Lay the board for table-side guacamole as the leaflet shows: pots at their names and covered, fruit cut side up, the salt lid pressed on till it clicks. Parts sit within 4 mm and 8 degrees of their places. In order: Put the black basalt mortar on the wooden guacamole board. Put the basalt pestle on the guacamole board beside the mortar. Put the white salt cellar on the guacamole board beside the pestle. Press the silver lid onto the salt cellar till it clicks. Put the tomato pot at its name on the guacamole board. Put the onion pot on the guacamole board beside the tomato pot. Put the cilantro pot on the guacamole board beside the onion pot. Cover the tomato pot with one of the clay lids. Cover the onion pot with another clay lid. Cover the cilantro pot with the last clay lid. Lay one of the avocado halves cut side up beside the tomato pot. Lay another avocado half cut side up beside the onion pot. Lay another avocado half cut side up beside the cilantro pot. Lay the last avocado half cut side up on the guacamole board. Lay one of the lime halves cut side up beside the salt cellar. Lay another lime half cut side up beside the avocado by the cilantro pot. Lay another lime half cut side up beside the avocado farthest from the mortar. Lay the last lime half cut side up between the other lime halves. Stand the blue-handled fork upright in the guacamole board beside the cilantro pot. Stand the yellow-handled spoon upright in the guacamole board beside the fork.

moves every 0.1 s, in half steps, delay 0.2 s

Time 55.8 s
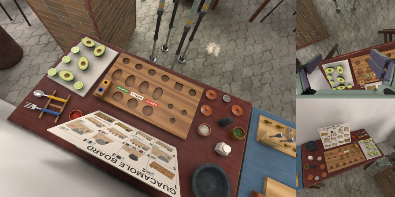C568 R491607422500600500575500434120e473582503

hold
B503501502
B512504508
B524507515
B537511523
B547515529
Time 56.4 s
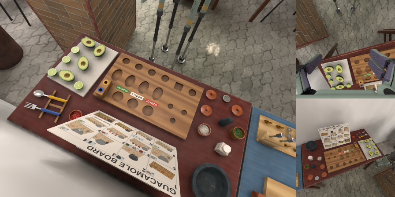C568 R492607416500600499576500435120e472582497

B555518535
B560520538
B562521540
B564521541
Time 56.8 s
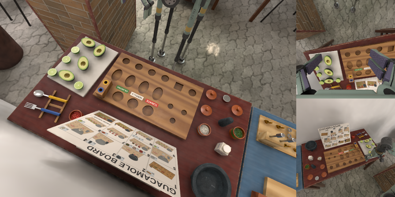C568 R494607387500600500582500443120e467582465

B562520540
B557519536
B550517532
B541514527
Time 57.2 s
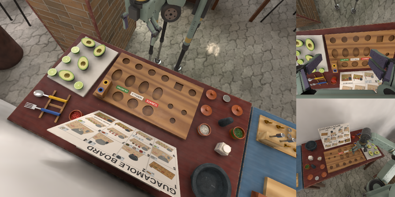C568 R501608352500600500588500453120e465582427

B531510520
B519505512
hold
hold
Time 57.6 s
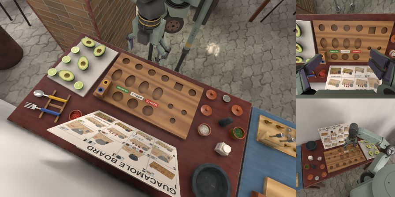C568 R507608333500600500591500458120e466582406

hold
hold
hold
hold
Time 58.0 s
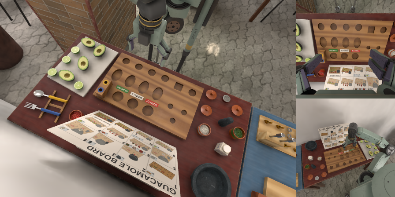C568 R507607334500600500591500458120e466582406

R501498498500502500460
R512496484498508501460
R526496467494516502460e507496469
R544508445490526501460e506504444
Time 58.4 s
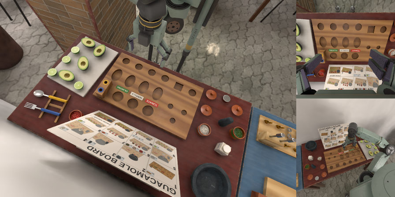C568 R507607332500600499590500456117e466581405

R558522427488534501460e508512421
R565532416488536501460e513516409
R565532416488536501460e519516409
R567532416487538500463e523522408
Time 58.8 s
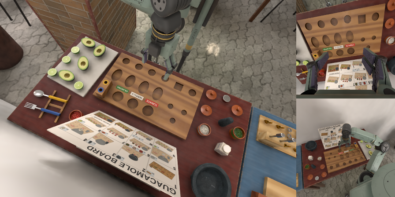C568 R518611318498600493578497438083e469582390

R569532415485538498500e530518412
R567534416485538498500e533524413
R567532416485536498500e539520420
R566532414484536496500e542528417
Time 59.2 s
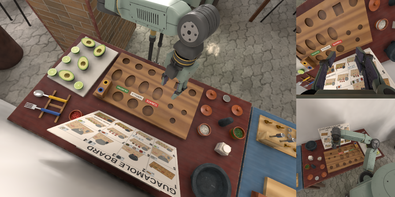C568 R532617301495599485558491419047e475586371

R565532416484536496500e547522426
R567534416484538494500e553512434
R566532414482538495500e556520435
R566530414481536493500e559532430
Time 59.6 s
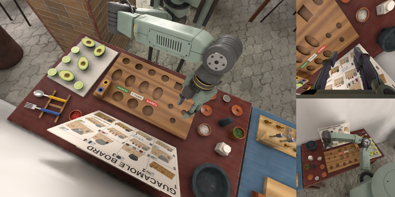C568 R546624284492597478535481408047e486590355

R567532416483536492500e563528438
R567534416483536492500
R568534413483536491500
R566532414481534491500
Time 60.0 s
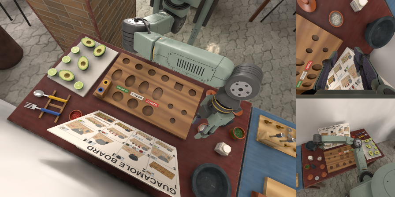C568 R560631266490595469509470405047e500595342

R564532414481534491500
R561532417483534491500
R553534426483532491500
R534536444488522493500
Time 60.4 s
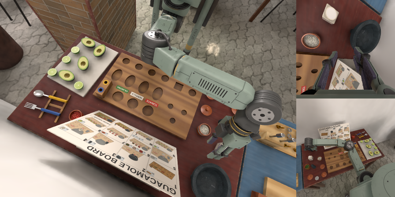C568 R574637249487592462483460410047e517599333

R513536465493510496500
R499524482
hold
hold
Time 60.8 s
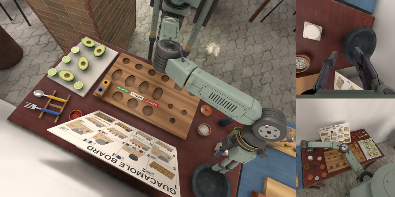C568 R578644240486590458473456414047e524603329

R498500501498500501500
hold
hold
R497518490499500498500
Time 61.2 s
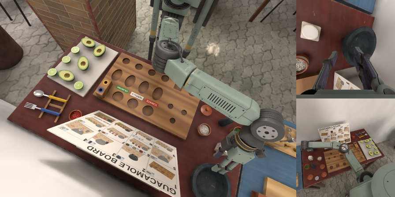C568 R578644240486589457473455415047e523603329

R494538481
R492552473
R495552475
R493546477
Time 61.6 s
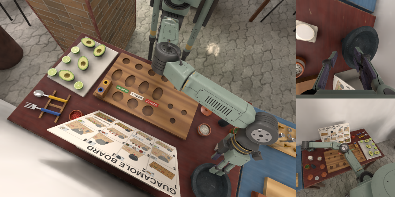C568 R577650237487590457472455415047e524606328

R492538481
R495524489
hold
hold
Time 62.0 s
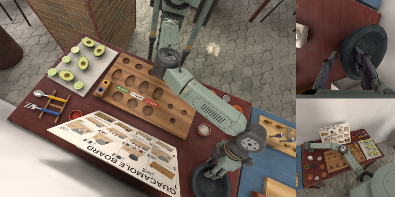C568 R576659233487590458472455415047e525611327

R500498500500500500460
R500500500500500500460
R500500500500500500460
R500500500500500500460
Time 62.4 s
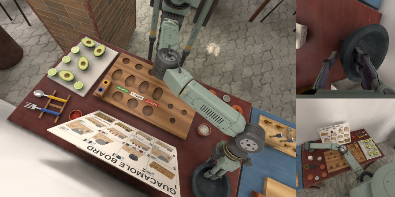C568 R576659233487589457472455415041e525611327

hold
hold
hold
hold
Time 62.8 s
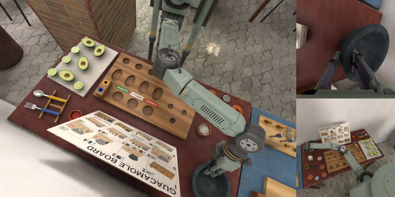C568 R576659233487590458473456415025e525611327

hold
hold
hold
hold
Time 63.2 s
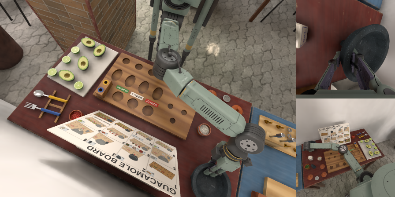C568 R576659233487590458473456414024e525611327

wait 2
R499476502498504501500
R497454511498508501500
R490442536496514499500
R486442567494518502500
R479458583496520501500
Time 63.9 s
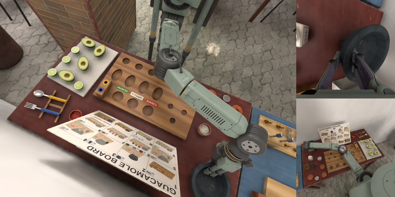C568 R576655235486591461469458415024e524608328

R479470583498520501500
R476478588498520501500e445480525
R478478588497520503500e451480525
R477476586497520503500e456476528
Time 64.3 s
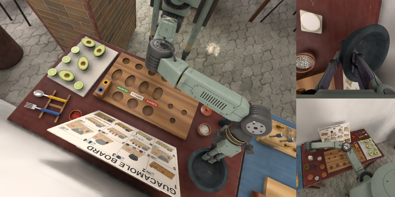C568 R571648252481591464456459420024e513602333

R477476586499520502500e460472528
R477478586497520503500e463472530
R478476588497520503500e465470531
R478476588497520505500e469472530
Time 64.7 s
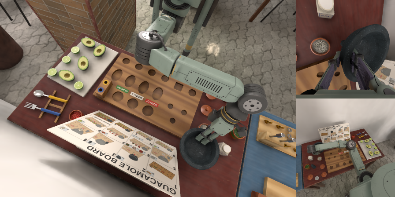C568 R567646269476591467445459427024e504598338

R477478586497520505500e471472529
R479478583495518506500e474472531
R479482585495520506500e476474530
R480498579495522506500e482482524
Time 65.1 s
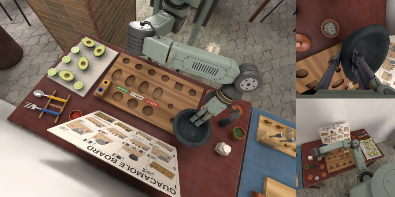C568 R561642289470591471434458437024e497593344

R483518568497524505500e488488516
R488532543497516505500
R496532520497508505500
R499518504
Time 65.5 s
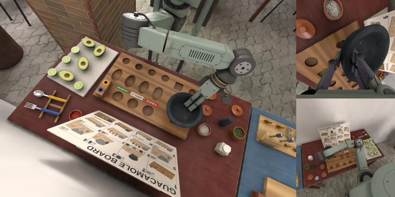C568 R558646303465591476426458448024e494592347

hold
hold
hold
R501492502495500506500
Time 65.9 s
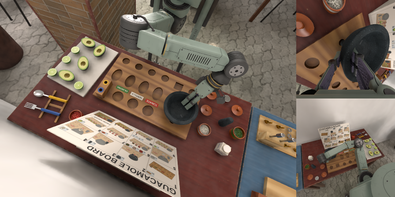C568 R558650303465591476425458449024e493593347

hold
R501494502496500507500
R501496502494500508500
R501502502494500508500
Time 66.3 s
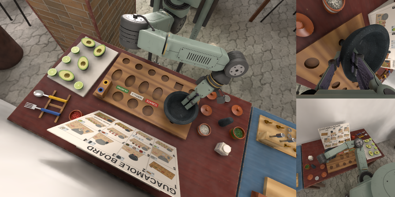C568 R558649303464590475426457449024e494593347

R501510502
R501516502
R501518502
R501512502
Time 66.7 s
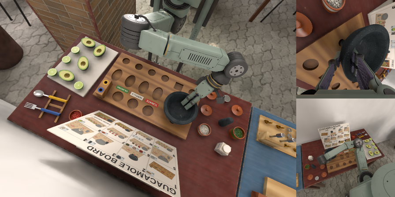C568 R557652303462589474427454450024e494593346

hold
hold
hold
hold
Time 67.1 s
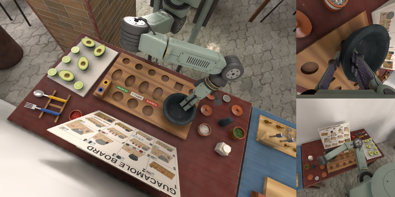C568 R557655303463589474427454450024e494594346

hold
R501490504
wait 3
R500498500500500500523
hold
hold
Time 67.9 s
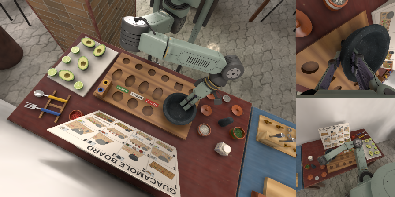C568 R557655303463590475426455449024e494595346

hold
R498504501499500502500
R498502501
R501496502
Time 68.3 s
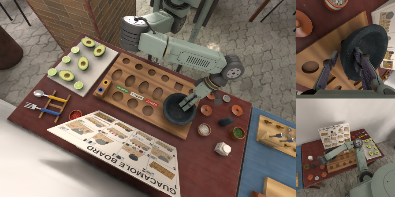C568 R557655303463589474427454450047e494594346

R511478507
R522456510502498499500
R542440508507494494500
R560438499513492488500
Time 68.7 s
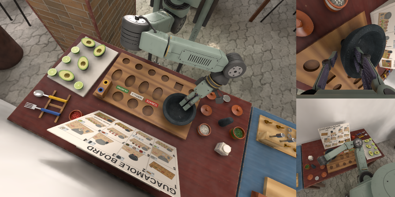C568 R559651305463589474427454449047e496592346

R577456479518488482500
R589478461520486482500
R596490451519486480500
R594494451517486480500
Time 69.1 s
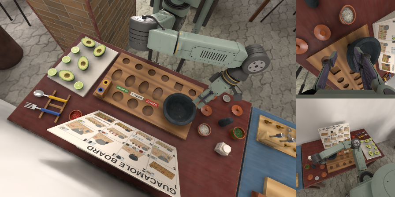C568 R575641301474595482427469439047e505592341

R595494449517486478500
R593494449515486479500
R588498451513486480500
R581504457513486481500
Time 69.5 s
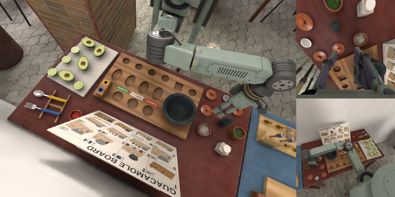C568 R594639291489599493430488429047e521597332

R552520472509492487500
R525530486504496493500
R505522494499498496500
hold
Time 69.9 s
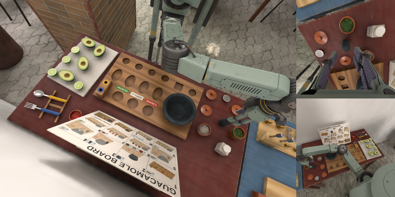C568 R607643285499600501435500424047e531602328

R500502500
hold
hold
hold
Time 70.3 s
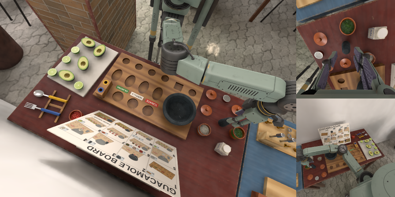C568 R607644285500600500435500424047e530603328

hold
R499502498
hold
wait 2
R500516500
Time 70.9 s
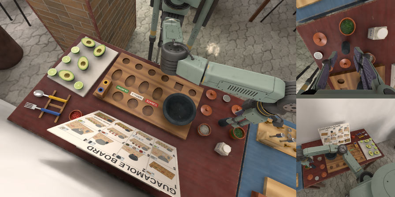C568 R606644284500600500435500424047e530603328

R500532500e494524493
R498544499e491528492
R499544498
R500540500
R501532502
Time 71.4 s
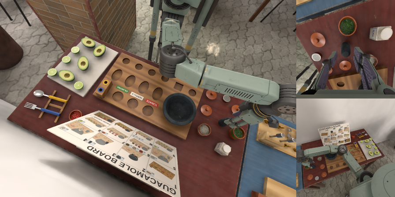C568 R606651284500600500435500424047e529608327

R500520500
hold
hold
R500498500500500500460
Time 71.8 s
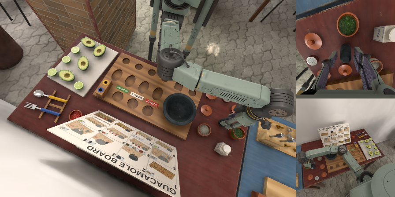C568 R606656284500600500435500424047e528610327

R500498500500500500460
R500500500500500500460
R500500500500500500460
R500500500500500500466
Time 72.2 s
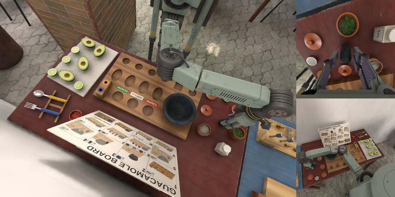C568 R606656284500600500435500424034e528610327

hold
hold
hold
hold
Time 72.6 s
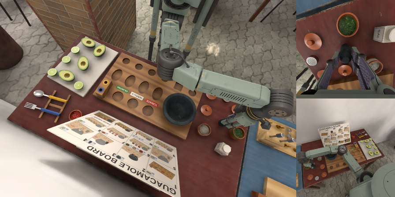C568 R606656284500600500435500424031e528610327

hold
R498474501
R495446506
R485422519
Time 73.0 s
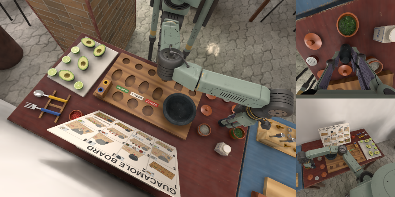C568 R606655284500600500435500424031e528609327

R467422537
R447446560
R432480574
R426502580
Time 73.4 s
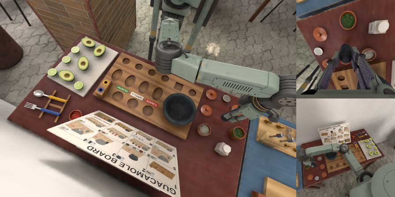C568 R600640292500600499435499424031e521602330

R422508583
R425510585e411512537
R427510584
R430512579
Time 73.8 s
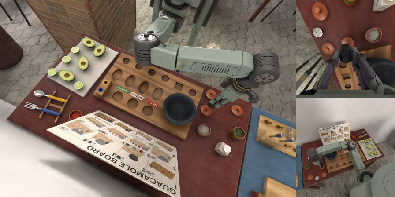C568 R582642311500600499435499424031e501602338

R436514571
R454524549
R476532526
R494524508
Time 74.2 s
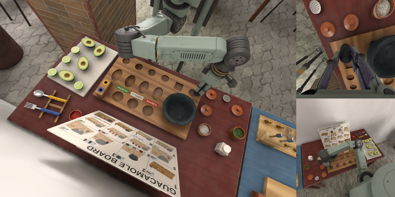C568 R571645323500600499435499424031e486605346

hold
R501500502
hold
hold
R498502501
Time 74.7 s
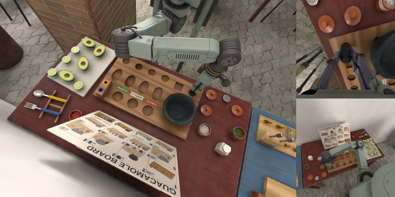C568 R571648324500600500435500424031e485606347

R498508501
R498514499
R499518498
R500518500
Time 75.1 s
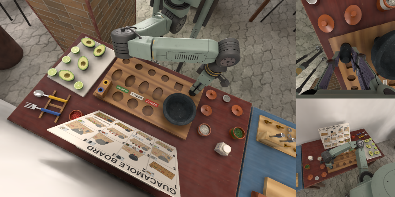C568 R570650324500600500435500424031e485607347

R500514500
R500506500
hold
hold
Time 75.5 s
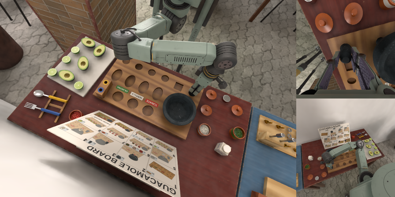C568 R570653324500600500435500424031e484609347

R500500500500500500515
hold
hold
hold
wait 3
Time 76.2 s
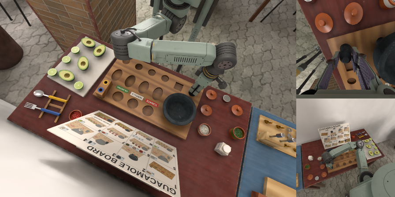C568 R570653324500600500435500424042e484609347

hold
R500496500
R500474500
R500446500
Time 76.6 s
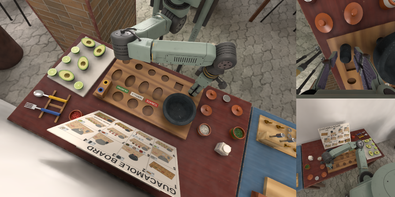C568 R570653324500600500435500424046e485608347

R501416498
R504402493501498502500e523456500
R512406469e538460489
R523420443500496500512
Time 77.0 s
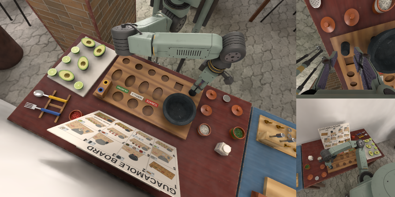C568 R570637323500600500435500424046e487601347

R532458419
R537494406500498500500
R538520397500498500500
R538530397498496501500
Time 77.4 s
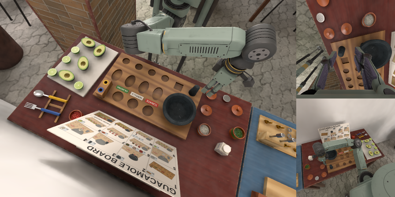C568 R577627305500600501437501422058e499597341

R540534396
R539536399
R540536396498498499500
R540536396
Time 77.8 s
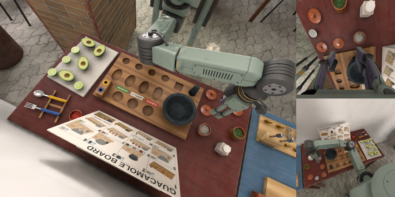C568 R585633287500600501438501421058e513600333

R540536396496498501500
R538536397496498501500
R538538401
R532538411496498501500
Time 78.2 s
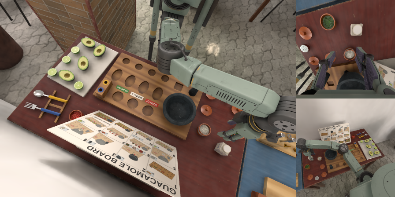C568 R593639266500600501440501420058e533604328

R522540441496498501500
R512540471
R502530487
hold
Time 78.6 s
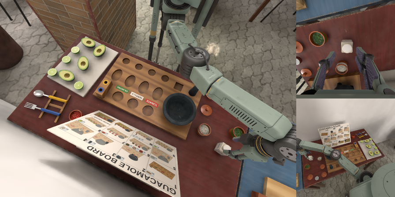C568 R598647253500600501440501420058e550608327

hold
hold
R500518500
R500534500
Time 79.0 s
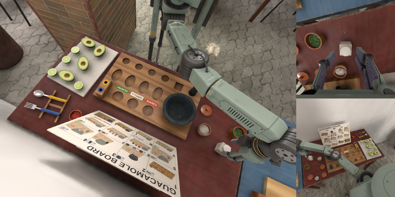C568 R598649253500600500440500420058e550609326

R500546500
R500544500
R500542500
R500534500
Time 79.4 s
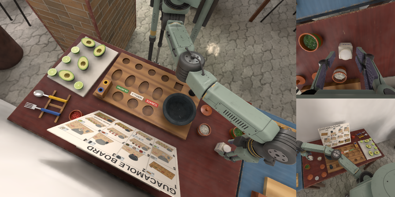C568 R598657253500600500440500420058e547613325

R500518500
R500506500
hold
R500500500499498498460
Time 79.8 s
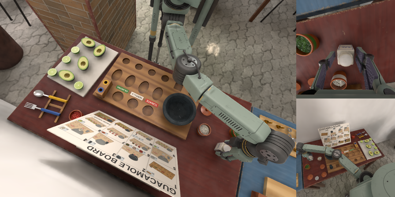C568 R598662253500600500441500420058e545615325

R500500500499498498460
R500500500500500500460
R502500499500500500460
R502500499500500500460
R500500500500500500490
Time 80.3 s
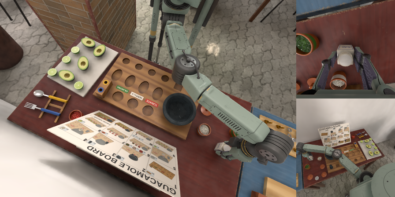C568 R598662253500600500441500419042e545615325

R500500500500500500490
R500500500500500500490
hold
hold
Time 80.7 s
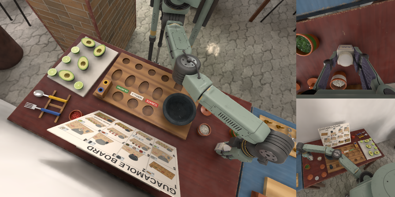C568 R598662253500600500441500419041e545615325

hold
hold
R500472500
R499442502
R494412514500498500500
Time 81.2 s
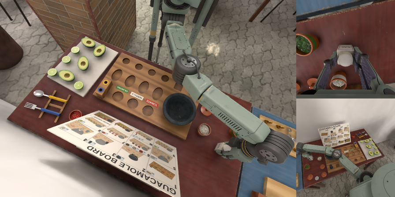C568 R598660253500600500441500419041e545614325

R483402528500496500500
R469414551500494500500
R459430573500494500500
R449454588502494501500
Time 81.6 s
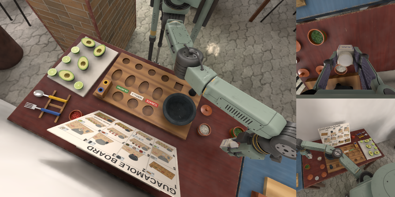C568 R594640261500600499444499417041e540605327

R446470593
R444480600504496499500e393496525
R444480600504496499500
R444482598502494501500
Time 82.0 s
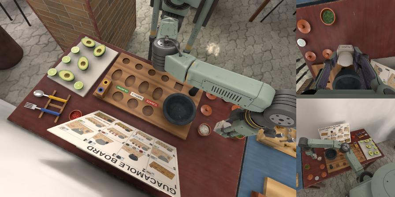C568 R584634278500600499446499416041e516601332

R445482597
R444482600502496499500
R444480598504496499500e423482556
R442482601504494499500e424470568
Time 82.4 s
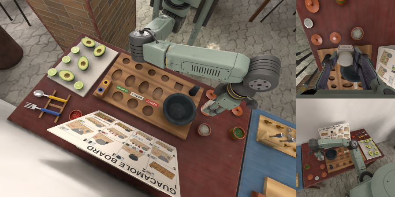C568 R572630298500600498449498414041e498600341

R445482602e431476569
R446494599502496501500
R447512595502494501500
R455546580504494501500
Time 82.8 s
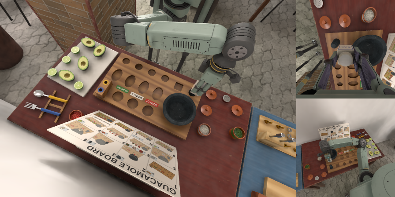C568 R560628319500600499452499412041e482596355

R466574560504494499500e447532547
R479596535502494499500e462520540
R492594515502496499500e477524519
R499578504502496499500
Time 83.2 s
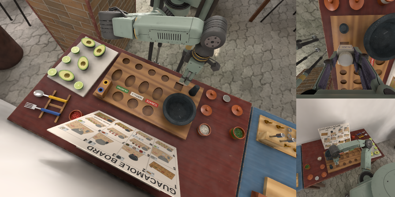C568 R553641332500600499456499410041e471601364

R500554500
R500526500
hold
hold
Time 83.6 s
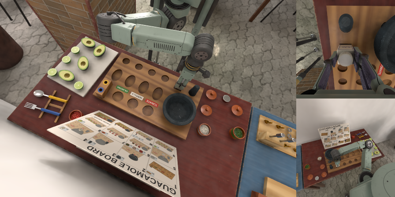C568 R553654332500600500457500410041e469606364

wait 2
R499502498499502502500
R499510498
R500518500
R500518500
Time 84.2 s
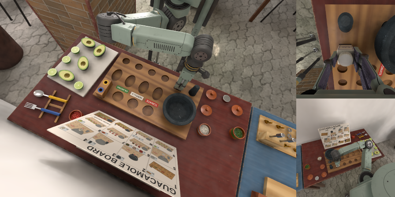C568 R552655332499600500457499410041e470606364

R500514500
hold
R500502500
hold
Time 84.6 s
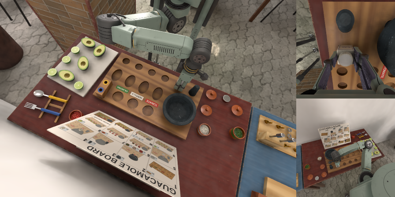C568 R553658332499600500457499410041e469607364

hold
R500500500500500500515
hold
hold
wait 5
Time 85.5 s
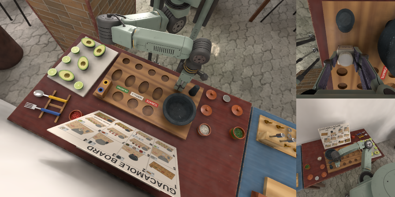C568 R553658332499600500457499410044e469607364

hold
hold
R500484500
R500458500
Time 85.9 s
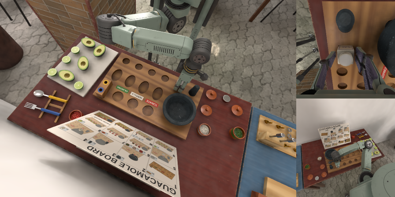C568 R553658332499600500457499410056e469607364

R510430499
R527410494
R555420488
R584446481
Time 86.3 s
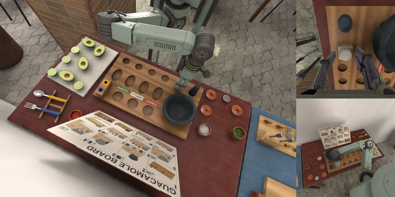C568 R554647332499600500457499410056e472600363

R606474477
R614496475e594474429
R614506475499500498500e595510418
R615508474e600518422
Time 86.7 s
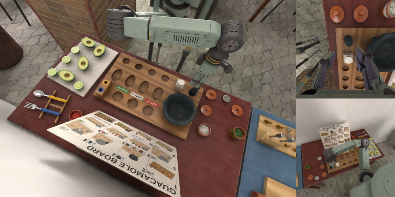C568 R572637328498600500457499410056e490592351

R615510474
R615510474
R612518475
R608536476
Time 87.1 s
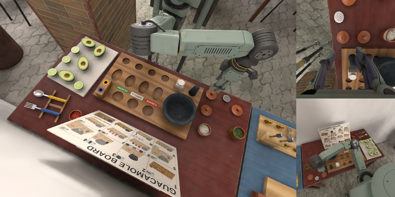C568 R599639322499600500457500410056e511593337

R590560480
R558584485499498498500
R531588491
R512572497
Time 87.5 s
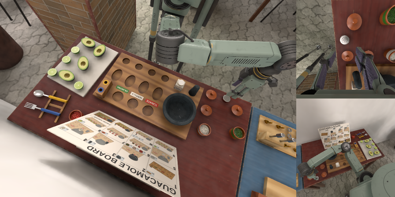C568 R616648319499600500457500410056e528597331

R502544499
R498522501
hold
R500500500
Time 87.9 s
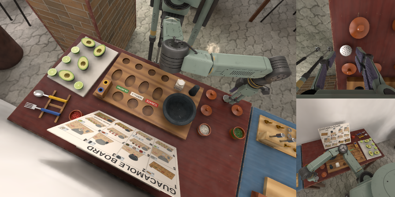C568 R618660318499600500457500410056e529601329

hold
R500508500
R499524498499502498500
R499534498
R499534498
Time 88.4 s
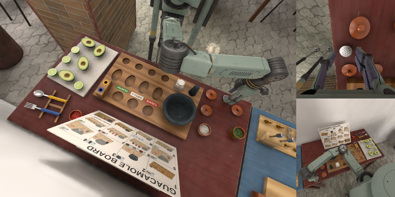C568 R618662318500600500457500410056e529602329

R500524500
hold
hold
hold
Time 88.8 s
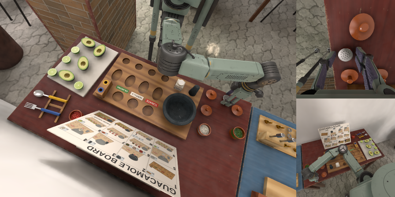C568 R618668318500600500457500410056e528605328

R500500500500500500460
R500500500500500500460
R500500500500500500460
R500500500500500500460
R500500500500500500460
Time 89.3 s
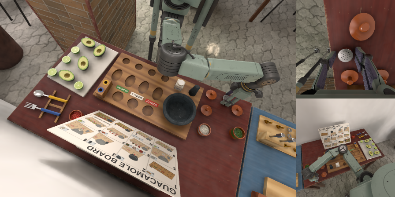C568 R618668318500600500457500410048e528605328

R500500500500500500490
R500500500500500500490
R500500500500500500490
hold
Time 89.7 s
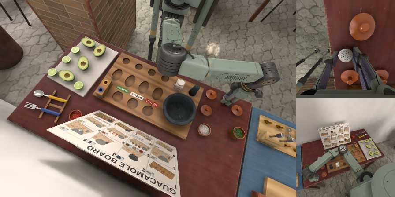C568 R618668318500600500457500410039e528605328

hold
hold
hold
R500474500
R498442501
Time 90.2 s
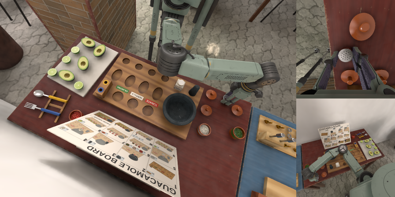C568 R618668318500600500457500410039e528605328

R486416502
R469404507
R441414513
R420432519
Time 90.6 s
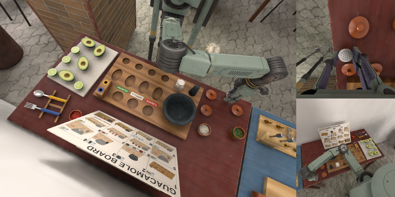C568 R616655318501600500457500410039e525597331

R402454523e412488532
R395468525e404500537
R388478525
R388480525
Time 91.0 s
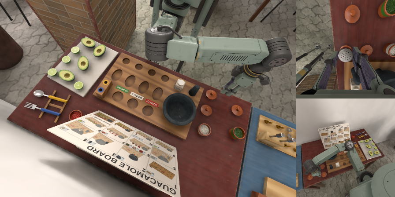C568 R599641322501600499457500410039e508594338

R386480525
R389480527
R389482527
R393490525
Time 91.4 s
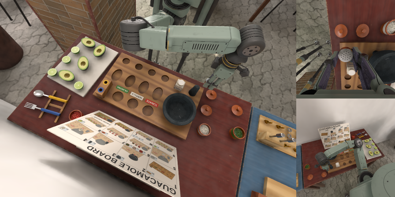C568 R576637327501600499457500410039e487596350

R406522521
R432554516e444536550
R462562507e466514539
R487552504e483502522
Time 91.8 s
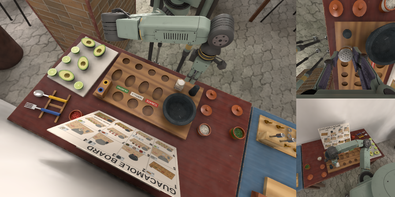C568 R556638332501600500457500410039e472602363

R498528501500498500500e494500508
R500510500e497502503
Re500502500
hold
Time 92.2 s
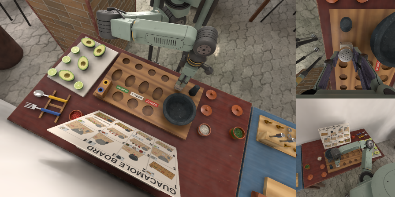C568 R552647332500600500457500410039e470603366

hold
R500504500
R500508500500502500500
R499514498
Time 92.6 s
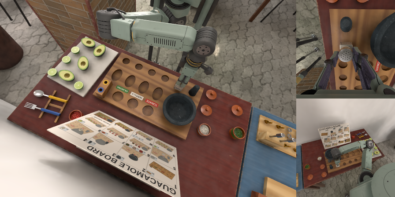C568 R552647332501600500457500410039e470603365

R499518498
R500516500
R501512502
R500514500
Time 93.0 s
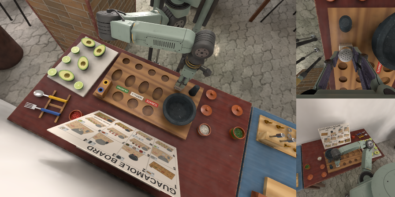C568 R552650332501600500457500410039e469604365

R500520500
hold
R500516500
hold
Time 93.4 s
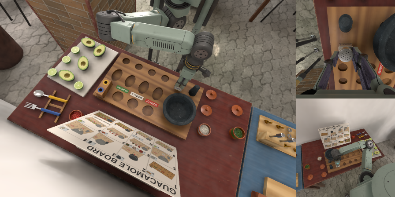C568 R552652332501600500457500410039e469605365

hold
R500502500
R500490500
R500488500
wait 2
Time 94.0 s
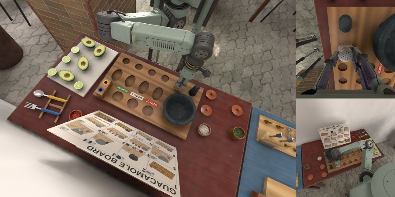C568 R552650332501600500457500410039e469604365

R500498500
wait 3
R501498502
hold
R500498500
hold
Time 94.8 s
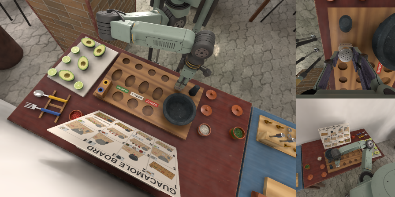C568 R553650332501600500457500410039e469604365

hold
R500504500
R500510500
hold
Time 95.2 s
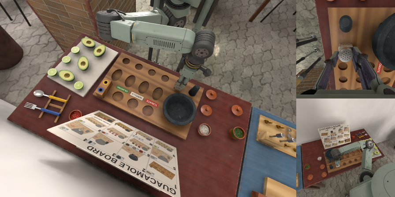C568 R552650332501600500457500410039e469604365

R500502500500500500516
hold
hold
hold
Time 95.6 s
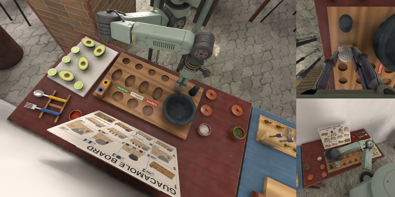C568 R552651332501600500457500410045e469604365

hold
hold
R500496500
R498474501500504500500
R494448500500508500500
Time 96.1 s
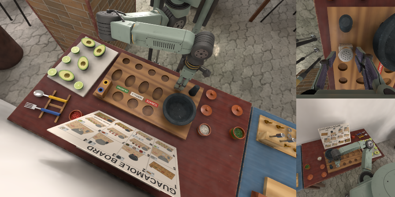C568 R552651332501600500457500410055e469604365

R472430498500520500500
R448426493500532500500
R417448489501536502500
R397478484501534502517
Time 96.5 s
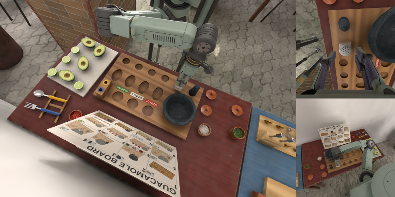C568 R547638331501600500445500417055e468598371

R387496483500532500500
R383500485500532500500e468508581
R385500484501532502500e478490582
R387500483501532502500e485492569
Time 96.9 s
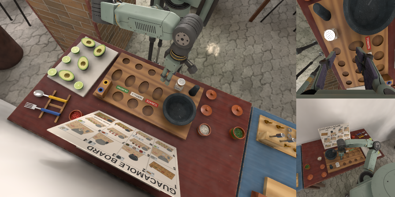C568 R528635329501600500429501430062e460600387

R387500483501530502500
R382502483501530502500
R385502484501530502500
R387500483498530501500
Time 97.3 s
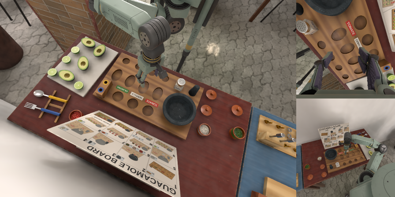C568 R504635325500600500415501448072e457601399

R387500483499532502500
R385500484501532502500e506476527
R389502483501530502500e510470518
R384500482499530502500
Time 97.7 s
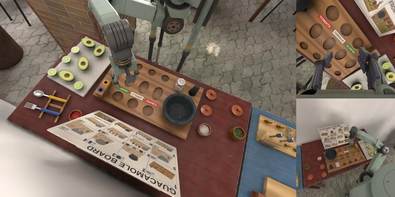C568 R480635322501600500405501468072e456600405

R386502482499530502500
R386504480499532502500
R391508470499532502500
R396516458499534502500
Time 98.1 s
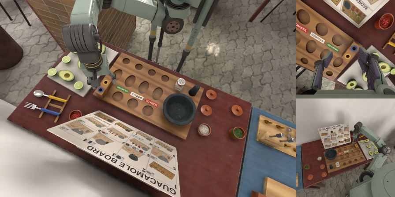C568 R456635318501600500401501490072e457599404

R405528447501534502500
R410536435501534502500
R421542423499532502500
R436546419499532504500
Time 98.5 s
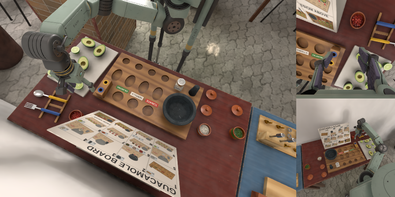C568 R434639309502600501401501514072e459602390

R468550420499530504500
R495548426499528504500
R514540450499520504500
R521532471499510502500
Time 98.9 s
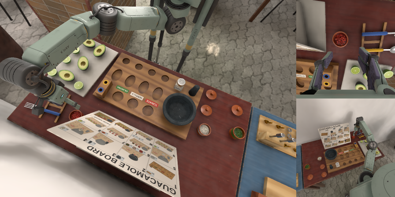C568 R424649294502600501407501536072e466608369

R515520487
hold
hold
hold
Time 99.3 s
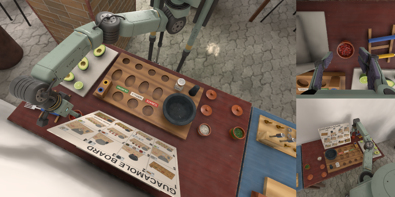C568 R427654289500600500410500543072e466610368

hold
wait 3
R499522498501502502500
R498542499
R498550499
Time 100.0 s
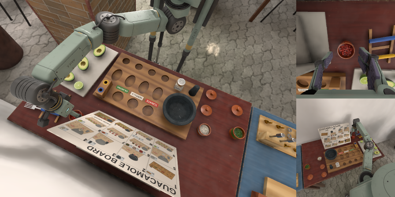C568 R427655288500600500410500543072e465610368

R498542501
R500524500
hold
hold
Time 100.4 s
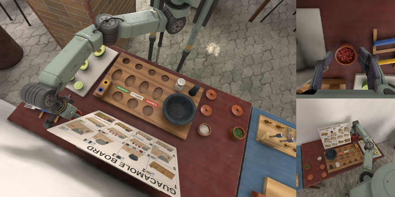C568 R426664288499600501410499543072e464614370

R500500500500500500460
R500500500500500500460
R500500500500500500460
R500498500500500500460
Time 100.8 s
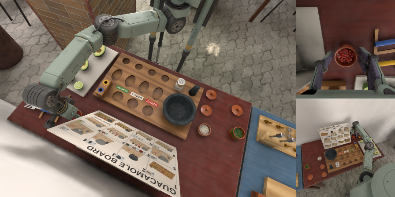C568 R426664288499600500410499543068e464614370

R500500500500500500460
R500500500500500500490
R500500500500500500490
R500500500500500500490
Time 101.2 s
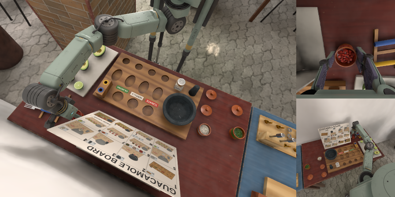C568 R426664288499600500410499543056e464614370

hold
hold
R500472500
R500442500
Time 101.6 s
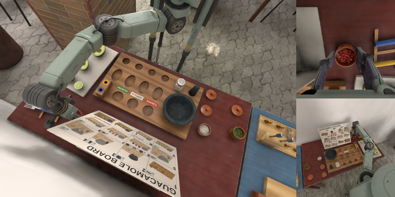C568 R426664288499600500410499543056e464614370

R502410501
R505398509
R513402531
R524418560
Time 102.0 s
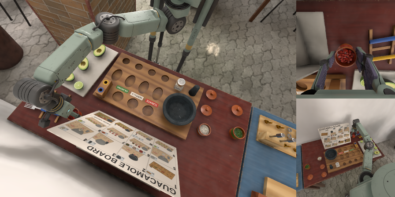C568 R427651289499600500410499543055e467607367

R533450584
R547480595
R570502581
R590508559
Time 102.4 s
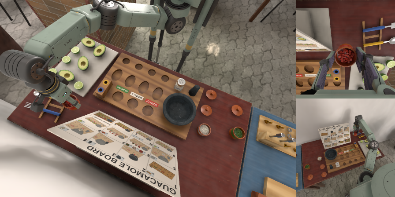C568 R432636302498600500410498543055e460599388

R605512523
R611514494
R612516477
R615516472
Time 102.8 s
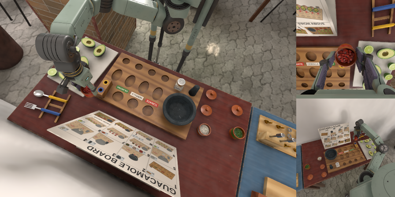C568 R451638312498600500410499543055e458598399

R613516473
R613514473
R609514474
R611516473
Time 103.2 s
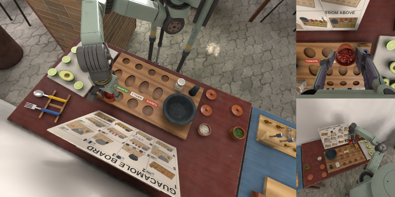C568 R474641306499600500410499543055e460596392

R611516473
R607516475
R595530476e518510447
R580546481
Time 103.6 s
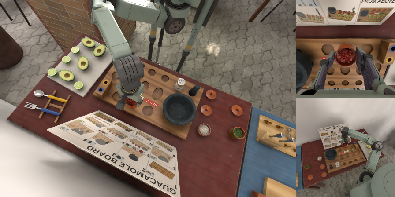C568 R497645301499600501410499543055e465594382

R544552487
R517542495
R502524499
hold
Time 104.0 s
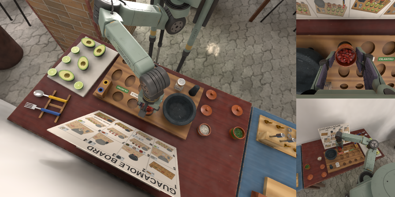C568 R511654297499600501410499543055e466598375

hold
hold
R498500501
hold
R498500501
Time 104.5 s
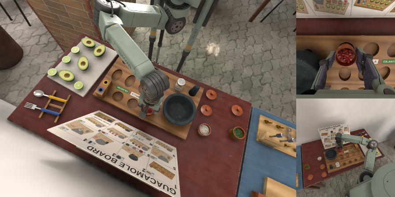C568 R511656297499600500410499543055e466599375

R498500501
hold
hold
hold
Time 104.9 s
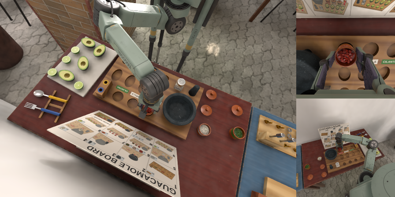C568 R511656297499600500410499543055e466599375

R500502500
R500506500500498500500
R500514500
R500520500
R500520500
R500516500
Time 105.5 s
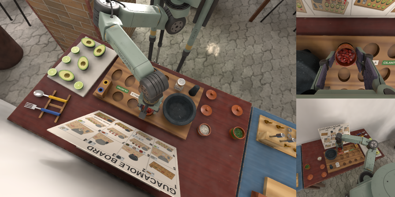C568 R511658297499600500409499542055e465600375

hold
hold
hold
hold
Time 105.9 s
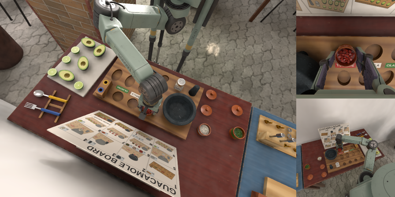C568 R511661297499600500409499542055e465601375

hold
R502498499
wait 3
R500500500500500500516
hold
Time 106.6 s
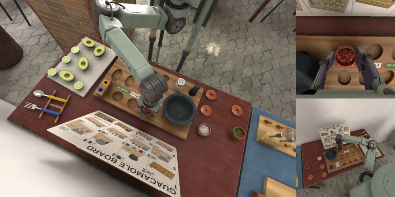C568 R511661297499600500409499542055e465601375

hold
hold
hold
hold
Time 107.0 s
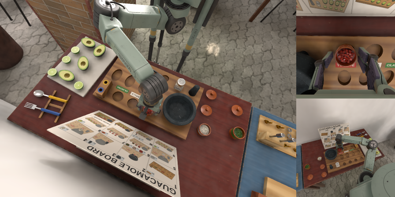C568 R511661297499600500409499542072e465601375

R500486500
R498460501
R492430500500496500500
R479408500500492500500
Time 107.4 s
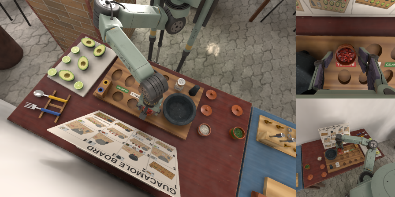C568 R511657297499600500409499542072e466599375

R494404493500488500500
R534418482500488500500
R575442472502486499500e542480444
R598464465502488499500e544506422
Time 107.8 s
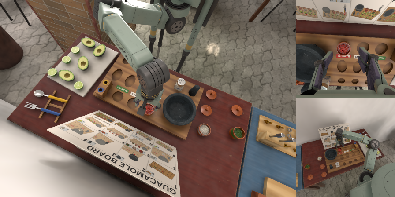C568 R511638296500600500407500536072e470592374

R606480464500490500500e550512421
R609484466500490500500e558500429
R611480467498490501500e568488434
R609480466498490501500
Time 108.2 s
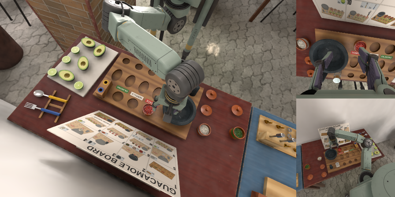C568 R533632289500600501404500528072e481592359

R611482465500490500500
R609482466499490498500
R609490466498488499500
R607502466498488499500
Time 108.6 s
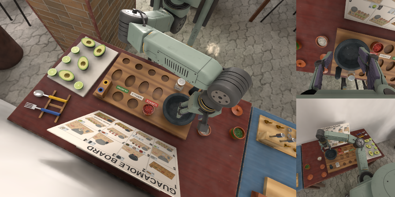C568 R556628282500600501402499521072e497590346

R595530470498486501500
R576564475498486501500
R549590483498486499500
R523602493499488498500
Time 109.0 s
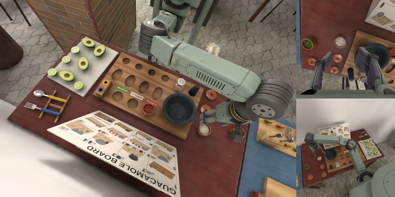C568 R576634276499600501401499511072e513593337

R506592498499492498500
R499568498
R498538501
R498518501
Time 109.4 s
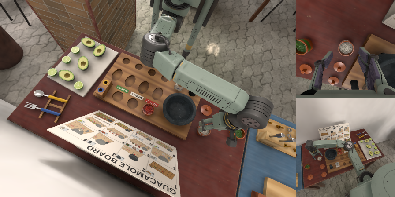C568 R579652275500600500400500505072e512601333

hold
hold
hold
R499520498
R498538499
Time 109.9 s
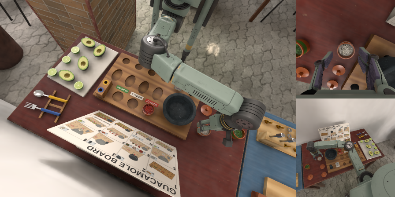C568 R579654275500600500400500505072e511602333

R498546499
R500540500
R500524500
hold
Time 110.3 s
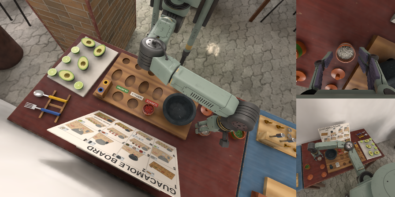C568 R579662274500600500400500505072e510606333

hold
R500500500500498500460
R500500500500498500460
R500500500500500500460
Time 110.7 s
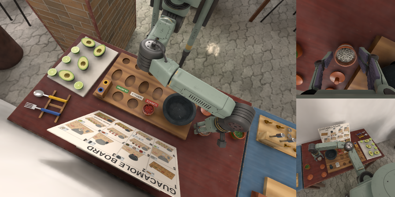C568 R579663274500600500400500505071e509606332

R500500500500500500460
R500500500500500500460
R500500500500500500490
R500500500500500500490
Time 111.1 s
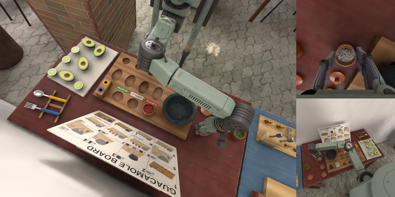C568 R579663274500600500400500505056e510606332

R500500500500500500490
hold
hold
R500472500
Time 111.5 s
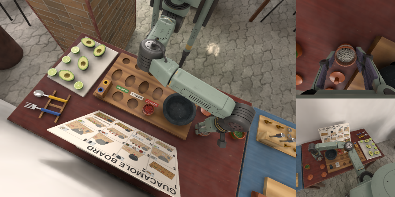C568 R579663274500600500400500505056e509606332

R500442500
R498408501
R493394504
R472390510
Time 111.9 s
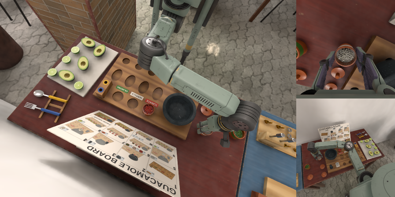C568 R578653275500600500400500505056e511601334

R449406519
R421430530
R404460537
R391482541
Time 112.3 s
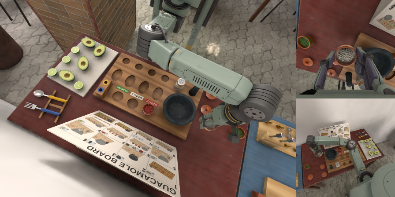C568 R569633278500600500400500505056e506592340

R389494541e413506557
R387500542
R387502542
R387502542
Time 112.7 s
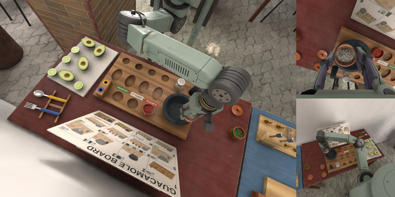C568 R543631288500600499400500505056e487592352

R388500544
R388500544
R390500543
R391504541
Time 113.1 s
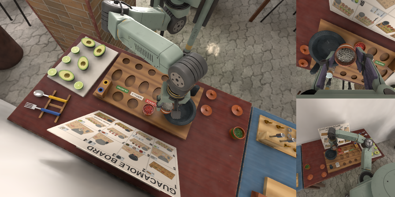C568 R523631295500600500400500505056e473594367

R393512540
R403536537
R417560531
R442584521
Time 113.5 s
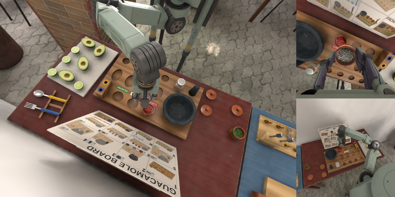C568 R500634304500600500400500505056e463598382

R468592512e474554524
R487580506
R496556501
R500526500
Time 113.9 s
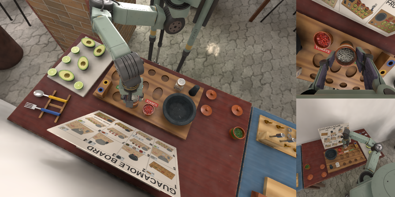C568 R492652307500600500400500505056e457609388

hold
hold
hold
R500502500500502500500
R498508499
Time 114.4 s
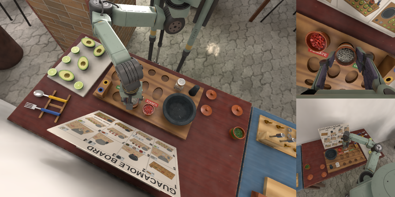C568 R492655307500600500400500505056e457610388

R498516499
R498520501
R500518500
R500512500
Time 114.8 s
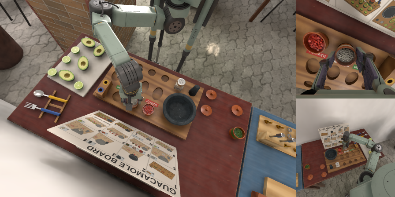C568 R491658307500600500400500505056e456612388

R500508500
hold
hold
R500500500500500500516
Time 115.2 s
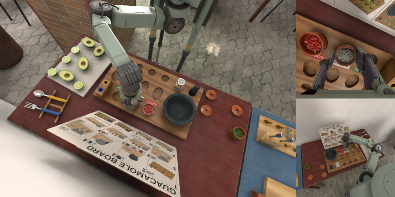C568 R491660307500600500400500505056e456613388

hold
hold
hold
hold
hold
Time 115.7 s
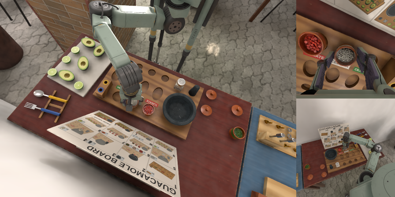C568 R491660307500600500400500505071e456613388

R502496499
R502474499
R502448499500498500500
R512422497500494500500
R529410491502490499500
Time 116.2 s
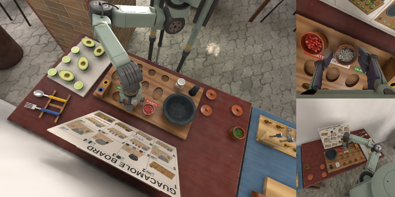C568 R492657306500600500400500505072e457610388

R556420484502488499500
R579442479500486500500
R596470474500488500500
R604488471500488500500
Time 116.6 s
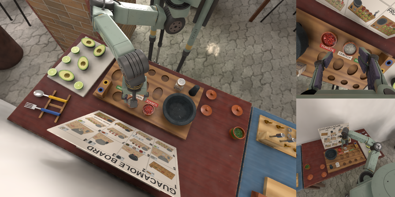C568 R502639304500600500400500497072e462601381

R605500469500490500500
R606502471500490500500
R608502470500490500500e550496429
R608502470500488500500
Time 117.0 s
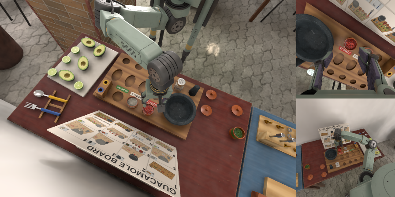C568 R521638298500600501401500490072e471597367

R604504471499490498500
R606502471498490499500
R606502471498490499500
R606502471499490498500
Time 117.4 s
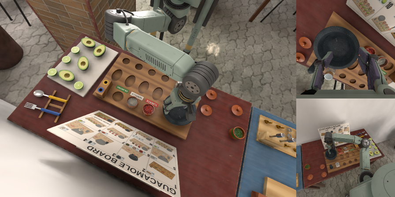C568 R544638292500600501402500482072e484596353

R608502470499490498500
R606502471498490501500
R608502470498488501500
R607502468498488499500
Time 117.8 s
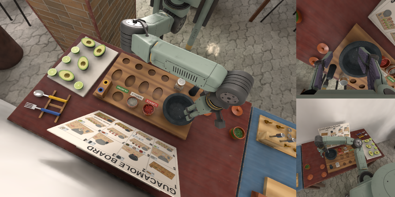C568 R566638286500600501403500475072e501596341

R607502468499490498500
R606502471499490498500
R608502470498490501500
R604504469498490501500
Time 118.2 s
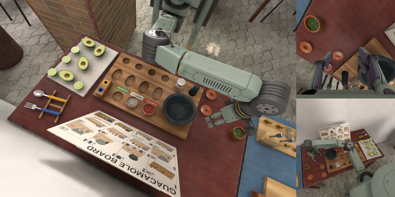C568 R589639280500600501405500468072e522597332

R604510469498490499500
R598522471498488499500
R575546478498488499500
R550568485498490499500
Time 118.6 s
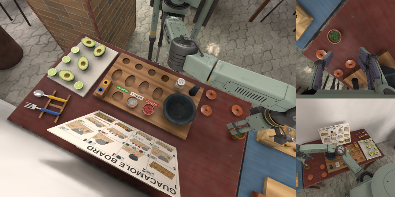C568 R611640274500600501408500460072e546600329

R522568489498494499500
R507550496498496501500
R499524498
hold
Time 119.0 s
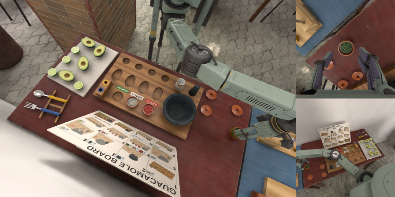C568 R620652272500600500411500455072e551606327

R498502499
hold
R500504500
R500520500499500498500
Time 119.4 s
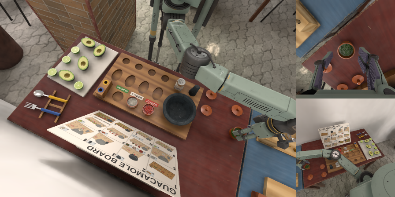C568 R620654271499600500411499454072e550607327

R497540497
R497546497
R499540498
R500524500
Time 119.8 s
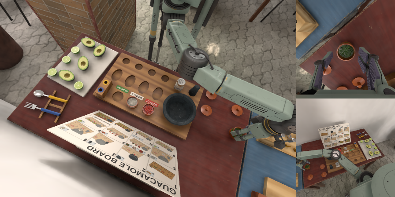C568 R620660271500600500411500454072e549610326

hold
hold
R500498500500500500460
R500500500500500500460
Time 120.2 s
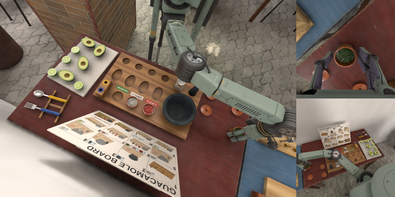C568 R620664271500600500411500454072e548611326

R500500500500500500460
R500500500500500500460
R500500500500500500460
R500500500500500500490
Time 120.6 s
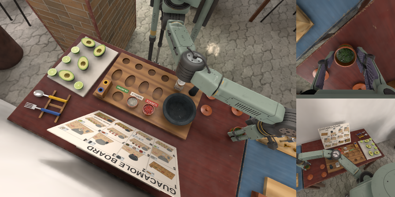C568 R620664271500600500411500454056e548611326

R500500500500500500490
R500500500500500500490
hold
hold
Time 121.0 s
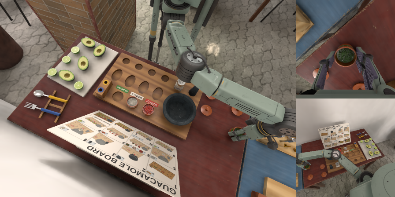C568 R620664271500600500411500454056e548611326

hold
hold
R500474500
R500446500
R500414500
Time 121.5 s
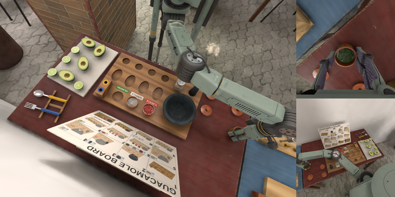C568 R620663271500600500411500454056e548610326

R495402504
R479394506
R458404514
R431426520
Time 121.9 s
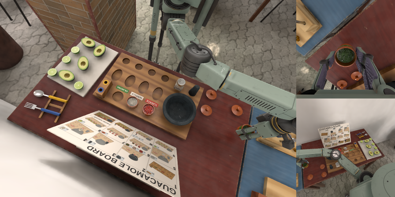C568 R618643272500600500411500454056e550601329

R410450527
R396474531
R393490534
R393500534
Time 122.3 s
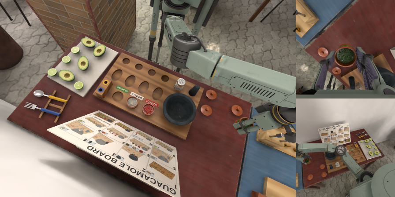C568 R601631277500600499411500454056e532594331

R393502534e393504527
R391500534
R393500534
R393502534
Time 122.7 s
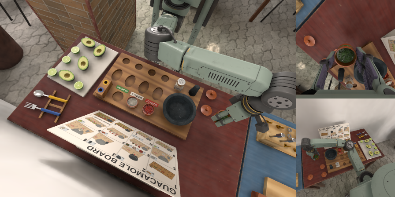C568 R579631284500600499411500454056e509594337

R393502532
R391500532
R391500534
R393500534
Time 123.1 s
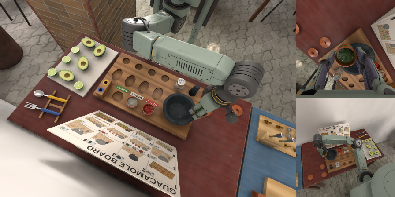C568 R556631290500600499411500455056e491595348

R393500534
R393502534
R393500534
R395500531
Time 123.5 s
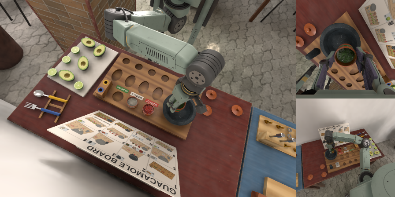C568 R534631297501600499411500454056e475597361

R396500531
R393500534e460498576
R395498533e467492579
R393498534e471500571
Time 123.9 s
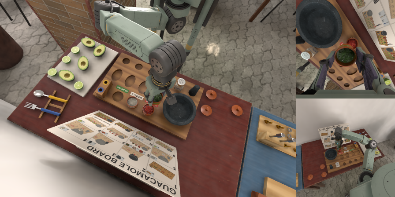C568 R512631304501600499411500454056e465599376

R393502534e474508566
R393508534e481494570
R399518532e484496567
R410542529
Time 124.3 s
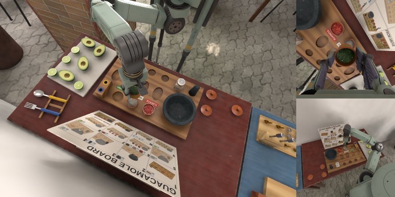C568 R489632311501600500411501454056e459599391

R427566522
R450586515
R475588507
R492572502
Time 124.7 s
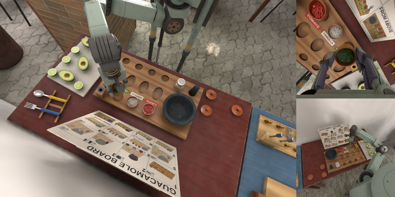C568 R474644316501600500411501454056e455606401

R498548501
R500522500
hold
hold
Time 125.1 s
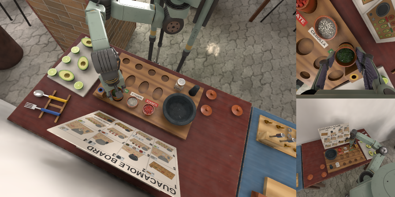C568 R473656316500600500411500454056e453611403

hold
R500502500
R500506500
R500514500
R500518500
R500518500
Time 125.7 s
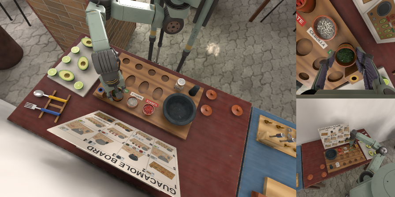C568 R473657316500600500411500454056e453612403

R500514500
R500508500
hold
hold
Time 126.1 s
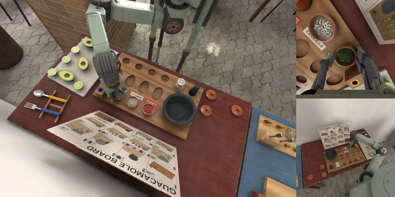C568 R473660316500600500411500454056e453614403

hold
R500500500500500500516
hold
hold
hold
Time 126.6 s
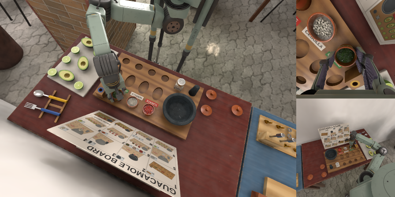C568 R472661316500600500411500454057e453614403

hold
hold
R500486500
R500460500
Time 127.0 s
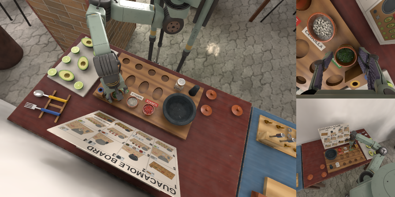C568 R473661316500600500411500454072e453614403

R508432500
R520410498
R544412495
R575428492
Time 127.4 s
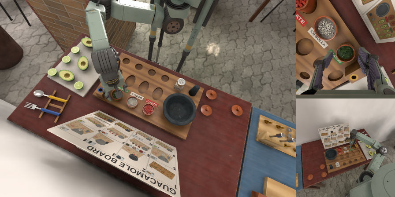C568 R474648316500600500411500455072e455607402

R597454490502500499463
R609478489
R614494489
R614500489500500500500
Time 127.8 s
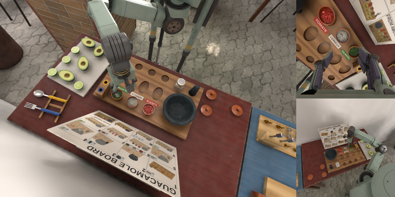C568 R490637314500600500411500455071e459599394

R614500489
R614500489
R612500490
R611500488e538486432
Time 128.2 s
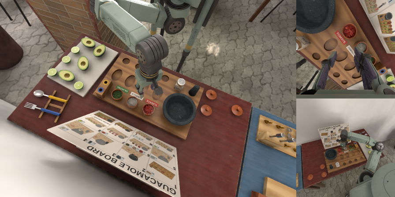C568 R514637312499600500411500455040e464594383

R611500488e537510420
R616500489e544510416
R614500489
R614500489e559500424
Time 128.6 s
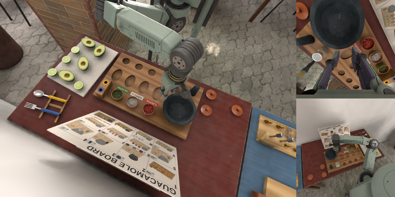C568 R540637310500600500411500455035e473593367

R612500490e564514419
R613502487e572506425
R613500487e579492437
R614500489
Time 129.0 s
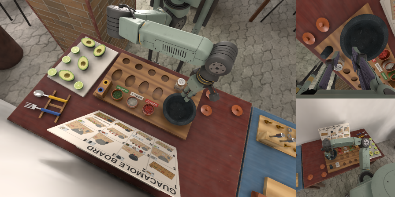C568 R561637308500600501411500455035e487593351

R612500490
R609498489e589516442
R611498488e594524443
R614502489
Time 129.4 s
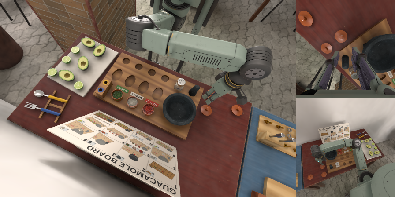C568 R585637306499600501411500455035e506592340

R614502489
R612500490
R609512489
R603532488
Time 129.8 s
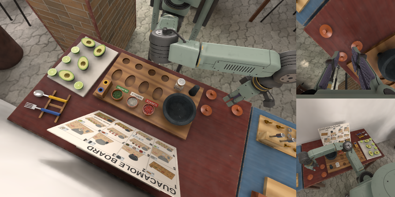C568 R609637304500600501411500455035e528594332

R581558491
R552580493
R524580495
R508564498
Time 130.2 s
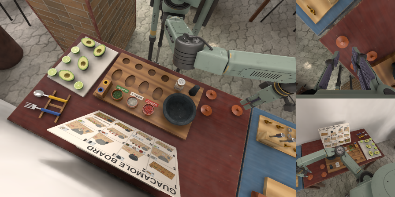C568 R628645302499600501411500455035e544599329

R499536498
R498514499
hold
hold
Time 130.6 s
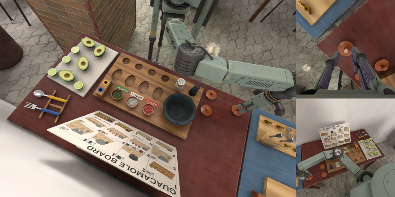C568 R630657302500600500411500454035e544603328

R498516499
R499532498
R499538498
R500530500
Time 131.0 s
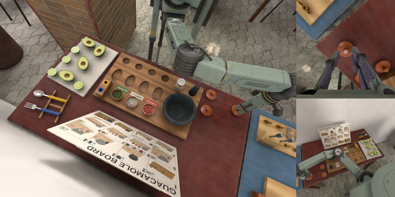C568 R630661301500600500411500455035e543605327

R498518501
R500508500
hold
R500500500500500500465
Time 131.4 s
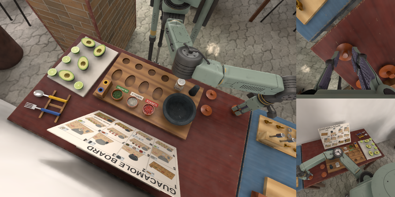C568 R630664301500600500411500455035e543606326

hold
hold
hold
hold
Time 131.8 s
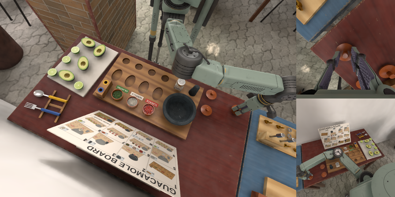C568 R630664301500600500411500455020e543606326

hold
hold
hold
hold
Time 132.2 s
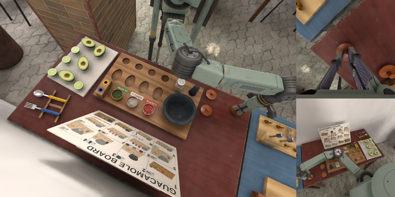C568 R630664301500600500411500455015e543606326

hold
hold
hold
R500474500
R500444500
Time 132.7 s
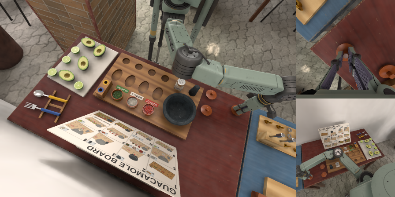C568 R630664301500600500411500455014e543606326

R494414500
R481402499
R456402498
R433418499
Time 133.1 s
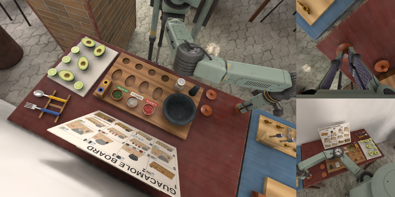C568 R629651301500600500411500455014e542599329

R410444498
R397468497
R389484497e405500518
R384490497
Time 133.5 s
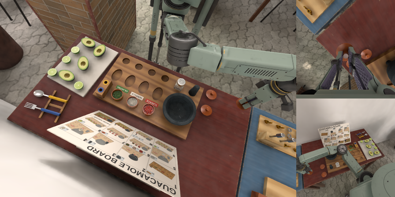C568 R614636301501600499411500455014e528593333

R384494497
R387494498
R384494497
R384494497
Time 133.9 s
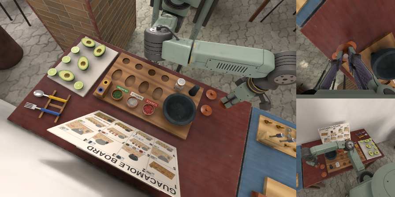C568 R590634300501600500411500455014e507594338

R384494497
R387492498
R387492498
R386492496
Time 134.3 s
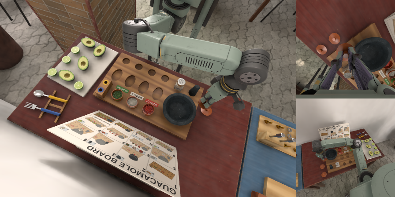C568 R563632299501600500411500454014e490595348

R389494497
R386492496
R389492497
R389496497e459494558
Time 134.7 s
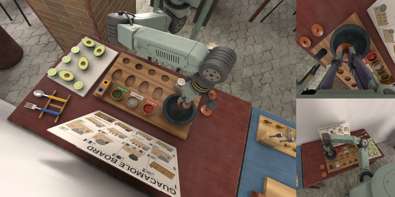C568 R542631299501600500411501455014e477598358

R391512497e461498558
R399532497e462514549
R426562497e465536531
R456580498
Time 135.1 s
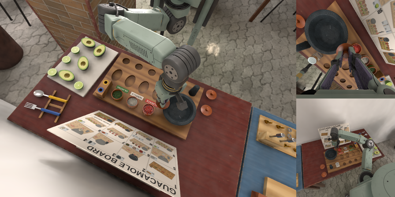C568 R519632298500600500411500455014e469600369

R484574501
R496550501
R500524500
hold
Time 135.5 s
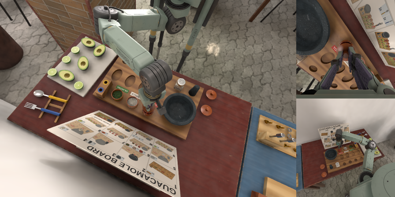C568 R511646298500600500411500454014e464607372

hold
hold
R500502500
R499508498
R499516498
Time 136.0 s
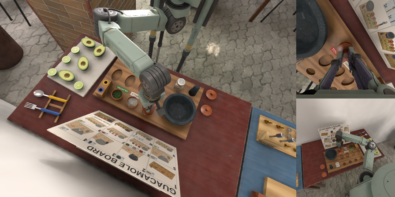C568 R511648298500600500411500455014e464607372

R500518500
R500514500
R500508500
hold
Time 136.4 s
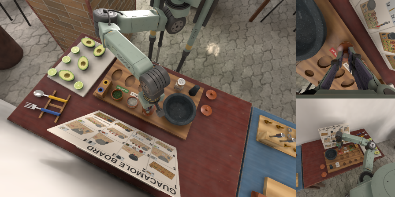C568 R511651298500600500411500455014e464609372

hold
hold
R498500501500500500516
hold
R500500500
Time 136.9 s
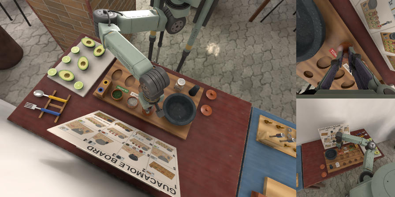C568 R511652297500600500411500455014e464609372

hold
hold
hold
R500486500
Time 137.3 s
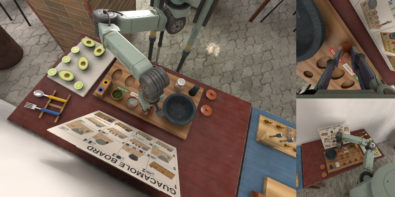C568 R511652297500600500411500455031e464609372

R500460500
R511432501
R530414502
R557420502
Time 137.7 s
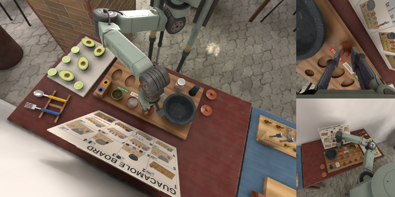C568 R511647298500600500411500455031e465605372

R587446504
R606474504500500500504
R614494504
R614506504
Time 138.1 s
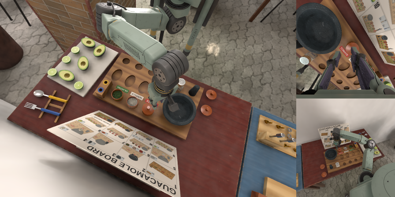C568 R525633298500600500411500455031e473597365

R614510504
R614510504
R614508504
R614508504
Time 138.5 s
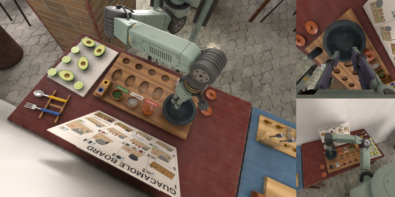C568 R549634299500600500411500455035e483593355

R614510504e570496448
R607520504e569504450
R602538505
R583560505
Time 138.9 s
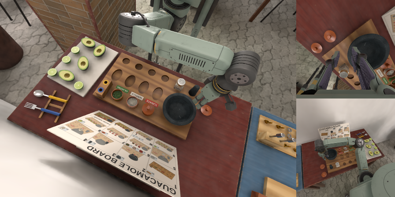C568 R572636300500600500411500455035e498592344

R557582502
R525582501
R508566500
R500540500
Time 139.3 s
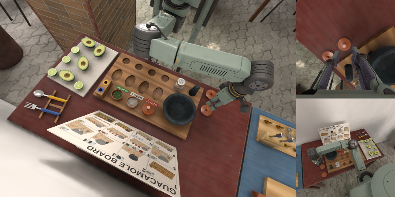C568 R588650301499600500411499455035e506597337

R500518500
hold
hold
hold
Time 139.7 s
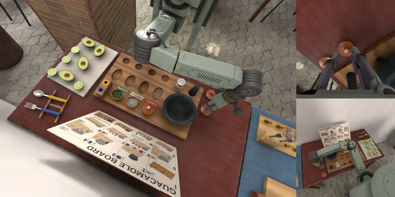C568 R588657301500600500411500455035e505600337

R498516499
R495532497
R495538497
R500530500
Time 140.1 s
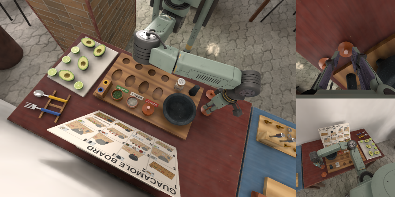C568 R588660301500600500411500455035e505601336

R501516502
R500506500
hold
R500500500500500500465
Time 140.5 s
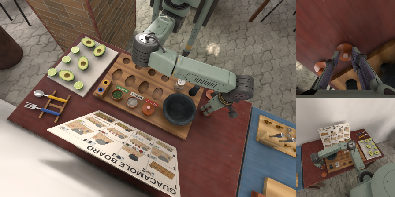C568 R588664301500600500411500455035e504603336

hold
hold
hold
hold
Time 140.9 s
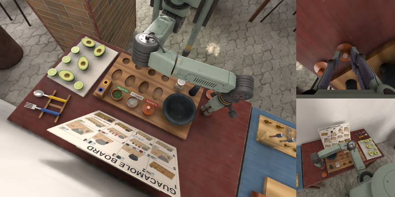C568 R588664301500600500411500455021e504603336

hold
hold
hold
hold
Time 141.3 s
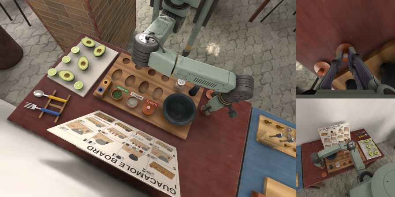C568 R588664301500600500411500455015e504603336

hold
R500472500
R500442500
R498412499
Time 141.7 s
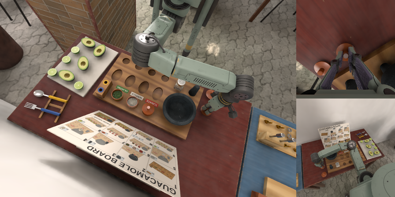C568 R588663301500600500411500455015e504602336

R492400500
R473394502
R449404505
R423432506
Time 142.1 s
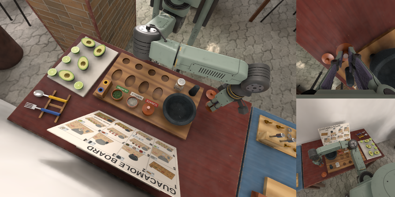C568 R585642301500600499411500455015e504593340

R402458506
R388482508
R385496507e423518550
R383504507e425524551
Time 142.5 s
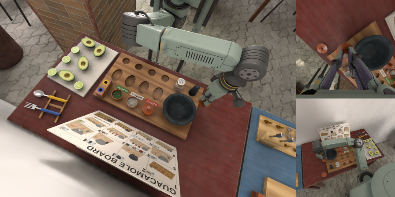C568 R566632302501600499411500455015e492590350

R386506509
R386504509
R386502509
R383502507
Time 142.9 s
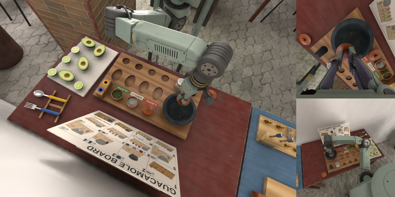C568 R539633304501600500411500454015e476595361

R383504507
R383504507
R388504508e468506560
R388506508e474492566
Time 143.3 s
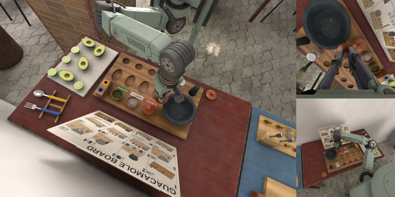C568 R518633305501600500411500454015e466600374

R394514508
R412540505
R437568504
R470568503
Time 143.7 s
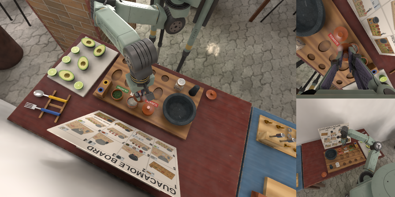C568 R494639307501600500411501455015e460602386

R490550501
R500526500
hold
hold
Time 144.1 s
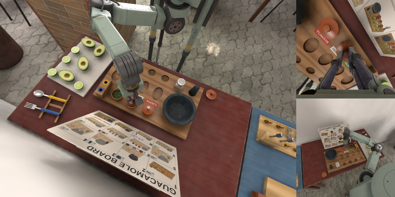C568 R492648307500600500411500454015e457608388

hold
R498502499
R497506497
R498514499
R500518500
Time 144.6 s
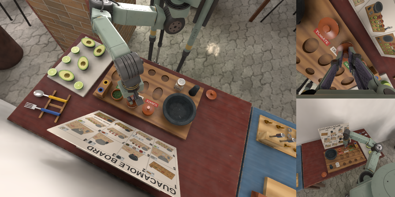C568 R492649307500600500411500455015e457608388

R500516500
R500508500
hold
hold
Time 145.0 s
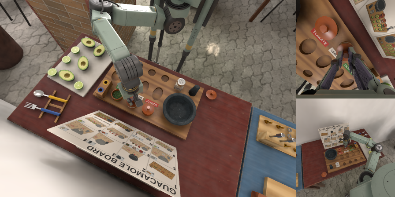C568 R492652307500600500411500455015e457609388

R500500500500500500516
hold
hold
hold
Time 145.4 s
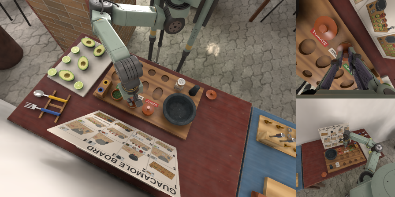C568 R492652307500600500411500455019e457609388

hold
hold
R500496500
R502472499
R507446502
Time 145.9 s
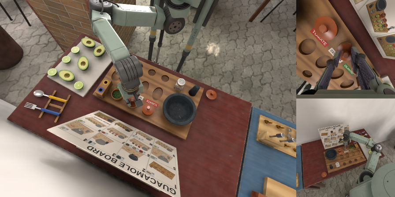C568 R492652307500600500411500455031e457609388

R531428505
R559426510
R589450511
R606478514500500500504
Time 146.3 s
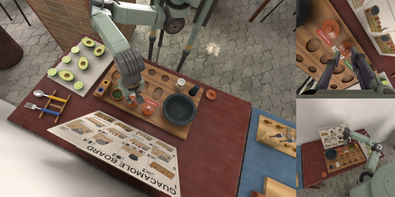C568 R496641307500600500411500455031e460602386

R616498518
R616500518
R618502519
R615502516
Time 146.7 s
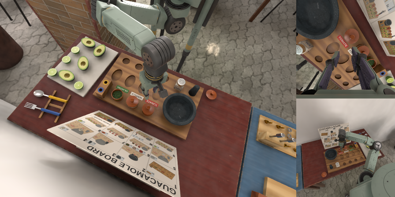C568 R518636311499600499411499455035e465596379

R613502517
R618502517e545494433
R618500517e550508421
R618502517e558500427
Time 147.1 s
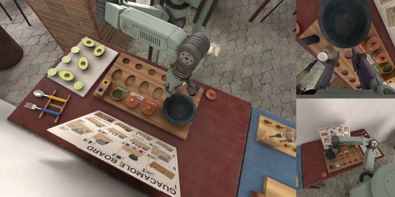C568 R542636315499600500411499455035e474592368

R616502518e566500426
R613502517e572508425
R615502516e580500432
R615506516e585504435
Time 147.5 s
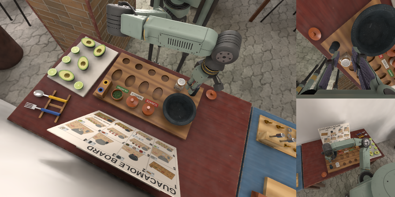C568 R566636319499600500411499455035e487592352

R609518516e585520435
R603538516e579522443
R572568510
R546584507
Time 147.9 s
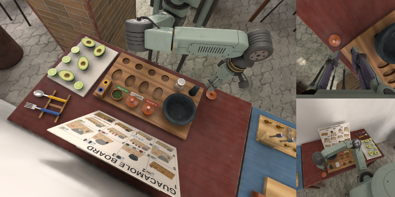C568 R590639322499600500411499455035e505595339

R520578503
R504556501
R498530499
hold
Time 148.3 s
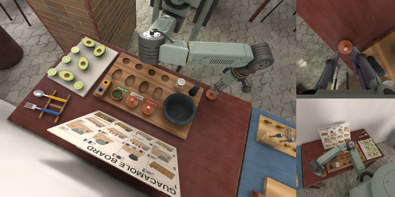C568 R599655323499600500411499455035e509600335

hold
hold
R500516500502500499500
R500532500
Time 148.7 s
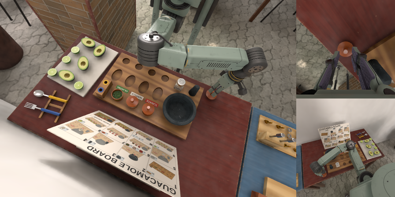C568 R598657323500600500411500455035e509600335

R500538500
R500530500
R500518500500498500500
hold
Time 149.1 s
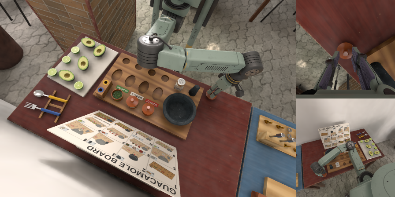C568 R598663323500600501411500455035e509603334

hold
R500500500500500500465
hold
hold
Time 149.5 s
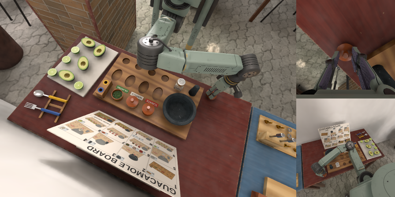C568 R598664323500600501411500454033e509604334

hold
hold
hold
hold
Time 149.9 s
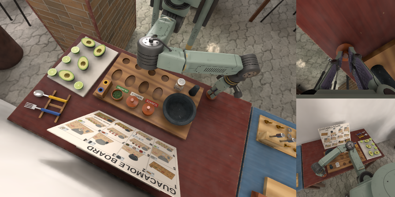C568 R598664323500600501411500454015e509604334

hold
hold
hold
R500474500
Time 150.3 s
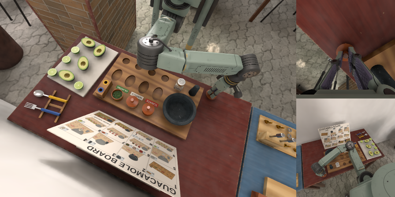C568 R598664323500600501411500454015e509604334

R500446500
R498418501
R494402500
R477398499e489464520
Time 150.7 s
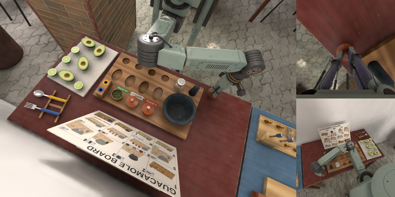C568 R598654323500600500411500454015e509599335

R456404498e474470526
R430430496e449484534
R409454496e432498539
R394478494e419514543
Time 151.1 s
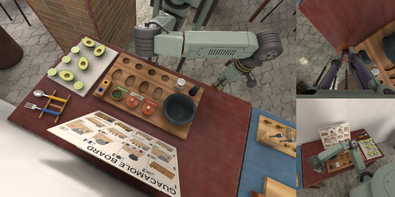C568 R590635323501600500411500454015e503593341

R388494494e416524548
R388502494e419528551
R388504494e424530554
R388504494e428514567
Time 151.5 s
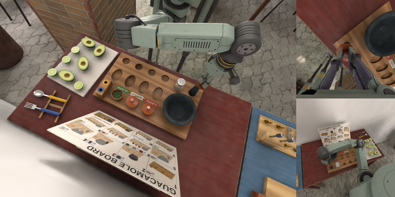C568 R567632322501600500411501454015e485597351

R388504494e433500578
R390502495e440502578
R388502494e448494584
R388502494e454502578
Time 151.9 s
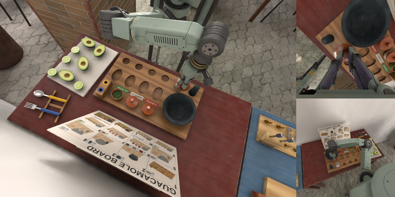C568 R544633320501600501411501454015e471599366

R390502495e463496578
R388502494e469492578
R389502493
R392502494e480500560
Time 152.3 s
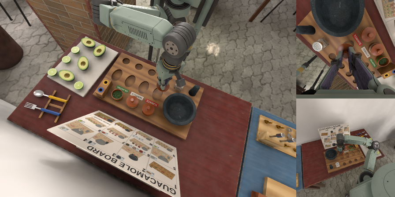C568 R520633319501600501411501454015e462599383

R389502493e487490560
R390500495
R388502494
R389510493
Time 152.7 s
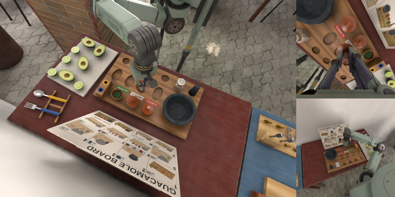C568 R497633317501600501411501454015e459599394

R394518494501502502500e495496533
R420542497e496496530
R445564497
R474566497
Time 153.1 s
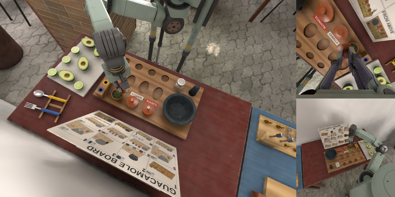C568 R476638316501600501411501455014e457600401

R491550498
R502524499
hold
R500500500
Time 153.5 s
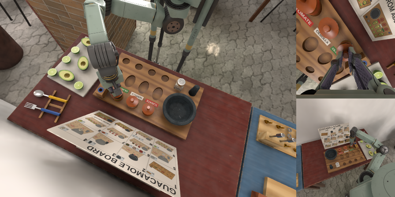C568 R473648316500600501411500455014e455605402

R500500500
hold
R500504500
R498508499
R498514499
R500518500
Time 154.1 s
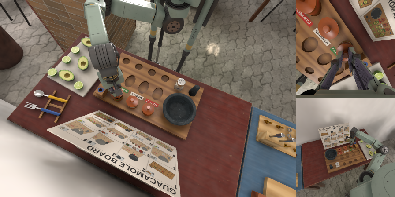C568 R473649316500600501411500455014e455606402

R502516499
R500508500
hold
hold
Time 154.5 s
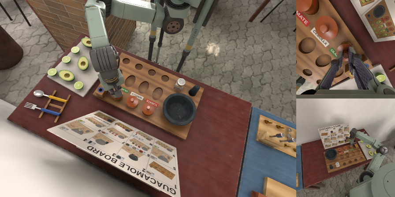C568 R473652316500600501411500455014e455607402

R500500500
hold
R500500500499500498516
hold
hold
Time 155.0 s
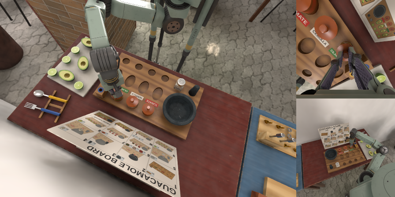C568 R473652316500600501411501455016e454607402

hold
hold
hold
R500496500
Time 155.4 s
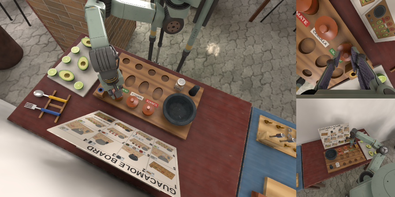C568 R472652316501600501411501455031e454608402

R500476500500498500500
R494452502500494500500
R476434509500484500500
R454434520501474502500
R427462530500472500500
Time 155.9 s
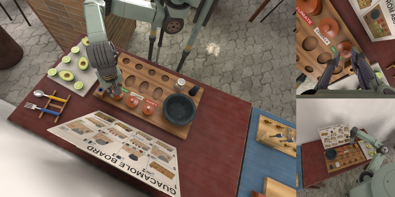C568 R470644316501600501414501450031e455604403

R410492535500474500540e500490544
R401514538500476500500e499496546
R399518540501476502500e497506538
R403520539500478500500
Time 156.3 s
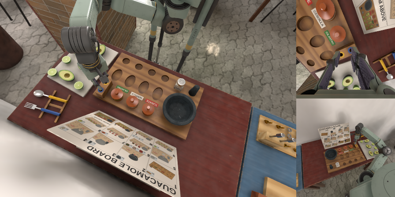C568 R453640323500600500425501434037e455602410

R401520540500478500500
R403520537501478502500e500504523
R401520540501478502500e504492520
R401518540499478502500e500500513
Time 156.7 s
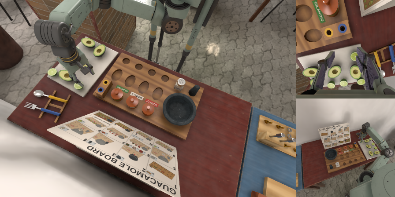C568 R433644331501600500437501423070e454606415

R404520537499478502500e498510507
R408524535501478502500e495518497
R421524530501480502500
R449530519501486502500
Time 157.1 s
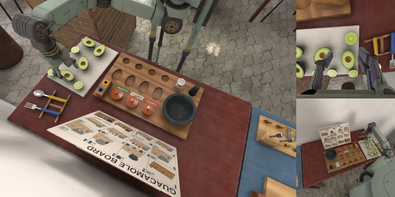C568 R412648339500600500450500414071e454607417

R476534509
R494524502
hold
R500502500498500501500
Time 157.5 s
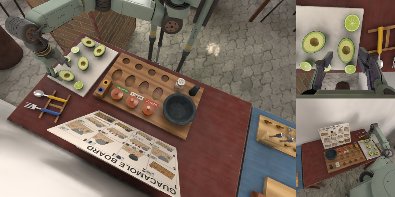C568 R405654342500600500455500411071e453611416

hold
R500502500
R499516498
R497530497
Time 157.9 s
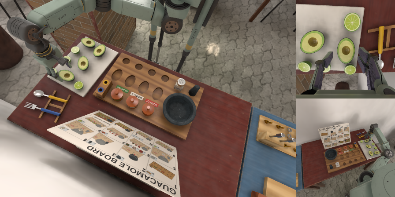C568 R405654342500600500455500410071e453611417

R498536499
R499530498
R500518500
hold
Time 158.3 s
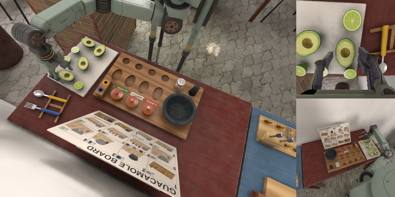C568 R405661342500600500455500411071e452614417

R500500500
R500500500500502500478
hold
R500500500
hold
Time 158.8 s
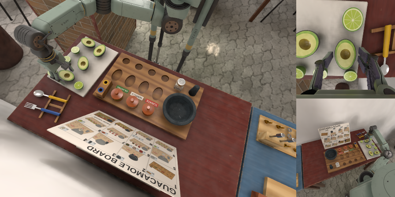C568 R405661342500600500455500411069e452614417

hold
hold
hold
hold
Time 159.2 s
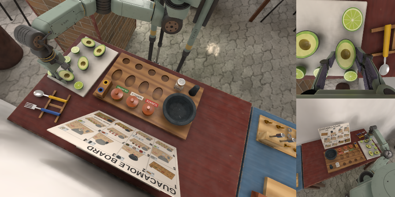C568 R405661341500600500455500411053e452614417

hold
hold
R500476500500496500500
R504446499500492500500
R514420498500480500500
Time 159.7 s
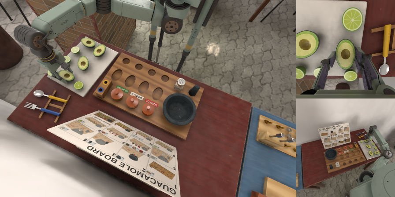C568 R405661342500600500455500411051e452614417

R528414496500468500500
R548424492500462500500
R569444488500462500500
R589468484502462499500
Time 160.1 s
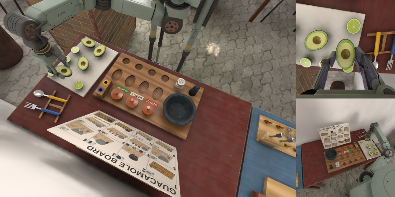C568 R410644341500600499474499404051e454606417

R601486483501464498500
R611498480499464498500
R609502480499466498500
R611504480499466498500
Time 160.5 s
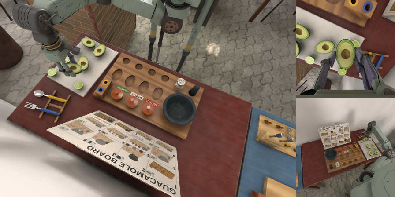C568 R428639338500600500497500400051e455604421

R611502480501466498500
R613504479501464498500
R613502479499466498500
R613504479499466498500
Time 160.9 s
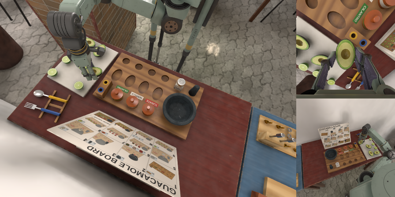C568 R451640334500600500522500402051e455604420

R613502481499466498500
R613504479499466498500
R615504479499466498500
R611502480501466498500
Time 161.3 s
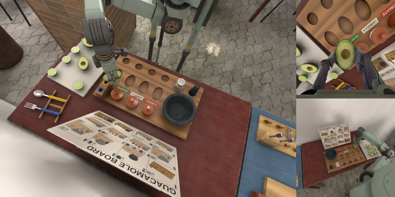C568 R474640330500600499546500411051e455603414

R611502480501466498500e509486439
R613502479500464500500
R609504480500466500500
R606510479499466498500
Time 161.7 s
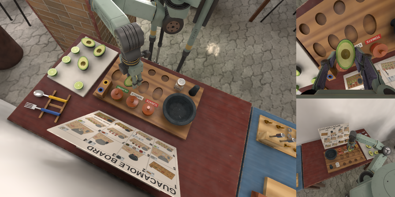C568 R501641325499600500569500427051e457601401

R599520481499464498500
R575544486499464498500
R548562492499466498500
R524564495499476498500
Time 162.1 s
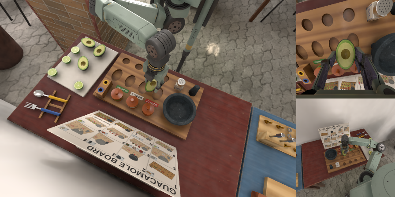C568 R519644322499600500583500445051e460601387

R508548498
R500524500
R500506500
R500500500500500500500
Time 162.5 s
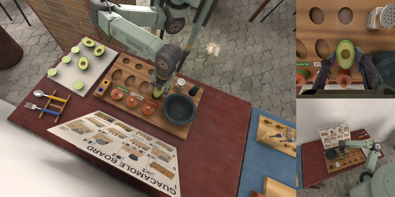C568 R524656321500600500590500457051e459607384

hold
hold
R498502499
R498508499
R498516499
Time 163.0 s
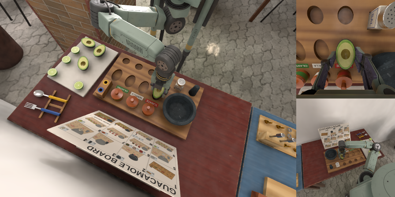C568 R523657321500600500590500457051e459607384

R499520498500498500500
R500518500
R500514500
R500508500
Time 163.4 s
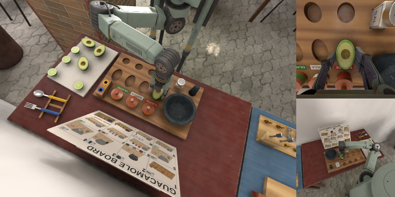C568 R523660321500600500591500458051e459609383

hold
hold
R500500500500500500512
hold
hold
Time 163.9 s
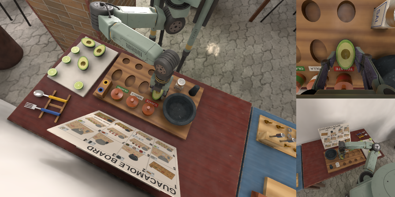C568 R523661321500600500591500458051e458610383

hold
hold
hold
R501486502500504500500
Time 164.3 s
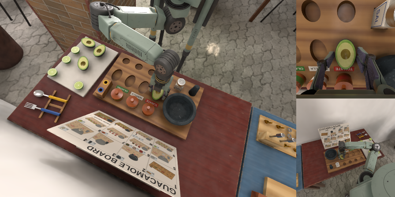C568 R523661321500600500591500458063e458610383

R499460502500508500500
R490438507500516500500
R476432518500528500500e503456537
R458444533500538500500
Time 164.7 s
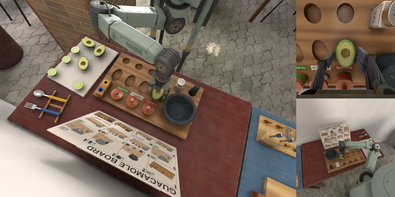C568 R523656321500600500589500454063e459606385

R436464550502540499500
R421486563502538499508
R412498568500540500500
R410504570500538500500
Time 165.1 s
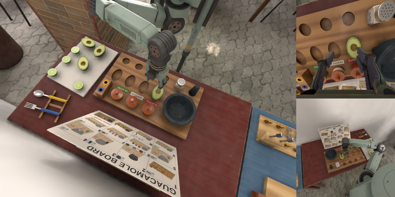C568 R512646329500600500574500433063e456602402

R407504573502540499500
R409504573502538501500e509508614
R410504570502538501500e527480619
R408504571502540501500e534480615
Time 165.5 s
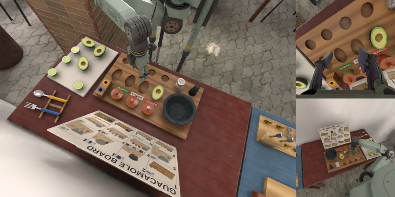C568 R494646344501600499552499415071e455606426

R408504571500540500500e534500601
R406504571500538500500e531516589
R410504570502538501500e529516577
R408504571502538501500e533508569
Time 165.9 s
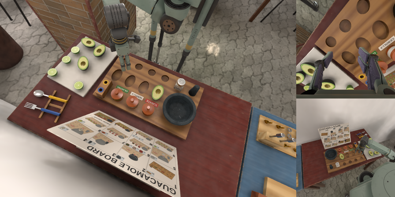C568 R472647360501600499523499403071e462605449

R408504571501538502500e546478565
R408504571501538502500e546474557
R409502573501540502500e536488546
R408504571501540502500e525504534
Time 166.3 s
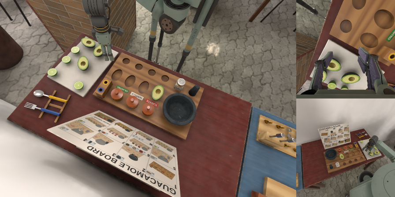C568 R453648375500600500495500400071e470604463

R410504568501538502500e518506526
R410506568501538502500e514506519
R415508567500536500500e510504514
R432518553502530501500e505508509
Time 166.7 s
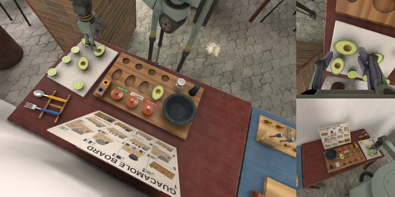C568 R434649390500600499467500406071e475605469

R462528528502518501500e499512504
R486530508501508502500
hold
hold
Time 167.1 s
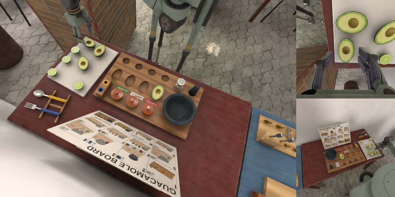C568 R424653398501600500453500412071e475607471

R501500498
hold
hold
R499516498500502500500
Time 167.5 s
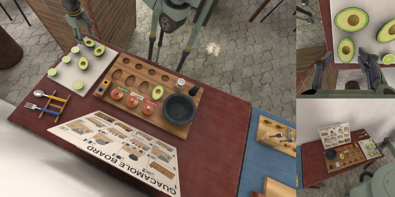C568 R424654397500600500453500412071e475607471

R498532499
R498538499500502500500
R500530500
R500518500
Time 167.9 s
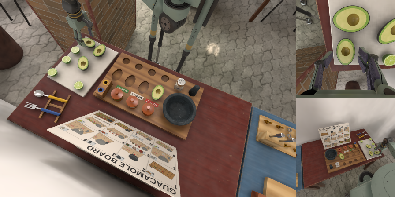C568 R424658397500600500452500412071e475610471

hold
hold
R500500500500500500478
hold
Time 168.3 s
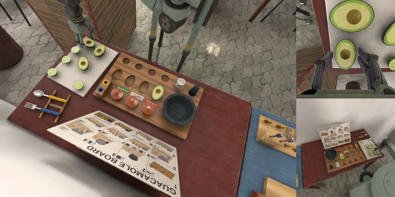C568 R424662397500600500452500412071e475611471

hold
hold
hold
hold
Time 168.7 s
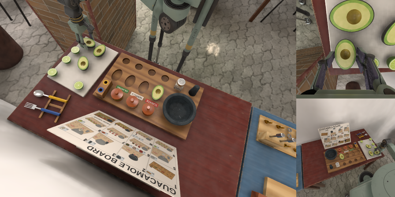C568 R424662397500600500452500412056e475611471

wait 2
R500500500500500500497
R500500500500500500497
hold
R500500500502500499497
hold
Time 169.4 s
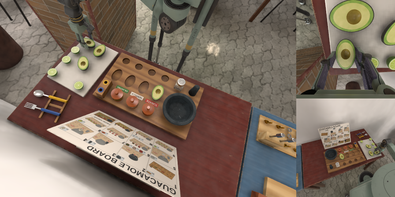C568 R424661397500600500452500412052e475611471

hold
hold
R502474499500496500500
R504446499500490500500
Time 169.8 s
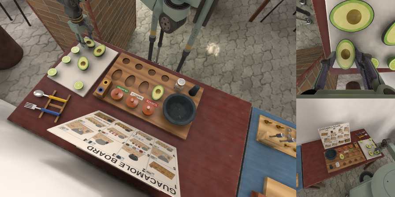C568 R424661397500600501452500412051e474611471

R510432491498480501500
R520436484500468500500
R535450471500462500500
R548468459500460500500
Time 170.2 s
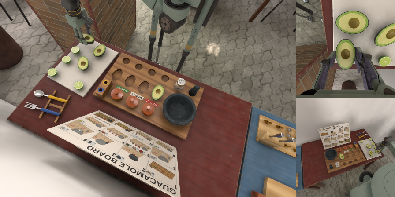C568 R426649395500600500465500406051e475606470

R560486449500462500500
R570500440500462500500
R577506436500460500500
R577506437499462498500
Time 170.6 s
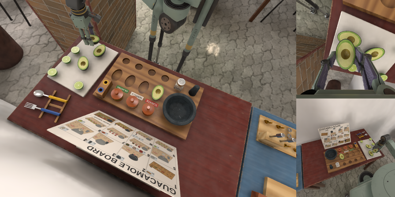C568 R438645385499600500492500400051e473605466

R579508435499460498500e477494465
R573508437499462498500
R575506436500462500500
R577506436500462500500
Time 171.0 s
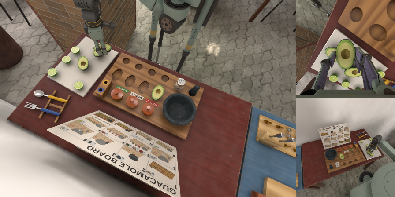C568 R454647372499600500521500402051e468604460

R577508436500460500500
R577508436499460498500
R576506438499462498500
R579506435499460498500e475492422
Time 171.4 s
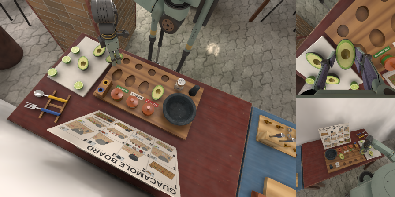C568 R470649359499600500547501412051e462603447

R575508436499462498500e480488418
R575508436500462500500
R575506436500462500500
R577506436498460501500
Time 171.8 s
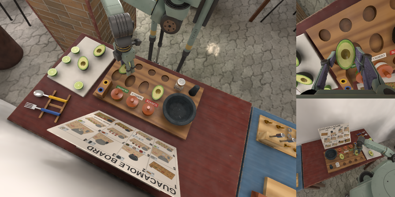C568 R487650345499600501570501429051e457601429

R574508439498462499500
R568512442499464498500
R547522461499474498500
R523530481500486500500
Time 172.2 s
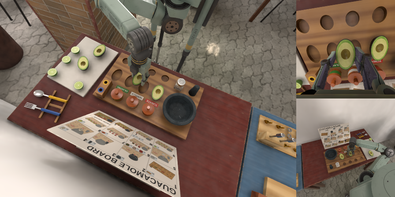C568 R504653331499600500588501453051e456601409

R507522494498494501500
R501508498
hold
hold
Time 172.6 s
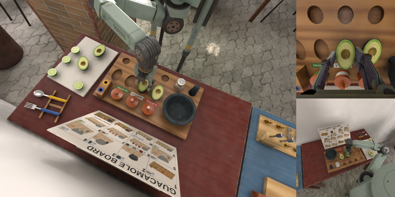C568 R505656330499600500590501457051e456603404

R498504501499500498500
R496508501
R498514499
R500520500
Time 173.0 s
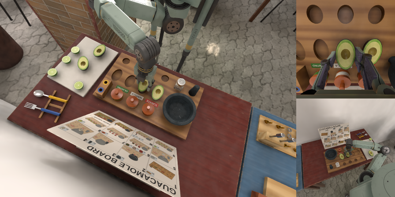C568 R505657330500600499590500457051e455603405

R500520500
R500514500
R500506500
R500502500
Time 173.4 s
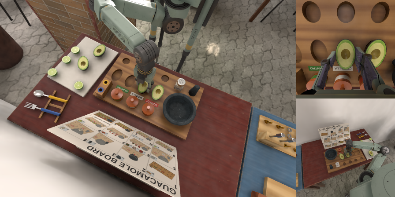C568 R505661330500600499590500457051e455605405

hold
hold
R500500500500500500517
hold
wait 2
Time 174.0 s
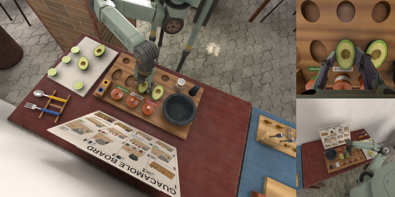C568 R505661330500600500590500457054e455605405

hold
hold
R498488501
R498464501e507478504
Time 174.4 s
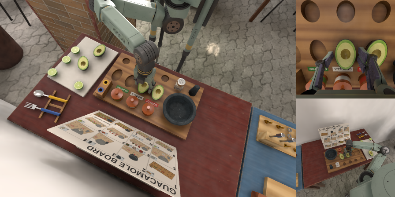C568 R505661330500600499590500457069e455605405

R490440509
R476426524
R454438541
R435466557502502499500
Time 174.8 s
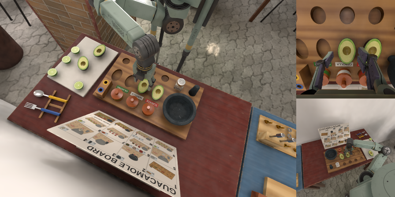C568 R503650332500600499590500457069e456601409

R424492566502502499503
R420502569
R419504570e516510602
R419506570e528492600
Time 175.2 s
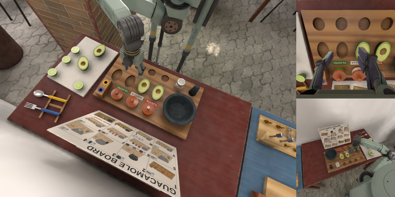C568 R485646346500600499590499456072e455606427

R420506569e527502590
R420506569501502502500e523520579
R420506569e531510576
R422504569e538494572
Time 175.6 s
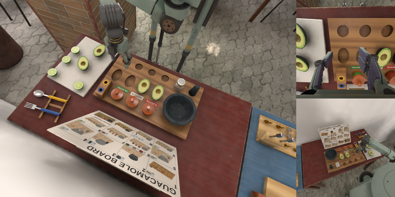C568 R470647359500600499590500456072e460607447

R420504569e535500563
R419506570e529514556
R422508567502502499500
R429510563
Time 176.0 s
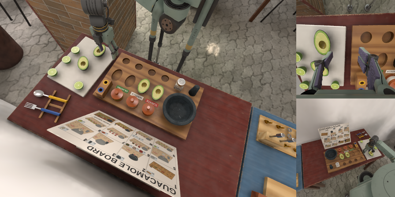C568 R452649375500600499590500456072e467609461

R444518550
R468530526
R490528507
R498516501
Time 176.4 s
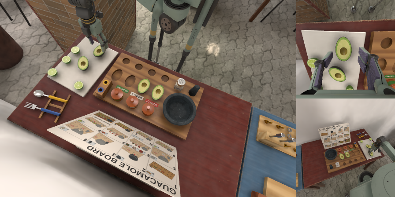C568 R442652384501600500589499455072e470614467

hold
hold
R501516498
R501532498498498501500
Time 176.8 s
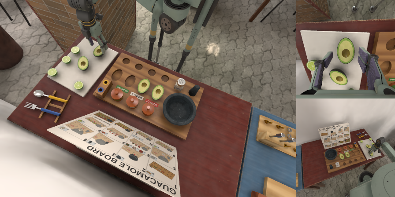C568 R442654384500600500589500455072e470615467

R501536498
R500530500
R502518499
hold
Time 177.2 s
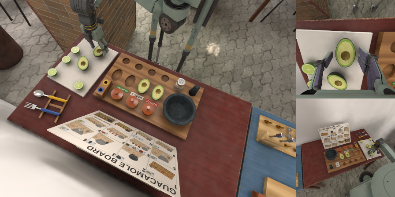C568 R442661384500600499590500456072e470618468

hold
R498500501500500500477
hold
R500500500
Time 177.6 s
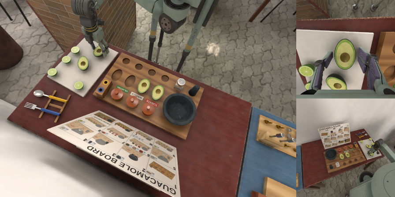C568 R442661384500600499590500456071e470619468

hold
hold
hold
hold
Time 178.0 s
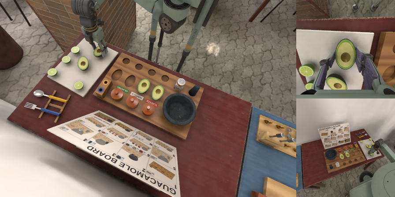C568 R442661384500600499590500456053e470619468

hold
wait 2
R500482500500502500500
R500464500500506500500
R501460498500520500500
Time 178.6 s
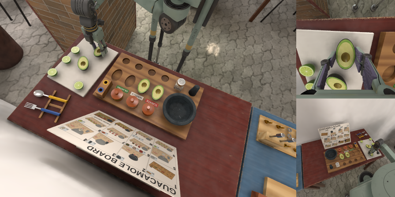C568 R442661384500600499590500456051e470618468

R503466495500532500500
R505474494500540500500
R508480493500540500500
R510482491500540500500
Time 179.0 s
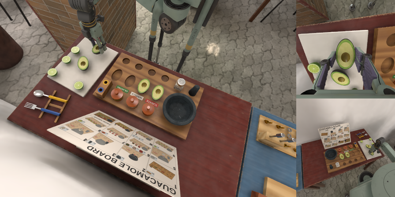C568 R443653383500600500579500438051e470613467

R513484486500540500500
R514488485500540500500e504470493
R518492484500540500500
R518496482500540500500
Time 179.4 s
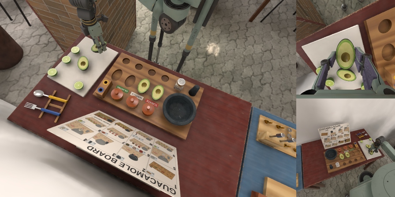C568 R445650381499600500560500420051e471607465

R520498477500540500500
R522500477499538498500
R522500477499538498500
R523500479500540500500
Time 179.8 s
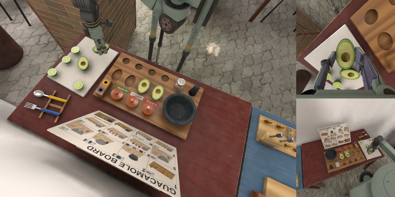C568 R449649377499600500535500406051e471602463

R523500479500540500500
R522502477500540500500
R522502477500540500500e495488485
R522500477498540501500e489502484
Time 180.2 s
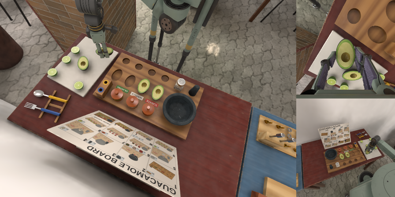C568 R454650372500600500506500400051e471598460

R522500477498540501500e489502484
R522500477500540500500e490496482
R524502476500540500500e484508480
R524500476500540500500e486506479
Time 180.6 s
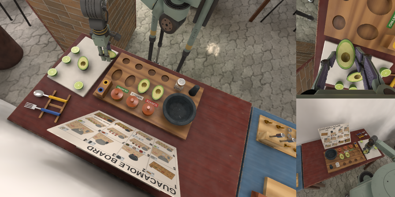C568 R459650367499600500474500404051e469597456

R522502477499540498500e490496480
R523502479499540498500e487504479
R523500479500540500500e485508477
R522500477500540500500
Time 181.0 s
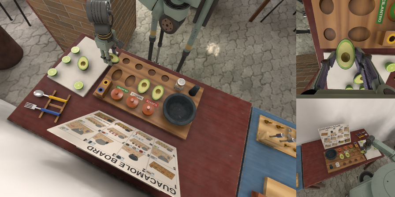C568 R463650362500600500450500413051e466598451

R522500477500540500500e489500476
R522502477500538500500e484510475
R524502476500538500500e489500476
R522502477500540500500e493494477
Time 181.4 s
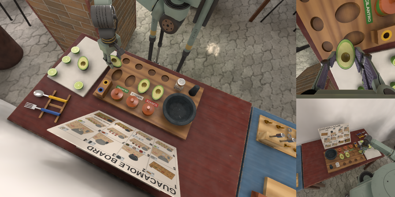C568 R468650358500600501427500432051e463599446

R523500479500540500500e486508475
R522500477498540501500e488506474
R522500477498540501500
R524502476500540500500e498484473
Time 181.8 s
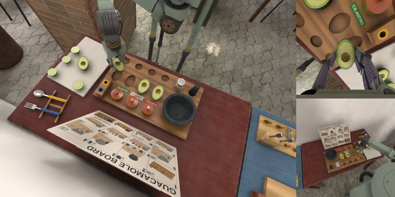C568 R473651353500600501411500455051e461599441

R524502476500540500500e489504470
R522502477500540500500e489506470
R523500479500540500500e495494470
R522500477500540500500e491504469
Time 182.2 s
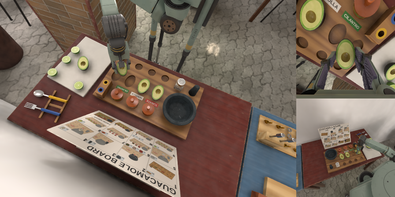C568 R478651347499600501401500487051e460598435

R522500477499540498500e489510470
R522502477499540498500e496496472
R523502479500540500500e495498470
R521506479498540501500e491512469
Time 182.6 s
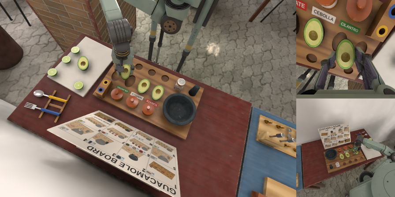C568 R483651343500600501401500512051e459597429

R516510483498536501500e493510477
R509518489500526500500
R507524494500516500500
R502518499
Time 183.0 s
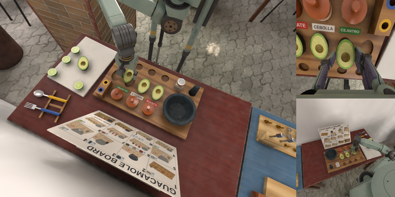C568 R487653339500600500408500539051e457599424

hold
R500500500
hold
hold
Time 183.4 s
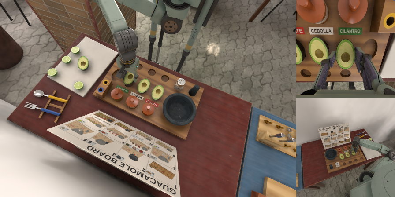C568 R487656339500600500410500543051e457599424

R500502500
R499506498
R499514498
R500520500
R500520500
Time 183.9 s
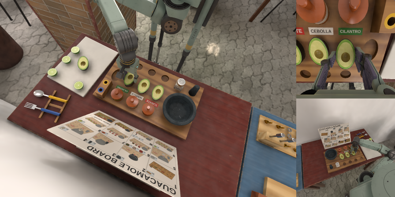C568 R487658338500600500410500543051e457600423

R500514500500502500500
R500506500
hold
hold
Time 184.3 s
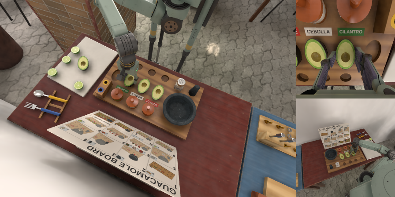C568 R487661338500600501410500544051e456601423

R500500500500500500516
hold
hold
hold
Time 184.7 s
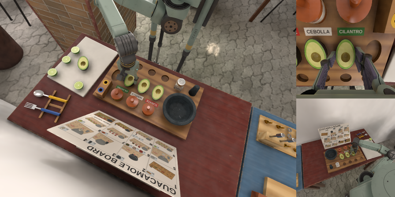C568 R487661338500600500410500544058e456601423

hold
hold
R498486501500498500500
R498460501500494500500
R483436505500486500500
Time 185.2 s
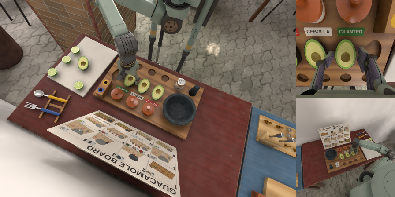C568 R487661338500600501410500543068e456601423

R459426516500476500500
R431442527500472500500
R408470534500470500500
R396496537502472499503
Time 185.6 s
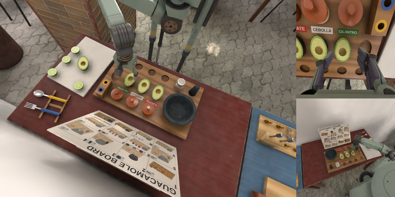C568 R481648340500600500405500532068e458599428

R391508541502474499500
R389510541501474502500e506518542
R393508540501474502500e511500538
R393506540501474502500e509502529
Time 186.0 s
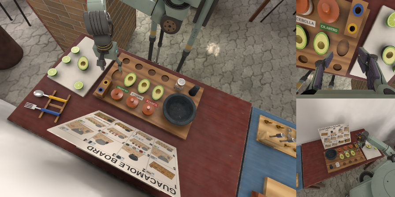C568 R460647348501600500401501512071e458605437

R391508541501474502500
R397512539501476502500e505504517
R399512538501476502500e505494509
R421518530501480502500e502500506
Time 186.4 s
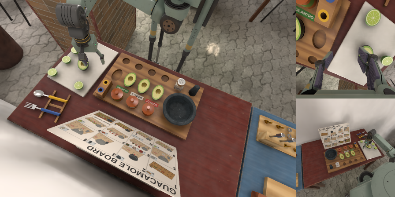C568 R437648356501600500400501493071e459606442

R455530516499488502500e497512505
R481532506499494502500
R496518501
hold
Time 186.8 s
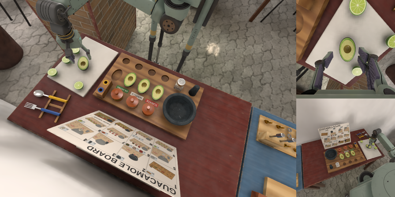C568 R423653361500600500402500481071e459608443

hold
hold
R498516499
R497532497502500499500
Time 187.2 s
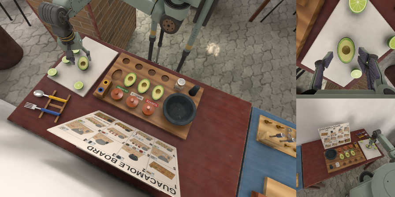C568 R423654362500600500402500481071e459608444

R498538499
R499532498
R500518500
R500506500
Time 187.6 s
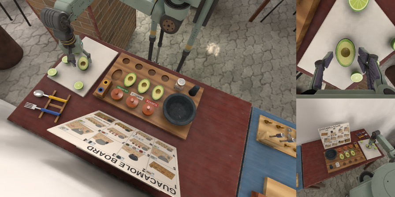C568 R423660361500600501402500481071e458611443

R500500500
R500500500500500500478
hold
hold
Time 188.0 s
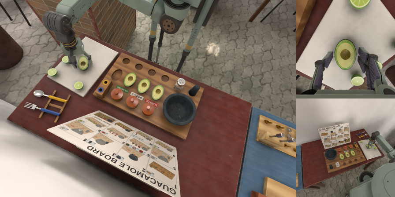C568 R423662361500600501402500481070e458612443

hold
hold
hold
hold
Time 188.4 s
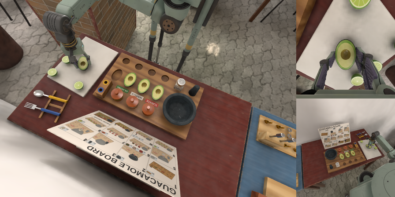C568 R423662361500600501402500481053e458612443

hold
hold
hold
R500482500499498498500
R502464499499494498500
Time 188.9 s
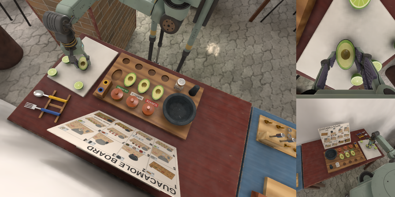C568 R423662361500600501402500481051e458612443

R504458499500480500500
R506466498500468500500
R508472498500460500500
R512476497500460500500
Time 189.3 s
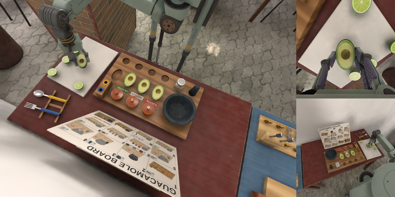C568 R423654361500600500406500465051e458609443

R515480495500460500500
R519484494500460500500
R523488493500460500500
R525490493500462500500e505488503
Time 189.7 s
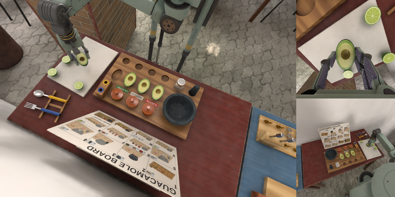C568 R426650360500600500418500442051e458608442

R527492492500462500500e509474503
R531496491500460500500e507480502
R533498490500460500500e502496501
R532498488499460498500
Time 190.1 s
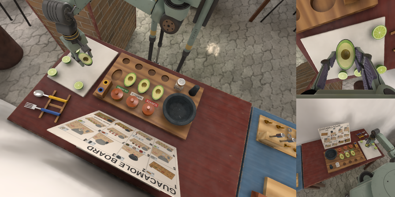C568 R432649359500600500438500422051e460605443

R533496490499462498500
R533498490500462500500
R533498490500460500500
R532498488500460500500
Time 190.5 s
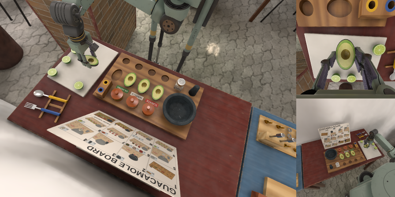C568 R439648356500600500463500407051e459606443

R533498490499462498500
R533498490499462498500e502490499
R533498490500460500500e508472500
R533498490500460500500e506480498
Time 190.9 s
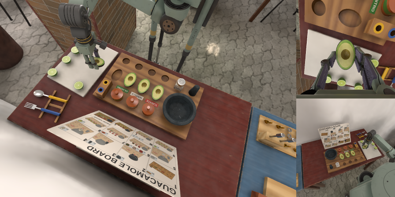C568 R446648354500600500491500400051e459607442

R533498490500462500500
R532498488500462500500
R535498490500460500500
R533498490500460500500
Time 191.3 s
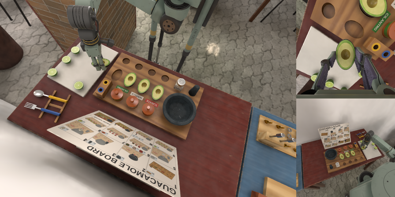C568 R453648352500600500519500402051e459604441

R533498490500460500500
R533498490499462498500
R533498490499460498500
R531500491500460500500e501490496
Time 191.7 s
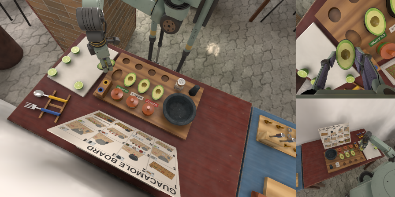C568 R460647350500600500547500412051e458607439

R529502491500460500500e507474496
R525506493500460500500e503486495
R519512492500462500500e496506493
R517516495500462500500
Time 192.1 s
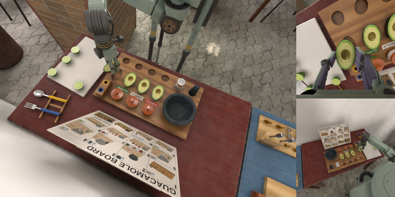C568 R466648349500600500570500429051e458604437

R513520496500460500500
R510524497500462500500
R506528498500474500500
R502530499500486500500
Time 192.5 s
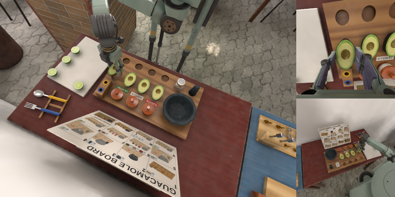C568 R469652348500600500587500451051e456609436

R500520500
R500508500
hold
hold
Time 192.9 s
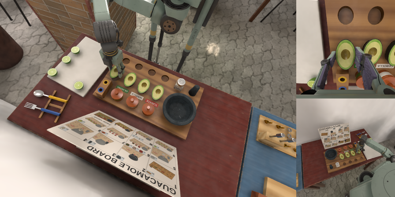C568 R469656347500600500590500457051e456612436

R498502499
R498508499
R499514498
R500520500
R500518500
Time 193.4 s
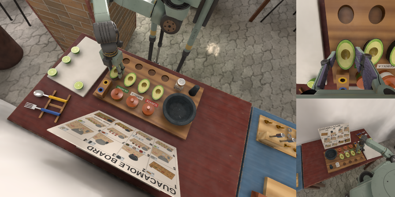C568 R469658347500600500590500457051e455612436

R500514500
R500508500
hold
hold
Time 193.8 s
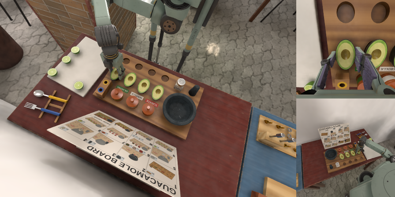C568 R469661347500600500590500457051e455614436

R500500500500500500517
hold
hold
hold
hold
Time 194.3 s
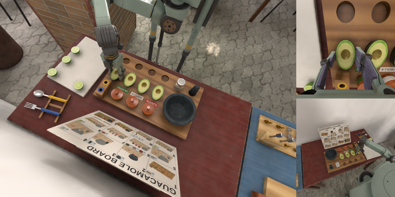C568 R469661347500600500590500457059e455614436

hold
R500494500
R498472501500504500500
R496450499500510500500
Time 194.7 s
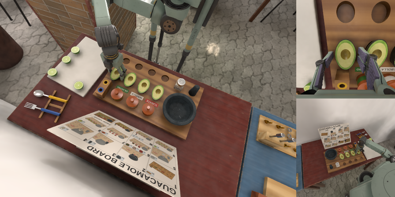C568 R469661347500600500590500457068e455614436

R481436499500522500500
R465436500500532500500
R440454501500538500500
R421476500500540500491
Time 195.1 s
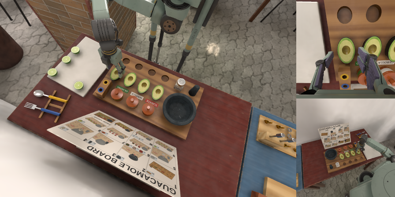C568 R466651347500600499585500447068e457607435

R404496499500540500500
R394504500500538500500
R390508501501538502500e499494488
R389508499501538502500
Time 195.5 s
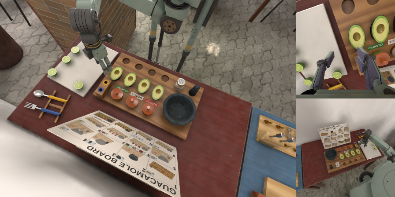C568 R449646347500600499567499426059e457606435

R391508499501538502500
R387508500501538502500
R387508500499538502500
R389508499499538502500
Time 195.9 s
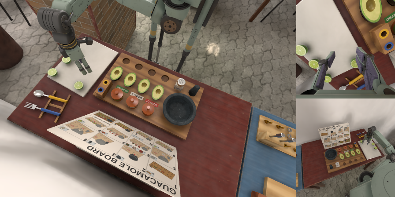C568 R423648347501600500541500409059e456606429

R389508499501538502500
R389510499501540502500
R393512498501538504500
R404516499501534504500
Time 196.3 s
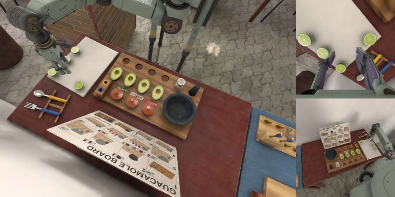C568 R400649347502600500513500401059e454607416

R435526498501524504500
R468536499499514504500
R491526498
R498508499501500502500
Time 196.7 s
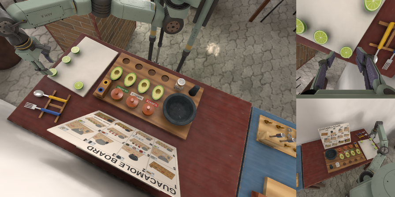C568 R386654347501600500495500400059e453611404

hold
hold
R500516500
R498530499
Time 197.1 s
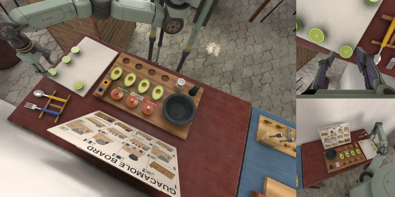C568 R386655347500600500495500400059e453611404

R498534499
R499526498
R500514500
R500506500
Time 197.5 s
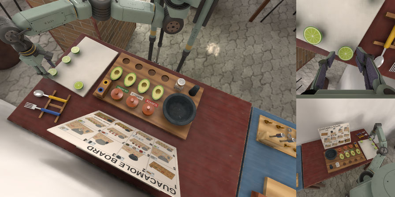C568 R385661347500600500495500400059e453614405

hold
R500500500500500500479
hold
hold
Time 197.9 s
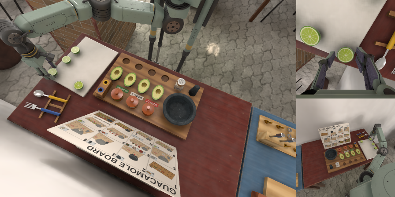C568 R385662347500600500495500400059e453614405

hold
hold
hold
hold
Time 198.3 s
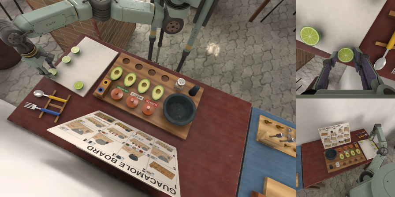C568 R385662347500600500495500400043e453614405

hold
R502472499500500500496
R506444500
R527420498
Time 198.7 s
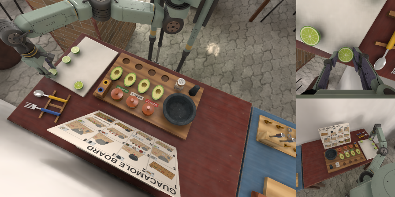C568 R385662347500600500495500400041e453613405

R552422499
R583444498500500500500
R604474498
R616494499
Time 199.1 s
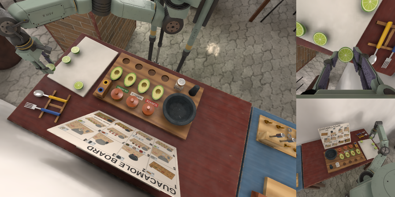C568 R393647346499600500495500400041e454605412

R618500498
R618502498
R618502496
R618504496
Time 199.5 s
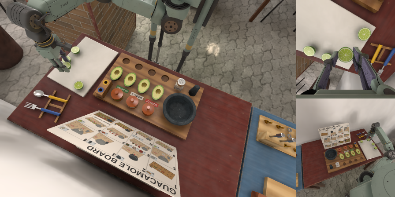C568 R416645346498600500495500400041e456603427

R618502496
R618502498
R616504499
R616504497
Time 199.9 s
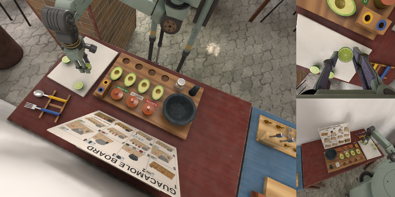C568 R441645346499600500495500400041e458601434

R616502497e509480502
R620502496e510474497
R618502498
R618502496e495498476
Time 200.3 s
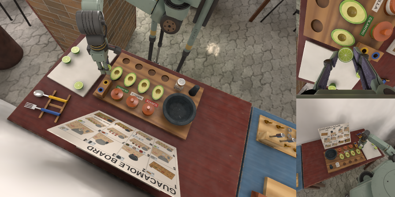C568 R465646346499600500495500400041e460597435

R618502496e485514465
R616504497
R618504498e490500445
R616502497e490502432
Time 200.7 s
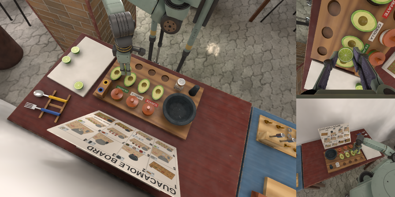C568 R490646345499600500495500400041e459596428

R616502497e495496426
R618502496e498500409
R618504496e497512392
R601522495e500518396
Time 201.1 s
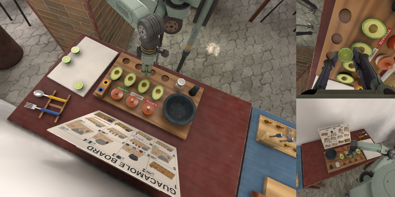C568 R514647345499600500495500400041e458595412

R585538498e508508414
R550544500
R521542500
R504526499
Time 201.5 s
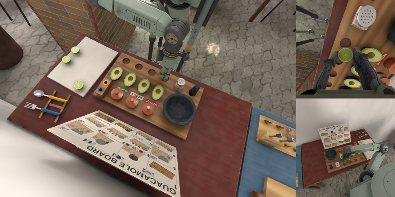C568 R534654345499600500495500400041e460596395

hold
hold
hold
R497502497
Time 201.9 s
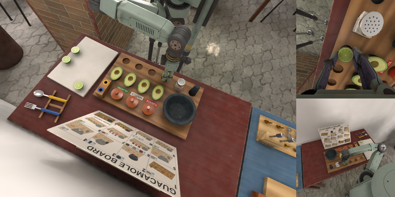C568 R535657345500600500495500400041e459598394

R497508497
R498514499
R500518500
R500518500
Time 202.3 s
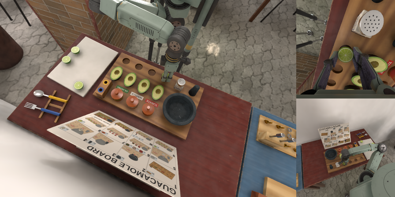C568 R534658344500600500495500400041e459598394

R500516500
R500508500
hold
hold
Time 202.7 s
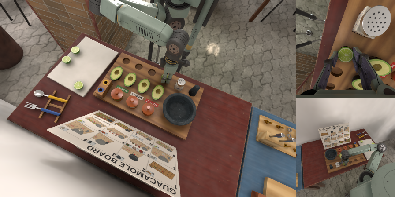C568 R534662344500600500495500400041e459599393

R500500500502500499518
hold
hold
hold
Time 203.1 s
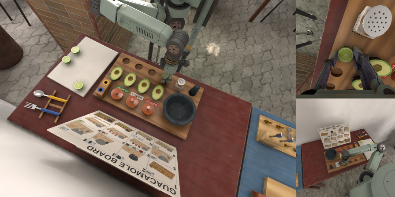C568 R534662344500600501495501400048e459600393

hold
hold
R498486501500502500500
R496462499500504500500
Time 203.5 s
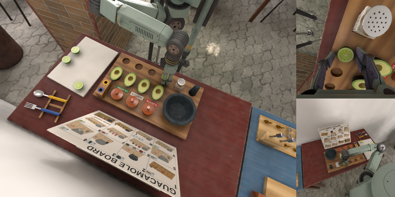C568 R534662344500600501495501400059e459600393

R476450503498508501500
R443454511500514500500
R413470517500518500500
R397486518500518500500
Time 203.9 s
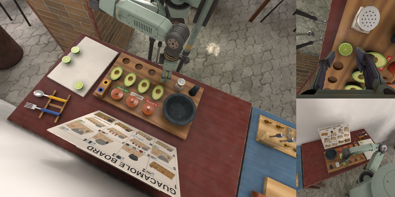C568 R529653345500600500489500401059e458598401

R391496520500518500500
R389500518501518502500
R391500520501518502500
R391500520501518502500e512506584
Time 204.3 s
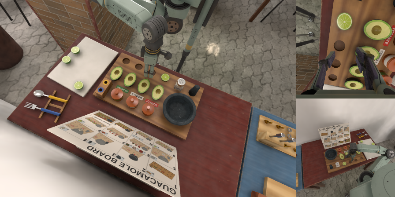C568 R507651349501600500476500403059e454606421

R391500520501516502500e522484581
R389500520501516502500e520492567
R389500520501518502500e513508552
R391500520501518502500e517494543
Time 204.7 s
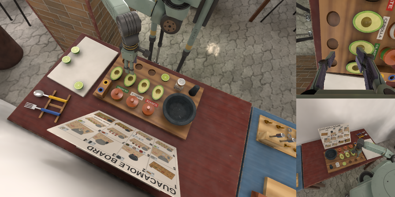C568 R484651353501600500464500407059e457607438

R393500519501516502500e522476537
R391500520501516502500e517482528
R391500518501516502500
R391500518499518502500
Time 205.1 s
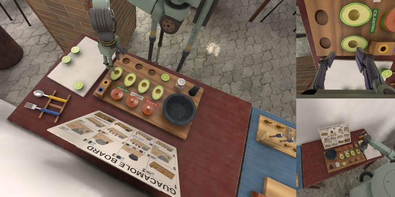C568 R461651357501600500453501412059e461605446

R393500519499518502500
R389500520501518502500
R392500517501516502500
R390500516501516502500
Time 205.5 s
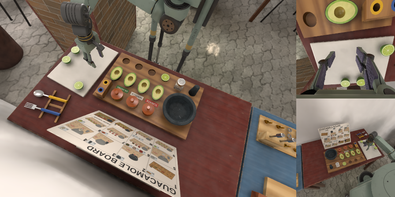C568 R438651361501600500442501418059e460607447

R389500518501518502500
R391500518501518502500
R396502516499516502500
R402506514499516502500
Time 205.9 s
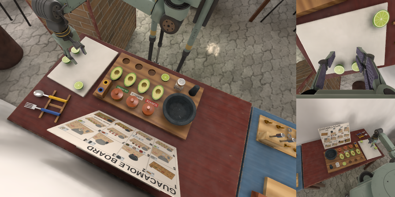C568 R415650365501600500432501426059e458608442

R424516512501512504500
R456528505501508504500
R483528499
R498516499
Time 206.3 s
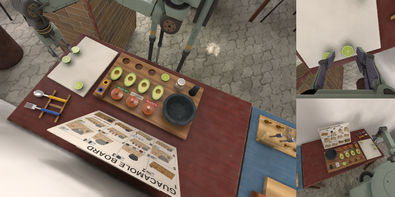C568 R399653368501600500426501433059e456610436

hold
hold
hold
R499514498
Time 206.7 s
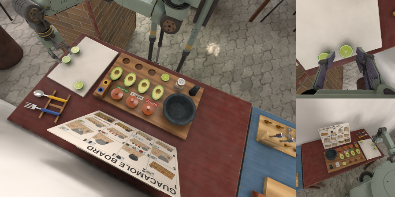C568 R399656368500600500426500433059e456611436

R499528496
R499534498
R499526498
R500514500
hold
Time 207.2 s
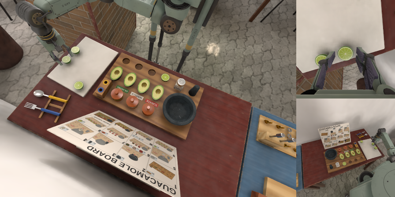C568 R399661367500600500426500433059e455614437

hold
R500500500499500498479
hold
hold
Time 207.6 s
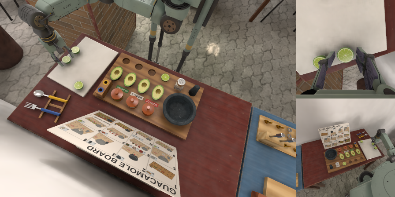C568 R399662367500600500426500433059e455614437

hold
hold
hold
hold
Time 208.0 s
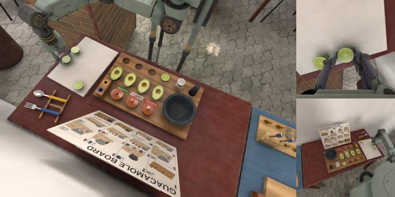C568 R399662367500600500426500433043e455614436

hold
R502474499500500500496
R508448500
R535434498
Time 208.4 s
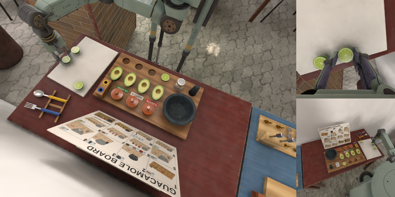C568 R399662367501600500426500433041e455613436

R566444497
R592466494
R605486494
R611496494
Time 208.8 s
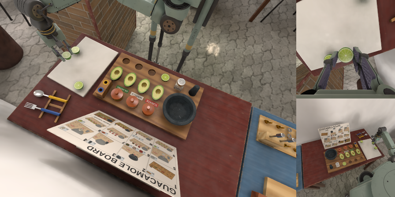C568 R408650367499600500426499433041e458607441

R613498494
R613498494
R613498494
R613498494
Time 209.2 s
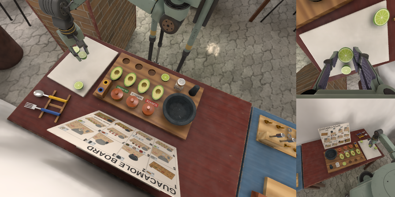C568 R431649365499600500426499433041e462605450

R610498492
R614498491
R615498493
R615498493
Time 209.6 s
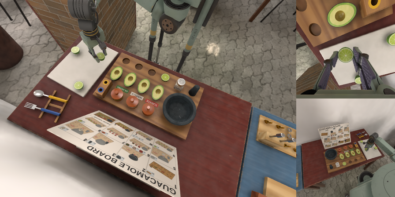C568 R454648364499600500426500433041e465602453

R613498494
R615498493
R613500494
R598518494e482504468
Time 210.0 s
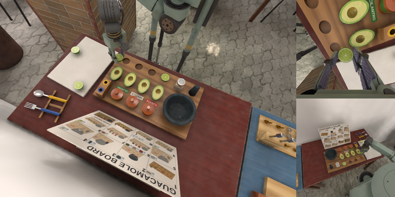C568 R481648363499600500426499433041e466598451

R582536495e475520464
R551544495
R520542498
R504526499
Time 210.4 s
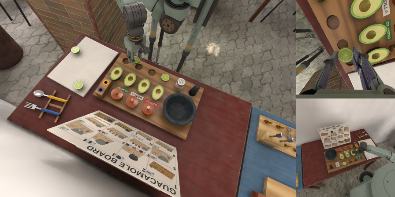C568 R497652362500600500426500433041e463599445

hold
hold
hold
R498502499
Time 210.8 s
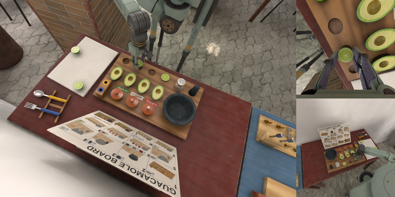C568 R498657362500600500426500433041e462600445

R498506499
R498514499
R500520500
R500518500
R500514500
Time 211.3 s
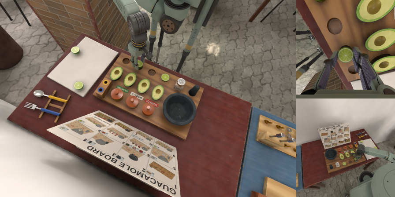C568 R498660362501600500426500433041e462601445

hold
hold
R500500500
hold
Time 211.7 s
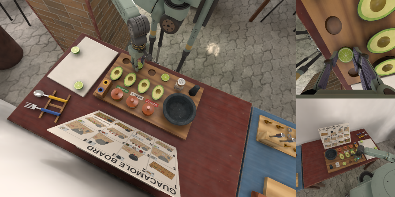C568 R498661362500600500426500433041e461602445

R500500500500502500518
hold
R500500500500500500500
hold
hold
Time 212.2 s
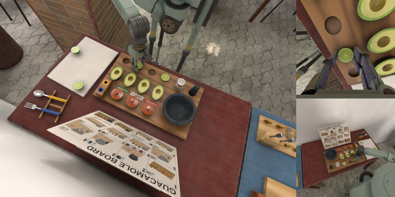C568 R498661362500600500425500434052e461602445

hold
R500496500
R498472501
R492448502500502500500
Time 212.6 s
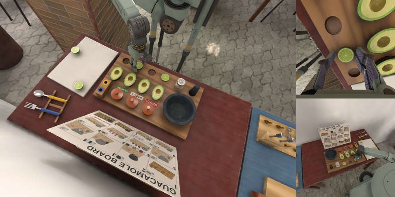C568 R498661362501600500426500433059e461602445

R469432507500504500500
R440434516500504500500
R411458522500504500500
R393486527500504500500
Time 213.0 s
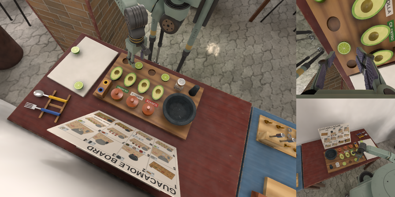C568 R492649363500600500424500435059e464600449

R386502530502504499500
R390506529502504501500e510522535
R388508529501504502500e524488531
R386508532501504502500e522484525
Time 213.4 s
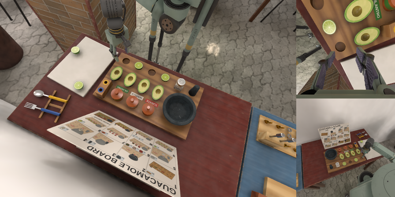C568 R469647369501600500423501437059e466606457

R384506532501504502500
R386506530501504502500
R384506530501504504500
R386506530501504504500
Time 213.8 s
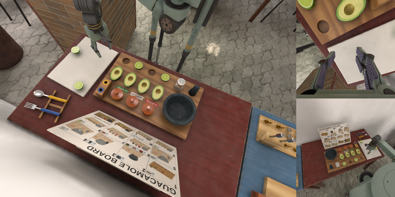C568 R443649375502600500420501439059e468606460

R388508529501504502500
R389508527501504502500
R391510528501504504500
R401514525501504504500
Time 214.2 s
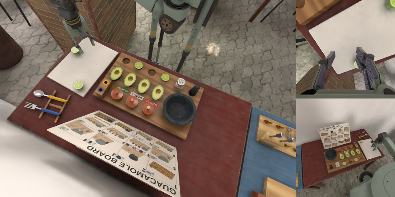C568 R423650381502600500419501441059e465609457

R432526518
R469534507
R490526503
hold
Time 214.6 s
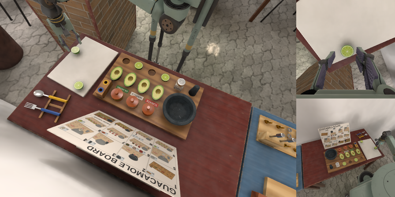C568 R408654384501600500418501443059e463611454

hold
hold
R496514499498502501500
R495528497
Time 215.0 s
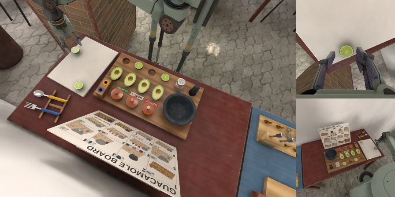C568 R408655384500600500418500443059e463612454

R496534499
R499526498
R500516500
hold
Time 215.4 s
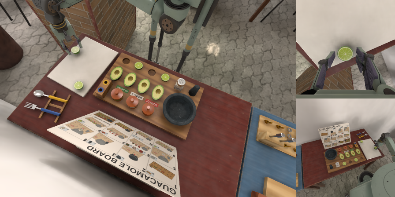C568 R407661384500600499417500444059e462615455

hold
R500500500500500500479
hold
hold
hold
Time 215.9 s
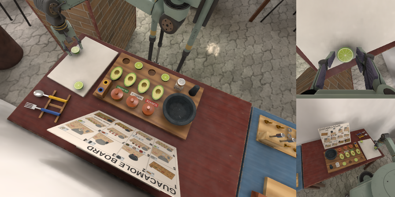C568 R407662384500600500417500444057e462615455

hold
hold
hold
hold
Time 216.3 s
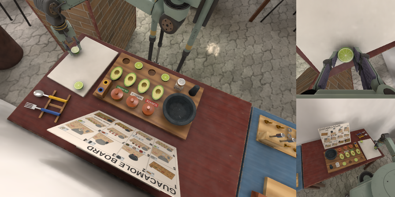C568 R407662384500600500417500444042e462615455

R500500500500500500496
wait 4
R506474498
R518452497
R552454491
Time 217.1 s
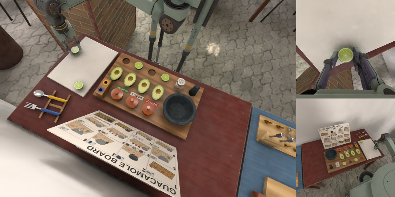C568 R408662384500600500417500444041e462615455

R587476483
R606492479
R613496479
R613496479
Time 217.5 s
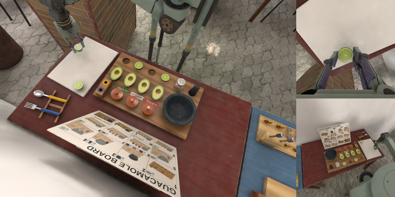C568 R420654382499600500417499444041e466610459

R613496479
R612496477
R615498479
R613498479
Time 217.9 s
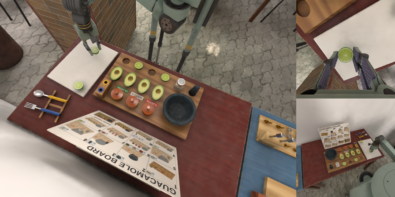C568 R444653377499600500417499444041e469608463

R610498478
R610498478
R601502481
R571516485e496486487
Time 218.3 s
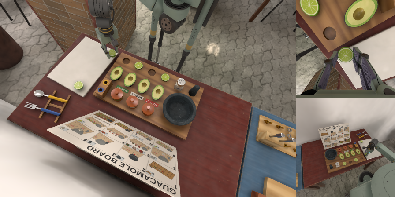C568 R467653373499600500417499444041e470604462

R537528491
R513522496
R504508499
hold
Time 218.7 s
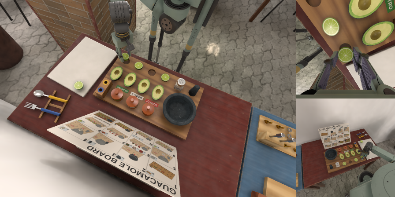C568 R480657371500600500417500444041e469603460

hold
R498502499
R498506499
R499514498500498500500
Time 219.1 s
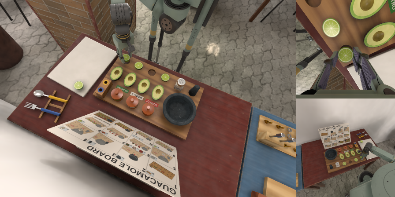C568 R480657371500600499417500444041e469603460

R499520498
R500520500
R500514500
R500508500
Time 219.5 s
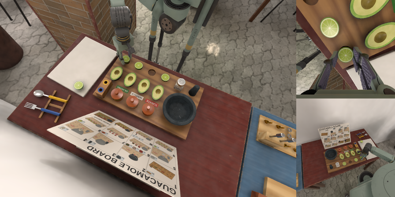C568 R480660370500600500418500443041e468605460

hold
hold
hold
R500500500500500500518
hold
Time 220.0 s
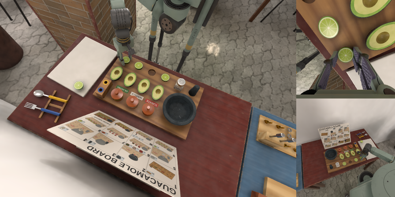C568 R480662370500600500418500443041e468605460

hold
hold
hold
hold
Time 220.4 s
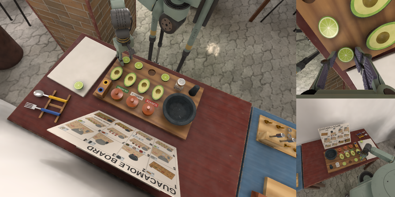C568 R480662370500600500418500443059e468605460

R500484500
R499458498
R501436483
R508426456
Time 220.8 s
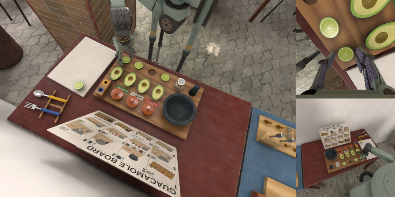C568 R480656370500600499418499443059e469604460

R511440426
R515464402e456480388
R516484391e455494378
R518492390e469488382
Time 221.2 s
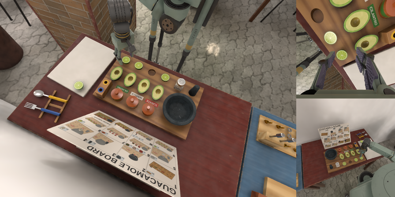C568 R482645357500600500418500443059e464596444

R516494408e481490399
R511496430e481514422
R506500457e483526449
R503502482
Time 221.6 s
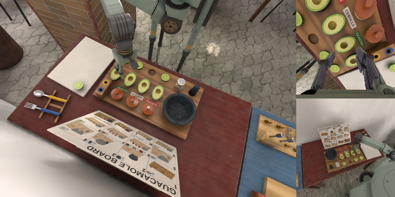C568 R485644337500600500418500443059e458596422

R501500496
hold
R498500501
hold
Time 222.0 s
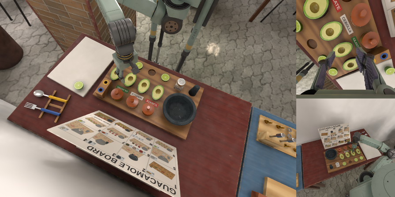C568 R486644335500600500418500443059e457598420

hold
B500496500
B502490500
B505483500
B507476500
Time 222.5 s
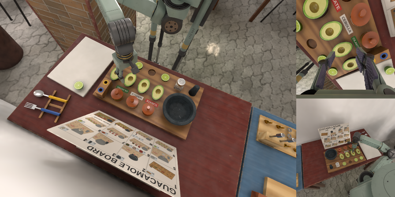C568 R485644335500600500418500443059e456598420

B509470500
B510466500
B511462501
B512460501
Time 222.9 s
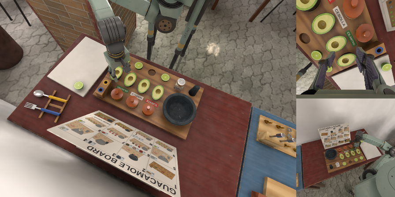C568 R474644337500600499418500443059e444598422

B512458500
B512458500
B512459500
B511463501
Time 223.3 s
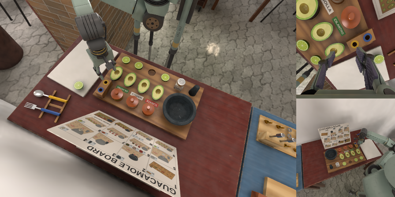C568 R456644339500600500418500443059e426598424

B510466500
B508471500
B506477500
B505484501
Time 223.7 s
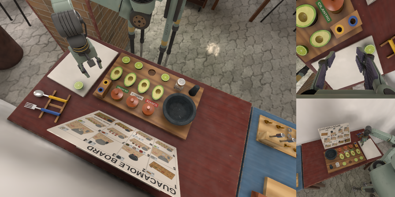C568 R441644341500600500418500443059e411598427

B503491500
hold
hold
hold
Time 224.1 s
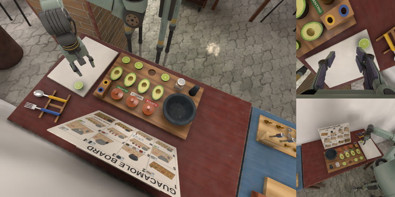C568 R434644342500600500418500443059e406598427

hold
hold
hold
R491496490
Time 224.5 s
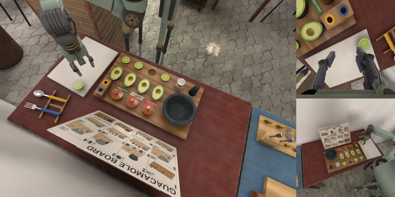C568 R435644342500600500418500443059e407598427

R479496479
R464512463
R454530451
R452540450500502500500
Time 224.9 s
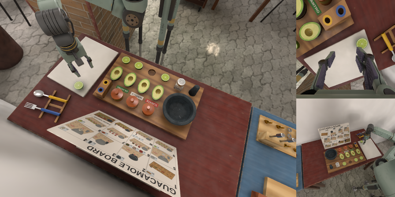C568 R432644339500600500418500443059e406598424

R457544454
R473540471
R488534487
R497520497
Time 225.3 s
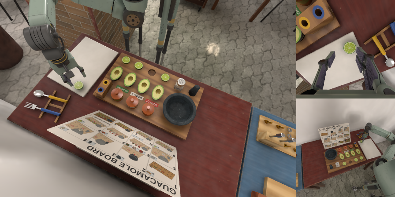C568 R423652330501600500417501443059e405603417

hold
hold
R500500500
hold
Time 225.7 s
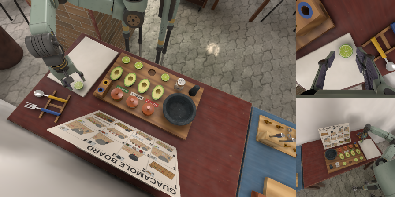C568 R422655329500600500418500443059e404604417

hold
hold
R501500498
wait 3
R498516501
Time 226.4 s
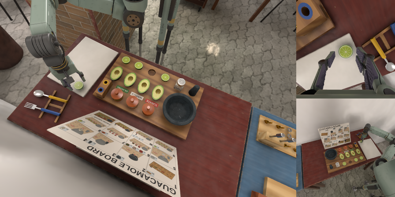C568 R422655328500600500418500443059e404604417

R498530501
R500532500502500499500
R502526499
R500516500
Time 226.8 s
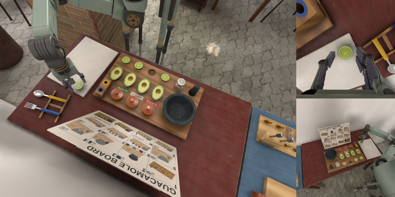C568 R422660329500600500418500443059e404606417

hold
hold
R500498500498500501479
hold
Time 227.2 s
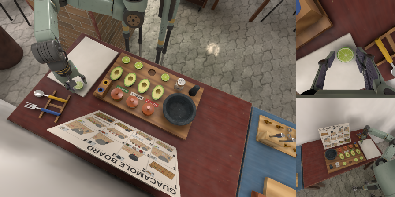C568 R422662329500600501418501443059e403607416

R500500500500500500500
hold
hold
hold
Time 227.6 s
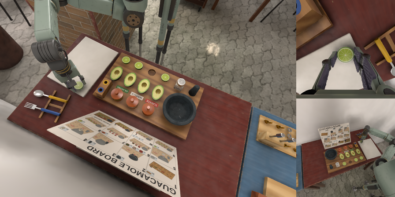C568 R422662329500600500418500443044e403607417

hold
hold
R500500500500500500495
hold
hold
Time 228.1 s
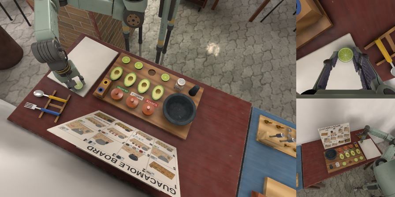C568 R422662329500600500418500443042e403607417

hold
hold
R500474500
R504444501
R518416505
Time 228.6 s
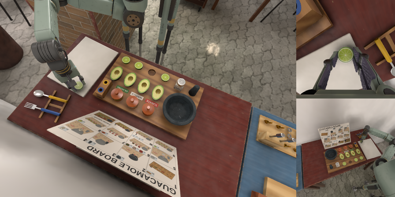C568 R422660329500600500418500443041e403606417

R538408510
R565426516
R592456523
R606484527
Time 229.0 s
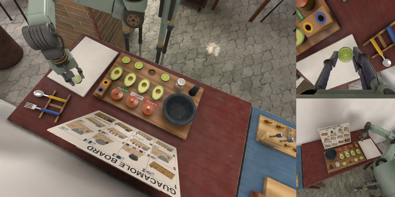C568 R430643330500600500418500443041e407597417

R613500529
R613510529e498510471
R613512529e497514461
R612512527e503504455
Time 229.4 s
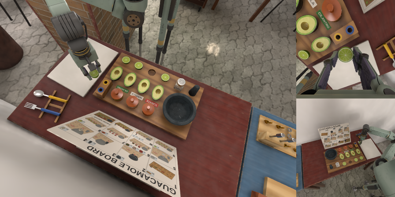C568 R452642337499600500418499443041e408594414

R612510527e506508442
R612510527e510504435
R615512529e517504422
R613510529e523500416
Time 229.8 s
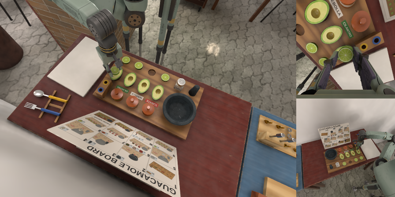C568 R476644342499600500418499443041e410595403

R615510529e530508404
R613510529e540508396
R609512528e549516392
R599526525e553510405
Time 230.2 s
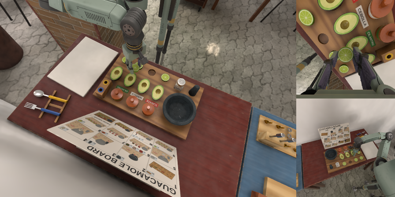C568 R499646349499600500418499443041e417595383

R581544520e551516418
R547548511e528536440
R520544504e509538466
R504528501e499524488
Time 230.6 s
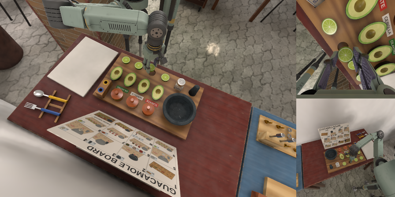C568 R516653353499600500418500443041e427598366

hold
hold
hold
R498504499
R498508499
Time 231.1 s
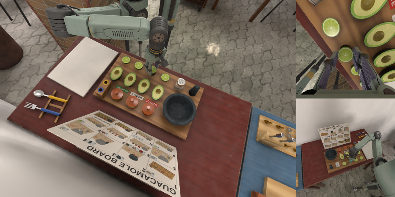C568 R516657353500600500418500443041e427602364

R498514499
R500518500
R500520500
R500516500
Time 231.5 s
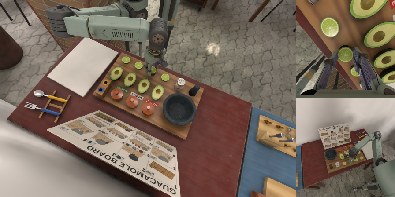C568 R516659353500600500418500443041e426603364

hold
hold
hold
R500500500500500500518
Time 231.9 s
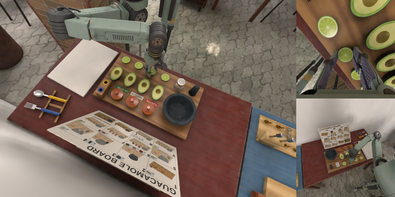C568 R516662353500600500418500443041e426603364

hold
hold
hold
hold
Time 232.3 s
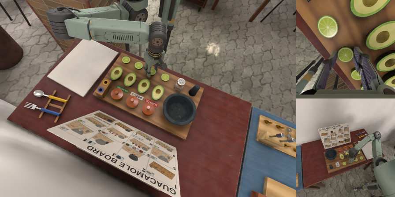C568 R516662353500600500418500443052e426603364

hold
R500486500500504500500
R500462500499510498500
R495442497499518498500
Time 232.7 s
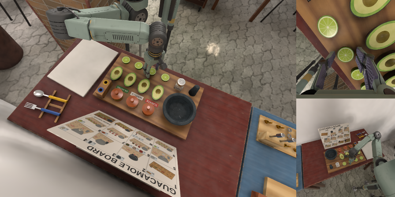C568 R516662353500600500417500444059e426603364

R488436495501528496500
R481442491500536494500
R469450486500538494500
R459462481501538496463
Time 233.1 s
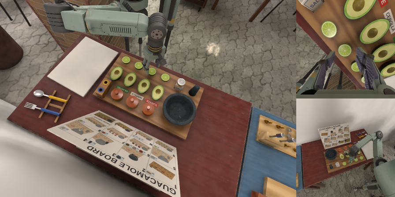C568 R514650352503600500410502457059e424597370

R447474476501538496500
R440488472500538494500
R430498469500538494500e460526556
R423504466503538495500
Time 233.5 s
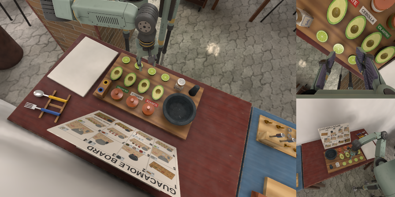C568 R505643348506600499402506484051e416597381

R423506466503538495500
R423506464503538495500
R421506465503538495500
R421506465502538493500
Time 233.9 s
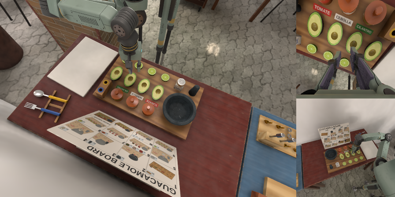C568 R489643341511599498401511512022e409603393

R423506464503538495500
R423506464503538495500
R421506465503538495500
R421506465502538493500
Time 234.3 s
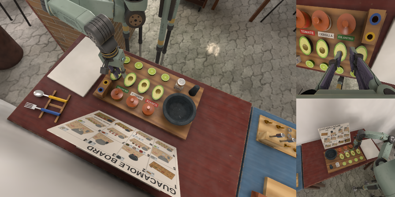C568 R471645332515599497410515542022e406606402

R421506465505538494500
R423504464507538494500
R423504466507536494500e496510507
R423506464507538494500
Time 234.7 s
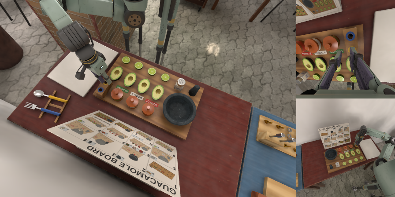C568 R456646326519598496424517562022e404608406

R421506465507538494500
R423506466505536494500
R423506466505536494500
R423506464507538494500
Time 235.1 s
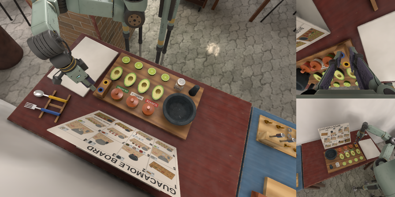C568 R440647319523597495444517581022e404609406

R423506464507538494500
R421506465508538493500
R423504464508536493500
R423504464508536493500
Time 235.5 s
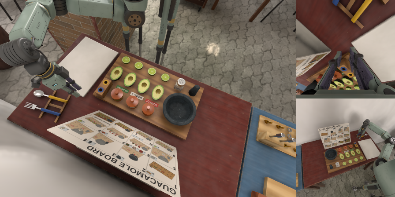C568 R424648311526596493469515594022e404610403

R425506464508536493500
R423506464508536493500
R423506464508536493500
R425508466510536493500
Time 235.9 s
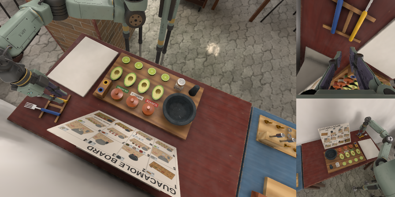C568 R405649303531595492499508600022e407610393

R427512465510536493500
R444520473507530494500
R470530484504518499500
R489528493502508501500
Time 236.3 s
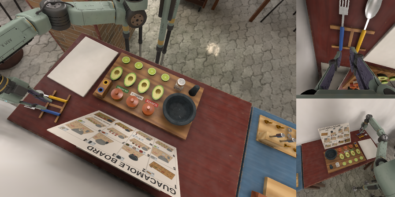C568 R392651297535593491522501598022e412612380

R497514497
hold
hold
hold
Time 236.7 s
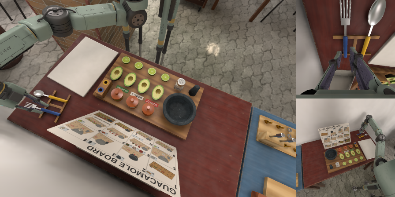C568 R389656295534593491527499596022e413614378

R500522500498500501500
R500542500
R498552501
R499540498
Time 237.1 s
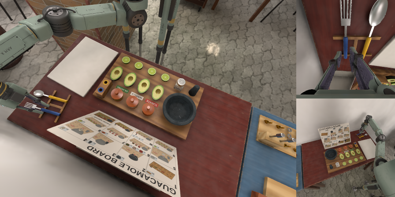C568 R389660296534593490527500596022e411616380

R500524500
hold
hold
R500500500500500500478
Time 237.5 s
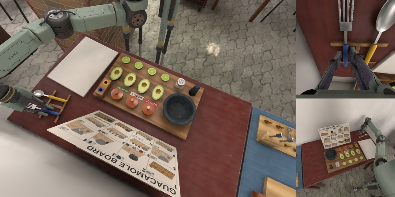C568 R389665295534593490527500596022e410619381

hold
hold
hold
hold
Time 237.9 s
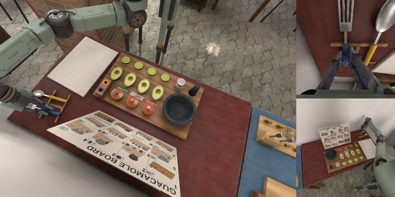C568 R389665295534593490527500596013e410619381

hold
hold
hold
hold
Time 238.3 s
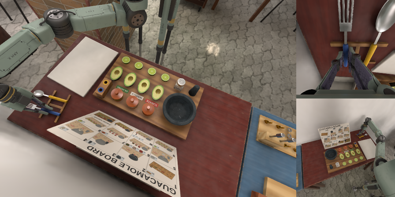C568 R389665295534593490527500596012e410619381

hold
R500476500
R500450500
R500426500
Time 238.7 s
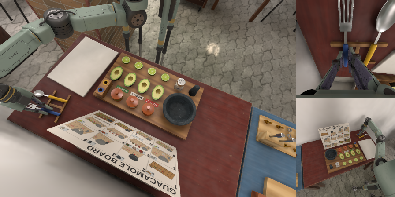C568 R389664295534593490527500596012e410618381

R500422500
R502432499
R502452499
R500474500
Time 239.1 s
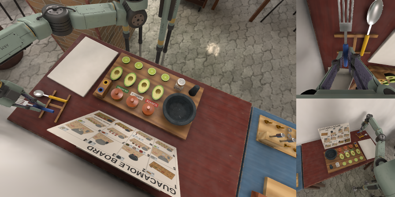C568 R389648295534593490527501596012e414611377

hold
hold
hold
B497502500
B490508500
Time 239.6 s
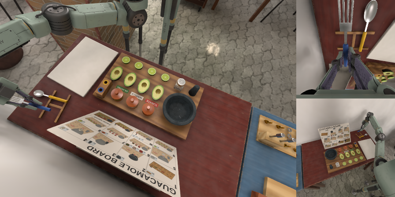C568 R389646295534593490527500596012e415609376

B480516500
R504496501 B470524500
B461531500
B454536499
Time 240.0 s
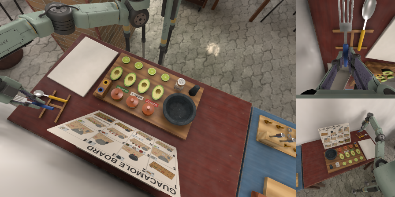C568 R395646298535593490527500596012e423609380

B451538499
B450539499
B451538500
B455535500
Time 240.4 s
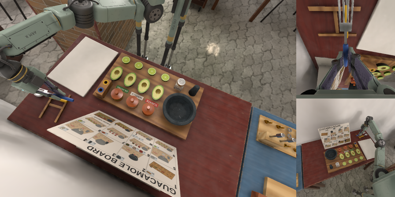C568 R417646310534593490527500596012e445609392

B462529500
B471523499
B480516499
B490508500
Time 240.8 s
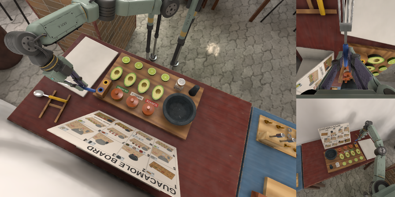C568 R437646321534594490528501596012e464609402

hold
hold
hold
hold
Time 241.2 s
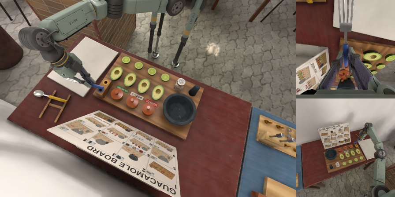C568 R441646323534593490528500596012e467609404

hold
hold
R500484500
R502468499498498501500
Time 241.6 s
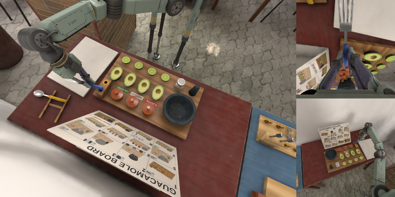C568 R441646323534593490527500596012e467609404

R502468499490492509500
R502482499480484516500
R502488501474480518500
R504488499472478519500
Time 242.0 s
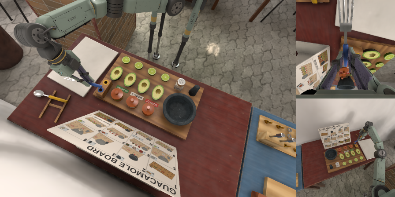C568 R441641323530594487524506597012e465606408

R506490498470478519500
R506492498473478521500
R506492500473478523500
R508492500473478523500
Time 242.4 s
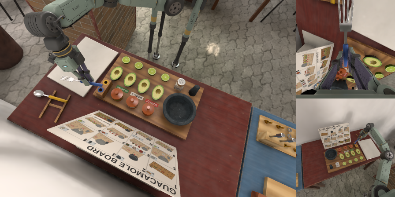C568 R442639323520594472506527596012e459606423

R509494502476478524500
R509496502479480527500
R510496499479480527500
R512496499477480528500
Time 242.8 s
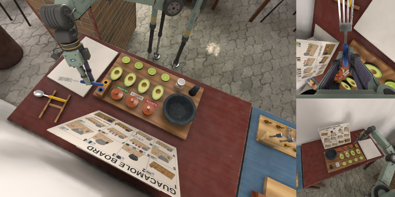C568 R444638323510590458485543589012e456607435

R513496500479480529500
R513494500479480529500
R513494500482480530500
R511496501482484532500
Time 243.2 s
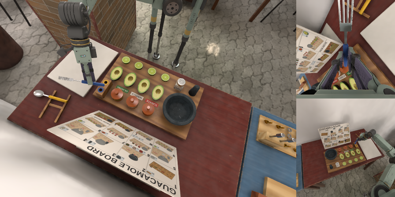C568 R447637322497582443460551576012e455608445

R511496501485486534500
R513496500485484534500
R513496500486484536500
R511496501485486534500
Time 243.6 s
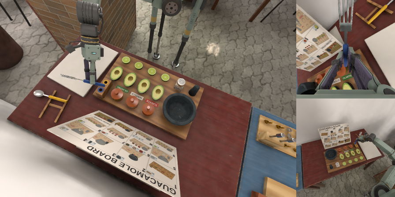C568 R449636323486574434442548566012e455609452

R513494500487486535500
R511496501487488535500
R511498501490490536500
R511498501490492538500
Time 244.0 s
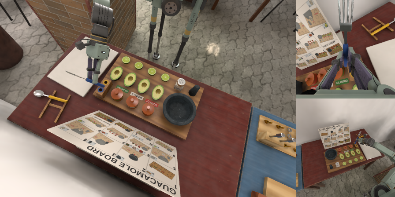C568 R451635323476562425425537554012e455609458

R511498501490492538500
R507500502491492540500
R504502501492492538500
R506506498492494536500
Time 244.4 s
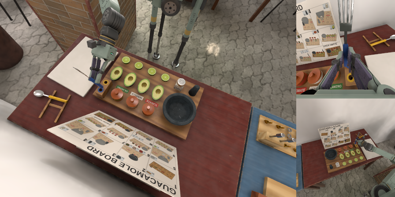C568 R453634323465547419413515547012e455610461

R504514499495496525500
R504520499498498513500
R502516501
hold
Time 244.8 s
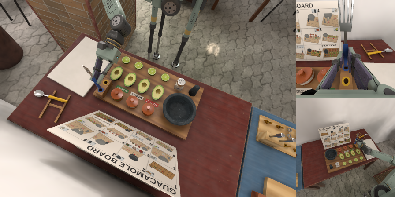C568 R454636323460536416410501543012e454616461

hold
hold
hold
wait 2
R498500499
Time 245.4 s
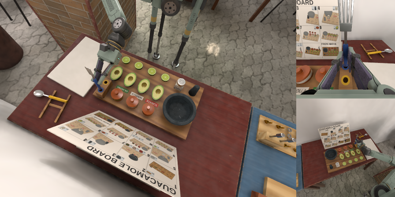C568 R455638323460536416410500543012e454616461

hold
hold
R500500500498500501500
hold
R501502502
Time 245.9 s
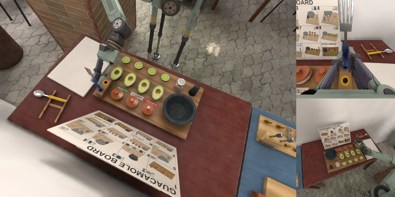C568 R454638323460536416410500543012e454617461

R502504501
R502508501499500502500
R502516499
R500526500
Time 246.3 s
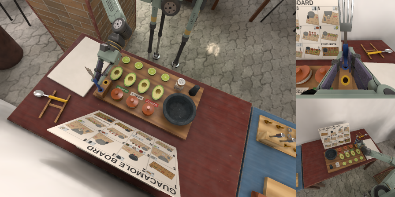C568 R455639323459535416410500543012e454618462

R500534500e498522499
R500540500e498526499
R502542499e496534501
R502534499e498530499
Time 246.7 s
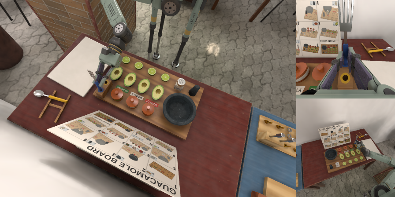C568 R454645323459535415410499543012e453623461

R500518500e499510502
Re500500500
hold
hold
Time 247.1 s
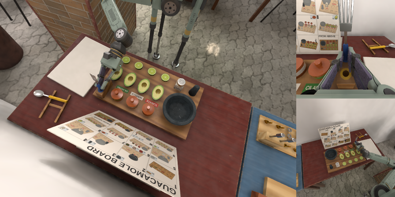C568 R455650323459534415410500543012e453627461

R500500500500500500515
hold
hold
hold
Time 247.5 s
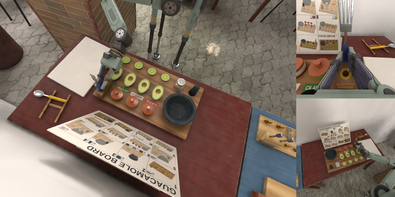C568 R455650323459535415410500543022e453627461

hold
hold
R498496499507500496500
R496488493520500490500
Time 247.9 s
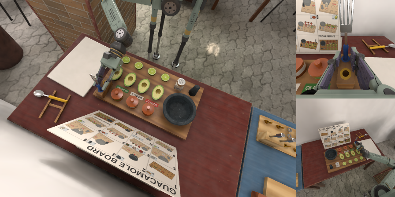C568 R455650323459535415410500543027e453627461

R497484490522500489500
R498488494
hold
hold
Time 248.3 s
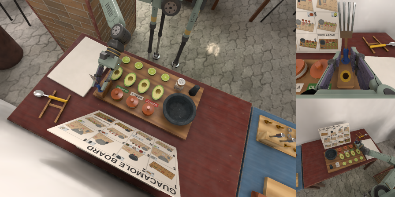C568 R454648322462546420410500543027e454615458

R500500500500500500473
hold
R500500500
hold
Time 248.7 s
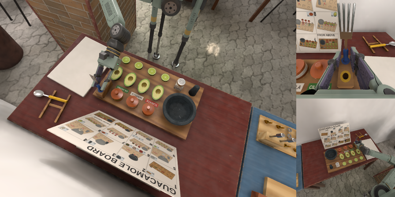C568 R454648322462546420410500543021e454615458

hold
hold
hold
hold
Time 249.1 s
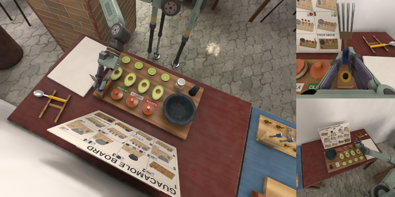C568 R454648322462546420410500543012e454615458

hold
hold
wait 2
R500500500500500500515
hold
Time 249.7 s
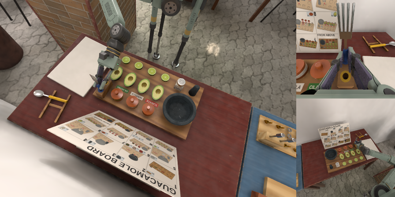C568 R454648322462546420410500543012e454615458

hold
hold
hold
hold
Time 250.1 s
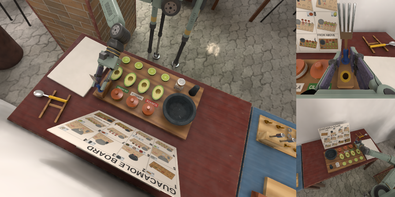C568 R454648322462546420410500543027e454615458

R506492513e504486513
R517480535e510476533
R518456555
R507434565
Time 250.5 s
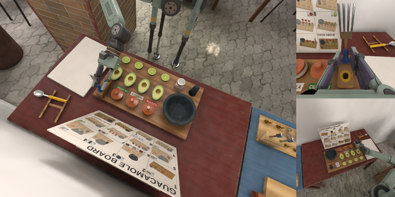C568 R455647323462546420410500543027e455613461

R474432547
R432454510e516468526
R402482473e501486489
R395496450e490498459
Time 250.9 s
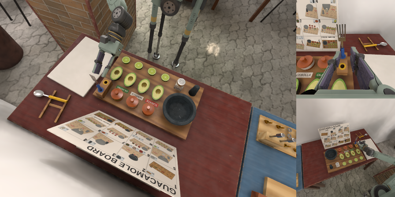C568 R453634334461546420410500543027e459605472

R410504435e484508438
R426508420500500500500e483510422
R448512422
R467510432
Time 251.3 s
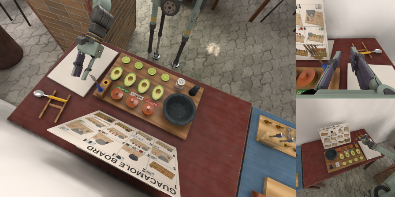C568 R433634323462547420410500543027e457605460

R486508458
R494504481
hold
hold
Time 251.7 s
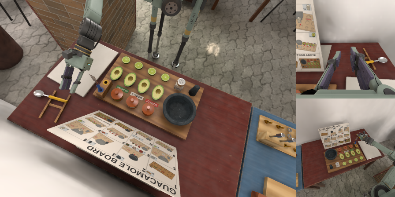C568 R427635311462547420410500543027e455607450

R502500499
hold
B501499500
B507496500
B518491500
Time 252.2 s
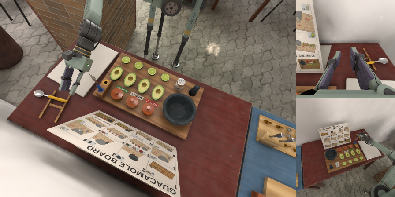C568 R427635311462547420410500543027e455608450

B531484501
B542478501
B551473501
B555472500
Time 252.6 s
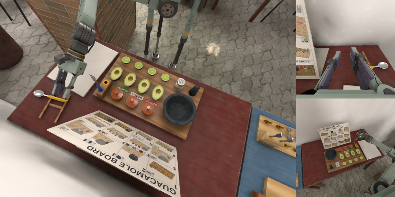C568 R417635303462547420410500543027e445608442

B557471501
B553472501
B548474501
B538480500
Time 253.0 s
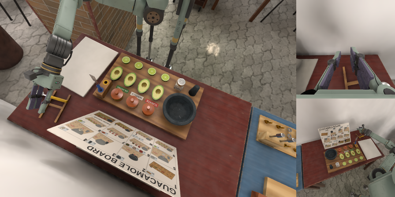C568 R397636286462547420410500543027e425608425

B526487500
B514493500
hold
hold
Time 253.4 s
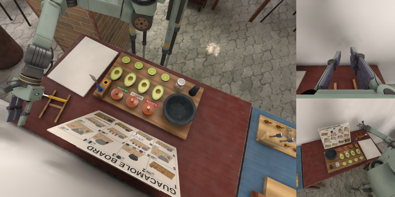C568 R386636277462547420410500543027e414608417

hold
hold
hold
hold
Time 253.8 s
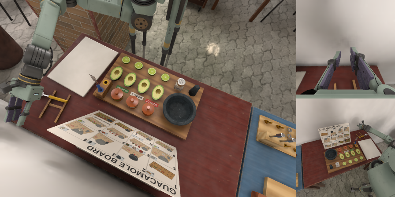C568 R386636278462547420410500543027e414608417

R501492502502502491500
R502488506503504480500
R504492513504506470500
R504504520504506463495
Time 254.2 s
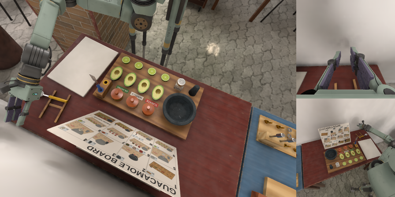C568 R386634278464550421410505544027e414606417

R504510522505506461500
R503512524507506460500
R505512524507506460500
R505514524505508461500
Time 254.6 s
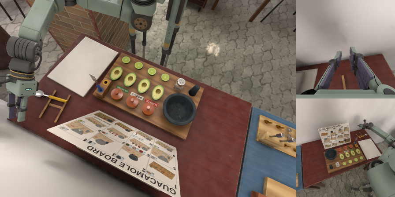C568 R387636283476561425417527549022e414607418

R505514524507510460500
R505512524512512463500
R505512524514512464500
R505512524514512464500
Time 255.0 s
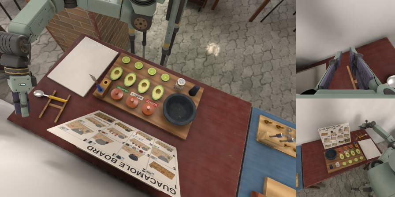C568 R388638288489570430431546556022e413610418

R505514524514512464500
R505512524514512464500
R505512524514514464500
R505512524514514464500
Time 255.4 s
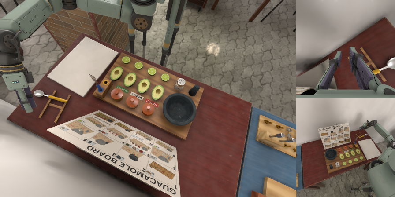C568 R389641293502578438450555567022e413611416

R505514524518514468500
R503512524520516469500
R505512524523516470500
R504512526523516470500
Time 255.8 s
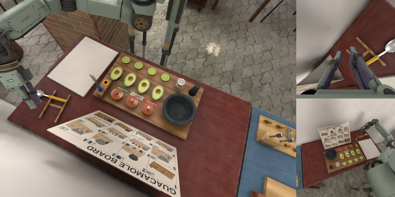C568 R390644299517584448474555580022e413611413

R505512524523516470500
R505512524523516470500
R505512524523516472500
R505512524526516474500
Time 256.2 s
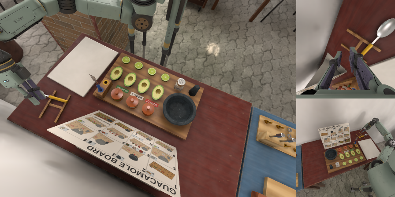C568 R391646304530586459495544590022e413610408

R505512524528516475500
R505512524529516477500
R503512524529516477500
R504512522531516476500
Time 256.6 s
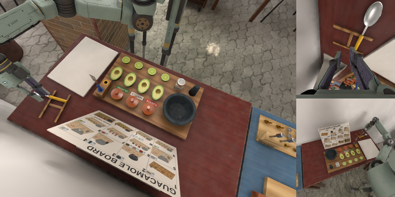C568 R392648308540587470510528595022e414610402

R503516518531516476500
R504518513527514479500
R503526510519510486500
R502528506
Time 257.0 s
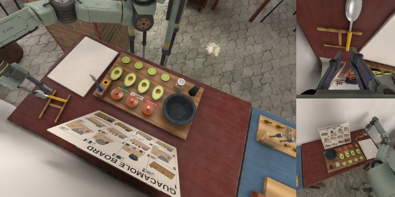C568 R393651312552584483524505597022e415612394

R501520504503502497500
hold
R500500500
hold
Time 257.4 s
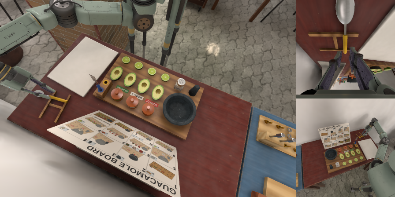C568 R393655313554583485527500596022e415615393

R500504500
R499522498501500502500
R497542497
R497548497
R499544498
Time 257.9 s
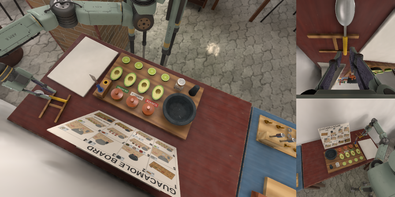C568 R393660313554583485527500596022e415616393

R500526500
hold
R499500502
R501500502500500500478
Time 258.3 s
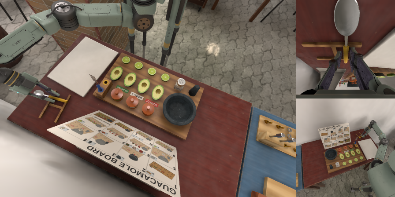C568 R393665312554583485527500596022e414619393

R500500500
hold
hold
hold
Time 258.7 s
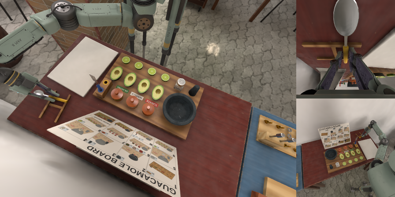C568 R393666312554583485527500596013e414619394

hold
hold
hold
hold
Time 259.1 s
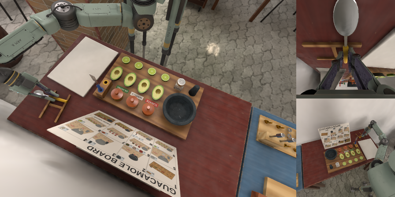C568 R393666312554583485527500596012e414619394

hold
hold
hold
R501500502
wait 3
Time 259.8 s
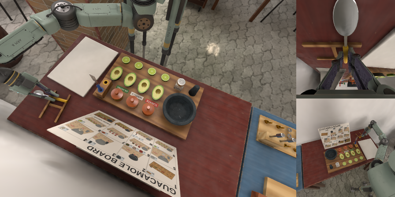C568 R393666313554583485527500596012e414619394

R502482499
R502462499
R500444500
R500440500
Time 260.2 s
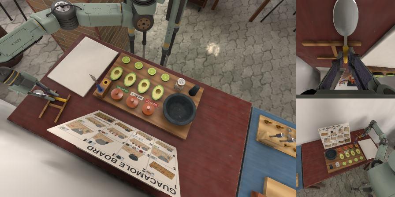C568 R393662313554583485527500596012e414617394

R500446500
R500462500
R500482500
hold
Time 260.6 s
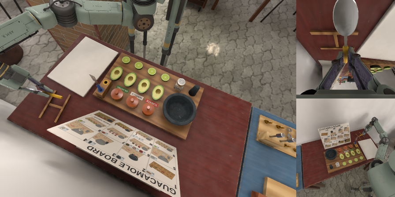C568 R393651313553583485527500596012e416613392

hold
hold
B496503500
B488509500
B476518499
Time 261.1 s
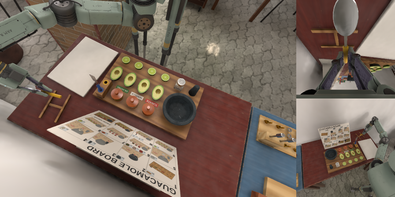C568 R393651313554583485527500596012e416612392

B464526499
B456532499
B453535499
B454535499
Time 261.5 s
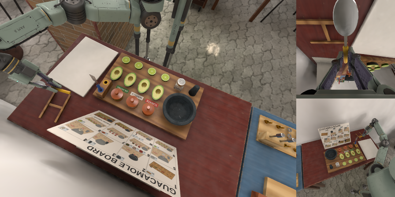C568 R407651321554583485527500596012e431612400

B459531499
B468524499
B479515499
hold
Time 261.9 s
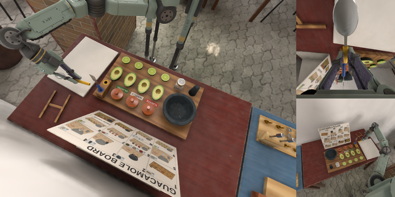C568 R426650332553583485527500596012e450612411

hold
hold
hold
hold
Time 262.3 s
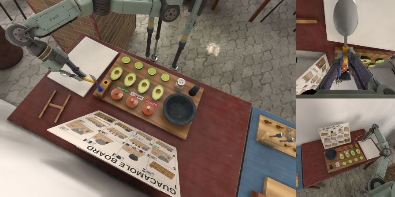C568 R428651333554583485527500596012e451612412

hold
R500496500
R502478499499498502500
R504458499493496506500
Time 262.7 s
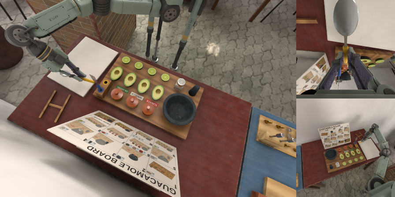C568 R428650333554583485527500596012e451612412

R510452499485490513500
R517454501476486518500
R523460501473484521500
R529460500473482523500
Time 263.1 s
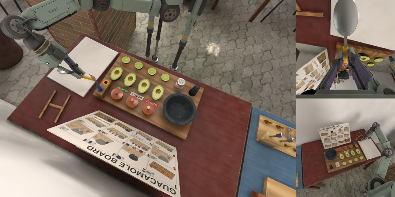C568 R430642333547586480521511597012e451607418

R535462498473482523500
R535462500473482521500
R534462501473482523500
R534462501476482524500
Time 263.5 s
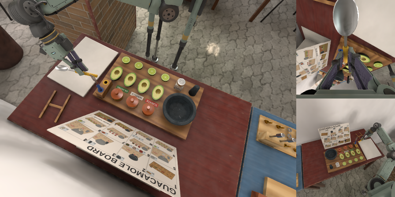C568 R437634333536588468505532595012e451602432

R534462501479482527500
R534462501479482529500
R534462501479482529500
R534462501479482527500
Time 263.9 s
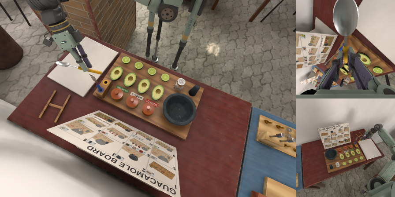C568 R444626333524588458485546587012e453598442

R532464501481484527500e506498534
R532468501481482528500e497516526
R531472499482482530500e497518524
R527478498484484532500
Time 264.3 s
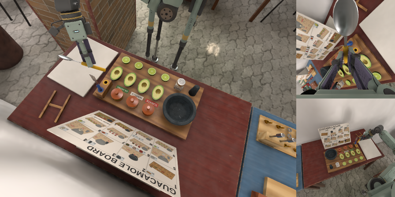C568 R452617333510584446461553575012e454598450

R523486500489486533500
R521492500489486534500
R519498501487484535500
R517506501487484535500
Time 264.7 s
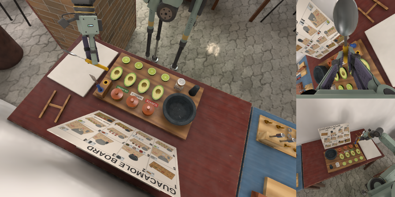C568 R456615333498580440443548567012e455597455

R513514500489484534500
R510520499491486534500
R508528500492488536500
R506536500494488537500
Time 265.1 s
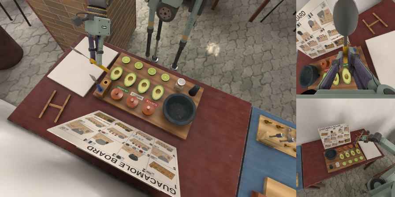C568 R459617333486573433426537556012e456598460

R502542501494490537500
R498546501496490537500
R498550501496490537500
R498550501496490537500
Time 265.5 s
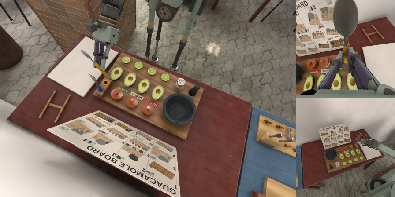C568 R459626333472564428414517548012e457599465

R500546500497492526500
R502540499498496515500
R502524499
hold
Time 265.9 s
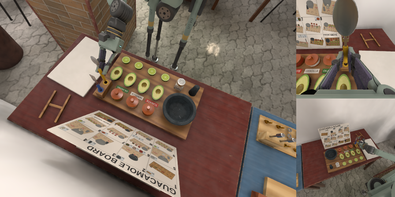C568 R459636333464556425410500543012e456602466

hold
R498500501
hold
R500500500
R500500500
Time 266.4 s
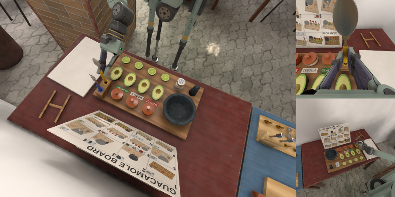C568 R459637333464556425410500543012e456603466

R498500499
hold
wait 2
R502502501499498502500
R504506501
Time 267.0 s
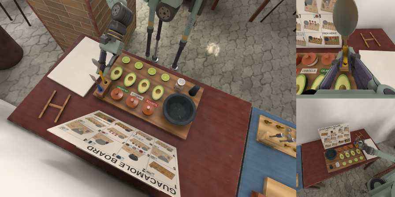C568 R459637333464556425410500543012e456603466

R502514501
R500520500
R500530500
R500536500
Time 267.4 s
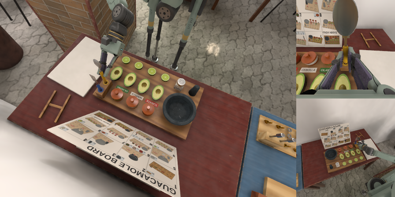C568 R459639333464555425409500542012e456605466

R500544500
R500546500e493524496
R500532500
R500514500
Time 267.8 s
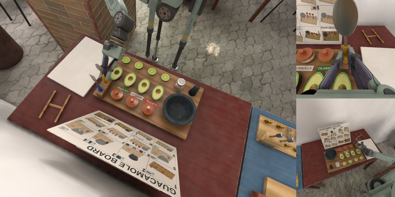C568 R459648333464555425410500543012e454611465

hold
hold
R500500500500500500515
hold
hold
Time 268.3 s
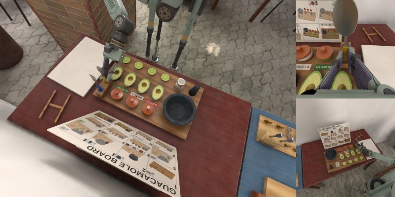C568 R459649333464555424409500542012e454611465

hold
hold
hold
R505492511
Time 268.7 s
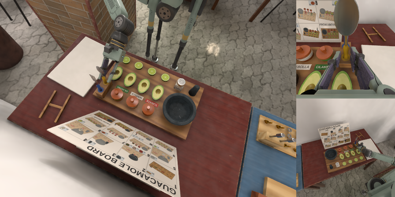C568 R459649333464555424409500542027e454611465

R513478530
R519458544
R522436548
R520420540e541448546
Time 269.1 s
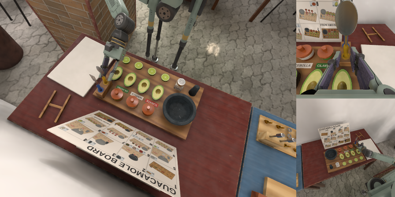C568 R461646337464555424409500543027e456609471

R515410529
R510416518500500500533
R505436511
R504462505
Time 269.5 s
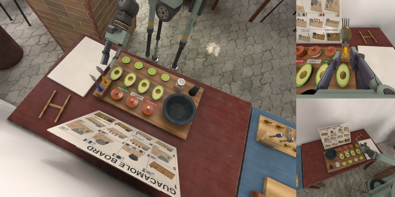C568 R465629345464555424410500543027e464599479

R502482501
hold
hold
hold
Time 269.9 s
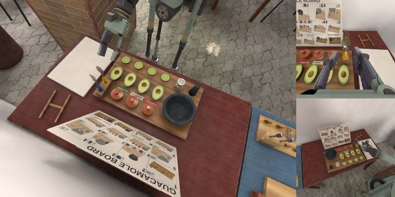C568 R465623346464555425410500543056e465598479

hold
hold
hold
hold
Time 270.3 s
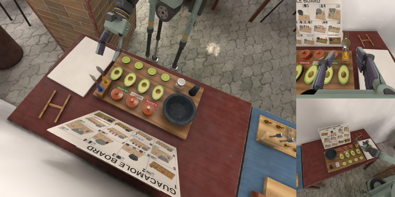C568 R465623346464555424410500543060e465598479

hold
hold
hold
hold
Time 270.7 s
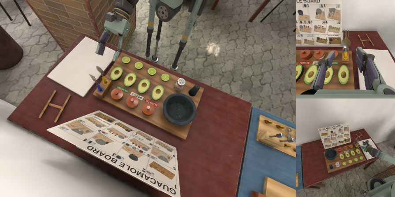C568 R465623346464555424410500543060e465598479

hold
hold
hold
hold
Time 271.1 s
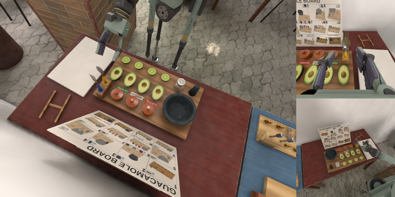C568 R465623346464555424410500543060e465598479

done
